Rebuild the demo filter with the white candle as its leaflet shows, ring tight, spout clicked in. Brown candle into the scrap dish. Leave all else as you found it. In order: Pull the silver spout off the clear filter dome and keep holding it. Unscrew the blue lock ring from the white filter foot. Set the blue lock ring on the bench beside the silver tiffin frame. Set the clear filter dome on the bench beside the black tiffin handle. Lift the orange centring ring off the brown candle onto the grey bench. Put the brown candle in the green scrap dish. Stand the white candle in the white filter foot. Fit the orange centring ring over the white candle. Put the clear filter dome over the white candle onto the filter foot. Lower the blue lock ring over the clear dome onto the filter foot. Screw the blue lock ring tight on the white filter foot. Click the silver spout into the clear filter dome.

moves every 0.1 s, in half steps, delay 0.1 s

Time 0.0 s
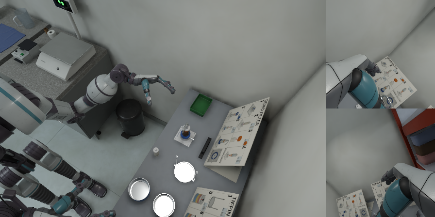C558 R444674277562546563574493433119t521486652i530630654m506630655e345718180 L493716404554531421418498443119t521513652i530370654m506370654e353772414

hold
Ri499500500m500498500
Ri497500500m500476498
Ri494500500m501446482
Ri493500499m502432454
Rm502449448
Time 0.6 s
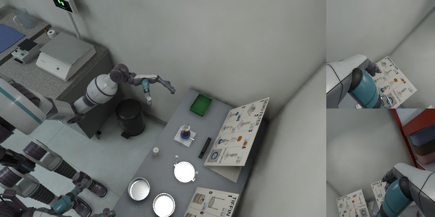C558 R444674277562546563574493433096t521486652i524628653m507577637e345718180 L493716404554531421418498443119t521513652i530370654m506370654e353772414

Rm502477461
hold
Rm501498492
Rm500500494
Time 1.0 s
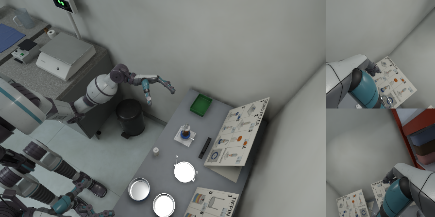C558 R444673277562546563574493433083t521486652i522625654m508555598e345718180 L493716404554531421418498443119t521513652i530370654m506370654e353772414

hold
Li501500500m501500500
Li503500500m502500500
Lm503500500
Li503499500
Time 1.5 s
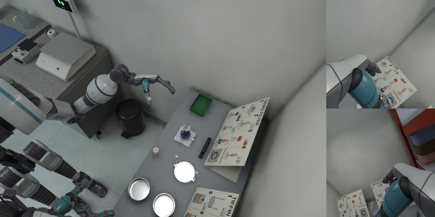C558 R444673278562546563574493433083t521486652i522625654m508555593e345718180 L493716404554531421418498443119t521514652i531371654m507370655e353772414

hold
hold
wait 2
B497503500
B489510500
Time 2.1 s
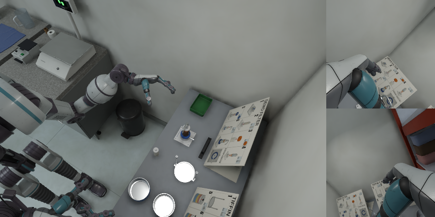C558 R444673278562546563574493433083t521486652i522625654m508555593e345718180 L493716404554531421418498443119t521514652i534370654m509370654e353772414

B479518500
B472524500
B470526500
B473524500
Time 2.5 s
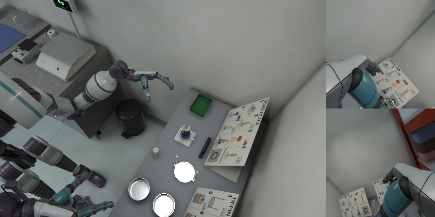C558 R441674286562546564574493433083t521486652i522625654m508555593e343718189 L490716413554531422418498443119t521514652i534370654m509370654e351772423

B480517500
hold
hold
hold
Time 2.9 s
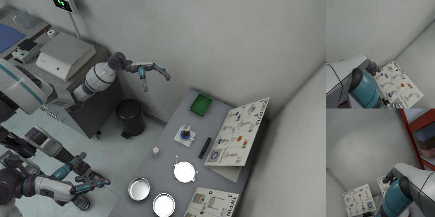C558 R437673300562547563573492433083t521486652i522625654m508555593e340718201 L486716426554531421418497443119t521514652i534370654m509370654e347772435

hold
hold
hold
hold
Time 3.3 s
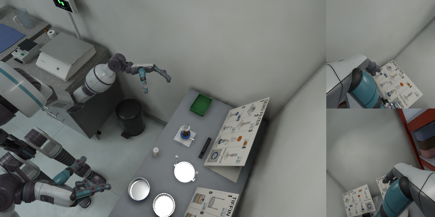C558 R438674297562546563574493433083t521486652i522625654m508555593e340718200 L487716424554531422418498443119t521514652i534370654m509370654e348772434

hold
hold
R514510511502500499500t500502501i499502500
R529520529i499499500
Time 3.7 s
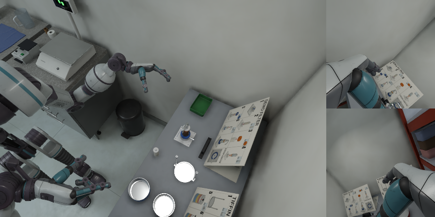C558 R438674298562546563574493433083t521486652i522625654m508555593e340718200 L487716424554531421418498443119t521514652i534370654m509370654e348772434

R547532546503500497500t500504501
R560538555505502496500t500506502i500494502e543538552
R567544557506502498500t500516503i501484503m500500497e544538558
R568544559505500496500t500503500i500496500m500499500e541538561
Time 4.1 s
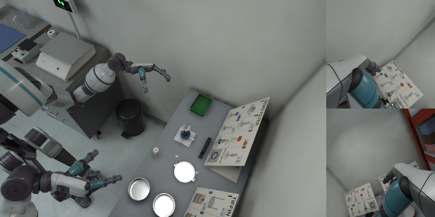C558 R447680306563544564573494432079t522490653i521624654m508555593e347725208 L487716425554531422418498443119t521514652i534370654m509370654e348772434

R568546561507502496500t500502499i500499499m500500501e537540562
R568546561507502496500t500498498i500504498e534540565
R566544562505502496500t500502499i500499499e532536566
R566546562505502496500t500505501i500495501m500500499e530534566
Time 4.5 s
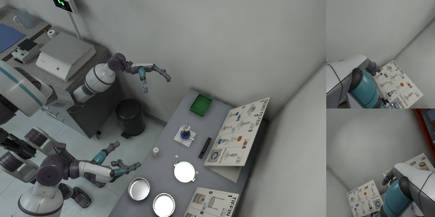C558 R462689319564539566573495432069t522496653i522618655m508554593e356733222 L487716424554531422418498443119t521514652i534370654m509370654e348772434

R568546561507502496500t500519501i501481501m500500496e528532567
R570544560507502496500t500503500i500497500m500499500e526530567
R568546561507500496500t500501499i500500499m500500501e524528568
R568544561507500496500t500499499i500501499m500500502e524526568
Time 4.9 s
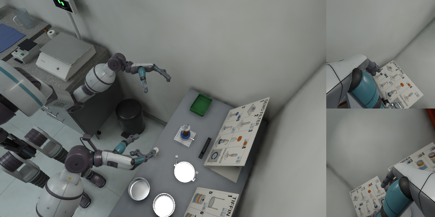C558 R478699333565535567572497431050t522509654i522604656m508554591e363739236 L487716425554531422418498443119t521514652i534370654m509370654e348772434

R566546562507502496500t500513500i500486500m500500498e525522570
R566546562505502496500t500502500i500498500m500500501e524518572
R568544561505502496500t499502500i499500500m500500501e525512570
R568544561507502496500t500504500i500496500m501500500e538482545
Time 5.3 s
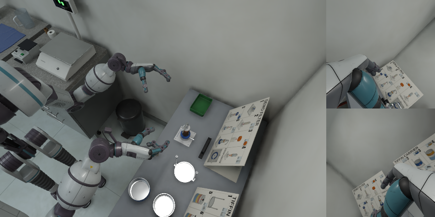C558 R493708346566531568572498431044t522513654i522601655m508554592e369743251 L487716425554531422418498443119t521514652i534370654m509370654e348772434

R568546559507502496500t500512499i501487499m500500496e552454522
R569544557505502496500t500501500i500499500m500501500e561436517
R569546557505502496500t499500500i500501500m500500501e564432525
R567544557505502496500t500502500i500498500m500500502e561436536
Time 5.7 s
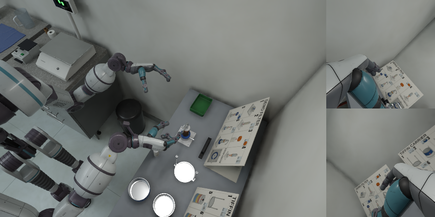C558 R508718360568526569572499430036t522518653i522595655m509554590e380735258 L487716425554531422418498443119t521514652i534370654m509370654e348772434

R562546553505502496500t501510499i501488499m500500498e541466554
R553548545506502498500t500502500i499498500m500500501e521496565
R531544526t500502500i499499500m500500501e505510546
R513536509500500500500t500503500i500499500
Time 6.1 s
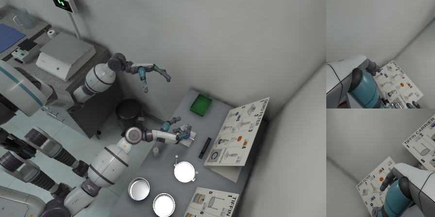C558 R521728371569521570571500430031t522522653i522591654m509555591e389728269 L487716425554531422418498443119t521514652i534370654m509370654e348772434

R503520497t500508500i501495500
Rt500504500
Rt500504500i500496500
Rt500503500i500496500
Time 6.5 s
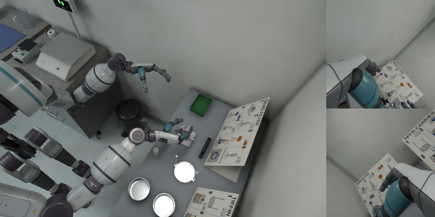C558 R523733372569521570571500430026t522526653i522590655m509554593e388730272 L487715424554531421418498443119t521514652i534370654m509370654e348772434

Ri500497500
Rt500503500i500496500
R500500500t500499500i500499500
R499514502t499500500i500499500
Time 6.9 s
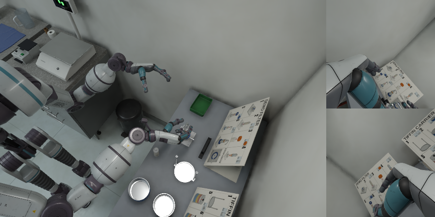C558 R523733372569521570571500430021t522529653i522586655m509554593e388729272 L487716425554531421418498443119t521514652i534370654m509370654e348772434

R499532504t500501500i500501500
R499548504e489520514
R499554504t500501500e488520516
R499556504e487522519
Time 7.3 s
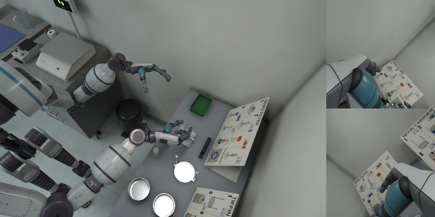C558 R523739373569521570571500430021t522529653i523586655m509554593e387732274 L487716425554531421418498443119t521514652i534370654m509370654e348772434

R498556507t500501500i500499500e485524521
R504548513e492518528
R509532522t500509498i501491498m500500498e500508535
R512518528t500502500i500498500m499500500e505498538
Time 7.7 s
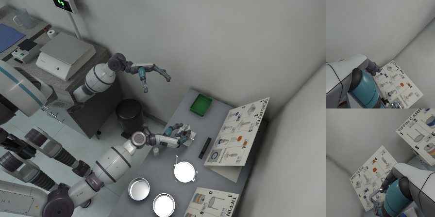C558 R523750375569521570571500430020t522530653i523585655m509554593e384737279 L487716424554531421418498443119t521514652i534370654m509370654e348772434

R514508527500502500500t500504499i500496499m500500499e509494537
R510502520t501511498i501490498m500500497
Rt500499501i500502501m500500501
Rt500503500i500497500m500499500
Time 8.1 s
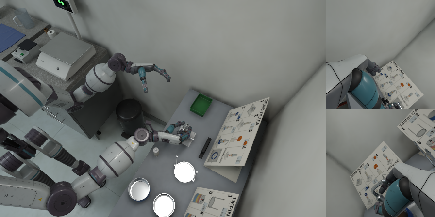C558 R526753381569521569571500429010t522536652i523579654m509554591e386736286 L487716425554531422418498443119t521514652i534370654m509370654e348772434

Rt500497501i500503501m500500503
Rt501515496i502485496m500500499
Rt500498501i500502501m500501501
hold
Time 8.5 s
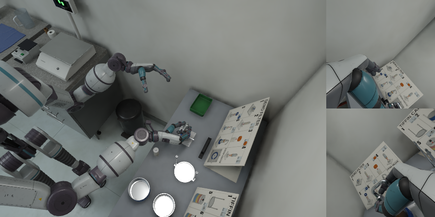C558 R526753380569521569571500429006t522539652i524577654m509554592e386736286 L487716424554531421418498443119t521514652i534370654m509370654e348772434

Rt501510497i502491497m500500499
Rt503528491i505473490m500500496
Rt504537485i506465484
Rm500500496
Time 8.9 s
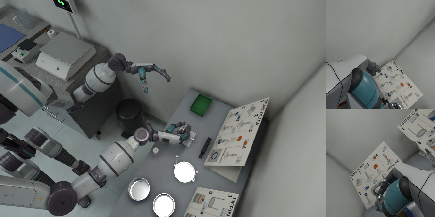C558 R526753380569521569571500429004t522541652i525575654m509554591e386736286 L487716425554531421418498443119t521514652i534370654m509370654e348772434

Ri504467485m500500496
Rm500500496
Rm500500496
Rm500500496
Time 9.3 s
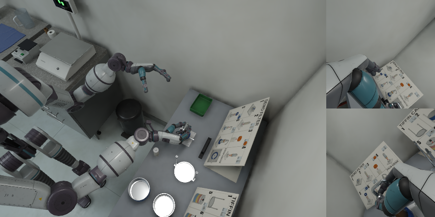C558 R526753380569521569571500429002t522542652i525575654m509555586e386736286 L487716425554531421418498443119t521514652i534370654m509370654e348772434

hold
Rm500500496
R500494500
R500488500
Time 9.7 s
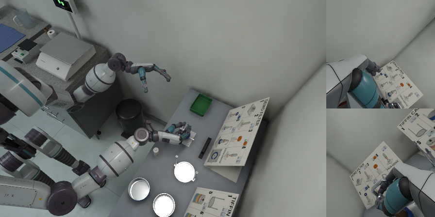C558 R526753380569521569571500429002t522542652i525575654m509555581e386736286 L487716425554531421418498443119t521514652i534370654m509370654e348772434

R500484500m500501499
R499486498
R501494498
hold
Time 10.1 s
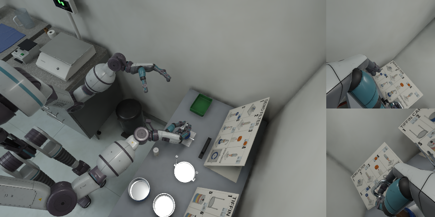C558 R525750381569521569571500429003t521542652i525575654m509555579e386736286 L487716425554531421418498443119t521514652i534370654m509370654e348772434

Rt507533486
hold
Rt508532487i504468486 L500500500t500499500i500501500m500501500
R500488500t507526490i503474489 L512506490503508495500
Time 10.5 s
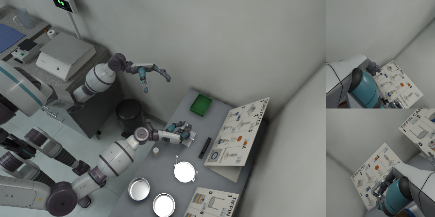C558 R526750380569521569571500429002t520543652i526575654m509556579e386735286 L487716425554531421418498443119t521514652i534370654m509370654e348772434

R498470499t507522492i502478491e508486485 L527514477507518489500t500492502i500506501m500506500
R484460480t507519494i502481493e504488457 L543522462514530483500t500496501i500504501m500502500
R466460456t506517494i502483494e489500428 L556528450518540476500t500496501i500504501m500505500
R452470431t505516495i503485495e475510407 L561530444519544473500t500498500m500501500
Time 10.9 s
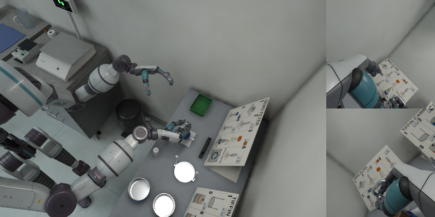C558 R523744378569521569570500429004t522541652i524575654m509556579e386734277 L493719418543533416410510458114t522508653i534375655m509374654e354770438

R442478419t503516495i502486495e465514398 L563528444519544473500t500493501i500503500m500503500
R437488414t502515496i502486496e457514396 L556526450516540476500t500498500i500502500
R435490415i501487496e445524406 L548524457515534479500t500496500i500504500m500505500
R435490415t503514496e424548427 L536514468517536478500t500497500i500504500m500505500
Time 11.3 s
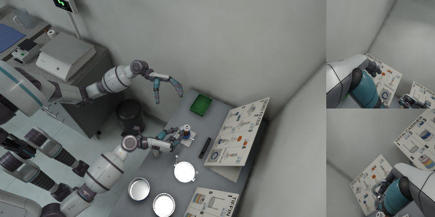C558 R512740363570521569570500429004t523541652i524575654m509556579e380736261 L503726407523537410405529487106t522504654i534378655m509376654e366767441

R435496415t502514496e419548432 L527510477518540476500i500504500m500505500
R435498415i502487496e427528424 L522506483519544473500t500496500i500504500m500505500
R437500414e431512416 L521504481520544475500i500504500m500505500
R436510413t502513496e426510420 L523506481520544475500i500504500m500505500
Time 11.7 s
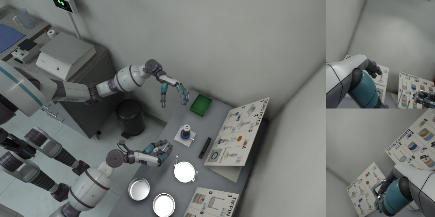C558 R496738342569521569570500429004t523541653i524576654m509556579e361744240 L509729401502548412415547524096t522500654i534383655m509383654e387759444

R436512413e410526437 L523506481522546475500t500497500i500504500m500505500
R435516415e402530446 L521504479522546475500t500497500i500504500m500505500
R435518415e407516440 L519504480520544475500t500496500i500504500m500505500
R438516416e414500436 L519504480519544473500i500504500m500505500
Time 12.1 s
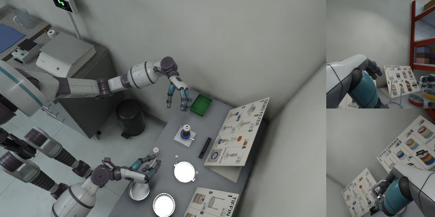C558 R483740326569521569571500429004t523541653i524576654m509556579e346748231 L513731397486560421436555553088t522497654i534388655m509388654e402751446

R441516420e417494437 L521504479521544473500t500496500i500504500m500505500
R451514433e431492450 L520504477522544475500i500504500m500505500
R463512453 L518504478522544475500t500497500i500504500
R479506473 L518504478522546475500t500497500i500504500e573424499
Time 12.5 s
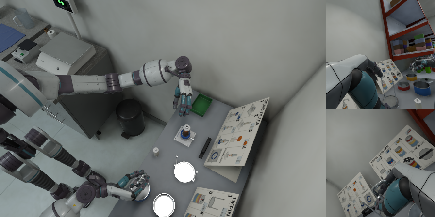C558 R470743310569521569571500429004t523541653i524576654m509556579e329748218 L516733393475574437469555578079t522493654i534393655m509394654e420738445

L518504478522546475500t500497500e565410514
L519504480521544473500t500497500e558404518
L517506478521542473500t500497500e553408511
L514504477519544473500t500497500i500502500m500503500e551416497
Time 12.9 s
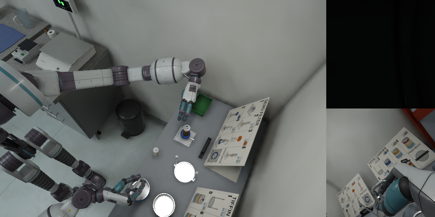C558 R468744306569521569571500429004t523541653i524576654m509556579e325747216 L520735390473587459509545589073t522490654i534396655m509396654e434720446

L514506477519544473500t500501500i500500499m500501500e548428488
L514508477521542473500t499500500e542442479
L512508478521544473500t499499500i500499500e535446479
L511506480521544473500e530450483
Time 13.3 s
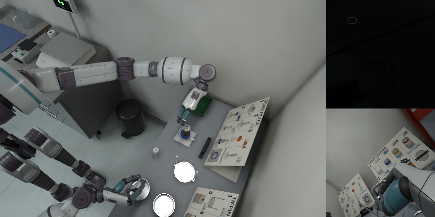C558 R468744306569521569571500429004t523541653i524576654m509556579e325747216 L523737386482596480546526585071t522489654i534397654m509397654e444705443

L508512483520542475500e525458486
R500500500t501513496 L506518484517534480500e517474487
L509522487512524484500e511490486
L507532489506514492500
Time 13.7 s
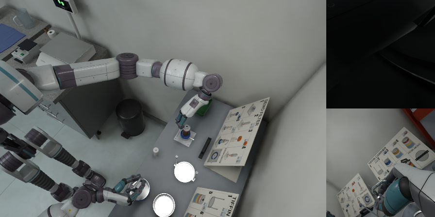C558 R468744306569521569571500429004t523541653i524576654m509556579e325747216 L526740383498600499574503567070t521487654i534396655m509397654e450696439

L505536494
L501524498
hold
L498500501
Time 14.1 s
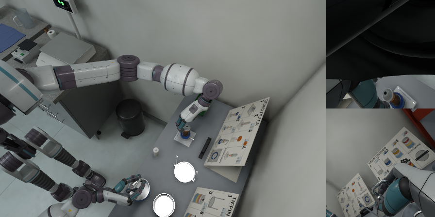C558 R468744306569521569571500429004t522541653i524576654m509556579e325747216 L527746382500600500577500564070t521487654i534396655m509397654e451698437

hold
hold
Le502486508
L502500499e503470512
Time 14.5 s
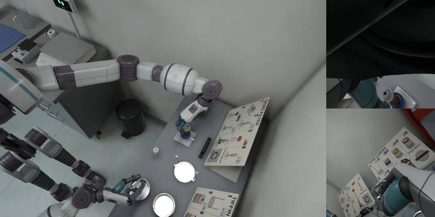C558 R468744306569521569571500429004t522541653i524576654m509556579e325747216 L527746382500600500577500564070t521487654i534396655m509397654e450698437

Le503464512
Le503464512
Le502466512
Le503468510
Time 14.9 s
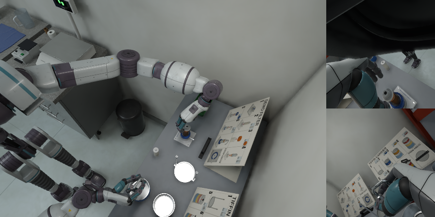C558 R468744306569521569571500429004t522541653i524576654m509556579e325747216 L527746382500600501577500564070t521487654i534396655m509397654e451691440

Le502466508
Le502468506
L500498500e505468503
Le503470503
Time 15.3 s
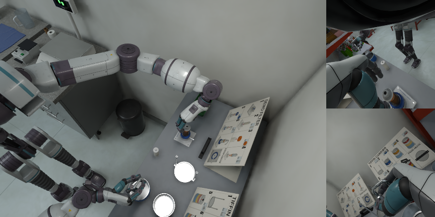C558 R468744306569521569571500429004t522541653i524576654m509556579e325747216 L527746382500600500577500564070t521487654i534396655m509397654e452684441

Le503470503
Le503470503
Le502470501
Le504472499
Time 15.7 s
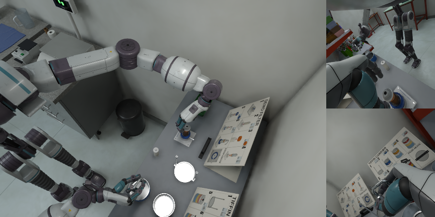C558 R468744306569521569571500429004t522541653i524576654m509556579e325747216 L527746382500600500577500564070t521487654i534396655m509397654e453677442

L501498498e503470497
Le503472497
Le503472497
L500498500
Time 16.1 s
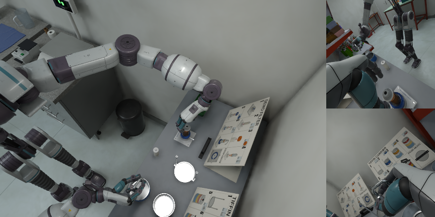C558 R468744306569521569571500429004t522541653i524576654m509556579e325747216 L527746382500600500577500564070t521487654i534396655m509397654e454671441

hold
hold
Rt500513496
hold
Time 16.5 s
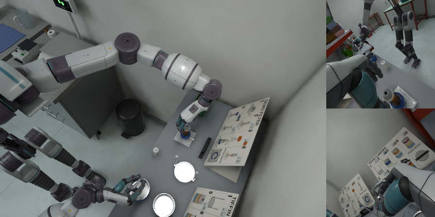C558 R468744306569521569571500429004t522541653i524576654m509556579e325747216 L527746382500600500577500564070t521487654i534396655m509397654e454669441

hold
L500510500
L498522501499500498500
L498536501
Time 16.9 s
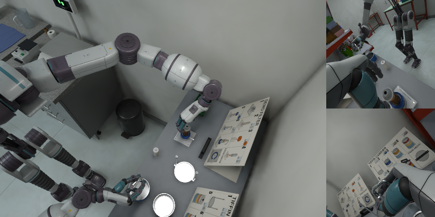C558 R468744306569521569571500429004t521541652i524576654m509556579e325747216 L527748382500600500577500564070t521487654i534396655m509397654e454669441

L499546502e502510493
L500558500e505514488
L500568500e506522486
L500580500e507530481
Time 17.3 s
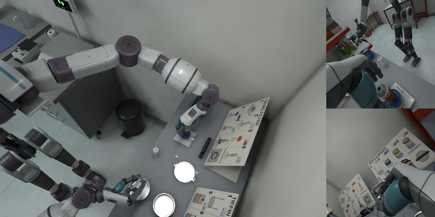C558 R468744306569521569571500429004t521541652i524576654m509556579e325747216 L527758382500600500577500564070t521487654i534396655m509397654e455671439

L501574498e507528481
L500564500e504524484
L498552501e504522486
L502534499e503514489
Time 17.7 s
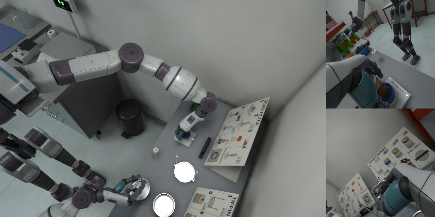C558 R468744306569521569571500429004t521541652i524576654m509556579e325747216 L527775382500600500577500564070t521487654i534396655m509397654e457679434

Rt503513496 L500528500
L498520501
hold
hold
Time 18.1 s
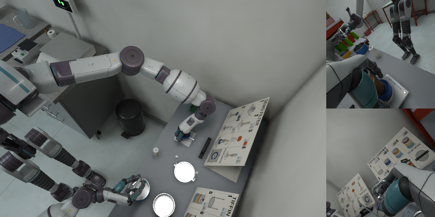C558 R468744306569521569571500429004t521541652i524576654m509556579e325747216 L527779382500600500577500564070t521487654i534396655m509397654e457681433

Lt500499500i500502500m500502500
Lt500495500i500505500m500506500
Lt500492500i500509500m500509500
Lt500489500i500511500m500511500
Lt500491500i500505500m500505500
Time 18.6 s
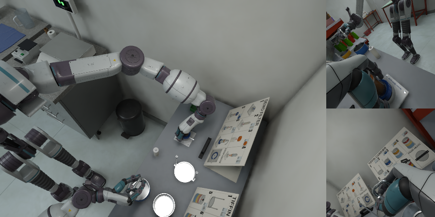C558 R468744306569521569571500429004t521541652i524576654m509556579e325747216 L527779382500600500577500564058t521482654i534403655m509404655e457681433

Lt500502500i500505500m501500500
Lt500496499i500502500m500503499
Lt501487498i499507499m500508498
Lt502477496i499510498m499512497
Lt502477496i499511498m500512497
Lt502475495i499513498m500514497
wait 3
L500500500500470500500t501477496i499511498m499512497
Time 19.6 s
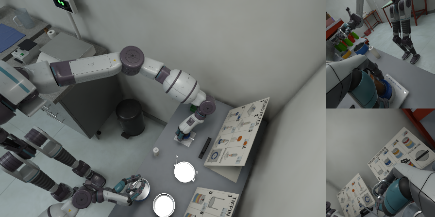C558 R468744306569521569571500429004t521541652i524576654m509556579e325747216 L527779382500600500577500564051t522479653i534408655m509408655e457681433

L501500502500438500500
L501498502500418500500t500479496e457480580
L501498504500406500500i499510498m500511497
L501498504498402499500t501480496
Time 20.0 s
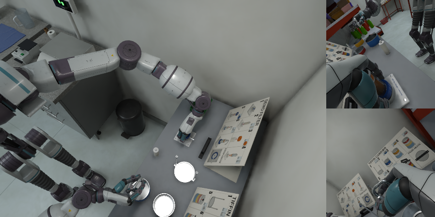C558 R468744306569521569571500429004t521541652i524576654m509556579e325747216 L527779382500600501547499588051t521479653i534408655m508408655e452679443

L501498504498404499500t501481497i499509498
L501498504498418499500m500511497e454472562
L501498502497434497500
L501500504499442498500t501480497i498510499
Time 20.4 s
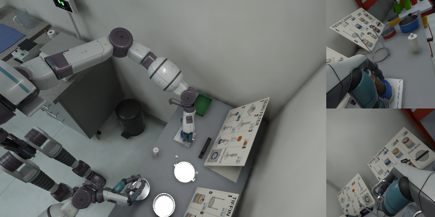C558 R468744306569521569571500429004t521541652i524576654m509556579e325747216 L527779382499600501481499598051t522479653i534408655m509407655e441674459

L501500504499446498500
L501500504499454498500
L501500504499460498500
L501500504500460500500
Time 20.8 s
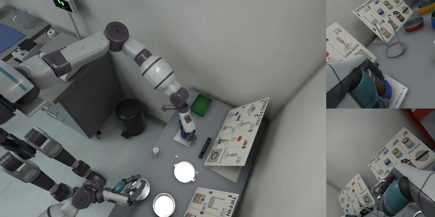C558 R468744306569521569571500429004t521541652i524576654m509556579e325747216 L527779382500600500444500583051t522479653i534408655m509407655e436671465

L499500502500460500500t500482497i499510498
L499500502502462499500
L499500504502460499500
L499500504502456499500t500483497i499509498m499510497e493510506
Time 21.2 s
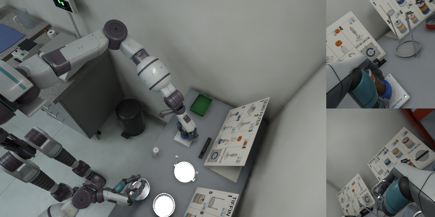C558 R468744306569521569571500429004t521541652i524576654m509556579e325747216 L527779381499600500420499561051t522479653i534408655m509407655e435670467

L499500504502454499500
L499500504499454498500t500482497
L501500504499448498500t500480497i498510498m500512497
L501500502502434499500t500479496i498511498
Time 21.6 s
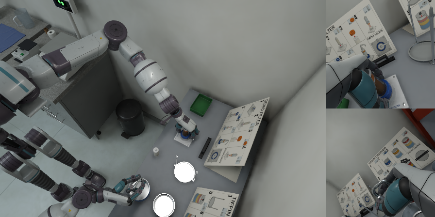C558 R468744306569521569571500429004t521541652i524576654m509556579e325747216 L527779381500600500406500535051t522479653i534408655m509407654e434671467

L501500502502424499500t500478496m500512497
L501500502502414499500
L499500502502404501500
Rt504513496 L499500502502400501500
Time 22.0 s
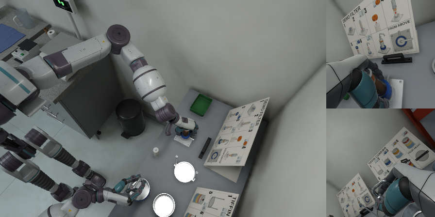C558 R468744306569521569571500429004t521541652i524576654m509556579e325747216 L527779382500600499402500479051t522479653i534408655m509408654e439674462

L501500502502400501500
L498500501502400501500e553524418
L498500501503400503500
L498500501503406503500
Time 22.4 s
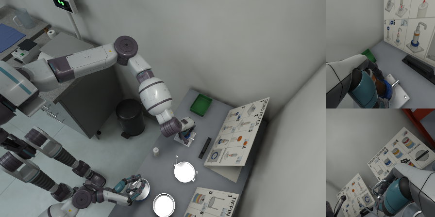C558 R468744306569521569571500429004t522541653i524576654m509556579e325747216 L527779382501600498443499418051t522479653i534409655m509408654e449680447

L498500501503418503500t500483498i499508499m500509498
L498500499501450504500t500493499i500503499m500503499e521510458
L498500499501482502500t501500500i500499500m500499500
Lt500501500
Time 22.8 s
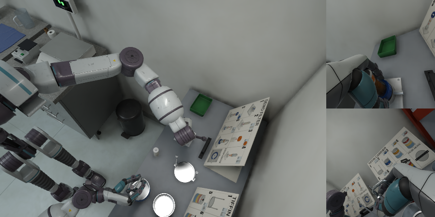C558 R468744306569521569571500429004t523541653i524576654m509556579e325747216 L527778382500600500498500400052t521480653i534408654m509408654e456684434

Li500499500m500499500
Lt499500500i500499500m500499500
Lt499502500i500497500m500497500
Lt499503500i499496500m500496500
Rt501513496 Lt500503500m500497500
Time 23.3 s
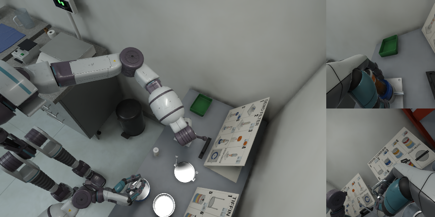C558 R468744306569521569571500429004t523541653i524576654m509556579e325747216 L527778382500600500498500400056t522482654i534406655m509406655e456684434

Lt500501500
L500500500500504500500t500498500i500499500
L502500499500526500500
L502500501500554500500
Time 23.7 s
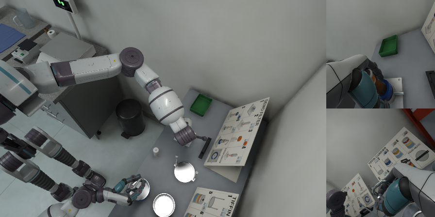C558 R468744306569521569571500429004t522541653i524576654m509556579e325747216 L527778382500600500497500400061t522484654i533403654m509403655e456684434

L501498504500578500500
L499498502499594498500e463472572
L499500502499600498500
L498500501498600499500
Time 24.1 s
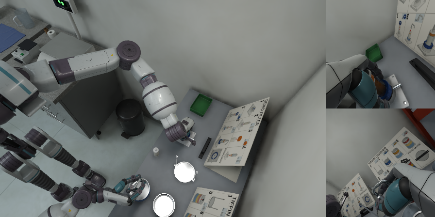C558 R468744306569521569571500429004t522541653i524576654m509556579e325747216 L527779382499600501446500416060t522483654i534403654m509403655e451680445

L499500502498600499500
L501498502498600499500t500499500
L501498502498594499500
L499498502496590499500e458478548
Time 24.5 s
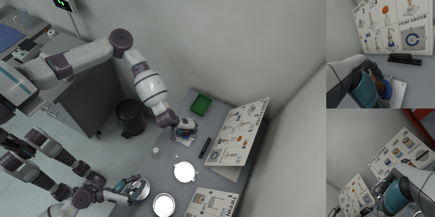C558 R468744306569521569571500429004t522541653i524576654m509556579e325747216 L527779382499600502403499475060t522483654i534403654m509403655e440676460

L501500502496578499500
L502498501496562499500
L500500500496552499500e491486511
L500498500498548499500
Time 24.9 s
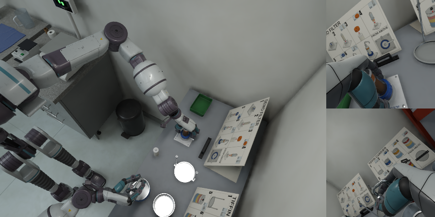C558 R468744306569521569571500429004t522541653i524576654m509556579e325747216 L526779382499600502405499532059t522482654i534403654m509403655e434672467

L502498501498546501500
L501500502498544501500
L501500502498542501500
L502498501498540501500
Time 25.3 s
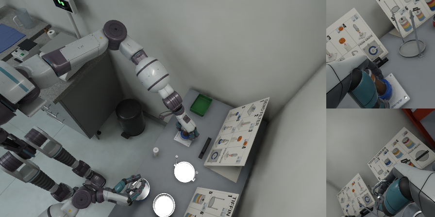C558 R468744306569521569571500429004t522541653i524576654m509556579e325747216 L526779382500600501422499563059t522482654i534403654m509403655e434671468

L502498499498540501500
L500500500498542501500
L500500500500546500500
L502500499500550500500e515528481
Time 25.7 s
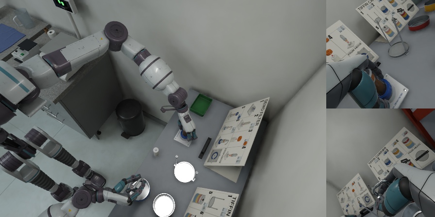C558 R468744306569521569571500429004t522541653i524576654m509556579e325747216 L527778382501600501445500584059t522482654i534403654m509403655e435672466

L501500498499552502500
L498504501501566502500
L499502498500580500500
L502500499500590500500
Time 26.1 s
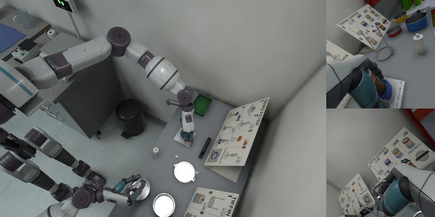C558 R468744307569521569571500429004t522541653i524576654m509556579e325747216 L527779382501600500484500599059t522482654i534403654m509403655e439677461

L502502499502596501500
L501502498502594501500
L501500498504586501500
L500500500504566501500t500496500i500503500m500504500e541508427
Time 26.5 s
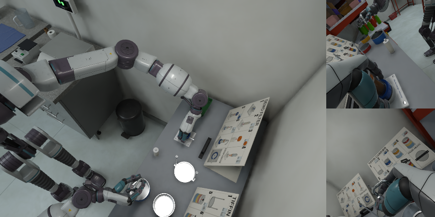C558 R468744306569521569571500429004t522541653i524576654m509556579e325747216 L527779382501600498551501586059t522482654i534403654m509403655e449685445

L500498500504540501500t500495500i500505500m500505500
L501498502504518501500t500499500m500505500
Li500505500m500501500
Lt500494499i500501500m500502499
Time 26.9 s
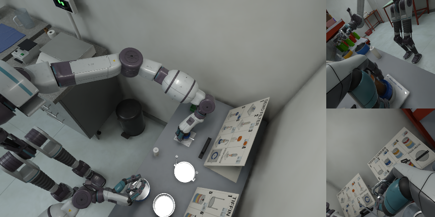C558 R468744306569521569571500429004t522541653i524576654m509556579e325747216 L527778382501600498577501564054t522481654i534406655m509406655e455686435

Lt500484497i500505499m500506498
Lt501476495i499509498m499510497
Lt501475495i499510498m499511497
Lt501475495i499512498m499512497
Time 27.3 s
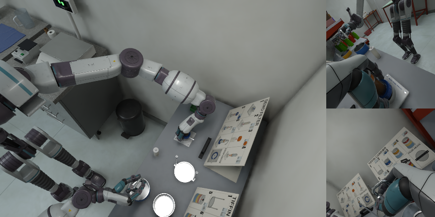C558 R468744306569521569571500429004t522541653i524576654m509556579e325747216 L527779382500600499577500564051t522479653i534407654m509407654e455686435

hold
L499498502
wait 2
L500498500500470500500
L500498500500440500500
L499498502500418500500
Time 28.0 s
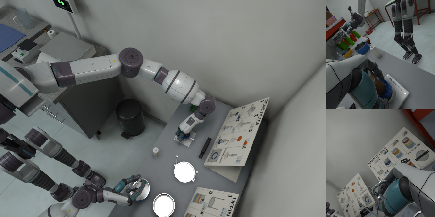C558 R468744306569521569571500429004t522541653i524576654m509556579e325747216 L527779382500600500571500571051t521478653i534407654m509407654e454686437

L501498504500406500500e446470591
L501498502498402499500
L501498504498404499500
L501498504498418499500
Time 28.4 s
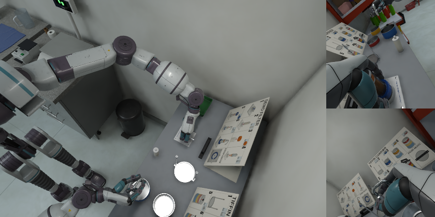C558 R468744306569521569571500429004t522541653i524576654m509556579e325747216 L527779382500600501512499599051t521478653i534407654m509407654e444681454

L501498504499434498500
L501498504499440498500t503476496
L501498504499444498500
L499500504499452498500
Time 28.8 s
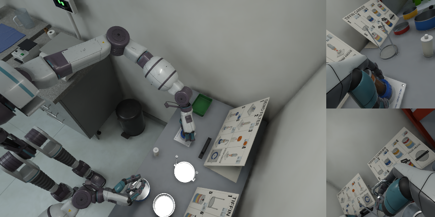C558 R468744306569521569571500429004t522541653i524576654m509556579e325747216 L527778382499600501459499591051t522478653i534407654m509407654e436676465

L501500504499456498500
L501500502502458499500
L501500502502458499500
L499500502499458498500
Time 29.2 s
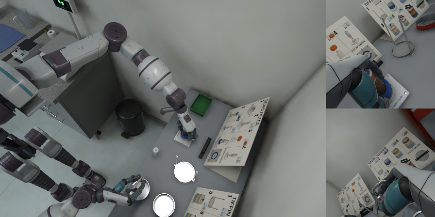C558 R468744306569521569571500429004t522541653i524576654m509556579e325747216 L527778382499600501431499572051t523478653i534406654m509407654e433674468

L499500502499456498500
L501500502500454500500t500477495i498513498
L501500502502454499500
L501500502502452499500
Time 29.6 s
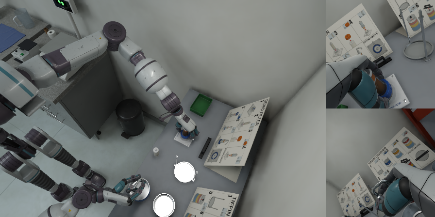C558 R468744306569521569571500429004t522541653i524576654m509556579e325747216 L526778382500600500411500546051t523478653i534406654m509407654e432674469

L501500502500440500500
L501500504500428500500e522508477
L501500502502418499500
L501500502502408501500t498476495m500512497
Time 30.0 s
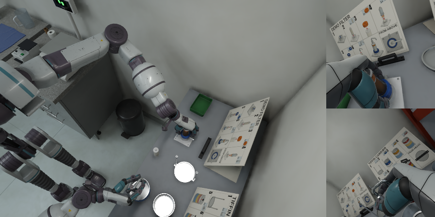C558 R468744306569521569571500429004t522541653i524576654m509556579e325747216 L526778382500600499400500503051t524478653i534407655m509407654e435675466

L501500502501400502500
L501500502502398501500e554530428
L501500502502400501500
L500500500503400503500i499511498m500510498
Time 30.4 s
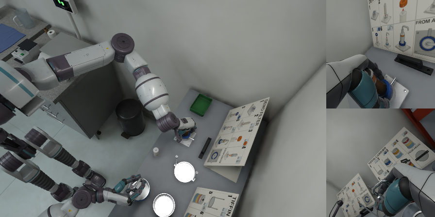C558 R468744306569521569571500429004t522541653i524576654m509556579e325747216 L527778382500600499424499436051t523479653i534408654m509408654e444681454

L498500501501404504500e543530420
L498500501501412504500t500476496i499509498m500509498
L498500501503436503500t500488498i499505499m500505499
L498500501503470503500t501500500i499500500m500501500
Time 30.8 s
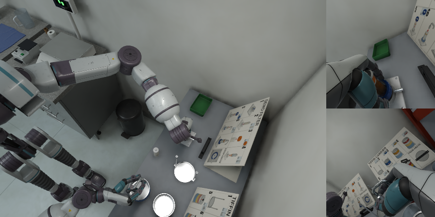C558 R468744306569521569571500429004t522541653i524576654m509556579e325747216 L527778382501600499485499401051t521480653i534409654m509408654e453688438

Lt501500500i500499500m499500500
L498500501t501500500i500499500m500499500
Lt500499500i500498500m500498500
Lt499500500
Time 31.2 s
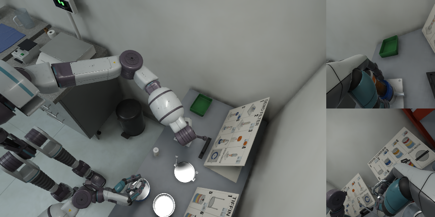C558 R468744307569521569571500429004t522541653i524576654m509556579e325747216 L527778382500600500498500400055t522483653i534408654m509408654e454689435

Lt499502500i500496500m500496500
hold
hold
Rt500513496 Lt500499500
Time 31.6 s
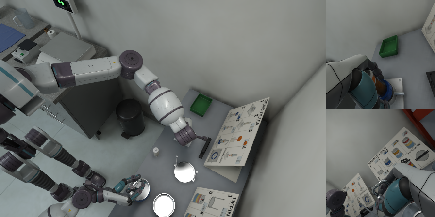C558 R468744306569521569571500429004t522541653i524576654m509556579e325747216 L527778382499600501498501400060t521484653i534404654m509404654e454689435

L500500500498516501500t500498500i500499500m500499500
L500500500499544498500
L499500502499568498500e478474552
L499500502500586500500t500499500
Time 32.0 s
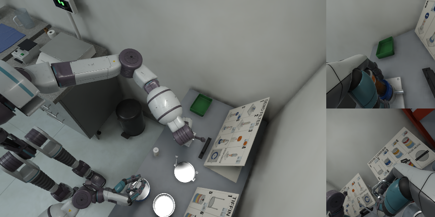C558 R468744306569521569571500429004t520541652i524576654m509556579e325747216 L527778382500600500483500402060t522483653i534403654m509403654e453688438

L501498502500596500500
L501498502498600499500
L500500500498602499500
Rt503513496 L499500502498600499500e448462572
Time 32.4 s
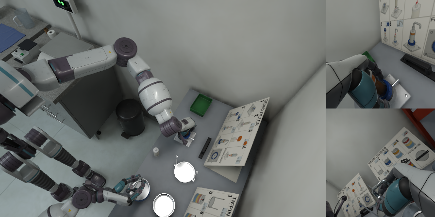C558 R468744306569521569571500429004t520541652i524576654m509556579e325747216 L527778382499600501424500435060t522483653i534403654m509402654e445682452

L499498502498596499500
L501496502496592499500
L500498500496584499500
L501500502496568499500
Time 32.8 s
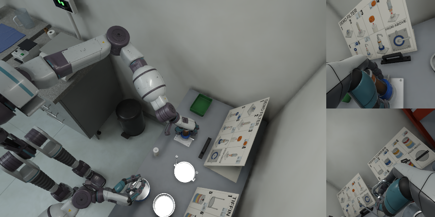C558 R468744306569521569571500429004t521541652i524576654m509556579e325747216 L527778382499600503400499502059t522482653i534403654m509402654e436676465

L501500502496554499500
L500498500496550499500e492488509
L502498501498548501500
L502498499498546501500
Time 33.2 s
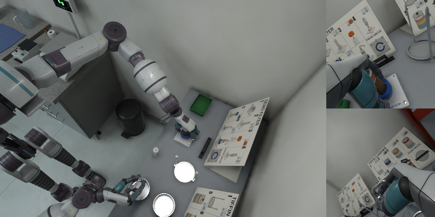C558 R468744306569521569571500429004t521541652i524576654m509556579e325747216 L526778382500600502411499546060t522482653i534403654m509402654e433673469

L500502500498544501500
L502498501498542501500
L502498499498540501500
L500500500498544501500
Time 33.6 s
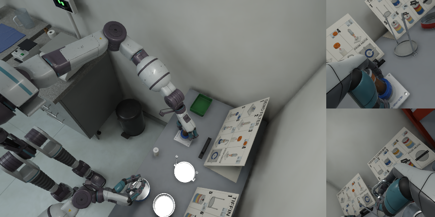C558 R468744306569521569571500429004t521541652i524576654m509556579e325747216 L527778382501600501431499573060t522482653i534402654m509402654e433673468

L500500500499548502500
L500500500499550502500e515526481
L499500498500552500500
L500502500500562500500
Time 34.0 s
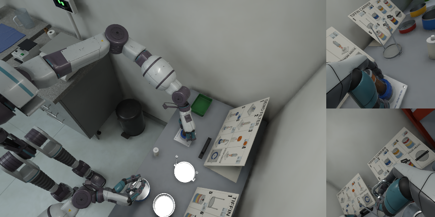C558 R468744306569521569571500429004t521541652i524576654m509556579e325747216 L527778382500600500465500594060t522482653i534402654m509402654e436678464

L502500499500578500500
L500502500501590502500
L499502498502596501500
L499502498502596501500
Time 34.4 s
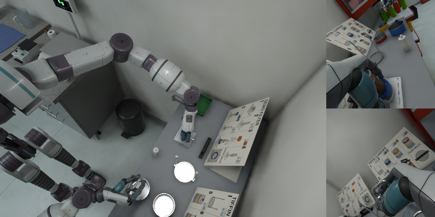C558 R468744307569521569571500429004t521541652i524576654m509556579e325747216 L527778382501600499515501599060t522482653i534402654m509402654e443683455

L502500499504588501500
L500500500504568501500t500496500i500503500m500503500
Rt504513496 L500500500505542503500t500495500i500505500m500505500
L501500502505520503500t500495500
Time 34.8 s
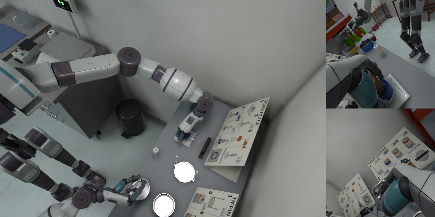C558 R468744306569521569571500429004t521541652i524576654m509556579e325747216 L527778382501600498571501570059t522482653i534403654m509403654e452690439

L500500500t499501500i500505500m500505500
Lt499496499i500501500m500501500
Lt500487498i499505499m500505498
Lt501477496i499508499m499509498
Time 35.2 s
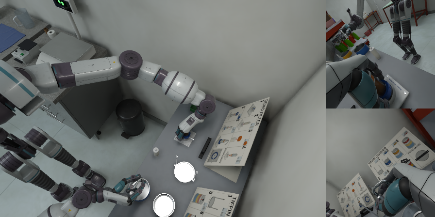C558 R468744306569521569571500429004t522541653i524576654m509556579e325747216 L527778382500600499577501564054t522481654i534407655m509406655e454690435

Lt501475495i499510498m499510497
L500500500500496500500t501475495i499511498m499512497
L500500500500474500500i499512498e489488526
L500500500502446499500
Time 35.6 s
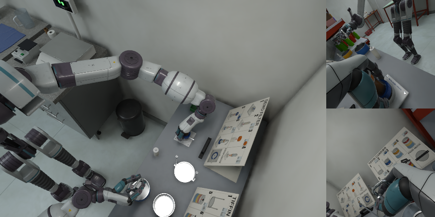C558 R468744306569521569571500429004t522541653i524576654m509556579e325747216 L527778382500600500574500567051t522478653i534407654m509407654e454690435

L500498500499420498500m500512497
L501498502498406499500
L501498502498402499500
L503498503499402498500e445456581
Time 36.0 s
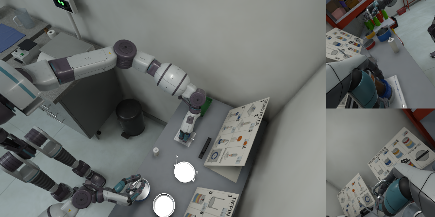C558 R468744307569521569571500429004t522541653i524576654m509556579e325747216 L526778382500600501523499597051t522478653i534407654m509407654e446687450

L503498503498416499500
L501498504498432499500
L501500504499440498500
L503500503499444498500
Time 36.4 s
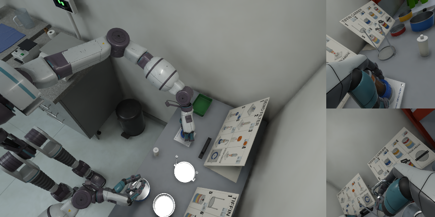C558 R468744306569521569571500429004t522541653i524576654m509556579e325747216 L526778382499600501465499594051t522478653i534407654m509407654e437679463

L501500504499450498500
L502500506501454498500
L502500506501456498500
L502500506500456500500
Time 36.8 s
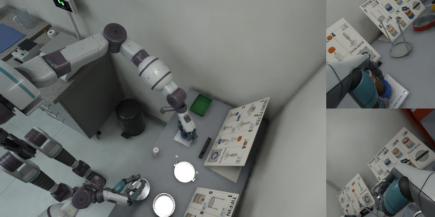C558 R468744306569521569571500429004t522541653i524576654m509556579e325747216 L526778382500600501433499575050t523478653i534407654m509407654e433676468

L502500506500456500500
Rt501513496 L502500506502454499500
L502500506502454499500
L502500506502452499500
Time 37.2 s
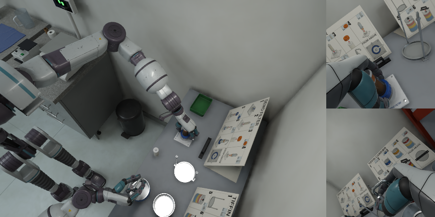C558 R468744306569521569571500429004t522541653i524576654m509556579e325747216 L526778381499600500413500549051t523478653i534407654m509407654e432675469

L502500506502446499500
L502500506502434499500
L502500506502424499500
L502500506502412501500e534524461
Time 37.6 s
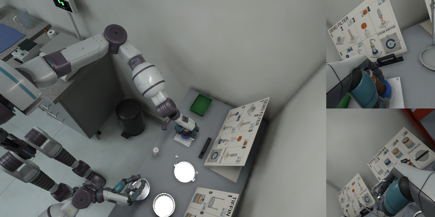C558 R468744306569521569571500429004t521541652i524576654m509556579e325747216 L526778381500600499400500506051t523478653i534407654m509407654e433677468

L501500504502404501500
L501500504502400501500t497476495
L499500504502400501500
L499500504503400503500e551540420
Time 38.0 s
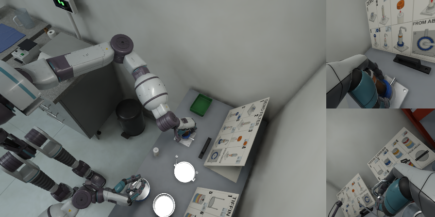C558 R468744306569521569571500429004t521541652i524576654m509556579e325747216 L527778382500600498421499439051t524479653i534408654m509408654e441684457

L499500502503400503500
L499500502503406503500
L497500503503416503500t498479496i498508498m500508498e532528432
L497500503503446503500t500491499i499503499m500503499
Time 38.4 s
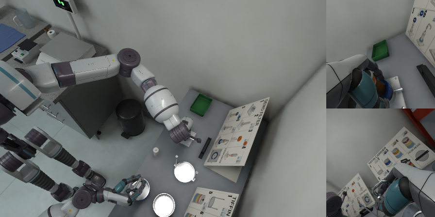C558 R468744306569521569571500429004t521541652i524576654m509556579e325747216 L527777382501600499482499402051t523479653i534409654m509408654e450692441

L496500501501480502500t501500500i500499500m500499500
hold
Lt500500499i500499500m500499500
L498502501501502502500t499499500i500499500m500498500
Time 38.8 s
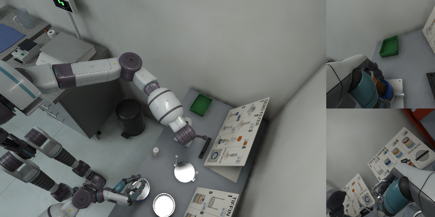C558 R468744307569521569571500429004t521541652i524576654m509556579e325747216 L527777382500600500499500400055t524483653i534408654m509407654e452694436

Lt499500500i500497500m500497500
Lt499500500i500496500m500497500
L500500500500504500500t499501500
L500500500500524500500
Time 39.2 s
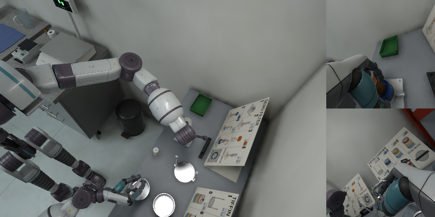C558 R468744306569521569571500429004t521541652i524576654m509556579e325747216 L527778382499600500498500400059t524484653i534404654m509404654e453694436

L500500500499552498500t499500500
L500500500499576498500t499499500m500499500
L500498500500592500500t499498500i500499500
L500498500498600501500t499498500e458456577
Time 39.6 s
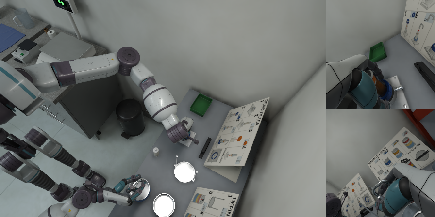C558 R468744306569521569571500429004t521541652i524576654m509556579e325747216 L527778382499600501456501410060t523484653i534403654m509403654e449691443

L501500502498600499500t499498500
L499500502498600499500
L498502501498600499500
L500498500496596499500
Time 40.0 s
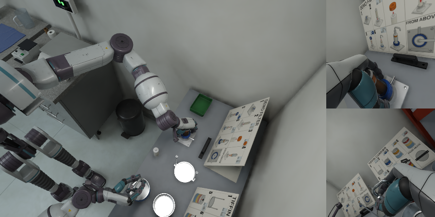C558 R468744306569521569571500429004t521541652i524576654m509556579e325747216 L527778382499600502407500464059t522482653i534403654m509403654e441683458

L501498502496592499500m500499501
L501498502496580499500
L500498500496564499500e485474519
L500498500496554499500
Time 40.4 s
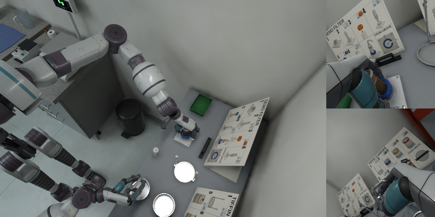C558 R468744307569521569571500429004t521541652i524576654m509556579e325747216 L526778382499600502405499531060t522482653i534403654m509402655e433675468

L502498499496550499500
L502500501498548501500
L502498501498546501500
L500498500498544501500
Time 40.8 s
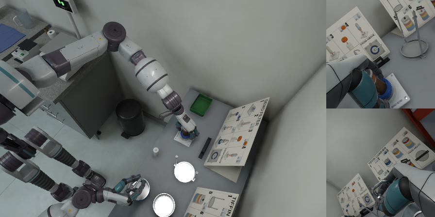C558 R468744306569521569571500429004t521541652i524576654m509556579e325747216 L527778382500600502420499560060t522482653i534402654m509402655e432674469

L500500500498542501500
L502500499498544501500
L502500499498546501500i499500501
L500500500498550501500
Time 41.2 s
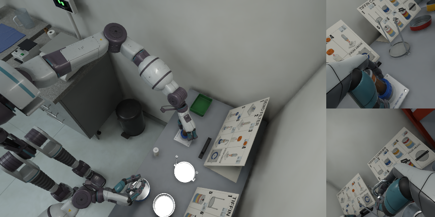C558 R468744306569521569571500429004t521541652i524576654m509556579e325747216 L527778382500600501444499583060t522482653i534402654m509402655e433675468

L499500498498552501500e513532481
L501498498500558500500e517546474
L501502502502574501500e527558457
L500502500501590502500
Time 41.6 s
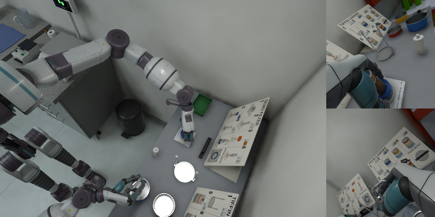C558 R468744307569521569571500429004t521541652i524576654m509556579e325747216 L527777382501600500483500599060t522482653i533402655m509402655e436681464

L500504500501598502500
L499502498502598501500
L499500498504590501500
L499500498504578501500t500498500i501503500m500503500e548514417
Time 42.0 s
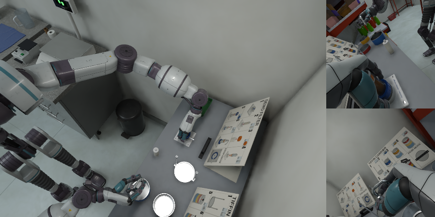C558 R468744307569521569571500429004t521541652i524576654m509556579e325747216 L527778382502600498552501585060t522482653i533402655m509402655e445693448

L500500500505550503500t500495500i501506500m500506500
L501498502505524503500
Lt499499500i500501500m500501500
L500500500504502501500t500493499i499503499m500503499
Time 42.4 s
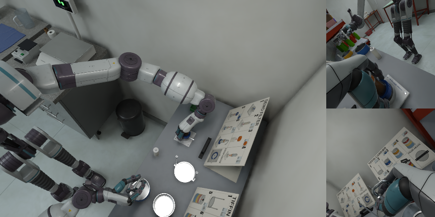C558 R468744306569521569571500429004t521541652i524576654m509556579e325747216 L527777382500600498577501564054t522480653i534406655m509406655e452695436

Lt501484497i499507498m500507497
Lt502476496i499511498m500511497
L501500502500494500500
L499500502500468500500t501476495i499512498m500512497
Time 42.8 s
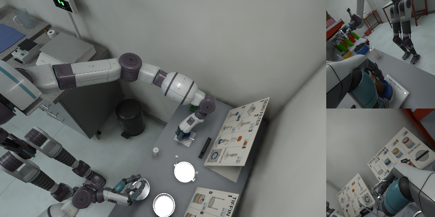C558 R468744306569521569571500429004t521541652i524576654m509556579e325747216 L527778382500600500576500564051t522478653i534407654m509407654e452695435

L498500501500438500500
L499500502500416500500
L501498502500404500500e444464594
L501498504498400499500
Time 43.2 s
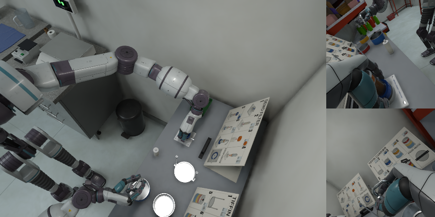C558 R468744306569521569571500429004t521541652i524576654m509556579e325747216 L527778382500600501537499593050t521478653i534408654m509407654e446693447

L501498504498402499500
Rt503513496 L501498504498418499500e456450563
L501498504497432497500
L501498504499438498500
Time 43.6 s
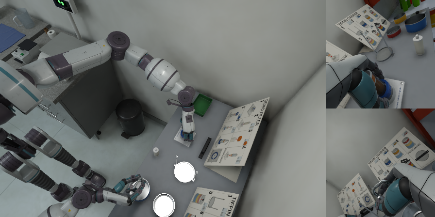C558 R468744306569521569571500429004t522541652i524576654m509556579e325747216 L527778382499600501472499596050t522477653i535407654m509406654e436684463

L501500504499444498500
L501500504499450498500
L501500504499454498500
L501500504502456499500
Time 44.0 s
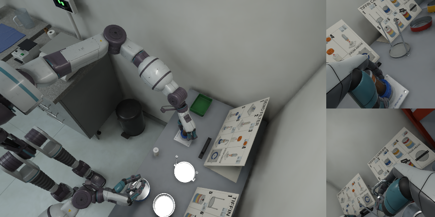C558 R468744306569521569571500429004t522541653i524576654m509556579e325747216 L526777382500600500436500577050t523477653i535407654m509406654e432678468

L501500504502456499500
L501500504502454499500
L501500504500452500500
L502500506500452500500e503496497
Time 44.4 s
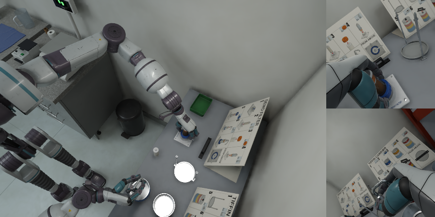C558 R468744306569521569571500429004t522541653i524576654m509556579e325747216 L526777382499600500414499551050t523477653i535407654m509407654e431677470

L501500504502450499500
L501500504502438499500
L501500504502424499500
L501500504502416499500
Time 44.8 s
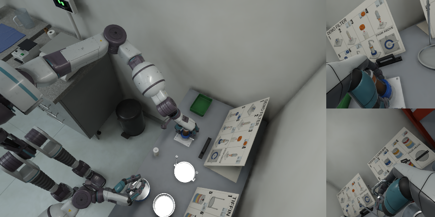C558 R468744306569521569571500429004t522541653i524576654m509556579e325747216 L526777382500600499401500511050t524478653i535407654m510407654e432678468

L501500504502406501500
L501500504502400501500e546542438
L501500504502400501500
L499500502502400501500
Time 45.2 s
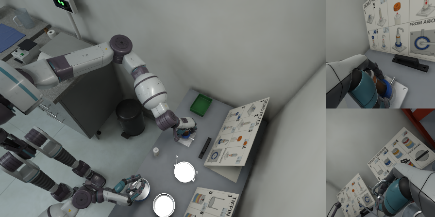C558 R468744306569521569571500429004t522541653i524576654m509556579e325747216 L527777382500600499418500443050t524479653i535408654m510408654e439686459

L499500502503400503500
L499500502501404504500e542540418
L499500502501412504500
L496500501503436503500t499487498i499505499m500505499
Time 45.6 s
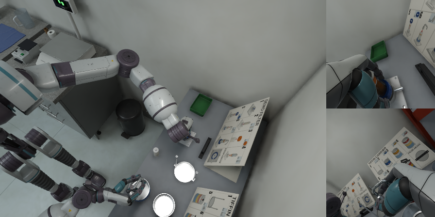C558 R468744306569521569571500429004t522541653i524576654m509556579e325747216 L527777382501600499485499401050t523480653i534409654m509409654e450697439

L496500501503470503500t501500500i500499500m500500501
Lm500499500
Lt501500500i500499500m500499500
Lt499499500i500499500m500498500
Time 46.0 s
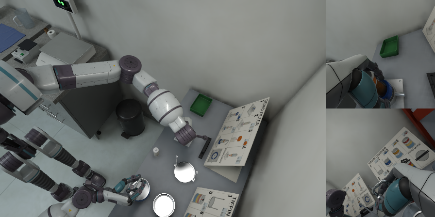C558 R468744307569521569571500429004t522541653i524576654m509556579e325747216 L527777382500600500499500400054t525483653i535408654m509408654e451699436

Lt499499500i500498500m500498500
Lt498501500i500496500m500496500
Li500497500
Lm500498500
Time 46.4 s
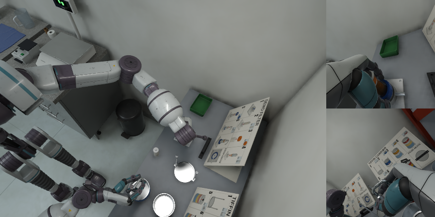C558 R468744306569521569571500429004t522541653i524576654m509556579e325747216 L527777382499600500498500400058t524484653i535405654m509405654e451699436

hold
L502500499500516500500
L502500499499544498500
L501500502499570498500t499499500i500498500m500499500
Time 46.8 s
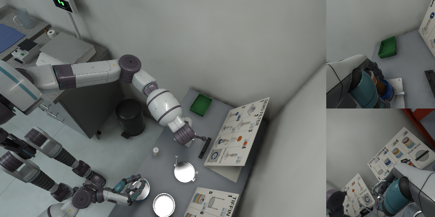C558 R468744306569521569571500429004t522541653i524576654m509556579e325747216 L527777382499600500489500401060t523484653i535404654m509404654e451699436

L499500502499588498500t499498500i499498500e469458572
L498500501498596501500t498498500
L500498500498600501500m500499500
L500498500498600499500
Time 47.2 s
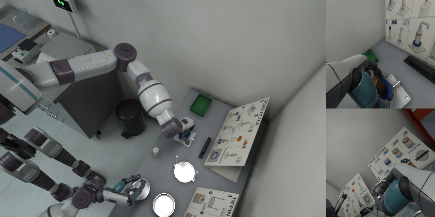C558 R468744306569521569571500429004t522541653i524576654m509556579e325747216 L527777382499600501424500435060t522483653i534402654m509403654e443689454

L498500501498600499500
L499500502498598499500
L501498502496592499500
L500498500496584499500
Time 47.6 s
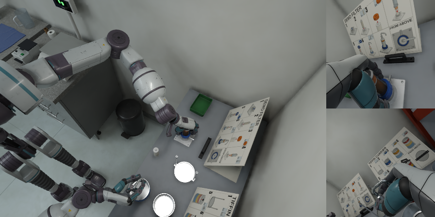C558 R468744306569521569571500429004t522541653i524576654m509556579e325747216 L527777382499600503400499494059t521482653i534402654m509402654e436682464

L500498500496570499500e480466525
L501500502496558499500
L502498499496552499500
L501500502496550501500
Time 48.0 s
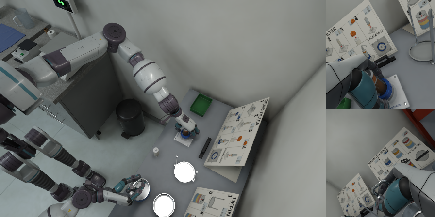C558 R468744306569521569571500429004t522541653i524576654m509556579e325747216 L526777382500600502410499543060t521482653i534402654m509402654e432676469

L502498499496546501500
L502500499498544501500
L502500499498544501500
L500500500498544501500
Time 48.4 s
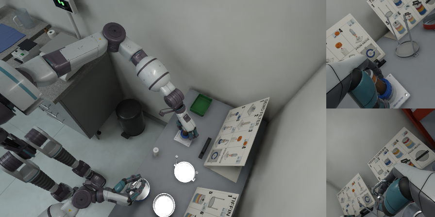C558 R468744306569521569571500429004t522541653i524576654m509556579e325747216 L527777382500600501430499571060t521482653i534402654m509402654e431676469

L500500500500548500500
L502500499500552500500
L501500498499554502500
L499500498499558502500e519544471
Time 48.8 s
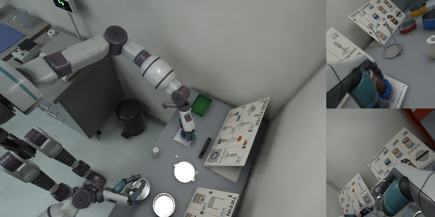C558 R468744306569521569571500429004t522541653i524576654m509556579e325747216 L527777382501600501460500592060t521482653i534402654m509402654e434678467

L500500500500574500500
L499504502502590499500
L502500499502598501500
L499502498503598503500
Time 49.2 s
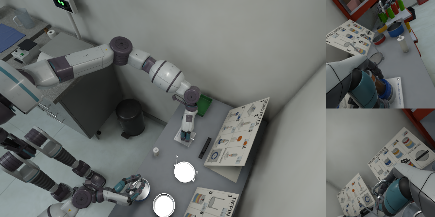C558 R468744307569521569571500429004t522541653i524576654m509556579e325747216 L527777382502600499528500596060t521482653i534402654m509402654e442691453

L499502498502590501500
L501500498504578501500t500498500i500502500m500502500
Rt501513496 L500498500505550503500t500495500i500505500m500505500
L500500500505524503500t500495500
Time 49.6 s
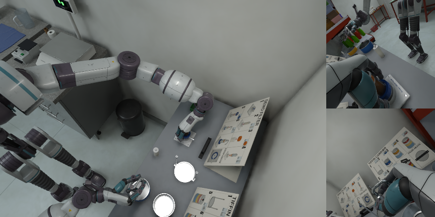C558 R468744306569521569571500429004t522541653i524576654m509556579e325747216 L527777382501600498573501569058t522482653i534403654m509403654e450696440

Lt499500500i500505500m500505500
Lt500500499i500499500m499500500
L501500502502500499500t500490499i500503500m499503499
Lt501480497i499507499m500507498
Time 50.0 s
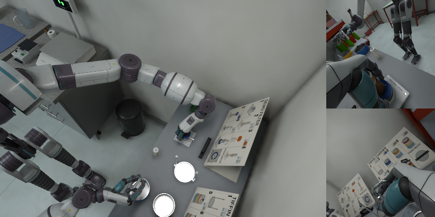C558 R468744306569521569571500429004t521541652i524576654m509556579e325747216 L527777382500600499577501564054t521481653i534406654m509406654e452696436

L501500502502494499500t502475495i499511498m500511497
L500500500502468499500e486490531
L500500500500440500500t502477495i499512498m500513497
L499498502500418500500
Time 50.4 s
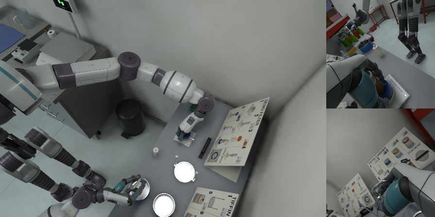C558 R468744306569521569571500429004t521541652i524576654m509556579e325747216 L527777382500600501565499576050t522477653i534407654m509406654e451696438

L499498502498404501500t501477496e443466596
L501498502498398499500
L501496502498402499500
L501496504498418499500e458448563
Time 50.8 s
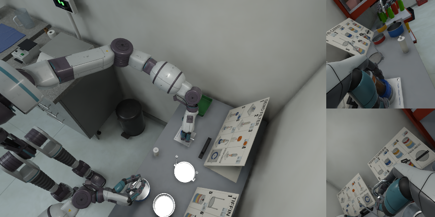C558 R468744306569521569571500429004t521541652i524576654m509556579e325747216 L527777382499600501500499600050t522477653i534407654m509406654e440689456

L501498504498432499500
L501498504499438498500
L501498504499444498500
L501498504499450498500
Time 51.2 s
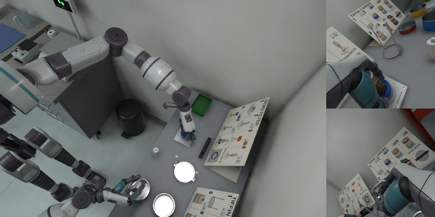C558 R468744306569521569571500429004t521541652i524576654m509556579e325747216 L526777382499600501451499587050t522477653i534407654m509406654e433681467

L501498504499454498500t500478496m499512497
L501498504501454498500
L501498504502454499500
L501496504500452500500
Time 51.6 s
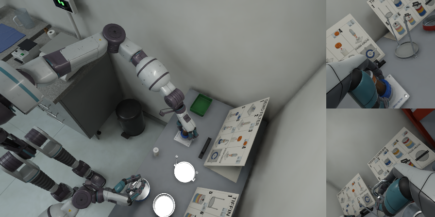C558 R468744306569521569571500429004t521541652i524576654m509556579e325747216 L526777382499600501424499565050t522477653i534407654m509406654e431677470

L502496506499452498500
L502498506501452498500
L502496506502448499500t500479496i498511498e510500491
L502496506502436499500
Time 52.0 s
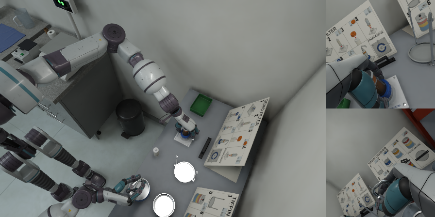C558 R468744306569521569571500429004t521541652i524576654m509556579e325747216 L526777381499600500406500534050t523477653i534407654m509406654e431678470

L502496506502424499500
L502496506502414499500t499480496m500511498
L501496504502404499500t498480496
L501496504502400501500t497479496
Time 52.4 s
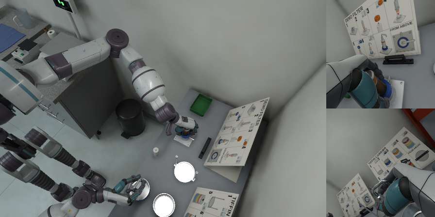C558 R468744306569521569571500429004t521541652i524576654m509556579e325747216 L527776381500600499403499476050t524477653i534407654m509407654e435681465

L501496504502400501500
L499498502502400501500e549546421
L498502501503400503500
L499500498503406503500t500479496i499509499m500509497
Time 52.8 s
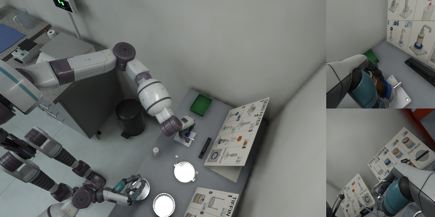C558 R468744307569521569571500429004t521541652i524576654m509556579e325747216 L527775382501600498446499416050t521478653i534408654m509407655e443692451

L498502499504414505500
L498500499503440503500
L498500499503474503500t501480497i499508499
L498500501502494501500m500509498
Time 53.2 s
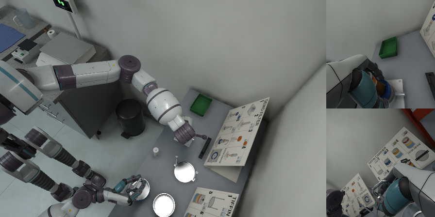C558 R468744306569521569571500429004t521541652i524576654m509556579e325747216 L527775382500600499497499400050t521478653i534408655m509407654e450700437

hold
Lt501481497
hold
Rt503513496 L498496501
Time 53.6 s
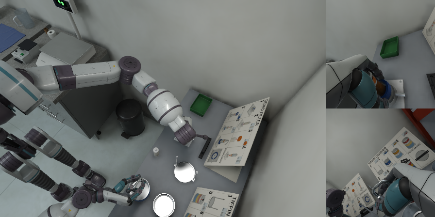C558 R468744306569521569571500429004t521541652i524576654m509556579e325747216 L527775382500600500499500400050t521478653i534408655m509407655e450701436

L498480501
L498462501e502480508
L500442500e505472509
L500432500e505472509
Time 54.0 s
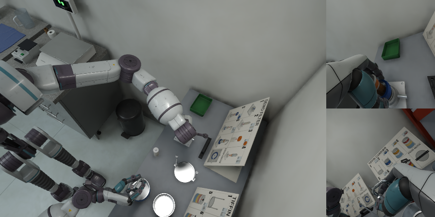C558 R468744306569521569571500429004t522541652i524576654m509556579e325747216 L527770382500600500498500400050t521478653i534408655m509407655e450699437

L499430498e507464508
L499428498500504500500e508448512
L499426498500516500500e503448518
L495434489501530502500e496462522
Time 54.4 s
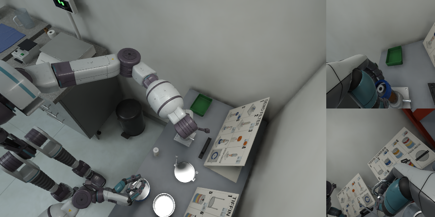C558 R468744306569521569571500429004t522541652i524576654m509556579e325747216 L527754382501600500496500400050t521478653i534408655m509407655e452690439

L480448462501546502500
L466472435500560500500
L461508426500568500500
L464540427498570501500
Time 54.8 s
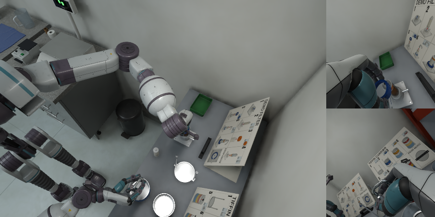C558 R468744307569521569571500429004t522541652i524576654m509556579e325747216 L521745372500600501459501409050t521478653i534408655m509407655e451684443

L470568440498572501500e484504524
L476584455498572499500t502482497i498508499m500508498e479504529
L481594466498572499500e476508532
L483596470498572501500e476510530
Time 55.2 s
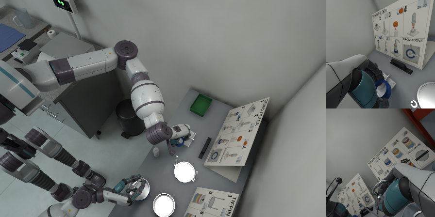C558 R468744306569521569571500429004t522541652i524576654m509556579e325747216 L515760360500600501418500443050t521478653i534408655m509407655e448685448

L486592473498568499500e478508530
L489582478496562499500
L492574488496550499500
L499556496496536499500
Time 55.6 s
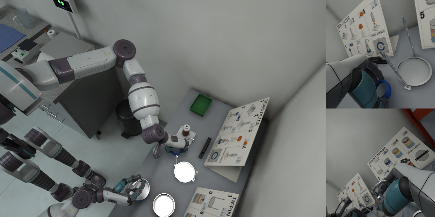C558 R468744306569521569571500429004t522541652i524576654m509556579e325747216 L512779355499600502401499489050t521478653i534408655m509407655e444688452

L501540502498518499500
L501524504
L501512502
L502504499
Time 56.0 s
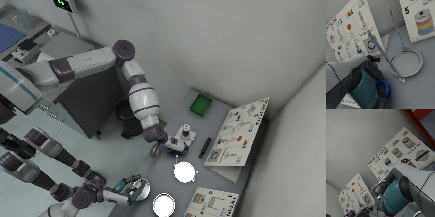C558 R468744306569521569571500429004t522541652i524576654m509556579e325747216 L512787355500600501400500501050t521478653i534408655m509407654e443689454

L502502499498500501500
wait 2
L500502500t501487498i499506499m500506499
Lt500496500i500502500m500502500
Lt500501500i500499500m500499500
hold
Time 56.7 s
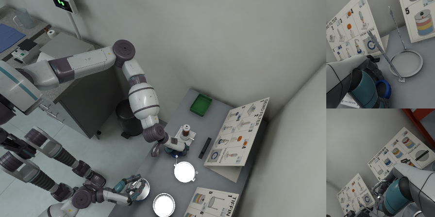C558 R468744306569521569571500429004t522541652i524576654m509556579e325747216 L512786355500600500400500501053t521480654i534407655m509406655e442689454

Lt500501500i500499500m500499500
Li500499500m500499500
Lt500503500i500496500m500497500
Lt500504500i500495500m500495500
Li500497500m500497500
Lm500499500
L500496500t500502500i500498500m500499500
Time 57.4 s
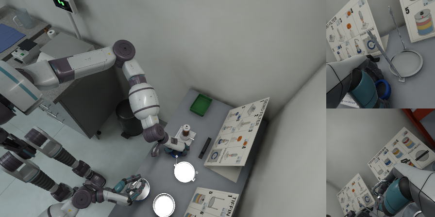C558 R468744306569521569571500429004t522541652i524576654m509556579e325747216 L512787355500600500400500501062t521484654i534402655m509401655e442690454

L500484500t500502500i500496500m500498500
L501464502500498500500t500498500i500499500m500501500
L500440508494488495500i500501500m500501500
L500420515488476493500m500502500
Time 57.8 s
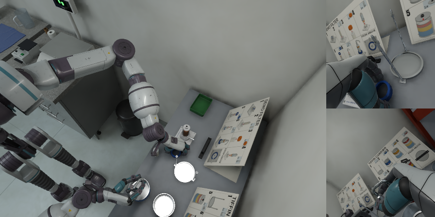C558 R468744306569521569571500429004t522541652i524576654m509556579e325747216 L512781355500600499400500499064t521485654i534400655m509401655e441687456

L501408523483466491500t500495500i500505500m500505500e482462530
L501404525478460490500t500498500i500501500m500502500e482460530
L502406527478458490500t501490499i499505499m500505499
L502414529478458490500t500499500i500502500m500501500
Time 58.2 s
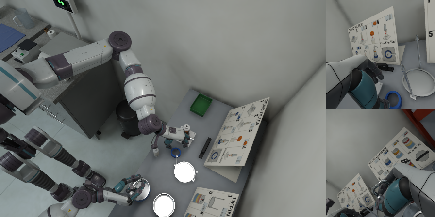C558 R468743306569521569571500429004t522541652i524576654m509556579e325747216 L513763358509599488403506476056t521481654i534403655m509404655e438681462

L505420532478458490500t500496499i500503499m500503499
L506438542480460489500t499502500i500501500m500500501
L511460564480460489500
L516480581478460490500i500499500m500499500
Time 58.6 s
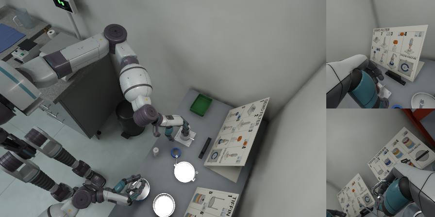C558 R468744306569521569571500429004t522541652i524576654m509556579e325747216 L514747365522595477416506446050t522477653i534406654m509407654e434675467

L518508589480460489500
L515528579483464491500
L510530555486472494500
L508522533492482494500
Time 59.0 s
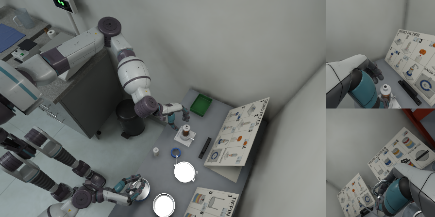C558 R468744307569521569571500429004t522541652i524576654m509556579e325747216 L518746383537588471435502424052t521478653i534406654m509406654e427670474

L505512515497492497500
hold
hold
hold
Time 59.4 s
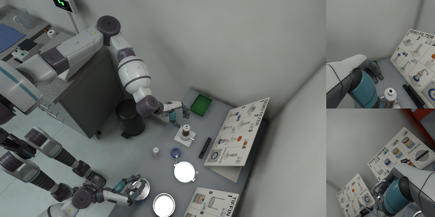C558 R468744306569521569571500429004t522541652i524576654m509556579e325747216 L520749387541586470442500419052t521478653i534405654m509406654e426670475

L507516494
L515532487
L520544484500498500500
L522546483t500498500i500501500m500501500
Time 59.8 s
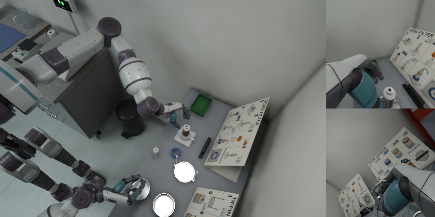C558 R468744307569521569571500429004t522541652i524576654m509556579e325747216 L521752386541586470442500419052t521478653i534405654m509406654e428672473

L520544482t500499500i500500501m500500501
L517534487t500495500i500501500m500502500
L508518493t500499500m500501500
hold
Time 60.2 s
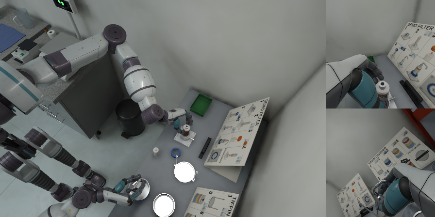C558 R468744306569521569571500429004t522541652i524576654m509556579e325747216 L526762382541586470442500418050t521477653i534406655m509406655e432678468

Lt500494499i500504500m500504499
Lt500499500i500501500m500501500
Lt500496500i500504500m500504500
Lt500495500i500505500m500506500
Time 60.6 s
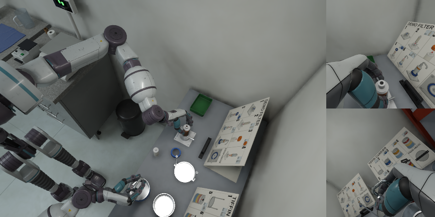C558 R468744306569521569571500429004t522541652i524576654m509556579e325747216 L526762382542586471442500418043t521472653i533409654m509409654e432679468

Lt500491500i500509500m500510500
Lt500498500i500511500m500510500
Lt500498500i500499500m500500499
Lt501490497i499500499m500501498
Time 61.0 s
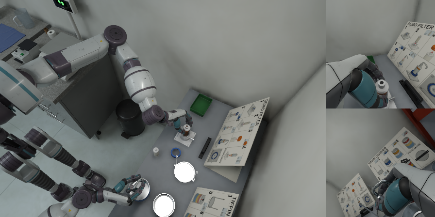C558 R468744306569521569571500429004t522541652i524576654m509556579e325747216 L526762382542586471442500418036t521471654i534415655m509415655e432679468

Lt502481496i499502499m499502498
Rt501513496 Lt502482496i499506498m499506498
Li499509498m499509498
Lt501485497i499510498
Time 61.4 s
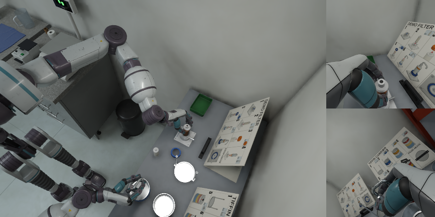C558 R468744306569521569571500429004t522541652i524576654m509556579e325747216 L526762382542586471442500418035t522468653i533412655m509413654e432679468

hold
Lt501484496
hold
L499498498
L500482500
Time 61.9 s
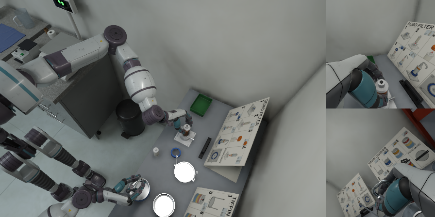C558 R468744306569521569571500429004t521541652i524576654m509556579e325747216 L526762382542586471442500418034t522469653i533413654m508415654e432679468

L500462500
L500442500
L500432500
L500426500
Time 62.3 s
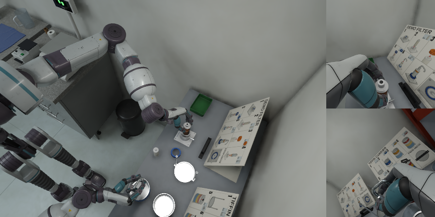C558 R468744306569521569571500429004t521541652i524576654m509556579e325747216 L526755382542586471442500418034t522469653i533413654m508415654e431676469

L500428500
L507434504
L521446508
L552474520e505492496
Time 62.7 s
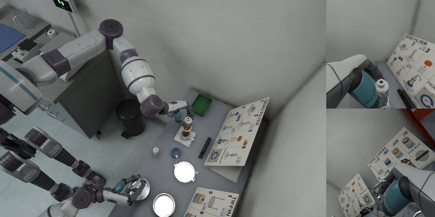C558 R468744306569521569571500429004t521541652i524576654m509556579e325747216 L526739382542586471443500418034t522469653i533413654m508415654e429672472

L578504531e513500488
L585534533
L576560532
L560578528
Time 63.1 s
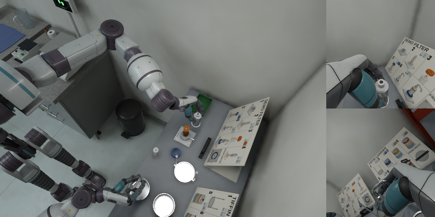C558 R468744306569521569571500429004t521541652i524576654m509556579e325747216 L541739388541586471442500418034t522469653i533413654m508415654e432672469

L549586523
L539588518t500484496
L531586514
L519576509
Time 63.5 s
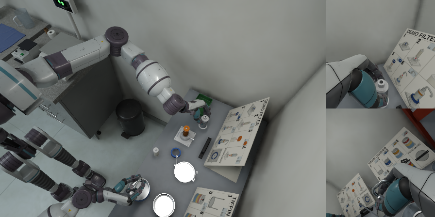C558 R468744306569521569571500429004t521541652i524576654m509556579e325747216 L552756392541586470442500418034t522469653i533413654m508415654e436679464

L507564504e512518484
L500544500
L500524500
L500510500
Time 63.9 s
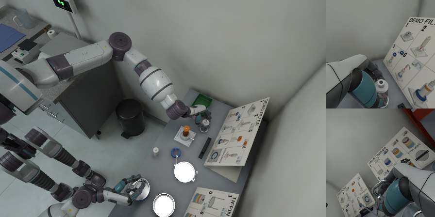C558 R468744307569521569571500429004t521541652i524576654m509556579e325747216 L555770393541586470442500418034t521469653i533413654m508414654e438684461

L498506501
hold
hold
Lt501488497i499506499m500506498
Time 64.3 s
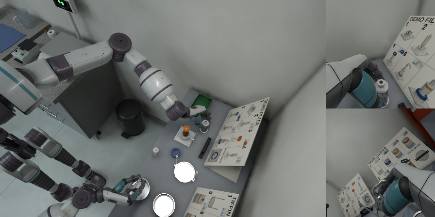C558 R468744306569521569571500429004t521541652i524576654m509556579e325747216 L555771394542586471442500418034t521469653i533413654m508414654e438684460

Rt503512496 Lt500496499i500502499m500502499
Lt500501500i500499500m500499500
hold
Li500499500m500499500
Lt500501500i500499500m500499500
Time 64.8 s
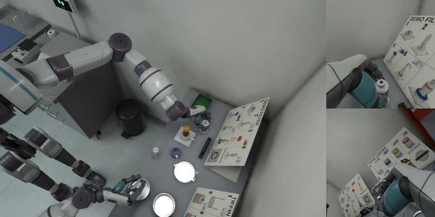C558 R468744306569521569571500429004t522541652i524575654m509556579e325747216 L555771394542586471442500418038t521471653i534412654m508413654e438684460

Lt500503500i500497500m500497500
Lt500504500i500495500m500496500
Li500497500
Li500499500
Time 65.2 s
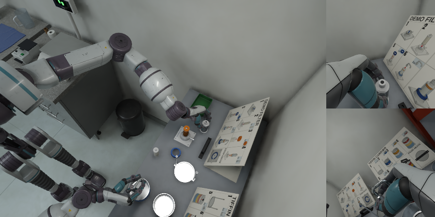C558 R468744306569521569571500429004t522541652i524575654m509556579e325747216 L555772394542586471442500418044t521473653i534408654m509410654e438684460

L500498500t500502500m500499500
L495486504t500504500i500498500m500497500
L486470508i500498500
L475452516
L467440516501502502500t501499500i500502500m500502500
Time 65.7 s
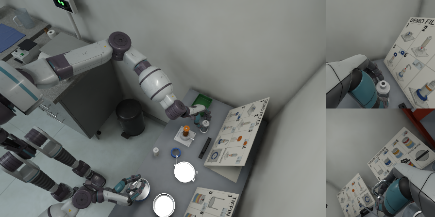C558 R468744306569521569571500429004t522541652i524575654m509556579e325747216 L553768394542586471442500418050t521477653i534406654m509407654e437682462

L464440505507506508500t501496500i500501500m500502500
L466450489513510515500t501492499i500503499m500503499
L465460475519512521500t500498500i500502500m500502500
L465468467522514525500t500499500i500501500
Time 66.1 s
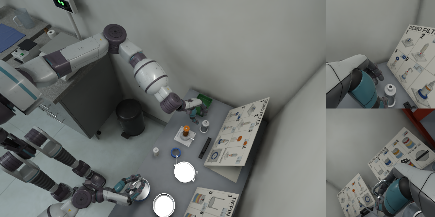C558 R468744307569521569571500429004t522541652i524575654m509556579e325747216 L546756396536589474439501420046t522474653i534408654m509408654e433676468

L462476463522516525500t500495499i500503500m500503499
L459482462520516525500t500500501i500501500m500501500
L459488460520516525500t500497500i500501500m500502500
L459492460522516525500t500493499i500504500m500504500
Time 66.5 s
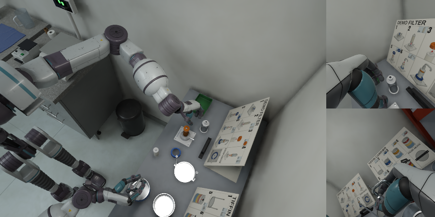C558 R468744306569521569571500429004t522541652i524575654m509556579e325747216 L537751389518597485431502428039t522470652i534411654m509411654e436676465

L461500461521514523500t500502500i500501500m501500500
L469508467516510518500e523508472
L482528480510506512500e517506478
L494542493t500501501i500501501m500501501
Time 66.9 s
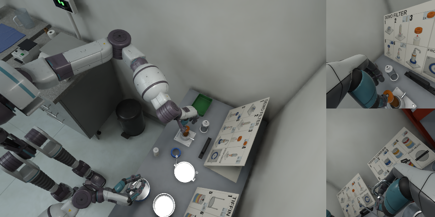C558 R468744306569521569571500429004t522541652i524575654m509556579e325747216 L527751382502600499424501435038t522470653i534412654m509412654e441679459

L500544500t500497500i500501500m500501500
L501536502t500499500i500500501
L500518500i500501500m500501500
hold
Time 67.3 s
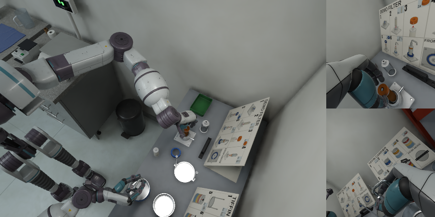C558 R468744307569521569571500429004t522541652i524575654m509556579e325747216 L527759382500600501423500436038t522471653i534413655m509412654e442681457

L500500500
Lt500499500i500503500m500501500
Lt500495500i500506500m500505500
Lt500492500i500509500m500508500
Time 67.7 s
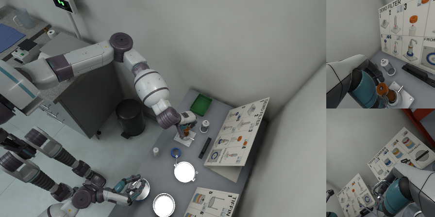C558 R468744306569521569571500429004t522541652i524575654m509556579e325747216 L527760382500600501423500436038t521472653i534413655m509413654e442681457

Lt500489500i500506500m500510500
Lt500501500i500501500m500505500
Lt500499500i500503499m500501500
Lt501493498i499507498m499503498
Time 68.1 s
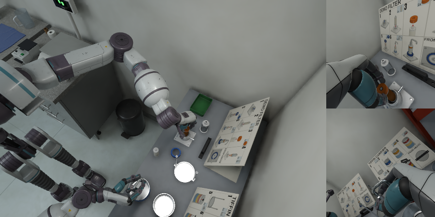C558 R468744306569521569571500429004t522541652i524575654m509556579e325747216 L527760382500600500423500436027t521467654i534419655m509420655e442681457

Lt501485497i499509498m499505498
Lt502481495i499510497m499507497
hold
Lt502482495i498511497
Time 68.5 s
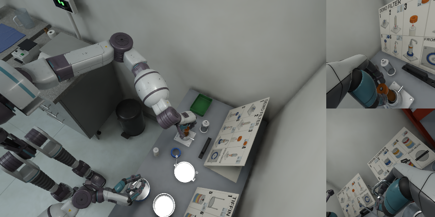C558 R468744306569521569571500429004t522541652i524575654m509556579e325747216 L527760382500600500423500436025t521466653i534420655m509422654e442681457

hold
hold
L500486500
L499470502
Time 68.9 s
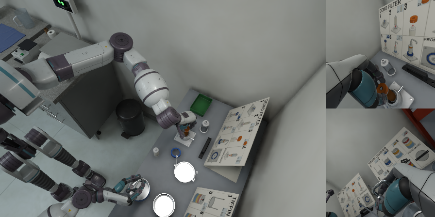C558 R468744306569521569571500429004t522541652i524575654m509556579e325747216 L527760382500600500423500436024t521465653i534419655m508422654e442681457

L495460518
L489462539
L483486561
L480518579
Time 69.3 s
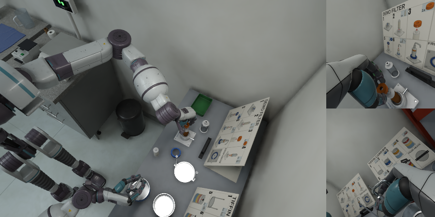C558 R468744306569521569571500429004t522541652i524575654m509556579e325747216 L526753385500600501423501436024t521465653i534419655m508422654e439678461

L481550577
L485566567
L486578556
L488580550
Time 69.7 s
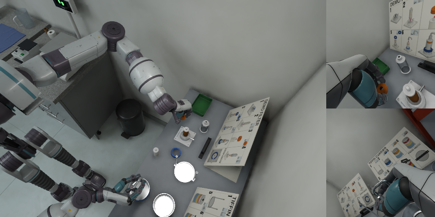C558 R468744307569521569571500429004t522541652i524575654m509556579e325747216 L522762401500600500423500436024t521465653i534419655m508422654e431674470

L489578541
L491572534
L494564521
L498552507
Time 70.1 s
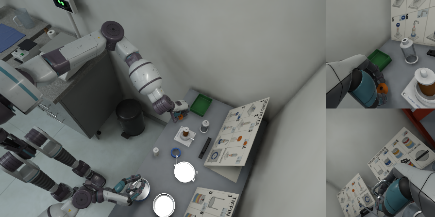C558 R468744306569521569571500429004t522541652i524575654m509556579e325747216 L519779411500600500423500436024t521465653i534419655m508422654e429675472

L500536500
L500522500
L500510500t502484496i498513497
hold
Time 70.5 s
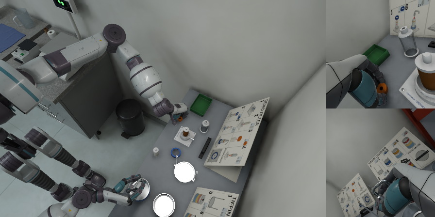C558 R468744306569521569571500429004t522541652i524575654m509556579e325747216 L519787412500600500423500436024t521465653i534420655m508423654e430678470

hold
hold
L502502499500500500500
hold
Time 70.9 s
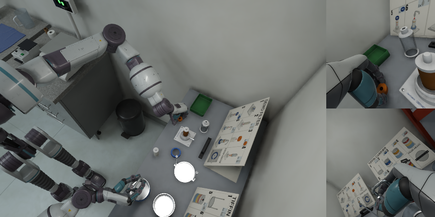C558 R468744306569521569571500429004t522541652i524575654m509556579e325747216 L519787412501600500423501436024t521466653i534420655m508423654e430678470

hold
hold
L500500500
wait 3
Lt504484496m501504499
Rt501512497 Lt502492498i499506498m500502499
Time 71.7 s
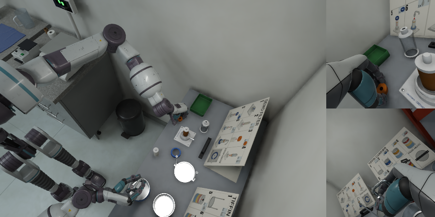C558 R468744306569521569571500429004t522541652i524575654m509556579e325747216 L519787412501600500423501436024t520465653i535420655m508423654e430678470

Lt499500500i499500500m499500500
Lt499500500i500499500m499500500
Rt502514496i503486495 Lt500501500m500499500
Li500499500m501499500
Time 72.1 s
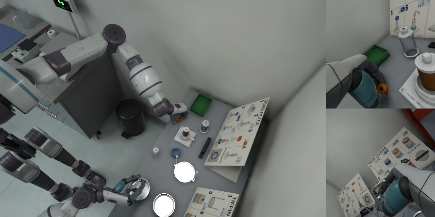C558 R468744306569521569571500429005t521541653i524575654m509556579e325747216 L519787412501600500423501436026t520467653i534419656m508422654e430678470

Lt500501500i500498500m500498500
Lt500504500i500495500m500495500
Lm500496500
hold
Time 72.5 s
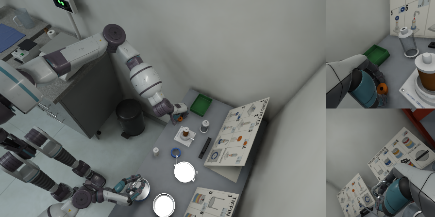C558 R468744306569521569571500429004t521541653i525575654m509556579e325747216 L519787412501600500423501436030t520469653i535417656m508419654e430678470

Lt500499500i500501500m500501500
L500492500t501502500i500497500m500497500
L498478501t501504500i499496499m500494500
L497460488494496495500t501503500
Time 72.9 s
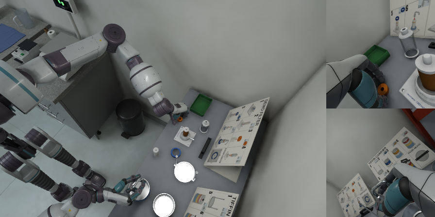C558 R468744306569521569571500429004t521540653i525575654m509556579e325747216 L519785412501600500423501436036t520471653i535413656m508416654e430678470

L496446472488492487500i499498499
L496438459482488480500m501499500
L496438451479484477500i500501500
L497440447476484476500
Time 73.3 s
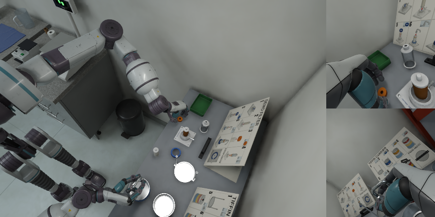C558 R468744306569521569571500429004t521540653i525575654m509556579e325747216 L519773405512599490428502430043t521474653i533410654m509411654e428674473

L499440448476484474500
Rt503515496i501487496 L498442451477484473500
L497446449478484475500
L503468453482488480500
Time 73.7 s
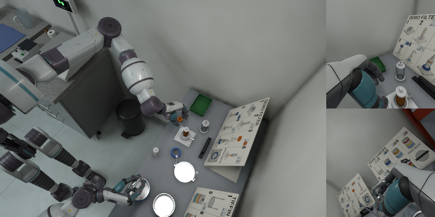C558 R468744306569521569571500429004t521541653i525575654m509556579e325747216 L519760393533591476438502422042t521474653i534411655m509411654e426672475

L513498461488492487500
L520526469492496494500
L525540478497498497500t500499500
L523542485t500496500i500504500m500503500
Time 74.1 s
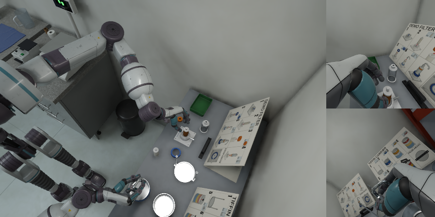C558 R468744306569521569571500429004t521541653i524575654m509556579e325747216 L522760384541586470442500418042t521474653i534411655m509411654e429675471

L519538486t501497500i500501500m500501500
L512524492t501492498i500504499m500503499
L503510497t500498500i500502500m500502500
L500502500t500497500i500502500m500501500
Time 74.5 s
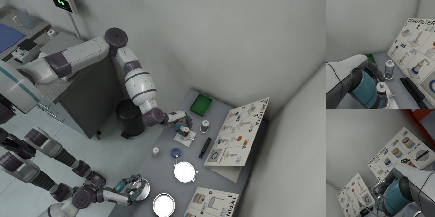C558 R468744306569521569571500429004t521541653i524575654m509556579e325747216 L526767382542586471442500418034t522468652i534414654m509413654e433681467

Lt500493499i500504500m499503500
Lt501489498i499506499m499505499
Lt501486496i499507498m499507498
Lt501489497i499507498m500506498
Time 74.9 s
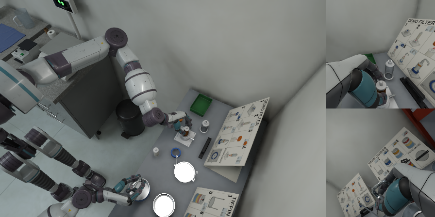C558 R468744306569521569571500429004t521541653i524575654m509556579e325747216 L526767382542586471442500418024t522463652i533418654m508418653e433681467

Lt501490498m500505499
Li499508499
Lt501492499i499507499m500503500
Lt501494499i500505499m500501500
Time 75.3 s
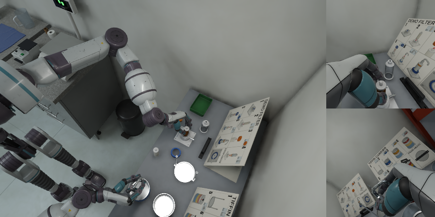C558 R468744306569521569571500429004t521541653i524575654m509556579e325747216 L526767382542586471442500418022t522462652i533419654m509420653e433681467

L500500500
Lt501491498i500506499m500503499
hold
L500496500
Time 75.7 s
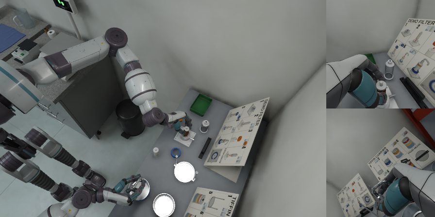C558 R468744306569521569571500429004t521541653i524575654m509556579e325747216 L526767382542586471442500418023t522462652i534419654m509420653e433681467

L500482500
L501464504
L507450517500496500500
L517450535500494500500t501490497i499507498m500504499
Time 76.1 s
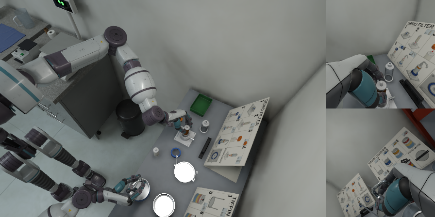C558 R468744306569521569571500429004t521541653i524575654m509556579e325747216 L526762383542586471443500418022t522462652i534419655m509420653e432680468

L530472560500490500500t501488497i498508498m500505499
Rt504515496 L541494582500484500500t502487497i498509498
L546506593500482500500t502486496m500505498
L548506592500484500500t502485496i499510497m500506498
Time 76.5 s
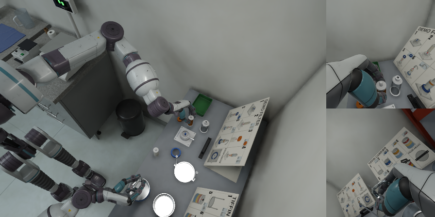C558 R468744306569521569571500429004t522541653i524575654m509556579e325747216 L533757397545586475451500413022t521462653i534419655m509421654e429675471

L546504593500484500500
L544504591500482500500
L544504593500482500500
L546504591500482500500e502494499
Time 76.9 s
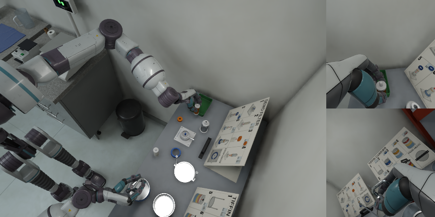C558 R468744306569521569571500429004t523541653i524575654m509556579e325747216 L544759417547586480462500407021t521462653i534420654m509421654e428673473

L545504587502484499500
L539506574501486498500
L523514549500490500500
L509520524500494500500
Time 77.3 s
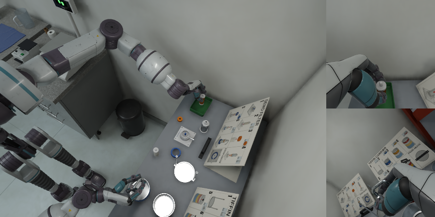C558 R468744306569521569571500429004t523541653i524575654m509556579e325747216 L554760435549586486472500404021t521462653i534420654m509421654e428673473

L502514508
hold
hold
L500500500
L500504500
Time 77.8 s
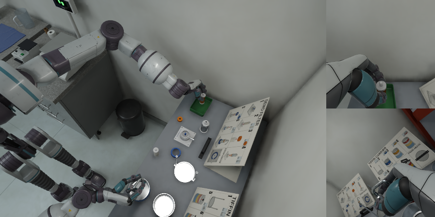C558 R468744306569521569571500429004t523541653i524575654m509556579e325747216 L554762437549586486474500403021t521462653i534420654m509421654e429674472

L500518500
L500532500
L500542500
L500542500
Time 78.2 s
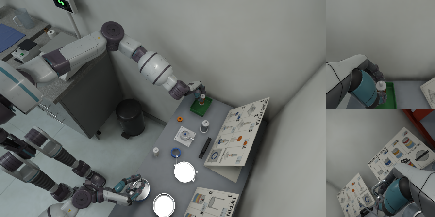C558 R468744306569521569571500429004t523541653i524575654m509556579e325747216 L554766437549586486474500403021t521462653i534420654m509421654e430676471

L499534498
L500520500t503485496i498509498
L500508500
hold
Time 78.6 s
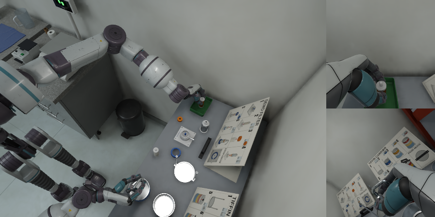C558 R468744306569521569571500429004t523541653i524575654m509556579e325747216 L554773437549586486474500403021t521462653i534420654m509421654e431679469

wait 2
Rt502514496
Lm500505498
Lt501493498i499504499m500502499
Lt500501500i500499500m499500500
Lm500499500
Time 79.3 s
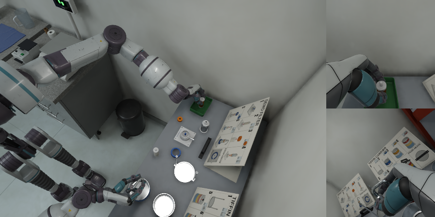C558 R468744306569521569571500429004t522541653i524575654m509556579e325747216 L554774437549586487474500403022t522463653i534419655m509421654e431679469

Li500499500m500499500
Lt500501500i500499500m501499500
Li500499500m500498500
Lt500504500i500496500m500495500
Lt500504500
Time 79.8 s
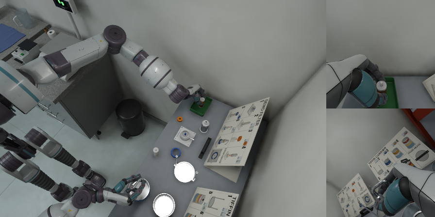C558 R468744306569521569571500429004t522541653i524575654m509556579e325747216 L554774437549586487474500403028t522465653i534417655m509418654e431679469

Lt500503500m500498500
Lt501500500i500500499m500501500
L494490502t500503500i500498499m500497500
L485476505t500505501i500497500m500495501
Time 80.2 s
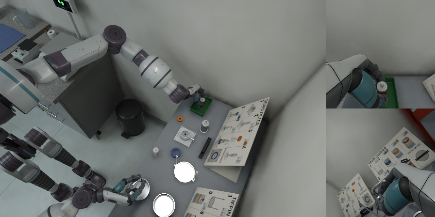C558 R468744306569521569571500429004t522541653i524575654m509556579e325747216 L554774437549586487474500403032t522468653i534414654m509416654e431679469

L470456503t499505500
L453440495500502500500
L440448472500504500500
L433472443501508502500
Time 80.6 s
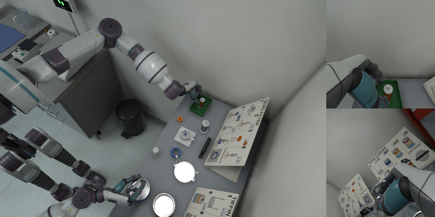C558 R468744307569521569571500429004t522541653i524575654m509556579e325747216 L546763436550586487473500404041t521473653i534411655m509411655e426673474

Rt501515496 L433492424501510504500
L434498418501512504500
L434500418501512504500
L432500418501510502500
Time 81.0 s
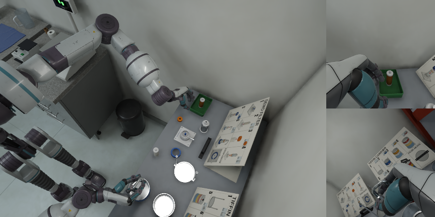C558 R468744306569521569571500429004t522541653i524575654m509556579e325747216 L531761420547587484466501406042t521473653i534411655m509411655e423669477

L430498419501510502500
L432500418501510504500
L434500418499512504500
L433500416499512502500
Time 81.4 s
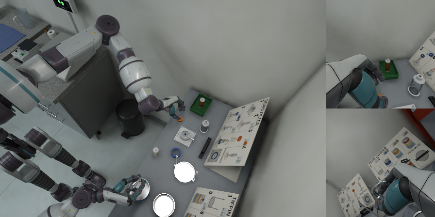C558 R468744306569521569571500429004t522541653i524575654m509556579e325747216 L516760403545587481459501409042t521473653i534411655m509411655e424670477

L432498418501510502500
L430500419501510504500e521518481
L432500418501510504500
L433498416501510502500
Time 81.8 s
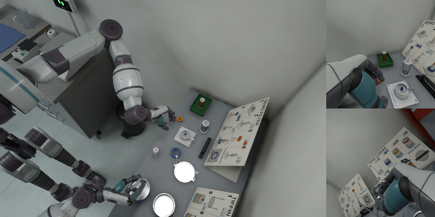C558 R468744306569521569571500429004t522541653i524575654m509556579e325747216 L501760386542588478453501412042t521473653i534411655m509411655e427674474

L431502416501510504500
L432500418501510502500
L435500421501510502500
L438500425501510502500
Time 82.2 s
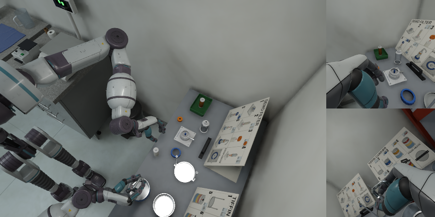C558 R468744306569521569571500429004t522541653i524575654m509556579e325747216 L485760368540589476446501416042t521473653i534411655m509411655e433681467

L457506440501508502500
L482520461
L499520484501502502500
L501510496
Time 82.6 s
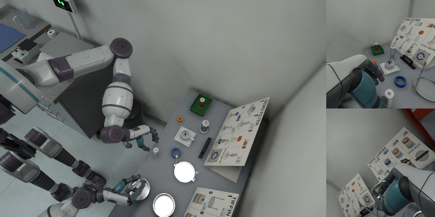C558 R468744306569521569571500429004t522541653i524575654m509556579e325747216 L478762357538589475442501418042t521473653i534411655m509411655e438690459

hold
hold
L500502500
L507514496
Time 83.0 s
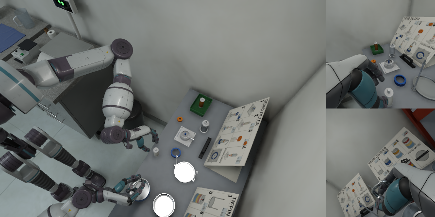C558 R468744307569521569571500429004t522541653i524575654m509556579e325747216 L478762357537589474442501419042t521473653i534411655m509411655e438691458

L514530492e509508487
L517542489
L519546488t500498500i500503500m500502500
L516540491t500499500i500501500m500501500
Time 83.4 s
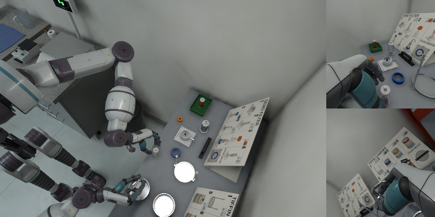C558 R468744306569521569571500429004t522541653i524575654m509556579e325747216 L481769355537589474442501419042t521473653i534411655m509411655e440693456

L510526493t500495499i500503499m500502499
L505514494t500499500i500502500m500501500
Lt500501500i500501500
Lt500496500i500502500m500502500
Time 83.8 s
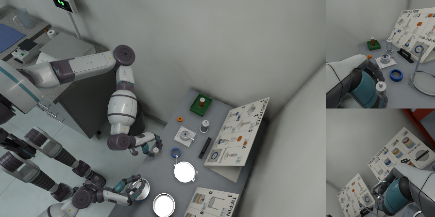C558 R468744306569521569571500429004t522541653i524575654m509556579e325747216 L483775354537589474442501419036t521470653i534414654m509413654e441697453

Lt500501501i500501500m500501500
Lt500497501i500505500m500504500
Lt500495500i500507500m500507500
Rt503515495 Lt500491500i500510500m500510500
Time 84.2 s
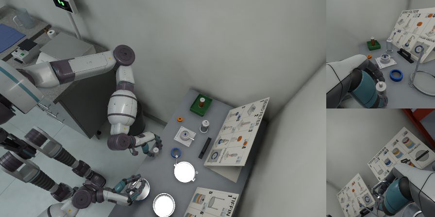C558 R468744306569521569571500429004t522541653i524575654m509556579e325747216 L483775354537589474442501419033t521469653i534417655m509415654e441697453

Lt500489500i500505500m500507500
Lt500501500i500499500m500505500
Lt500496499i499503499m500501499
Lt501490497i499507498m500504498
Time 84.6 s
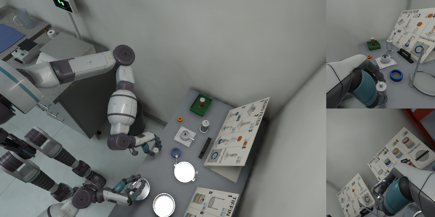C558 R468744306569521569571500429004t522541653i524576654m509556579e325747216 L482774354537589474442501419024t521466654i534421655m509422655e440697453

Lt501484496i499509498m500505497
hold
Lt501484496i499509498m500507498
Lt502484496
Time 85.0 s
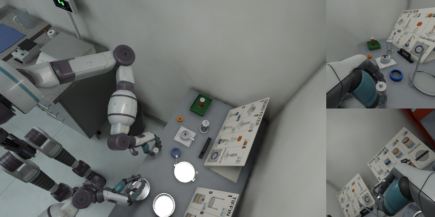C558 R468744306569521569571500429004t522541653i524576654m509556579e325747216 L483775354537589474442501419022t521464653i534422655m509422654e441697453

Lm499507497
Li498509497m499508497
Lt502483495
hold
hold
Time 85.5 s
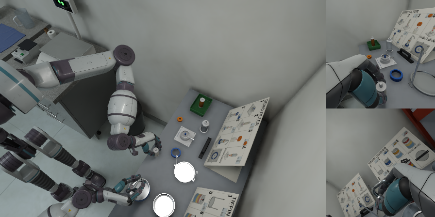C558 R468744306569521569571500429004t522541653i524576654m509556579e325747216 L483774354537589474442501419021t521464653i534423655m509423654e440697453

hold
L502500499
hold
hold
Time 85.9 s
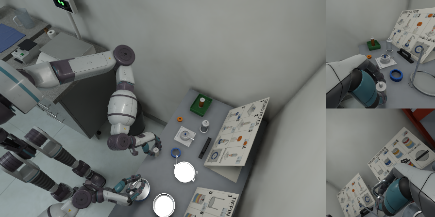C558 R468744306569521569571500429004t522541653i524576654m509556579e325747216 L483774354537589474442501419021t521464653i534423655m509423654e441697453

hold
L500484500
L505468503
L526454517
L548450534
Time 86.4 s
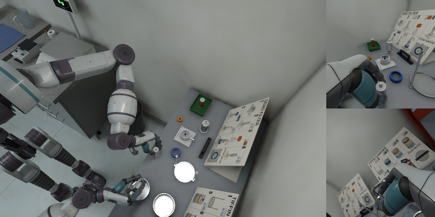C558 R468744306569521569571500429004t522541653i524576654m509556579e325747216 L483771354537589475442501419021t521464653i534423655m509423654e440695454

L566452545
L576458551
L581466555e483452532
L582472557
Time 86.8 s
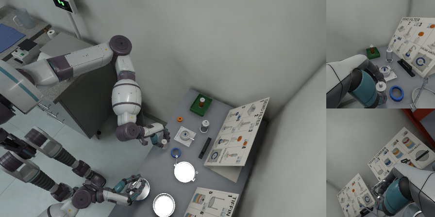C558 R468744306569521569571500429004t522541653i524576654m509556579e325747216 L497761362537589475442501419021t521464653i534423655m509423654e437686461

L584480556
L584488556
L581494555
L571500550
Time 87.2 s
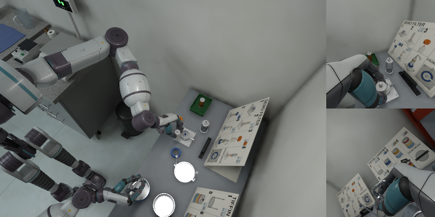C558 R468744306569521569571500429004t522541653i524576654m509556579e325747216 L515757374536590475442501419021t521464653i534423655m509423654e434679466

L545512532
L521520515
L505518503499500498500
hold
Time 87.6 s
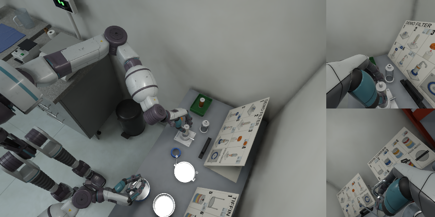C558 R468744307569521569571500429004t522541653i524576654m509556579e325747216 L526759382536590474442500419021t521464653i534423655m509423654e433679467

hold
hold
L499510502502500499500t503483495i498510497
L499518502504500501500
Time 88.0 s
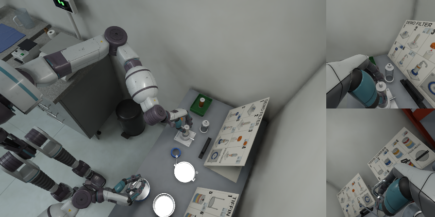C558 R468744306569521569571500429004t522541653i524576654m509556579e325747216 L526760382537589474442501419021t521464653i534423655m509423654e433679467

L500524500
L499524498
L499522498
L500518500
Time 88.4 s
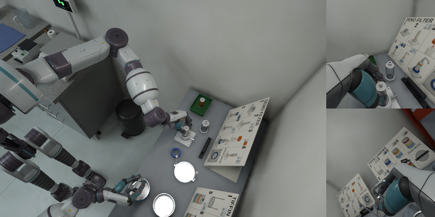C558 R468744306569521569571500429004t522541653i524576654m509556579e325747216 L526765382537590476442502419021t521464653i534423655m509423654e434681466

hold
hold
hold
L500502500t502487497i499508498m500505498
Lt501496499i500503499m500502499
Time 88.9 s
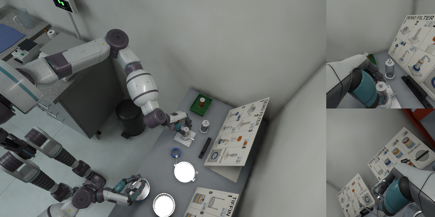C558 R468744306569521569571500429004t522541653i524576654m509556579e325747216 L526767382537590476442502419021t521464653i534423655m509423654e434682465

Lt500501500i500499500m500499500
hold
Li499499500m500499500
Lt500501500i500499500m500499500
Lt500503500i500497500m500497500
Lt500504500i500496500m500495500
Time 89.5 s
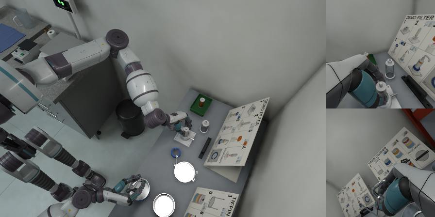C558 R468744306569521569571500429004t522541653i524576654m509556579e325747216 L526767382537590476442502419026t521467653i534420655m509421654e434682465

Lm500496500
Lt500501500i500497500m500497500
L498496501t500499500
L495484504t500501500i500497500m500497500
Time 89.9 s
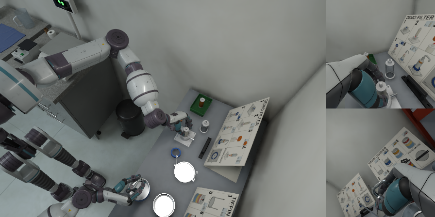C558 R468744306569521569571500429004t522541653i524576654m509556579e325747216 L526767382537590476442502419033t521470653i534416655m509417654e434682465

L488472510t500499500i500499500m500498500
L480458516t500503500i500496500m500495500
L476454524501500502500t500503500
L482474537507506510500
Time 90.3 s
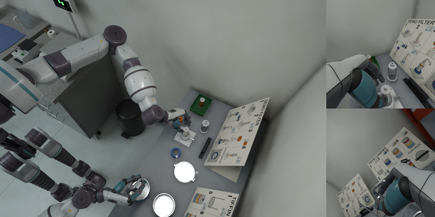C558 R468744306569521569571500429004t522541653i524576654m509556579e325747216 L523760385537590476442502419037t521470653i534413655m509413654e432679468

L491504547514514519500t500502500
L497528553517516522500
L501540558519516523500
L499546559519516523500
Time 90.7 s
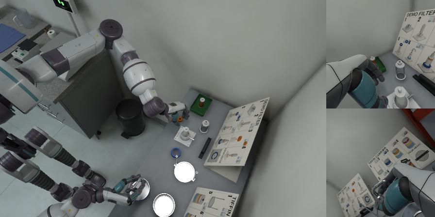C558 R468744306569521569571500429004t522541653i524576654m509556579e325747216 L520762396523596483434502425041t521473653i534412655m509411654e428673473

L499544559519516523500
L498544557519516523500
L500542550519516521500
L501540531512510513500
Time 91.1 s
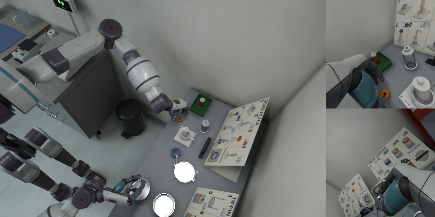C558 R468744306569521569571500429004t522541653i524576654m509556579e325747216 L519773409504600496425501434041t521473653i534412655m509411654e427673473

L500532513
L499518502
hold
hold
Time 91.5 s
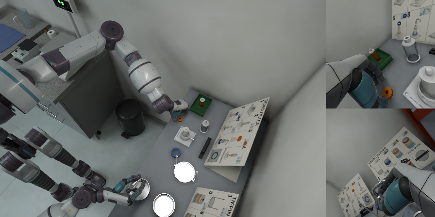C558 R468744306569521569571500429004t522541653i524576654m509556579e325747216 L519778412500600500423500436041t521473653i534412655m509411654e428675473

hold
L502512499
L502522499
L504532499
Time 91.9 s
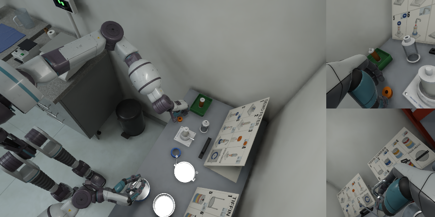C558 R468744306569521569571500429004t522541653i524576654m509556579e325747216 L519780412500600500423500436041t521473653i534412655m509411654e428675472

L506534498t500498500i500501499m500502500e513508488
L503532497e513506488
L501518498e505508494
L498510501
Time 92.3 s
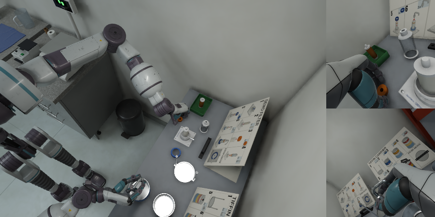C558 R468744306569521569571500429004t522541653i524576654m509556579e325747216 L520786411500600500423500436039t521472653i534413654m509413654e431678470

hold
L501502502
Lt500499500m500502500
Lt500496500i500504500m500505500
Lt500492500i500507500m500508500
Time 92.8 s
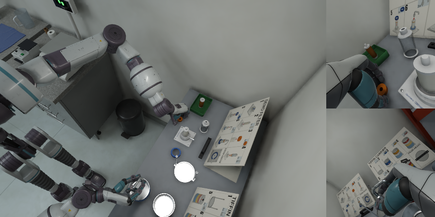C558 R468744306569521569571500429004t522541653i524576654m509556579e325747216 L520787411500600500423500436038t522471653i534413654m509413654e430678470

Lt500488500i500510500m500510500
Lt500489500i500510500m500505500
Lt500497499i499499500m500501499
Lt500491497i499500499m500503498
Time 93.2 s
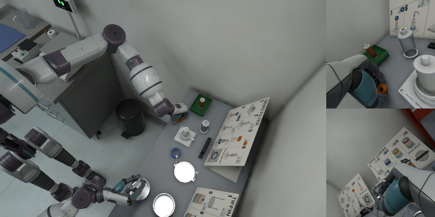C558 R468744306569521569571500429004t522541653i524576654m509556579e325747216 L520786411500600500423500436027t522467654i534420655m509420655e430678470

Lt501485495i498503498m500506497
Lt501484495i499506498m500507497
Lt501484496i499508498m500509497
hold
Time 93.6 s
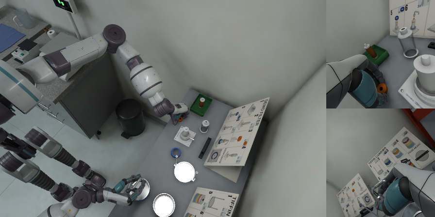C558 R468744306569521569571500429004t522541653i524576654m509556579e325747216 L520787411500600500423500436026t522465653i534418654m509419655e430678470

hold
L500488500
L501470498
L503444491
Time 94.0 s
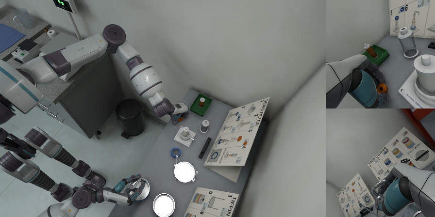C558 R468744306569521569571500429004t522541653i524576654m509556579e325747216 L520786411500600500423500436025t522465653i534419654m509420655e430678470

L503426480
L504416472
L509412466
L511414459
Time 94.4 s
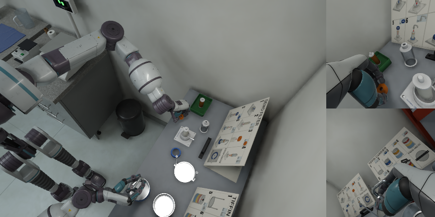C558 R468744306569521569571500429004t522541653i524576654m509556579e325747216 L521771407501600500423501436025t522465653i534419654m509420655e429674472

L512418450
L515434437
L518454426
L520482419e547524448
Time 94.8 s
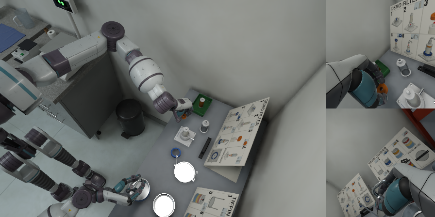C558 R468744307569521569571500429004t522541653i524576654m509556579e325747216 L523754397501600500423501436025t522465653i534419654m509420655e432675469

L519502423
L512518450
L505526482
L499518498
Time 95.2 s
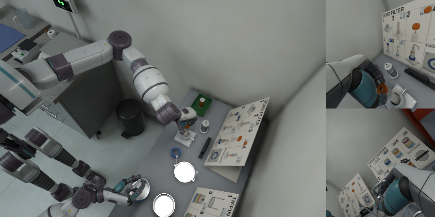C558 R468744306569521569571500429004t522541653i524576654m509556579e325747216 L527753382500600500423500436025t522465653i534419654m509420655e441680458

hold
hold
hold
hold
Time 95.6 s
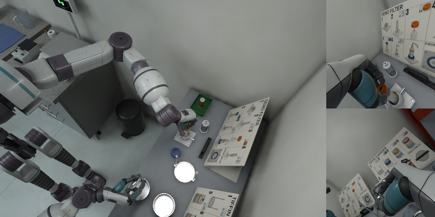C558 R468744307569521569571500429004t522541653i524576654m509556579e325747216 L527755382501600500423501436025t522465653i534419654m509420655e441681458

hold
L501510502
L501520502
L500526500
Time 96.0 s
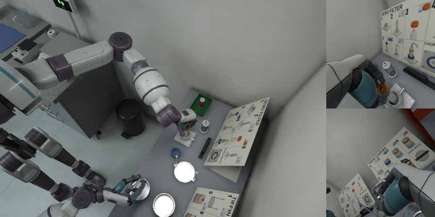C558 R468744306569521569571500429004t522541653i524576654m509556579e325747216 L527756382501600500423501436025t522465653i534419654m509420655e441681458

L501522498
L502512499
L500504500
hold
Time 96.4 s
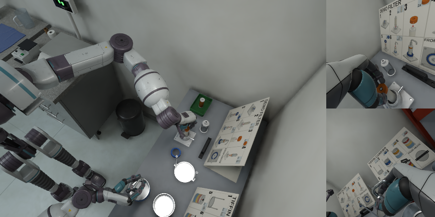C558 R468744306569521569571500429004t522541653i524576654m509556579e325747216 L527760381501600500423501436025t522465653i534419654m509420654e441682457

hold
Lt500488497i499505499m499507498
Lt500496499i500502499m500502499
Lt500501500i500499500m500499500
hold
Lt500501500i500499500m500499500
Li500499500m500499500
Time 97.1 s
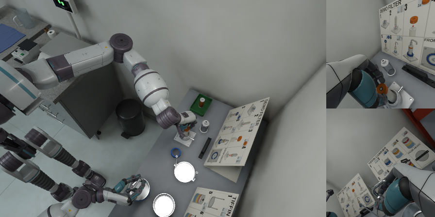C558 R468744306569521569571500429004t522541653i524576654m509556579e325747216 L527760381501600500423501436029t522467653i534418654m509419655e441683457

Lt500503500i500497500m500497500
Lt500504500i500496500m500495500
Li500497500m500497500
Lt500501500m500497500
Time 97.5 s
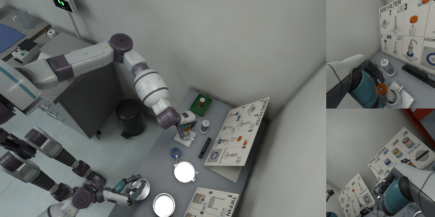C558 R468744306569521569571500429004t522541653i524576654m509556579e325747216 L527760381501600500423501436035t522470653i534414654m509415655e441683457

L500496500t500501500i500499500m500498500
L500484500t500502500i500497500m500496500
L503472503499500498500t500501500i500498500m500498500
L510468512494496493500t500505500i500495500m500496500
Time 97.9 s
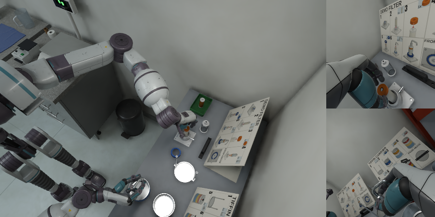C558 R468744306569521569571500429004t522541653i524576654m509556579e325747216 L527757382501600500423501436040t522472653i534412654m509411655e441682458

L518472524488492487500t500502500i500499500m500499500
L527480534482490480500t500505500i500496500m500496500
L532490538479488477500t500504500i500496500m500496500
L533498540478486475500
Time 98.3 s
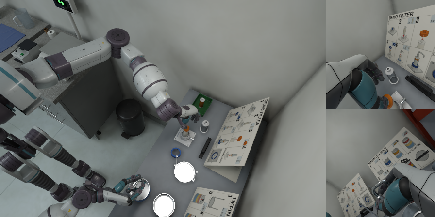C558 R468744306569521569571500429004t522541653i524576654m509556579e325747216 L532753386512599490428502431046t521475653i534409654m509409655e438679462

L533502540478486475500
L534506538478486475500
L534510538478486475500
L534516536478486475500
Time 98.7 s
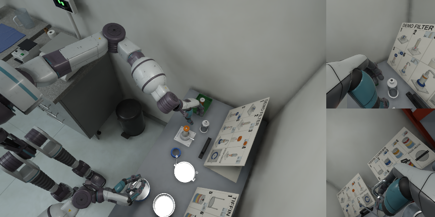C558 R468744306569521569571500429004t522541653i524576654m509556579e325747216 L540753394531592477436502423052t521478653i534406654m509406655e432676469

L531520533479488477500
L526524517485492484500
L520524504
L510516499
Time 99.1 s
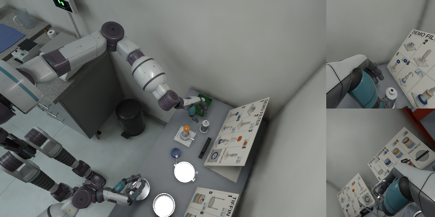C558 R468744307569521569571500429004t522541653i524576654m509556579e325747216 L547757399544584467441500419052t521478653i534405654m509406655e430675471

hold
hold
hold
hold
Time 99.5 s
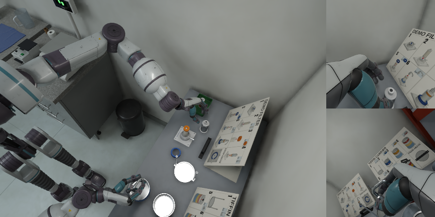C558 R468744306569521569571500429004t522541653i524576654m509556579e325747216 L548758399545583468442500419052t521478653i534405654m509406655e431677470

hold
L507510494
L514522490
L519532488
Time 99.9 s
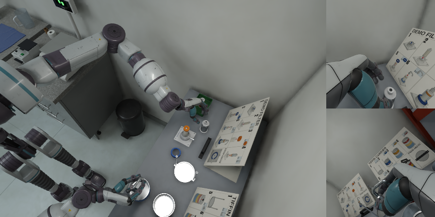C558 R468744306569521569571500429004t522541653i524576654m509556579e325747216 L549760398545583468441500419052t521478653i534405654m509406655e431677470

L523536487e518522478
L523538485e520522475
L521536485t500497500i499501500m500502500e520522475
L516528489t500499500i499500500m500501500
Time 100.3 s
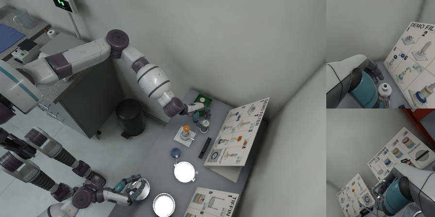C558 R468744306569521569571500429004t522541653i524576654m509556579e325747216 L554769395544584468441500419052t521478653i534406654m509406655e436683463

L512518492t500494499i499502500m500503499
L505508496t500499500i500500501m500502500
Lt500499500i500503500m500502500
Lt500496500m500503500
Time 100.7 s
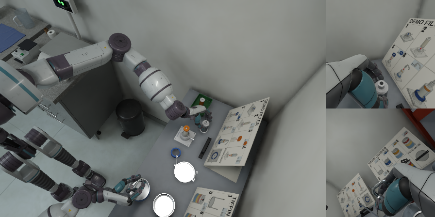C558 R468744306569521569571500429004t522541653i524576654m509556579e325747216 L556771393545583468441500419047t522474653i533406655m509408654e437685462

Lt500500501i500502500m500501500
Lt500497500i500503500m500504500
Lt500495500i500506500m500507500
Lt500491500i500510500m500510500
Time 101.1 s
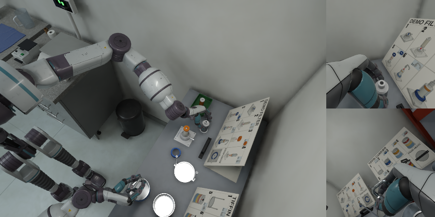C558 R468744306569521569571500429004t522541653i524576654m509556579e325747216 L555771393545583468442500419042t522473653i533410655m509411654e437685462

Lt500494500i500511500m500501500
Lt500495499i500500499m500502499
Lt501487496i499501498m500504497
Lt501485496i499502498m500506497
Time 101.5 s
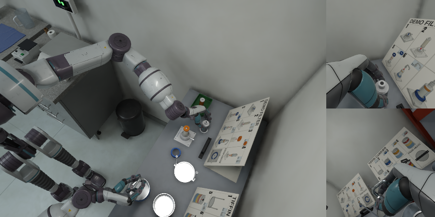C558 R468744306569521569571500429004t522541653i524576654m509556579e325747216 L555771393545583468442500419037t522471654i534414655m509414655e437685462

Lt501489497m500505498
Lt500489498i500506499m499508498
hold
Lt500488498
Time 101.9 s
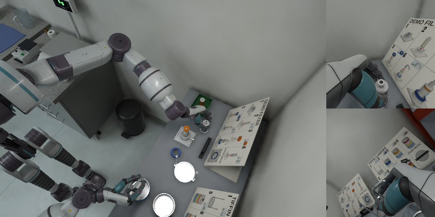C558 R468744306569521569571500429004t522541653i524576654m509556579e325747216 L556771393545583468442500419035t522469653i534413654m509414654e437685462

Lm500508498
L500498500t501486497i499506499
Rt502515495i502487496 L500486500
L498468501
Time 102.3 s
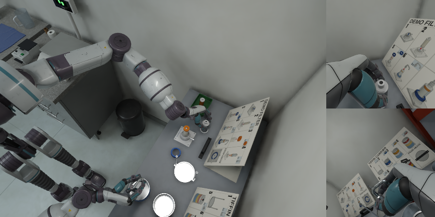C558 R468744306569521569571500429004t522541653i524576654m509556579e325747216 L555771393545583468442500419035t522470653i534414654m509414654e437685462

L489444497t501485497
L479426492
L471414488t501484496i499507499m500509497
L467410487t501483496m500510497
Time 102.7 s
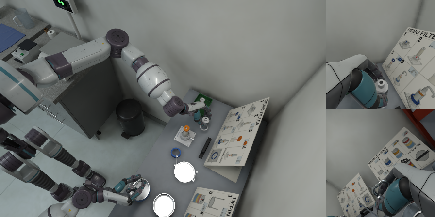C558 R468744306569521569571500429004t522541653i524576654m509556579e325747216 L553758392545583468442500419035t522469653i533414654m509414655e435681465

L459410483
L453418481
L438434475
L426454470
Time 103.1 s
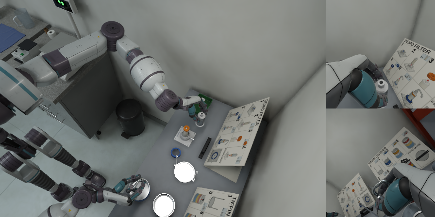C558 R468744306569521569571500429004t522541653i524576654m509556579e325747216 L543739389545583468442500419035t522469653i533414654m509414655e431674470

L421478467
L428500469
L454518480
L481526491
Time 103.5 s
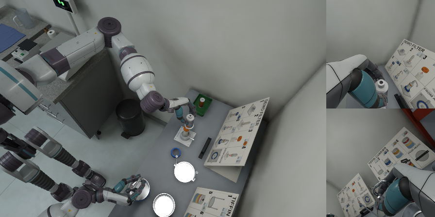C558 R468744306569521569571500429004t522541653i524576654m509556579e325747216 L527736383545583468442500419035t522469653i533414654m509414655e428671473

L495522497
hold
hold
hold
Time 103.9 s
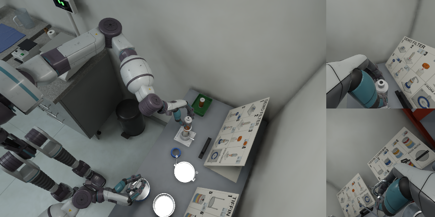C558 R468744306569521569571500429004t522541653i524576654m509556579e325747216 L526739382545583468442500419035t522469653i533414654m509414655e428671473

hold
L507498494507500508500
L514498490513500515500
L517498487514500519500e531516470
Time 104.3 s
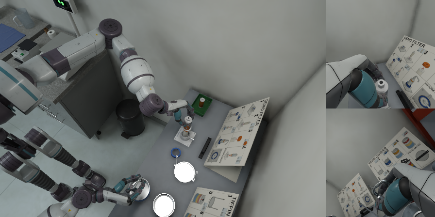C558 R468744307569521569571500429004t522541653i524576654m509556579e325747216 L527739382542586470442500419035t522469653i533414654m509414655e429672472

L517498487515500521500e535512464
L520498484518500524500e543522454
L522506483519500528500
L517508487512500519500
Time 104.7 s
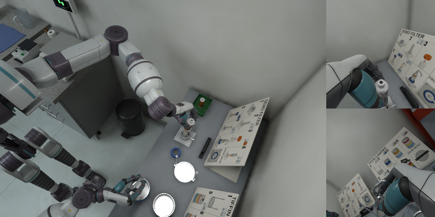C558 R468744307569521569571500429004t522541653i524576654m509556579e325747216 L530739379526595481441500419035t522469653i533414654m509414655e436676464

L507510494
L498506501502500499500
L493502504
L493502504
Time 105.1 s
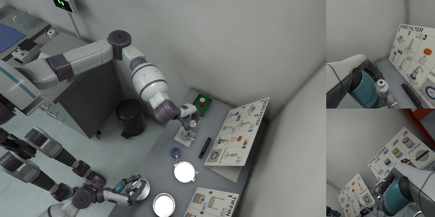C558 R468744306569521569571500429004t522541653i524576654m509556579e325747216 L531741378521597485442500419035t522469653i533414654m509414655e440679459

L493504504
L495506504499500498500
L495508504496500495500
L488508510492500486500
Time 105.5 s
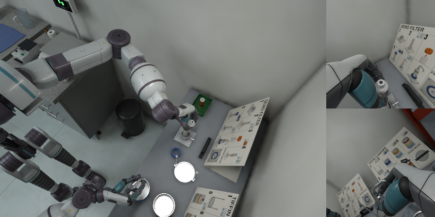C558 R468744306569521569571500429004t522541653i524576654m509556579e325747216 L530742379523596484441501419035t522469653i533414654m509414655e439678461

L482508516485500477500
L477506515481500472500
L479506515481500472500
L488506508487500483500
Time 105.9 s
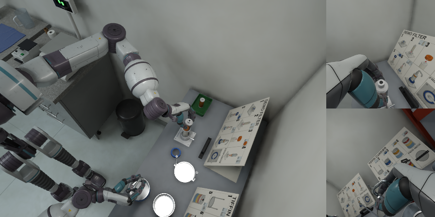C558 R468744307569521569571500429004t522541653i524576654m509556579e325747216 L527743381538589475442502419035t522469653i533414654m509414655e433675468

L496502501494500493500
hold
hold
L501516502
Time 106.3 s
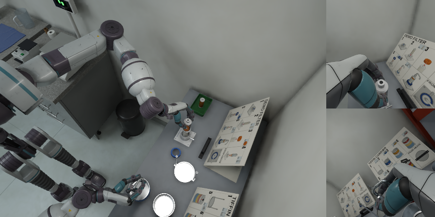C558 R468744306569521569571500429004t522541653i524576654m509556579e325747216 L526744381543586471442501419035t522469653i533414654m509414655e430673471

L499534502
L498552501
L500558500
L502554499
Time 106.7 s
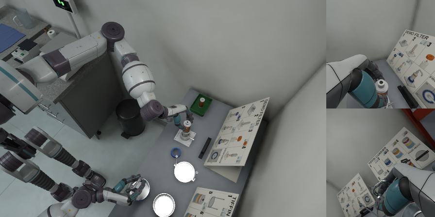C558 R468744307569521569571500429004t522541653i524576654m509556579e325747216 L526752382543586471442501419035t522469653i533414654m509414655e431675470

L500540500
L498520501
L498506501
hold
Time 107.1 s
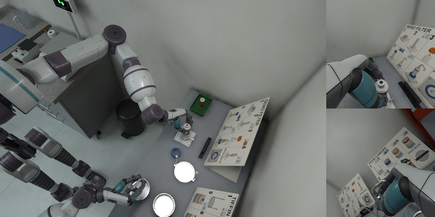C558 R468744306569521569571500429004t522541653i524576654m509556579e325747216 L526759382543586471442501419035t522469653i533414654m509414655e432678469

hold
L502504499
L502508499
L500510500
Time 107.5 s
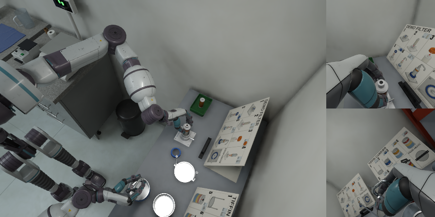C558 R468744306569521569571500429004t522541653i524576654m509556579e325747216 L526759382543586471442501419035t522469653i533414654m509414655e432679469

L500512500
L500512500
L498512499
L498508501
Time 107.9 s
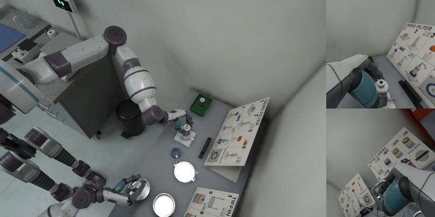C558 R468744306569521569571500429004t522541653i524576654m509556579e325747216 L526762382543586471442501419035t522469653i533414654m509414655e432680468

L500504500
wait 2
Lt501488498i499506499m500508498
Lt500496499i500502499m500503499
Lt500501500i500499500m500499500
hold
Li500499500m500499500
Lt500501500i500499500m500499500
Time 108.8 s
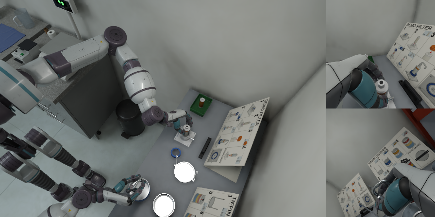C558 R468744306569521569571500429004t522541653i524576654m509556579e325747216 L526762382543586471442501419038t522471653i533413654m509413655e432680468

Lt500503500i500497500m500497500
Lt500504500i500496500m500496500
Li500497500
Li500499500
L498498501t500502500i500499500
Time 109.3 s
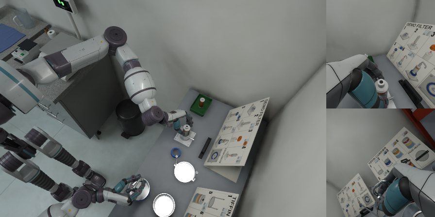C558 R468744306569521569571500429004t522541653i524576654m509556579e325747216 L526763382543586471442501419046t522475653i534409654m509409655e432680468

L493486504t500503500i500497500m500497500
L486470510
L475448514
L466434512502504501500t500502500
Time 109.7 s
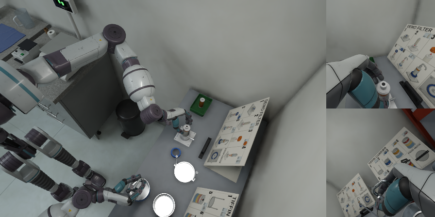C558 R468744306569521569571500429004t522541653i524576654m509556579e325747216 L524758383543586471442501419051t522477653i534406654m509406655e431678470

L470432484510518505500t500504500i500497500m500497500
L477444452515530510500t500502500i500499500m500499500
L485464429520538513500t500504500i500496500m500496500
L487486420522542512500t500505500i500495500m500495500e527514473
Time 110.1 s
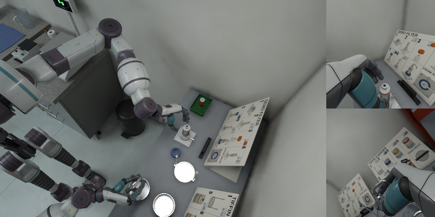C558 R468744307569521569571500429004t522541653i524576654m509556579e325747216 L517745378534590472430505429055t521480653i534404654m509404655e428672473

L490510424520540513500t500505500i500495500
L491530434520540511500
L491552448520540513500
L496560459520542513500
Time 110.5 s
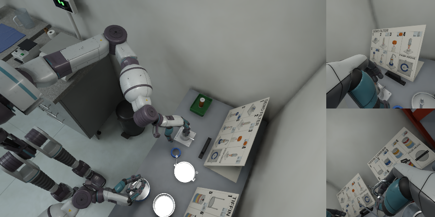C558 R468744306569521569571500429004t522541653i524576654m509556579e325747216 L514749362518596480411508455065t521485653i534399654m510399655e434677466

L499572469522544512500
L498584473522544512500
L496586474520542513500
L499578477518536511500e519522471
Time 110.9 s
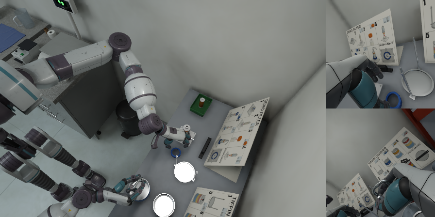C558 R468744306569521569571500429004t522541653i524576654m509556579e325747216 L512768355503600495400502491065t521485653i534399654m509399655e439685459

L500560487510522505500
L500538494
L498520501500500500500
L498506501
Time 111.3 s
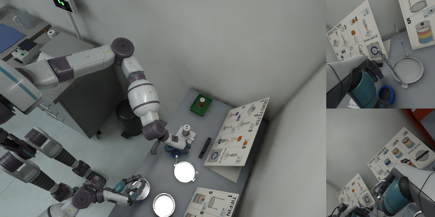C558 R468744306569521569571500429004t522541653i524576654m509556579e325747216 L512777354500600500400500501065t521485653i534399654m509399655e441688456

hold
hold
L501510502
L499520504
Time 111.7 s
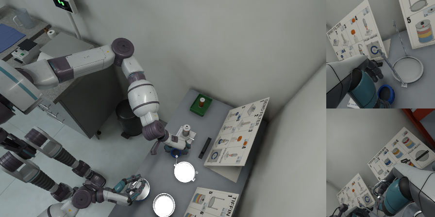C558 R468744306569521569571500429004t522541653i524576654m509556579e325747216 L512778354500600500400500501065t521485653i534399654m509399655e441688456

L499532504
L499536504t500498500i500502500m500502500
L499532504t500496500i500501500
L501520502t500491500i500503500m499504499
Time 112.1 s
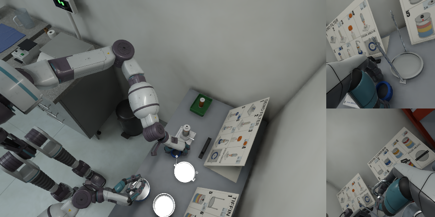C558 R468744306569521569571500429004t522541653i524576654m509556579e325747216 L512785355499600500400499501064t521484653i534400654m509400655e441690455

L500510500t500499500i500501500m500501499
L498504501i500501500m500501500
hold
Lt500499500i500502500m500501500
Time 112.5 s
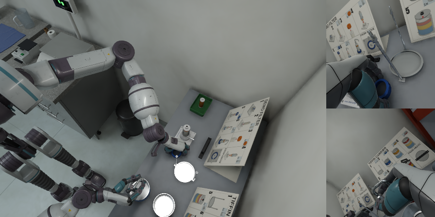C558 R468744306569521569571500429004t522541653i524576654m509556579e325747216 L512787355500600500400500501059t521481653i534401654m509402654e441691454

Lt500496500i500505500m500505500
hold
Lt500496500i500505500m500505500
Lt500501500i500500501m499500500
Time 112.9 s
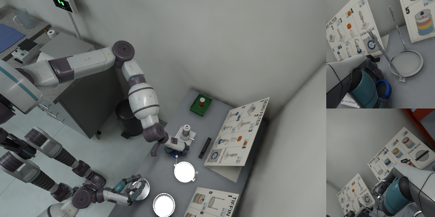C558 R468744306569521569571500429004t522541653i524576654m509556579e325747216 L512787355500600500400500501054t521479653i534406655m509406655e441691455

Lt501491499i500503500m500503499
Lt501482497i499507499m500507498
Lt502476495i499511497m500511497
Lt501478496i499511498
Lt501477496i499513498m499513497
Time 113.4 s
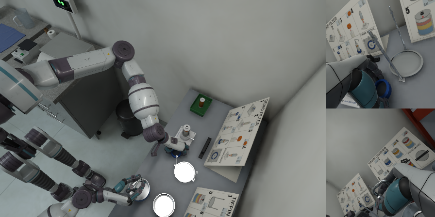C558 R468744306569521569571500429004t522541653i524576654m509556579e325747216 L512787355500600500400500501051t522477653i534406655m509406654e441691455

hold
hold
hold
L501482502500486500500
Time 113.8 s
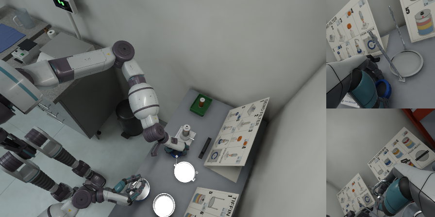C558 R468744306569521569571500429004t522541653i524576654m509556579e325747216 L512787355500600500400500501050t521477653i534407655m508407654e441691455

L501462504499470498500
L505436509500454500500i499511498m500511497e515490487
L509416516500442500500
L513400521502434501500t502478496m500510498
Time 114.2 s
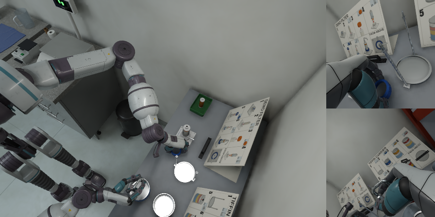C558 R468744307569521569571500429004t522541653i524576654m509556579e325747216 L512779356500600499402500480050t521477653i534407655m508407654e442690453

L514396527502428501500
L517398530502426501500
L519402536502428501500e527488463
L527412548503428503500i498510498e526484467
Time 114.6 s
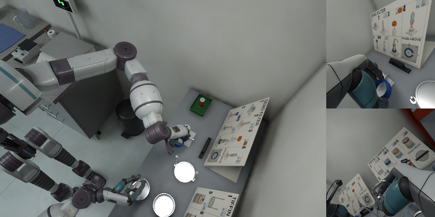C558 R468744306569521569571500429004t522541653i524576654m509556579e325747216 L516758362501600499425500434050t521477653i534407655m509407654e447689448

L536430564503428503500t502479496
L541472573503430503500e517488478
L543502573502434501500e517472480
L529522550502448501500e517474480
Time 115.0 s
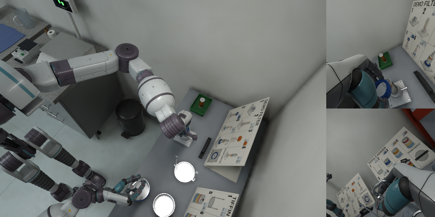C558 R468744306569521569571500429004t522541653i524576654m509556579e325747216 L523744375500600499469499405050t521477653i533407654m509407654e450686443

L513530521502464499500t502477496i499511498m500511497e515488479
L503518503502480499500e508496485
hold
hold
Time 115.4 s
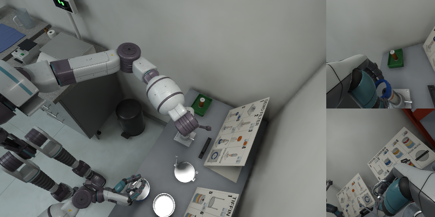C558 R468744306569521569571500429004t522541653i524576654m509556579e325747216 L527749381500600500498500400050t521477653i534407654m509407654e453682440

hold
L502508501
L504516501
L502528499
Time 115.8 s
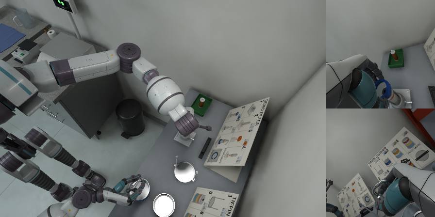C558 R468744307569521569571500429004t522541653i524576654m509556579e325747216 L527749382500600500498500400050t521477653i534407654m509407654e453682439

L500534500
L499536502
L501528502498506501500
L500518500498540501500
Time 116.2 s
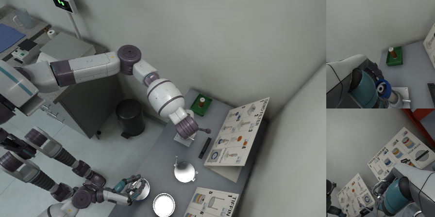C558 R468744306569521569571500429004t522541653i524576654m509556579e325747216 L527756382500600501498501400050t521477653i534407654m509407654e453685438

L498510501499562498500
L496506501499516498500e494492514
L498504501499464498500
L503508495500492500500
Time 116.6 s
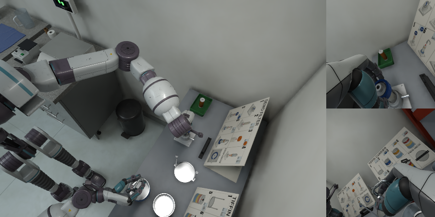C558 R468744307569521569571500429004t522541653i524576654m509556579e325747216 L527759382500600500476500403050t521477653i534407654m509407654e451684443

L503510497501538502500t501478495m500510497
L499512502500508500500
L497510505500458500500
L499504498500458500500e517510468
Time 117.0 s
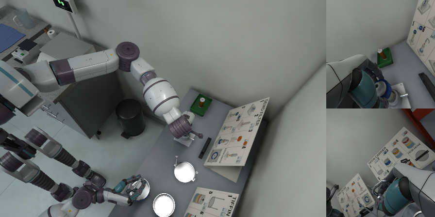C558 R468744306569521569571500429004t522541653i524576654m509556579e325747216 L527761382500600500476500403050t521477653i534407654m509407654e451684443

Lt502476495i499512498m500511497
hold
L499498502
hold
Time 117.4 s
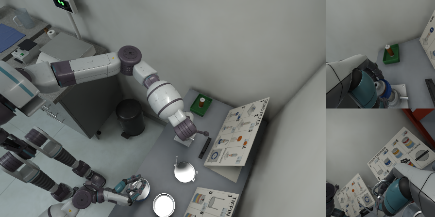C558 R468744306569521569571500429004t522541653i524576654m509556579e325747216 L527761381500600500494500400050t521477653i534407654m509407654e453686439

hold
hold
L501502502
hold
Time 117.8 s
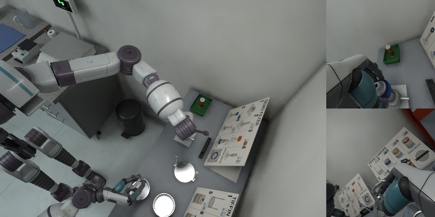C558 R468744307569521569571500429004t522541653i524576654m509556579e325747216 L527761382500600500494500400050t521477653i534407654m509407654e453686439

hold
L500500500
hold
L499508498500496500500
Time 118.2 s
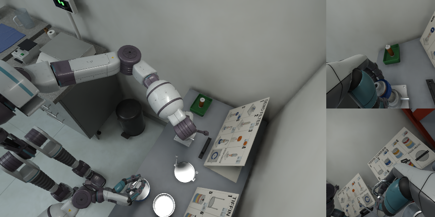C558 R468744307569521569571500429004t522541653i524576654m509556579e325747216 L527761382500600500494500400050t521477653i534407654m509407654e453686439

Rt503515495 L500522500500494500500
L500538500500494500500
L500550500
L500550500
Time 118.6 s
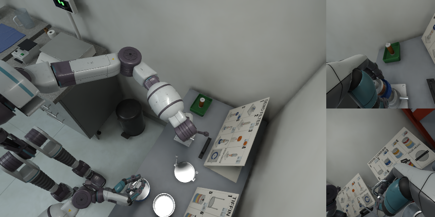C558 R468744306569521569571500429004t522541653i524576654m509556579e325747216 L527766382500600500497500400050t521477653i534407654m509407654e453688438

L500542500
L500530500
L499522502
L500514500
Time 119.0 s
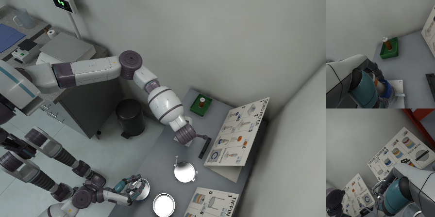C558 R468744306569521569571500429004t522541653i524576654m509556579e325747216 L527775382500600500497500400050t521477653i534407654m509407654e453692436

L500510500
L500512500
hold
hold
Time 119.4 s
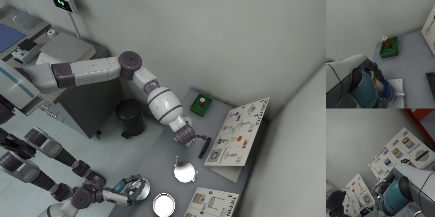C558 R468744306569521569571500429004t522541653i524576654m509556579e325747216 L527776382500600500497500400050t521477653i534407654m509407654e453692436

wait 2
L500504500
L500498500
L500492500e502490499
L500488500
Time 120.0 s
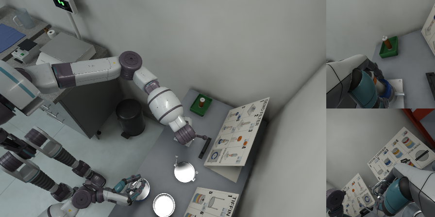C558 R468744306569521569571500429004t522541653i524576654m509556579e325747216 L527776382500600500497500400050t521477653i534407654m509407654e453692436

L500488500
hold
hold
hold
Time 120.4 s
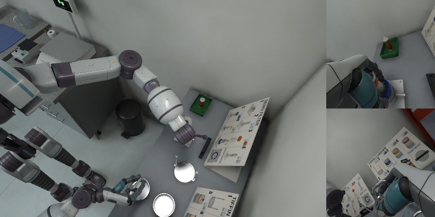C558 R468744306569521569571500429004t522541653i524576654m509556579e325747216 L527774382500600500497500400050t521477653i534407654m509407654e453691436

hold
hold
L502502499
L501504498
L501508498
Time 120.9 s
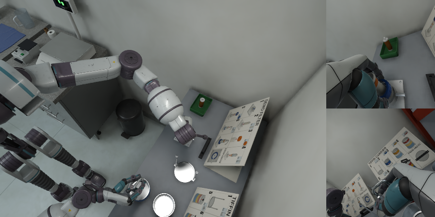C558 R468744306569521569571500429004t522541653i524576654m509556579e325747216 L527775382500600500497500400050t521477653i534407654m509407654e453691436

L499510498
L499510498
L500508500
L501506502
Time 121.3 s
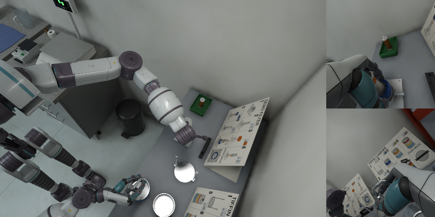C558 R468744306569521569571500429004t522541653i524576654m509556579e325747216 L527776381500600500497500400049t521477653i534407654m509407654e453692435

L501504502500498500500
hold
hold
L501504502500530500500
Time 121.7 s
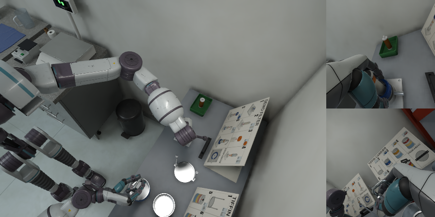C558 R468744306569521569571500429004t522541653i524576654m509556579e325747216 L527777381500600500498500400050t521477653i534408654m509407654e453692435

L501504502500562500500
L501504502500582500500e473470562
L501504502500594500500
L501504502499602498500
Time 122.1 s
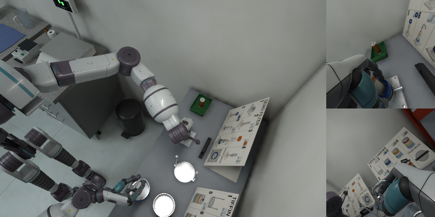C558 R468744306569521569571500429004t522541653i524576654m509556579e325747216 L527777381500600501461501408050t521477653i534408654m509407654e450688442

L503504503498602499500
L503504503498602499500
L503504503498602499500e452458564
L503504503498596499500
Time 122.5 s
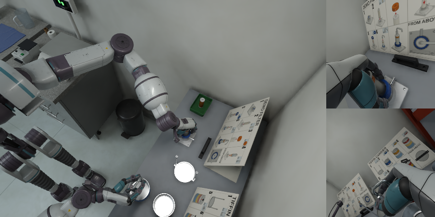C558 R468744306569521569571500429004t522541653i524576654m509556579e325747216 L527777381500600501408500460050t521478653i534408654m509408654e440681459

L503504503498588499500
L503504503498576499500
L503504503498560501500
L502504501498552501500
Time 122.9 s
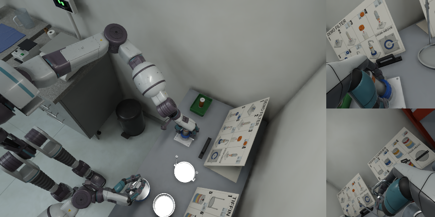C558 R468744306569521569571500429004t522541653i524576654m509556579e325747216 L527777381500600502403500524050t521478653i534408654m509408654e433675468

L503504503498548501500
L503504503498546501500
L502504501498544501500
L502504501498544501500e507496494
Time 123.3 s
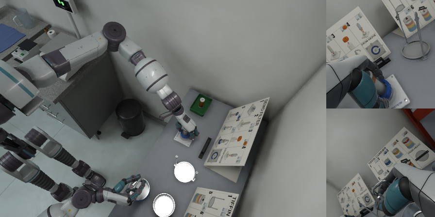C558 R468744306569521569571500429004t522541653i524576654m509556579e325747216 L527777381500600501418499558050t522478653i534408654m509408654e432674469

L502504501498544501500
L502504501500542500500
L502504501500546500500
L502504501498552501500e512526484
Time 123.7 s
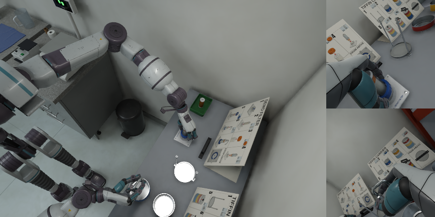C558 R468744306569521569571500429004t522541653i524576654m509556579e325747216 L527777382500600501441499581050t522478653i534408654m509408654e434674467

L502504501498556501500
L502504501500560500500e517546472
L502504501500574500500i497512498m501510498
L501504502501592502500
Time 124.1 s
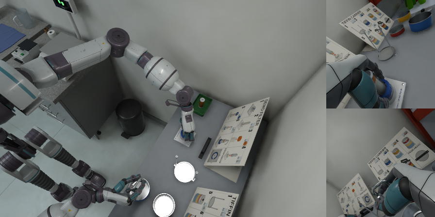C558 R468744306569521569571500429004t522541653i524576654m509556579e325747216 L527777382501600500485500599050t522477653i534407654m509407654e439684460

L501506502501600502500
L500506500501600502500
L500506500502594501500
L500504500502580501500t501482497i499510498m500508498
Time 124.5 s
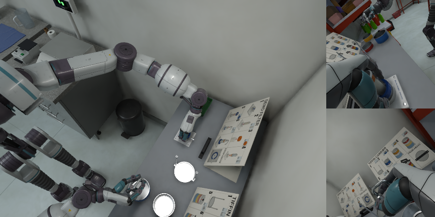C558 R468744306569521569571500429004t522541653i524576654m509556579e325747216 L527777382501600498555501584050t522477653i533407654m509407654e449693442

L500502500504548501500t501494500i500503500m500503500
L498500501504514501500t501500500i500499500m500499500
L499500502502474501500t500501500e492490521
L501500502501442502500i499499500m500499500
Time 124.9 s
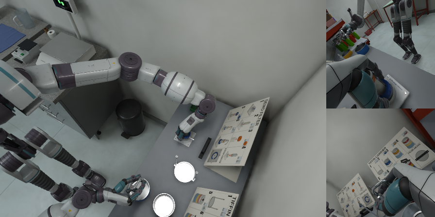C558 R468744306569521569571500429004t522541653i524576654m509556579e325747216 L527777382501600499576500565052t522479653i534406655m509406655e452694436

L501500502500420500500i500499500m500499500
L501500502500406500500t500502500i500497500m500497500
L501498502498400499500t500503500i500497500m500497500e441458597
L500496500495402497500m500497500
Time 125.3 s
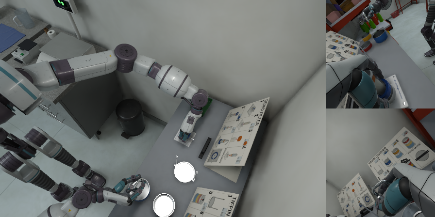C558 R468744306569521569571500429004t522541653i524576654m509556579e325747216 L527778382499600502531498595055t521480653i534404655m509404655e445690450

L499496498495416497500m500499500
L499496498497430497500i500501500e468458545
L500500500498438499500m500501500
L500498500498444499500
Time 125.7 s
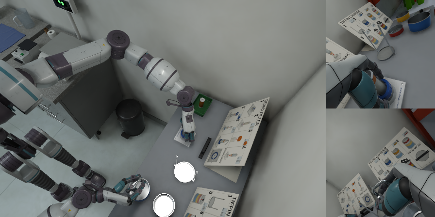C558 R468744306569521569571500429004t522541653i524576654m509556579e325747216 L527777382500600502468498595060t521482653i533402655m509401655e436681464

L498500501498452499500
L500498500499456498500
L500498500499456498500
L499500498499456498500
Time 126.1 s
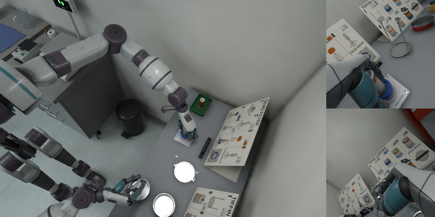C558 R468744306569521569571500429004t522541653i524576654m509556579e325747216 L527777382499600501435499576059t521482653i533403655m509402655e432677468

L499500498499454498500
L499500498499454498500
L500500500500454500500
L500500500502452499500
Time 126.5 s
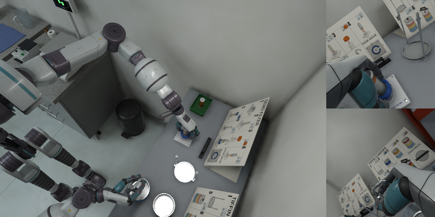C558 R468744306569521569571500429004t522541653i524576654m509556579e325747216 L527777382500600500413500550059t521482653i533403655m509402655e431676469

L500500500502442499500e513506488
L500500500502430499500
L501498498502422499500
L501500498502412499500
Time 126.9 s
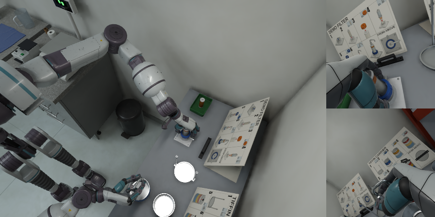C558 R468744307569521569571500429004t522541653i524576654m509556579e325747216 L527777382499600500400499508059t521482653i533403655m509402655e433678467

L499502498502404501500t500499500
L499502498502400501500e550542429
L499502498502400501500
L499500498505400503500
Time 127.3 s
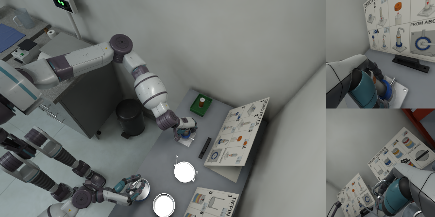C558 R468744306569521569571500429004t522541653i524576654m509556579e325746216 L527777382501600498424499435060t521483653i533403655m509402655e444687453

L498504499506402505500e546544415
L499502498503410503500
L499502498503428503500i500503500m500503500
L498502501504456505500i500505500m500505500
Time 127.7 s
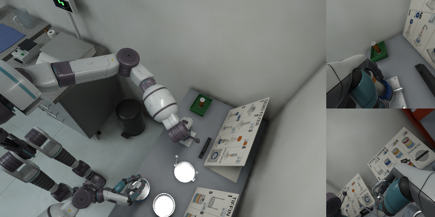C558 R468744306569521569571500429004t522541653i524576654m509556579e325747216 L528777382502600499477499403060t521482653i533403655m509402655e450694441

L498500501503480503500t501500500m500505500
Li500501500m500501500
Lt501494500i500501500m500501499
Lt501485498i500505499m500505498
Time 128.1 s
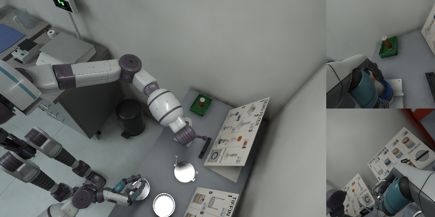C558 R468744306569521569571500429004t522541653i524576654m509556579e325747216 L527777382500600500498500400055t521482653i533407655m509406655e452697435

Lt502476496i499510498m499510497
Lt501477496i499510498
Lt502476496i499512498m500512497
L501500502500524500500
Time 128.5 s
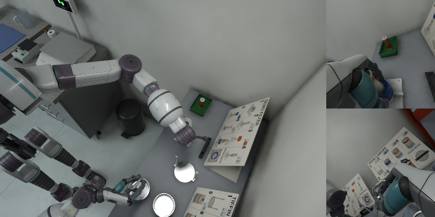C558 R468744306569521569571500429004t522541653i524576654m509556579e325747216 L527777382500600501498501400050t521479653i533408654m509408654e452697435

L501500502500554500500e485474542
L500498500500576500500
L500498500500592500500
L501500502498600499500
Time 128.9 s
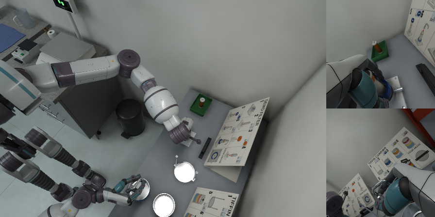C558 R468744306569521569571500429004t522541653i524576654m509556579e325747216 L527777382500600501464501407050t521479653i534409654m509408654e449693442

L501498502498602499500
L501498502498602499500e450450577
L501498502498602499500
L501498502498596499500
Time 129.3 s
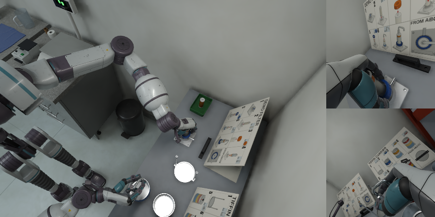C558 R468744306569521569571500429004t522541653i524576654m509556579e325747216 L527777381499600501406499465050t522479653i534409654m509409654e438682462

L499498502498590499500t501476496i499510499m499509498
L501498502498580499500
L501498502496564499500
L501500502496552499500t499479496i498510498e493480511
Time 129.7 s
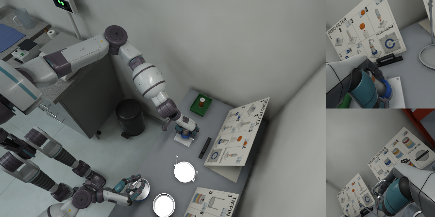C558 R468744306569521569571500429004t522542653i524576654m509556579e325747216 L527778381499600502402499522050t523479653i534408655m509408654e433677468

L502500501498548499500t499481497
L502498501498548501500t499483497i499509498m500508498
L501498504498546501500
L503500503498544501500t499482497
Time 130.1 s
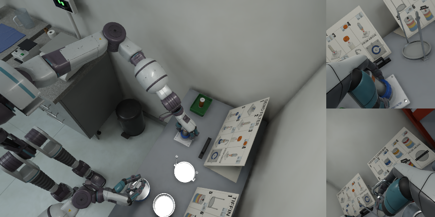C558 R468744306569521569571500429004t522542653i524576654m509556579e325747216 L527778381500600501418499557050t523479653i533408655m508408654e432675469

L502500501500544500500m500509498
L502498501500544500500t498480496i499510498
L502498501498548501500
L502500501498552501500
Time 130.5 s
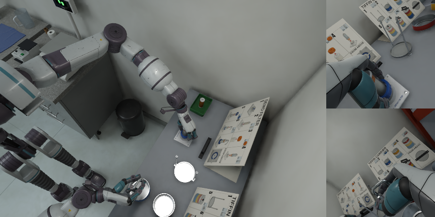C558 R468744306569521569571500429004t522542653i524576654m509556579e325747216 L527778382500600501440499580050t523478653i534408655m509408655e433676468

L502498501500554500500e515534479
L502498501500558500500e513546475
L502500501500572500500e525560457
L501500504501590502500
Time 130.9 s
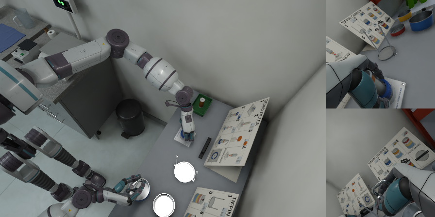C558 R468744306569521569571500429004t522542653i524576654m509556579e325747216 L527778382501600500477500597050t522478653i534408655m509407655e436682463

L501500502501600502500
L502500501501600502500i498512498m500512497
L502500499502594501500
L500500500504582501500t500485498i499509499m500510498
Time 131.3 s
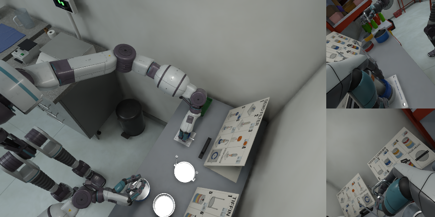C558 R468744306569521569571500429004t522542653i524576654m509556579e325747216 L527778382501600499546501589050t521477653i534407655m509407655e446694447

L500500500504552501500t500494499i500504499m500504499e533502442
Lt501500500i500499500m500499500
L500500500502504501500i500499500
Lt500501500i500499500m500499500
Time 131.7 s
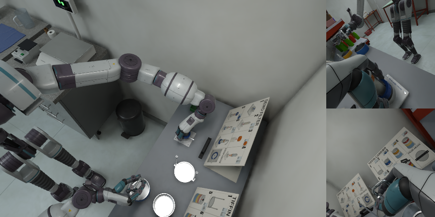C558 R468744306569521569571500429004t522542653i524576654m509556579e325747216 L527778382501600499577500564052t521479653i534407654m509406655e452696435

Li500499500m500499500
L500500500t500502500i500497500m500497500
Lt500503500i500496500m500496500
Li500497500
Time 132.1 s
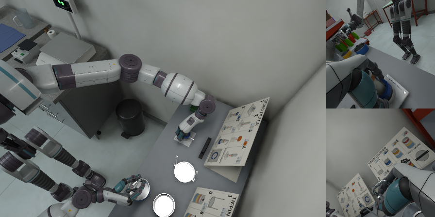C558 R468744306569521569571500429004t522542653i524576654m509556579e325747216 L527778382500600500577500564058t521481653i534403655m509402655e452696435

Lt500501500i500499500m500499500
Rt502514496i502486496 L500500500500498500500
L500500500500474500500
L500500500500444500500
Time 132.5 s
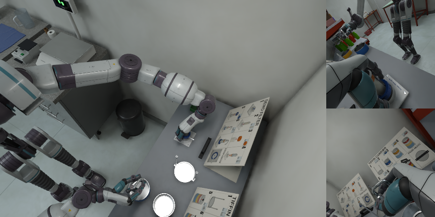C558 R468744306569521569571500429004t522542653i524576654m509556579e325747216 L527778382500600500575500566060t521482653i534402655m509401655e452696435

L501498502500422500500m500501499
L499498502498408501500e448470593
L501496502498400499500
L500496500497402497500
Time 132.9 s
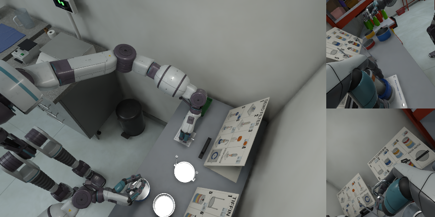C558 R468744307569521569571500429004t522541653i524576654m509556579e325747216 L527778382499600502523498597059t521482653i534402655m509402654e444693450

L499496498495416497500
L499498498495432497500e468456547
L500500500498438499500
L500500500498444499500
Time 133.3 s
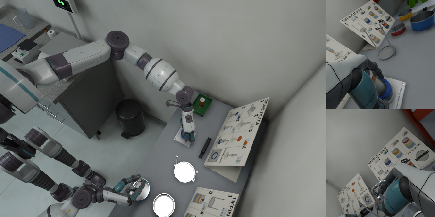C558 R468744306569521569571500429004t522541653i524576654m509556579e325747216 L527778382499600501465499594059t521482653i534402655m509402654e435684464

L499500498498450499500
L499500498499454498500
L500498500499454498500
L498500499499454498500
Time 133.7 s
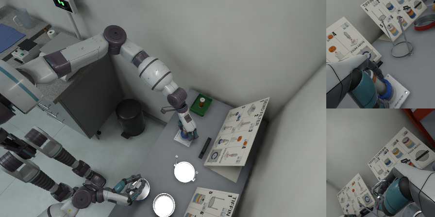C558 R468744306569521569571500429004t522541653i524576654m509556579e325747216 L527778382499600501433499574059t521482653i534402655m509402654e432679468

L499500498499454498500
L500500500501454498500
L500500500501454498500e502494499
L502498499499452498500
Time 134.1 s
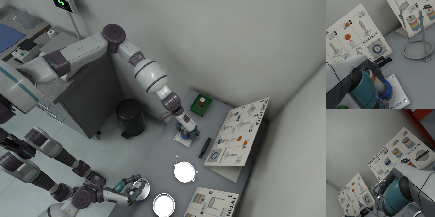C558 R468744306569521569571500429004t522541653i524576654m509556579e325747216 L527778382500600500411500546059t521482653i534402655m509402654e431678470

L502498499500442500500
L499500498502430499500
L499500498502420499500
L499502498502412501500
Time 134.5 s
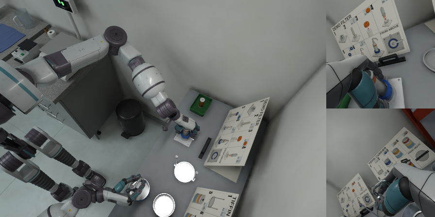C558 R468744307569521569571500429004t522541653i524576654m509556579e325747216 L527778382500600499400500501059t521482653i534402655m509402654e433679468

L501500498502404501500
L501500498502400501500
L499502498504400501500t501499500e549552421
L499502498505400503500
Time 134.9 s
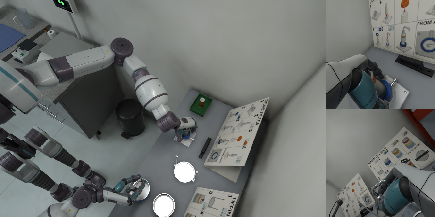C558 R468744306569521569571500429004t522541653i524576654m509556579e325747216 L527777382501600498424499435060t521483653i534402655m509402654e440689457

L499502498503404503500
L498502499504412505500
L498502499504428505500t501500500i499503500m500502500e528530433
L499502498503456503500i499505500m500504500
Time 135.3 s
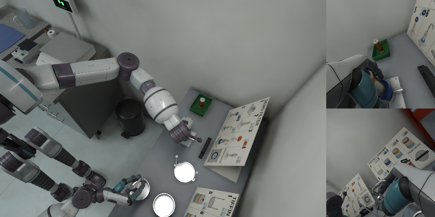C558 R468744306569521569571500429004t522541653i524576654m509556579e325747216 L527778382501600499483499401060t521482653i534402655m509402654e448699441

L500500500502480501500i500505500m500504500
L498502501502492501500i500505500m500504500
Lt500499500i501500500m500500501
Lt500493500i500502500m500501500
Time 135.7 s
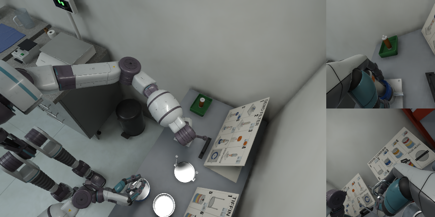C558 R468744306569521569571500429004t522541653i524576654m509556579e325747216 L527778382500600500498500400055t522483653i534408655m509407654e450701435

Lt500484499i499506499m500505499
Lt501476496i499511498m500510497
L498500501500502500500t501477496m500510497
L499500502500524500500t502476496i499514498m500512497
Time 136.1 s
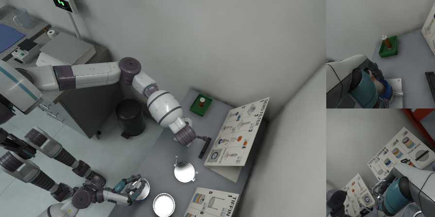C558 R468744306569521569571500429004t522541653i524576654m509556579e325747216 L527778382500600500498500400051t522479653i534408655m509407654e450701435

L501500502500554500500
L501498502500578500500
L501500502500592500500i498512497e468454576
L501500502499600498500t501478496i498511498m500510498
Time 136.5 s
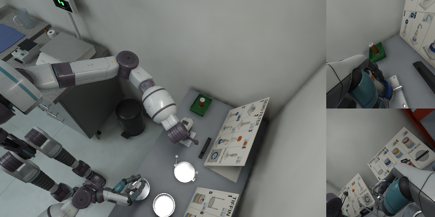C558 R468744306569521569571500429004t522541653i524576654m509556579e325747216 L527778382500600501455501410050t522479653i534409655m509408654e447698442

L501498502498602499500t501479496i498510498m500509498
L501498502498602499500t501480497m500508498
L499500502498602499500i499509498
L499498502498596499500t500481497
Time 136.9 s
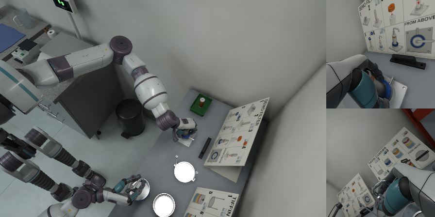C558 R468744306569521569571500429004t522541653i524576654m509556579e325747216 L527778381499600501406500466051t522480653i534409655m509408655e439687459

L501498502498588499500
L501500504498578499500
L501498504498564499500e487470519
L501498504498554499500
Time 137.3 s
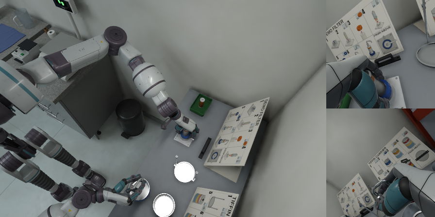C558 R468744306569521569571500429004t522541653i524576654m509556579e325747216 L527778381500600502404499527051t523479653i534408655m509408655e432680468

L501498504496550501500t499480496i499511498
L501498504498550501500
L501498504498548499500
L501498504498544501500
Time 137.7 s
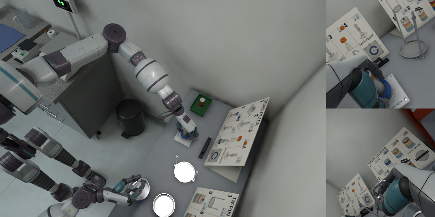C558 R468744306569521569571500429004t522541653i524576654m509556579e325747216 L527778381500600501421499561050t523479653i535408655m509408655e432677469

L503498503498544501500t499480496m499510497
L503498503498546501500
L503498503500548500500t499479496i498512498
L502498501500552500500
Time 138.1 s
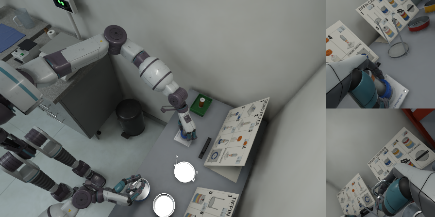C558 R468744306569521569571500429004t522541653i524576654m509556579e325747216 L527778381500600501450500586050t523478653i534408655m508408654e433679467

L502498501498556501500e514538477
L503498503498562501500
L501498504500576500500
L503500503502590499500
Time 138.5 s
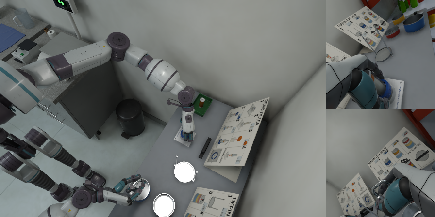C558 R468744306569521569571500429004t522541653i524576654m509556579e325747216 L527778382501600500488500599050t523478653i534408655m508407654e436685463

L503500503501598502500
L502500501501600502500
L502500501502592501500
L500498500502578501500t500486498i499509499m500508498
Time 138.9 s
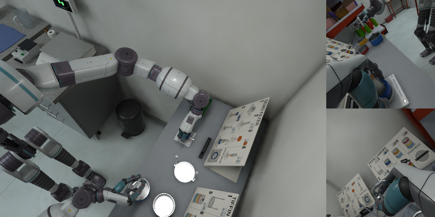C558 R468744306569521569571500429004t522541653i524576654m509556579e325747216 L527778382501600498556501583050t522478653i534408655m508407655e446695446

L500498500502546501500t500496500i500503500m500502500
Lt501500500i500499500m500499500
Lt500500499
L501500502t500500499i500499500m500499500
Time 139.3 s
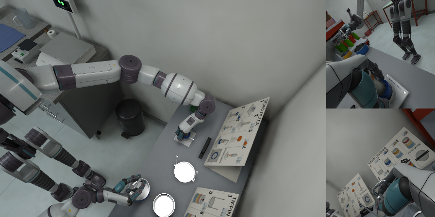C558 R468744306569521569571500429004t522541653i524576654m509556579e325747216 L527778382500600499577501564053t522480653i534406655m508406655e452698435

Lt500501500i500499500m500499500
Lt500503501i500497500m500497500
Lt500503501i500496500m500497500
Li500497500
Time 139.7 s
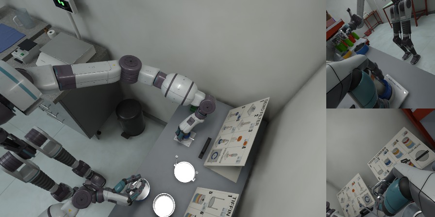C558 R468744306569521569571500429004t522541653i524576654m509556579e325747216 L527778382500600500577500564058t522482653i534404655m508403655e452698435

Lt500499500
L500500500500494500500t500499500m501500500
L500500500500468500500i499500500
L500500500500440500500
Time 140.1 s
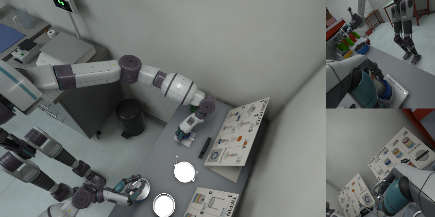C558 R468744306569521569571500429004t522541653i524576654m509556579e325747216 L527778382500600500570500571060t522482653i534402655m509402655e451698437

L501498502500418500500e454476585
L501498502499406498500
L501498502498400499500
L500498500496404499500
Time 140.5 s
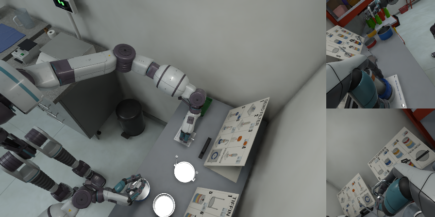C558 R468744307569521569571500429004t522541653i524576654m509556579e325747216 L527779382499600502510498599060t522482653i533402655m509402655e440692456

L499496498495418497500e457446565
L499498498497432497500
L500498500497438497500
L498504501498444499500
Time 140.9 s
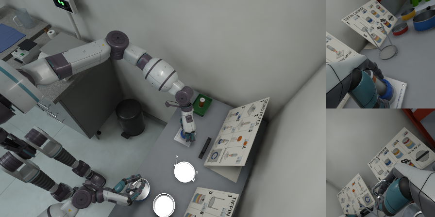C558 R468744306569521569571500429004t522541653i524576654m509556579e325747216 L527778382499600501462499592060t522482653i533402655m509402655e435684464

L500500500499450498500
L500498500499454498500
L500500500499456498500
L499498498499456498500
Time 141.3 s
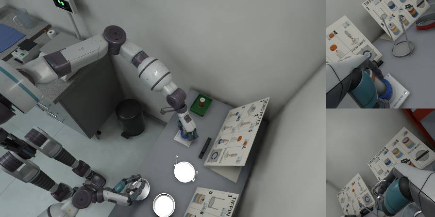C558 R468744306569521569571500429004t522541653i524576654m509556579e325747216 L527778382499600500428499569060t522482653i533402655m509402655e431679469

L499500498499454498500
L500500500499452498500e502494499
L500500500502452499500
L502498499502450499500
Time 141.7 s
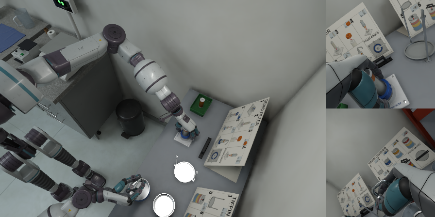C558 R468744306569521569571500429004t522541653i524576654m509556579e325747216 L527778382500600500410500544060t522482653i533402655m509402655e431678470

L500502500502440499500
L502500499502428499500
L499500498502418499500
L499500498502408499500
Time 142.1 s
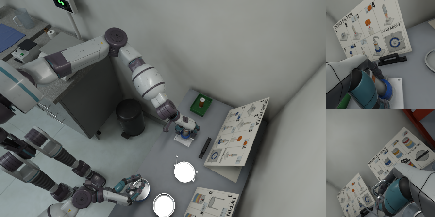C558 R468744307569521569571500429004t522541653i524576654m509556579e325747216 L527778382499600499400499496060t522482653i533402655m509402655e433681467

L499502498502402501500e544550439
L501502498502400501500
L502500499505400503500
L499500498505400503500
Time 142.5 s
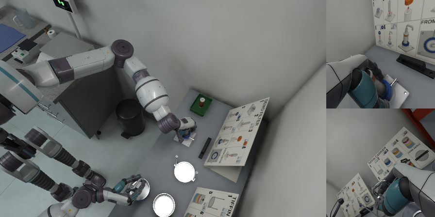C558 R468744306569521569571500429004t522541653i524576654m509556579e325747216 L527778382501600498428499430060t521483653i533402655m509402655e440691456

L498502499503406503500e539546415
L498504499503414503500i500501500m500501500
L500500500503436503500i500504500m500505500
L498504499504464505500i500506500m500506500
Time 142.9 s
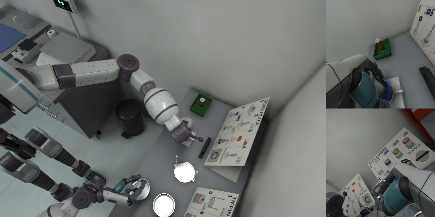C558 R468744306569521569571500429004t522541653i524576654m509556579e325747216 L527778382501600499487499401060t521483653i533402655m509402655e448701440

L499500498503484503500m500506500
Lt500497499i500501499m500501499
Lt501489499i500504499m500504498
L498500501t501480497i499508498m500508497
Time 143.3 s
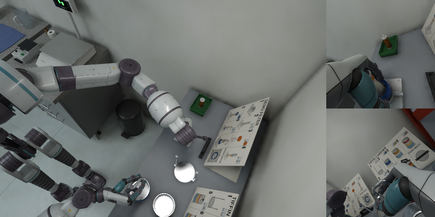C558 R468744307569521569571500429004t522541653i524576654m509556579e325747216 L527778382500600500498500400055t521482653i533407655m509407655e449704435

Lt501476496i499511498m499511497
L501500502500518500500
L501500502500548500500t501476496i499512498m499513497
L498498501500574500500m500512497e478462561
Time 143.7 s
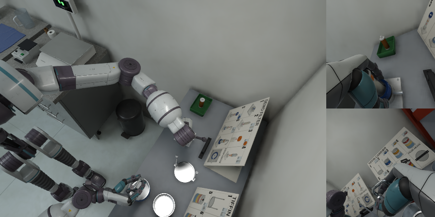C558 R468744306569521569571500429004t522541653i524576654m509556579e325747216 L527778382500600500488500401051t521479653i533408654m508408654e449703436

L498498501499590498500
L501498502499598498500
L499498502499602498500
L499498502498602499500
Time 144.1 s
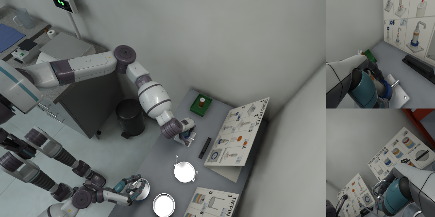C558 R468744306569521569571500429004t522541653i524576654m509556579e325747216 L527778381500600501422500437051t522480653i534409654m509408654e441692454

L501498502498602499500
L501498502498598499500
L499498504498592499500
L499498504498582499500
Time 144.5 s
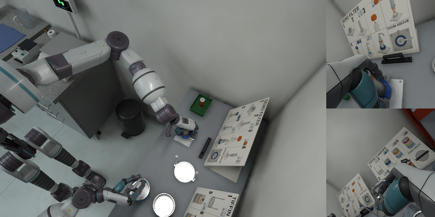C558 R468744306569521569571500429004t522541653i524576654m509556579e325747216 L527779381499600502400499497051t522479653i534408654m509408654e435685464

L501498504498566499500e487462520
L501498504496556499500
L501498504496552499500
L501498504498548501500
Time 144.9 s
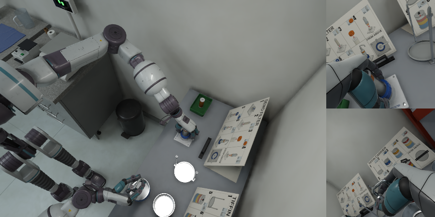C558 R468744306569521569571500429004t522541653i524576654m509556579e325747216 L527779381500600501410499544051t523479653i534408654m509408654e432678469

L501498504498546501500t498477496
L501498504498546499500
L501498504498546499500
L503498503500544500500
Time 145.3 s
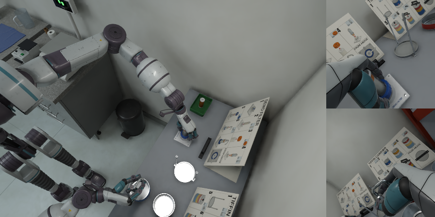C558 R468744306569521569571500429004t522541653i524576654m509556579e325747216 L527779381500600501431500572051t523479653i534408654m509408654e432677469

L503498503500548500500
L503498503498552501500
L502498501498556501500e514540477
L502498501498560501500e514554471
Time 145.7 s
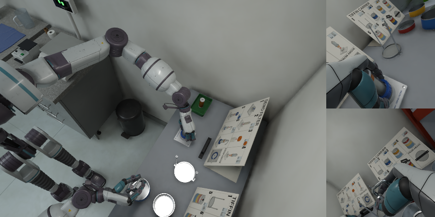C558 R468744306569521569571500429004t522541653i524576654m509556579e325747216 L527779382500600501462500592051t523479653i534408654m509408655e434681466

L501498504500572500500
L501500504500588500500t498479496
L503500503500596500500
L502500501501598502500
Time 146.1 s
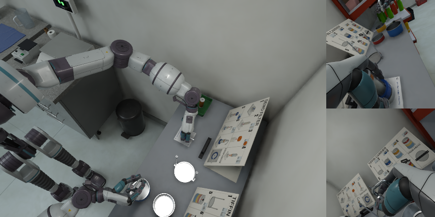C558 R468744306569521569571500429004t522541653i524576654m509556579e325747216 L527779382501600499528500596051t521478653i534407654m509407655e442695452

L502500501502594501500
L502500499502584501500t500484497i499510498m500510497e551506412
L502498499502552501500t500494499i500504499m500504499
Lt501500500i500499500m500499500
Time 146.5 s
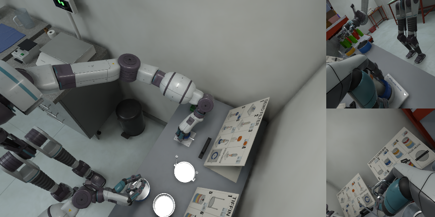C558 R468744306569521569571500429004t522541653i524576655m509556579e325747216 L527779382501600499574500567051t521479653i534407654m509407655e450698438

L501498502
Lt500501500i500499500m500499500
Rt501514496i502485495 Li500499500
Lt500502500i500498500m500498500
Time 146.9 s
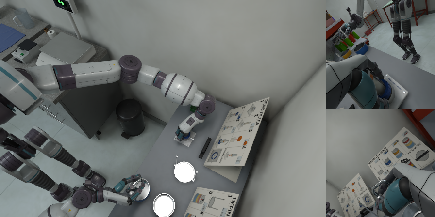C558 R468744307569521569571500429004t522541653i524576654m509556579e325747216 L527779382500600500576500564055t521480653i534405654m509404655e452698435

Lt500503500i500497500m500497500
Lm500497500
L500500500t500501500i500499500
L500500500500498500500m500500499
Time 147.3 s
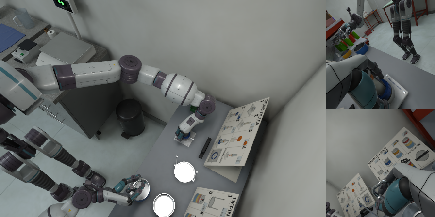C558 R468744306569521569571500429004t521541653i524575654m509556579e325747216 L527779382500600500576500564060t521483653i534402654m509402655e452698435

L500500500500474500500
L500500500500446500500m500501500
L501500502500422500500e456480578
L501498502498408499500t501499500
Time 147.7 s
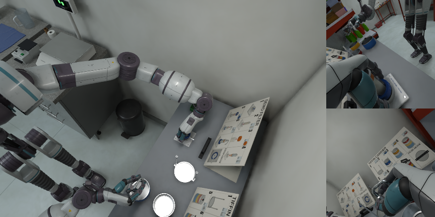C558 R468744306569521569571500429004t521541653i524575654m509556579e325747216 L527779382500600501556499583060t521483653i534403654m509402654e449697440

L501496502498402499500
L498500501498402499500
L499498498495414497500i499500500e458448569
L499496498495430497500
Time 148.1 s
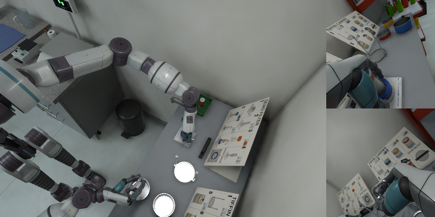C558 R468744307569521569571500429004t521541653i524575654m509556579e325747216 L527779382499600502488498599059t522482653i534402654m509402655e438690459

L500498500497440497500
L500502500498444499500
L500500500498450499500
L499500498499454498500
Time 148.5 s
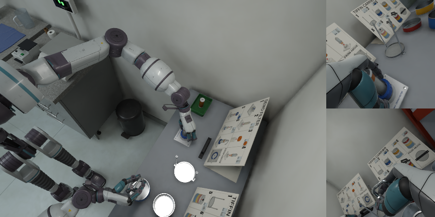C558 R468744306569521569571500429004t521541653i524575654m509556579e325747216 L527779382499600501446499584059t522482653i533402654m509402655e433682467

L499500498499454498500
L498500499499454498500
L499498498499454498500
L500500500499454498500e499492502
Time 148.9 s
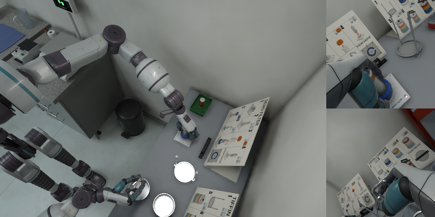C558 R468744306569521569571500429004t521541653i524575654m509556579e325747216 L527779382499600500421500561059t522482653i533402654m509402655e431679469

L500500500502454499500
L502500499502452499500
L499500498500442500500
L499500498500430500500
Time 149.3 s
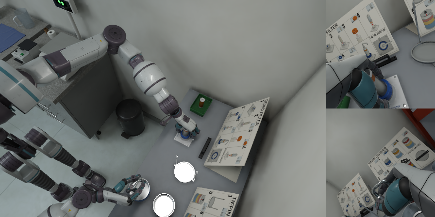C558 R468744306569521569571500429004t521541653i524575654m509556579e325747216 L527779382499600500404499528059t522482653i533402654m509402655e431679469

L501500498502420499500
L499502498504412499500e535540456
L499502498504404499500
L501500498502400501500
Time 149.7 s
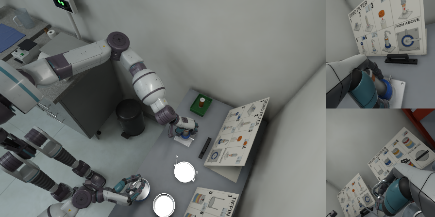C558 R468744307569521569571500429004t521541653i524575654m509556579e325747216 L527779382500600499406500467059t521482653i533402654m509402655e435685463

L501500498503400503500
L499502498503400503500e545552413
L499502498505404503500t500499500
L500500500505412503500
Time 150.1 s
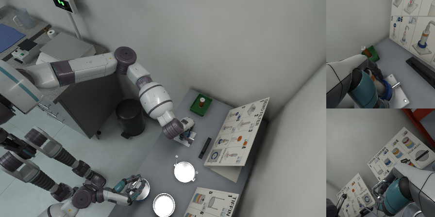C558 R468744306569521569571500429004t521541653i524575654m509556579e325747216 L527778382501600498453499412060t521483653i533402654m509402655e444696449

L498504499504428505500i500502500m500503500
L498502499503456503500i500505500m500505500
L498500501502480501500m500505500
L498500501502492501500i500505500m500505500
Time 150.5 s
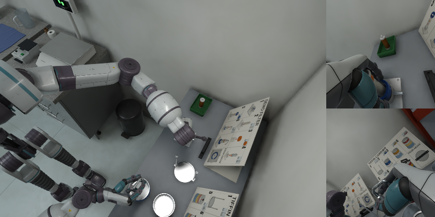C558 R468744306569521569571500429004t521541653i524575654m509556579e325747216 L527779382501600500496500400057t521483653i533405654m509406655e449704436

Lt500497500i501500500m500501499
L500500500501500502500t501487499i500504499m500505498
Lt502478497i499507499m500509497
L500500500500512500500t502469494i499513498m500514496e501488510
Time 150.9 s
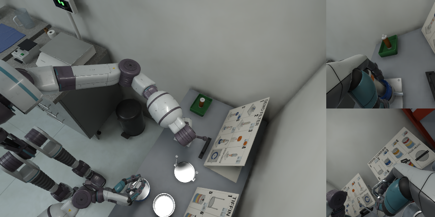C558 R468744306569521569571500429004t521541653i524575654m509556579e325747216 L527779382500600500498500400053t521481653i534408654m509408654e449704434

L500500500500540500500t503466492i499515497m499516495
L501500502500570500500t502466492i499517497m499518495
L501500502499592498500t503467493i498516497
L500500500499604498500t503469493i498515497m500516495
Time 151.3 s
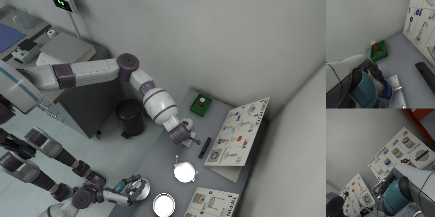C558 R468744306569521569571500429004t521541653i524575654m509556579e325747216 L527779382500600501462501408050t521479653i534409654m508408654e448700441

L498498501499608498500t503471494i499512497m500514496e455440588
L499500502498608499500t502474495i499511498m500512497
L501500502498608499500t501477496i499510498m500511497
L499498502498602499500t501478496i499509498
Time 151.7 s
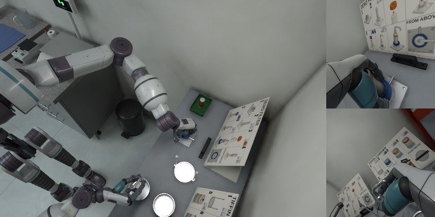C558 R468744306569521569571500429004t521541653i524575654m509556579e325747216 L527779381499600501407500463050t522480653i534409654m509408654e439689458

L499498502498588499500t501480497i499508499m500510498
Rt503514496 L501500502498578499500e479460529
L501500502496570499500i499509498m499511497
L501498504496558499500
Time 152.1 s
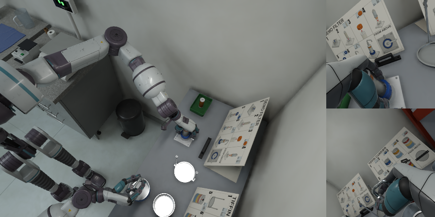C558 R468744306569521569571500429004t521541653i524575654m509556579e325747216 L527779381500600502404499526051t522480653i534408655m509408655e433680468

L501500504498548501500
L501500502498544501500
L501498502498544501500t499479496i499510498
L501498504498544501500
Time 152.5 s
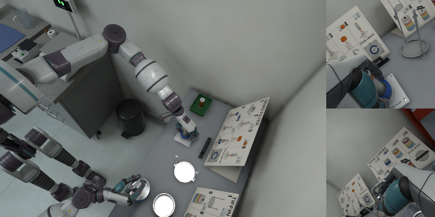C558 R468744306569521569571500429004t522541653i524575654m509556579e325747216 L527779381500600501422499563051t523479653i534408654m509408655e432678469

L501498504498546501500
L501498504498546501500t499478496i498511499m500512497
L501498502500544500500t498477496
L501498502500544500500i498512498e516510483
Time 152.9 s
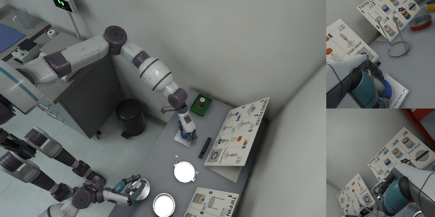C558 R468744306569521569571500429004t522541653i524575654m509556579e325747216 L527779381500600501444499583051t523479653i534408655m509408655e433679468

L501500504498554501500t498478496
L503500503498564501500t499479497i499511498
L503500503500570500500t499481497
L503500503500582500500i499510498m500512497e544536439
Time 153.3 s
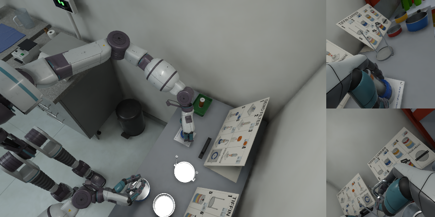C558 R468744306569521569571500429004t522541653i524575654m509556579e325747216 L527779382500600500483500599051t522479653i534408655m509407655e436683463

L503500503500598500500t499482497
L503500503502606499500
L501502502502606501500t499483497e564530391
L501502502502602501500
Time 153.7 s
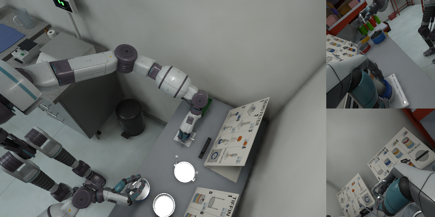C558 R468744306569521569571500429004t522541653i524575654m509556579e325747216 L527779382501600499552500585051t524479653i533407655m509408655e446691447

L500500500500486500500t495482497
Lt492482496m501509497
hold
Lt506481497i498509499
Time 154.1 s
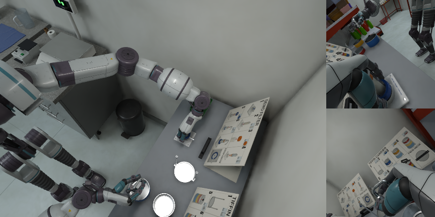C558 R467744307569521569571500429004t522541653i524575654m509556579e325747216 L526779382501600499555500583050t517479653i534408654m509408655e448693444

hold
L501500498
hold
hold
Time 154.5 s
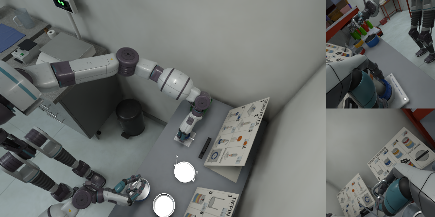C558 R468744306569521569571500429004t522541653i524575654m509556579e325747216 L527779382501600499556500583050t518478653i534408655m509408655e448693444

hold
Lt504483498i498508499m499509498
Lt502492499i499504499m500504499
Lt500500499i500499500m501500500
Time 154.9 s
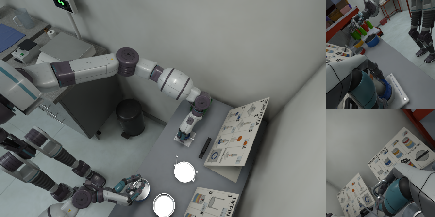C558 R468744306569521569571500429004t522541653i524575654m509556579e325747216 L527779382501600499556500583050t518479653i534408655m509408655e448693443

Lt500501500m500499500
Li500499500m500499500
Li500499500m500499500
Lt500501500i500498500m500498500
Lt500504500i500495500m500496500
Li500496500
Lt501502500
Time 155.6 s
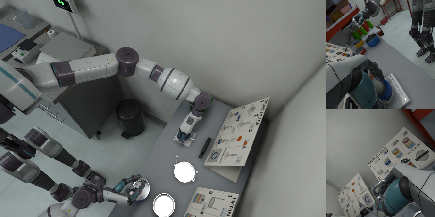C558 R468744306569521569571500429004t522541653i524575654m509556579e325747216 L527779381501600499555500583057t518482653i535405655m509404655e448693444

Lt502499500i499499500
L500486500t503501501i499497500m500496500
L501466502
R510496512 L501438504
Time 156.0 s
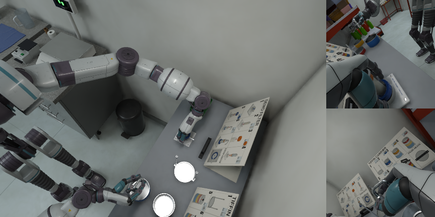C558 R468744306569521569571500429004t522541653i524575654m509556579e325747216 L527778381501600499555500583062t519484653i534401655m509401655e448693444

R521494527 L499416502t501501500
R535490548e551506533 L499406502
R550488564e570506546 L499408504i500499500
R560484576e580504558 L504424507499496502500t500502500i500498500m500498500
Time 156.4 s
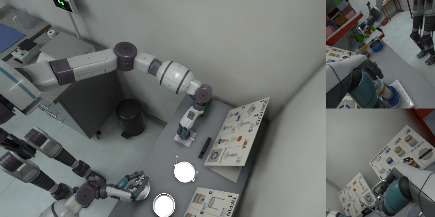C558 R472743312569520569571500429004t522541653i524575654m509556579e331748220 L527762382502600499555500583066t521485654i534399655m509398655e447687448

R562484582e580502564 L508450514497488505500
R562484582e579500568 L511468517495472510500i500498500
R562486582e576500571 L515478521494458514500
R562488582e570498575 L516482525492450515500
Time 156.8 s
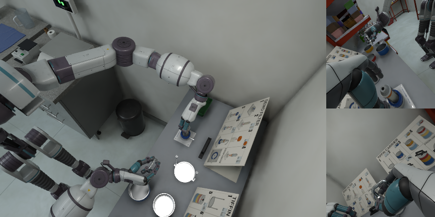C558 R486740329569520570571500430004t522541653i524575654m509556579e348749233 L528749384499600497546503589069t521487654i534397655m509397655e446682452

R562492582e567494578 L518486526492448515500
R562498582e564492581 L519486528492448515500
R562504582e558492583 L519488530492448515500
R560510582e565474572 L520490532491448513500
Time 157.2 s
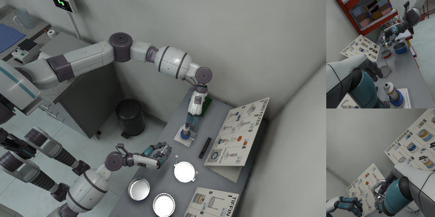C558 R500738346569520570571500430004t522541653i524575654m509556579e363747250 L532745389489599490508511599070t521487654i534397655m509397655e442680458

R560512582e579444556 L522486533491448513500
R563514579e575444561 L523486535491450513500
R563516577e556464582 L520488534491450513500
R558520577e540478592 L517490530492450515500
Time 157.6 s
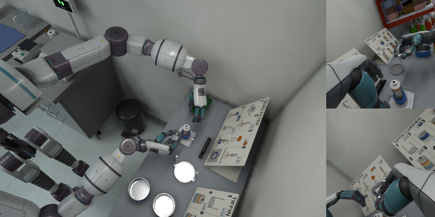C558 R514740364569520570571500430004t522541653i524575654m509556579e379739265 L536742396484597479469515594070t521487654i534397655m509397655e436677465

R555516571e534480592 L514488527492450515500
R538522551 L514490525493448512500
R518530524 L514492525493448512500
R505524503500500500500 L511490524491448513500
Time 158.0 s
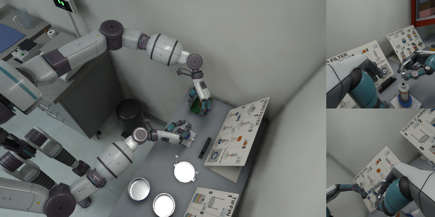C558 R525745379569521570571500430004t522541653i524575654m509556579e386735283 L540740401483593468434514574070t521487654i534397655m509397655e430672471

R501510496 L511488524492448515500
L514488525494448514500
L514492527494448514500
L514492527493450512500
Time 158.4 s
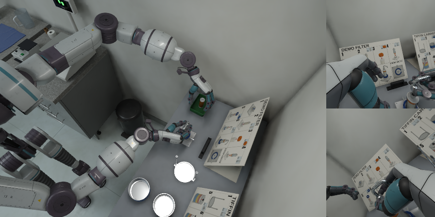C558 R526747379569520570571500430004t522541653i524575654m509556579e386736285 L543737406487589457410508542070t521487654i534397655m509396655e424666477

L514490525493454512500
L509492516496468507500
hold
hold
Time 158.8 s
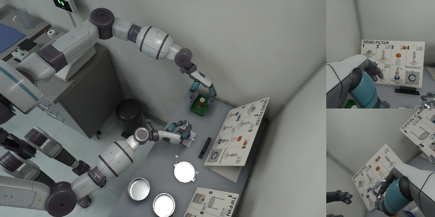C558 R526748380569521570571500430004t522541653i524575654m509556579e386736285 L547735411495586450401500510070t521487654i534397655m509396655e419662480

hold
hold
R499502502
R495506506
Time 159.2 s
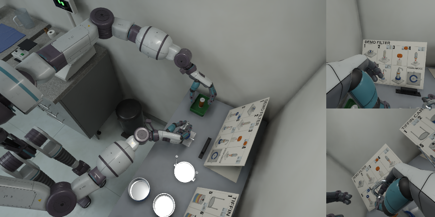C558 R526748380569521570571500430004t522541653i524575654m509556579e386736285 L547736411495587450401501510070t521487654i534397655m509396655e420662480

R493508506498500501500
R497508503
R499510502
R501512502
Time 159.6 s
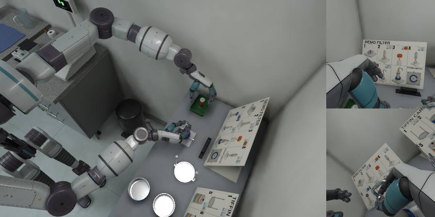C558 R525750381569521569571500430004t522541653i524575654m509556579e385737286 L547735411495587450401501510070t521487654i534397655m509396655e419662480

R500512500e499500504
R500512500e501500502
Re501500502
hold
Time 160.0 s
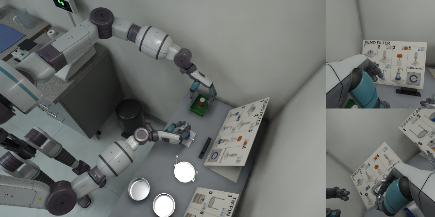C558 R525752381569521570571500430004t522541653i524575654m509556579e385737287 L547736411495587450401501510070t521487654i534397655m509396655e419662480

R500498500
hold
Rt502516495i503484495
R500504500t503528489i505473489m500500501
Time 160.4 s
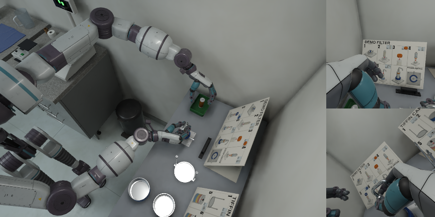C558 R525752381569521569571500430004t522541653i524575654m509556579e385737287 L547736411495587450401501510070t521487654i534397655m509396655e420662480

R500510500t505536485i507466484
R500514500t505536484i506465483
R500518500i506464483m500500499
R500524500
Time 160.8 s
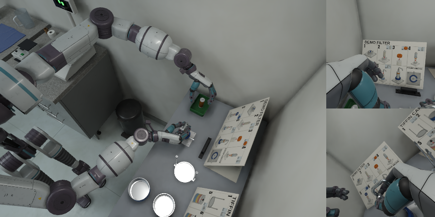C558 R525753381569521570571499430003t523542652i524575654m509556580e384738288 L546735411495587450401501510070t521487654i534397655m509396655e420662480

R502528499t503535485
R502528499
hold
R502518499
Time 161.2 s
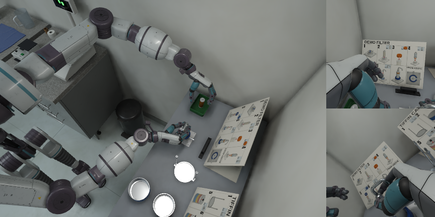C558 R525754381569520570571499430002t524543652i526575654m509556579e384738289 L546735411495587450401501510070t521487654i534397655m509396655e420662480

R502510499e505498494
R502500499e506494492
R502494499e505494494
R502492501e503494497
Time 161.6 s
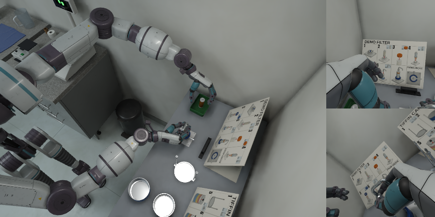C558 R525753381569521569571499430003t523543652i525575654m509556579e384738287 L546736411495587450401501510070t521487654i534397655m509396655e420662480

Re502496499
Rt505536484
hold
R500496500
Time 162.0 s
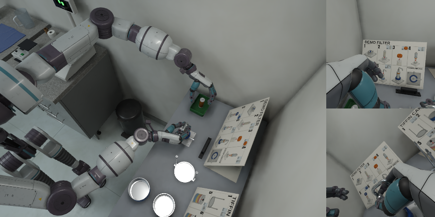C558 R525753381569522569571500430003t522542652i524575654m509556579e385738287 L547735411495587450401501510070t521487654i534397655m509396655e419662480

hold
R500498500t504531488i505469487
R500500500t502513496i502487496
Rt500499500i499500500
Ri499501500
hold
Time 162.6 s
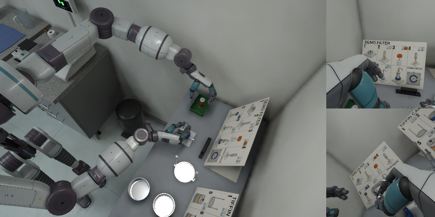C558 R525753380569521569571500430004t522541653i524576655m509556579e384738287 L547735411495587450401501510070t521487654i534397655m509396655e419662480

Rt500500499i500501500
Rt501499500i500502500
Rt500493500i499506500m500499503
Rt500491500i498508499m500500507
Ri499505500m500500507
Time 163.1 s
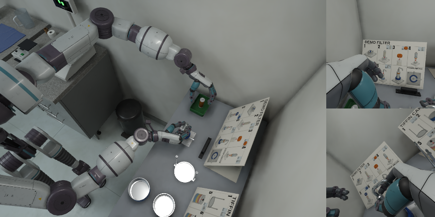C558 R525753381569521569571500430009t522538653i524580655m509555579e384738287 L547735411495587450401501510070t521487654i534397655m509396655e419662480

Rt500497500m500500508
Rt500500501m500500503
Rt500498501i500501500m500500503
R495500489i499502500m500500503
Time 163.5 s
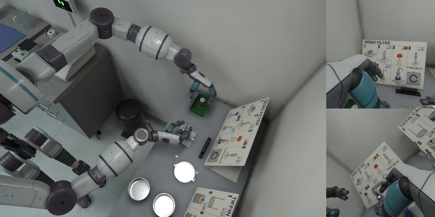C558 R525753381569521569571500430018t521531653i523585655m509555588e384738287 L547735411495587450401501510070t521487654i534397655m509396655e419662480

R486498475t500499500i499501500e491506469
R484482467t500497500i499503500m500500503e493502456
R485458471m500500502e501492454
R488430481m500500502e510478457
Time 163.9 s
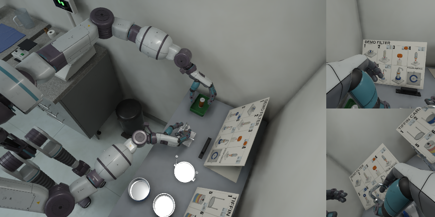C558 R523751376569521569571500430021t521530653i522587655m509555591e383738282 L547735411495587450401501510070t521487654i534397655m509396655e419662480

R492406488e520466461
R495396491e530448460
R496402493500500500500e539430455
R496416493e533436463
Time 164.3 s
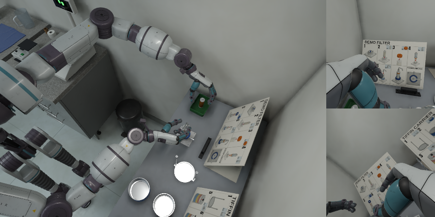C558 R521733373569521569571500430024t521527653i522589655m509555593e387731272 L547736411495587450401501510070t521487654i534397655m509396655e420662480

R498442492e518460478
R499470496e507484489
hold
hold
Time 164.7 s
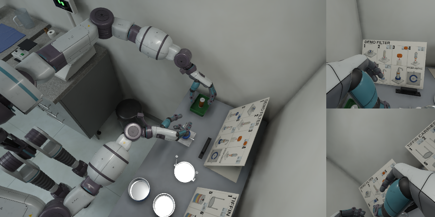C558 R520719371569521569571499429024t521527653i522589655m509555593e391722267 L547735411495587450401501510070t521487654i534397655m509396655e420662480

R501498502
hold
hold
hold
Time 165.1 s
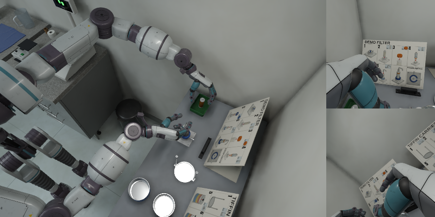C558 R520719372569521569571499430024t521527653i522589655m509555593e392722267 L547735411495587450401501510070t521487654i534397655m509396655e419662480

hold
hold
hold
hold
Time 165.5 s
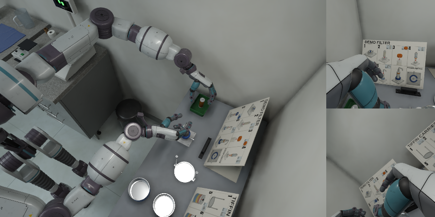C558 R520719372569521569571499430024t521527653i522589655m509555593e391722267 L547735411495587450401501510070t521487654i534397655m509396655e419662480

hold
hold
hold
hold
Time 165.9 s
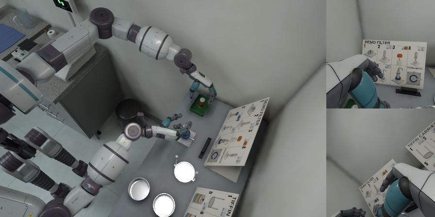C558 R520719372569521569571499430024t521527653i522589655m509555593e391722267 L547735411495587450401501510070t521487654i534397655m509396655e419662480

done
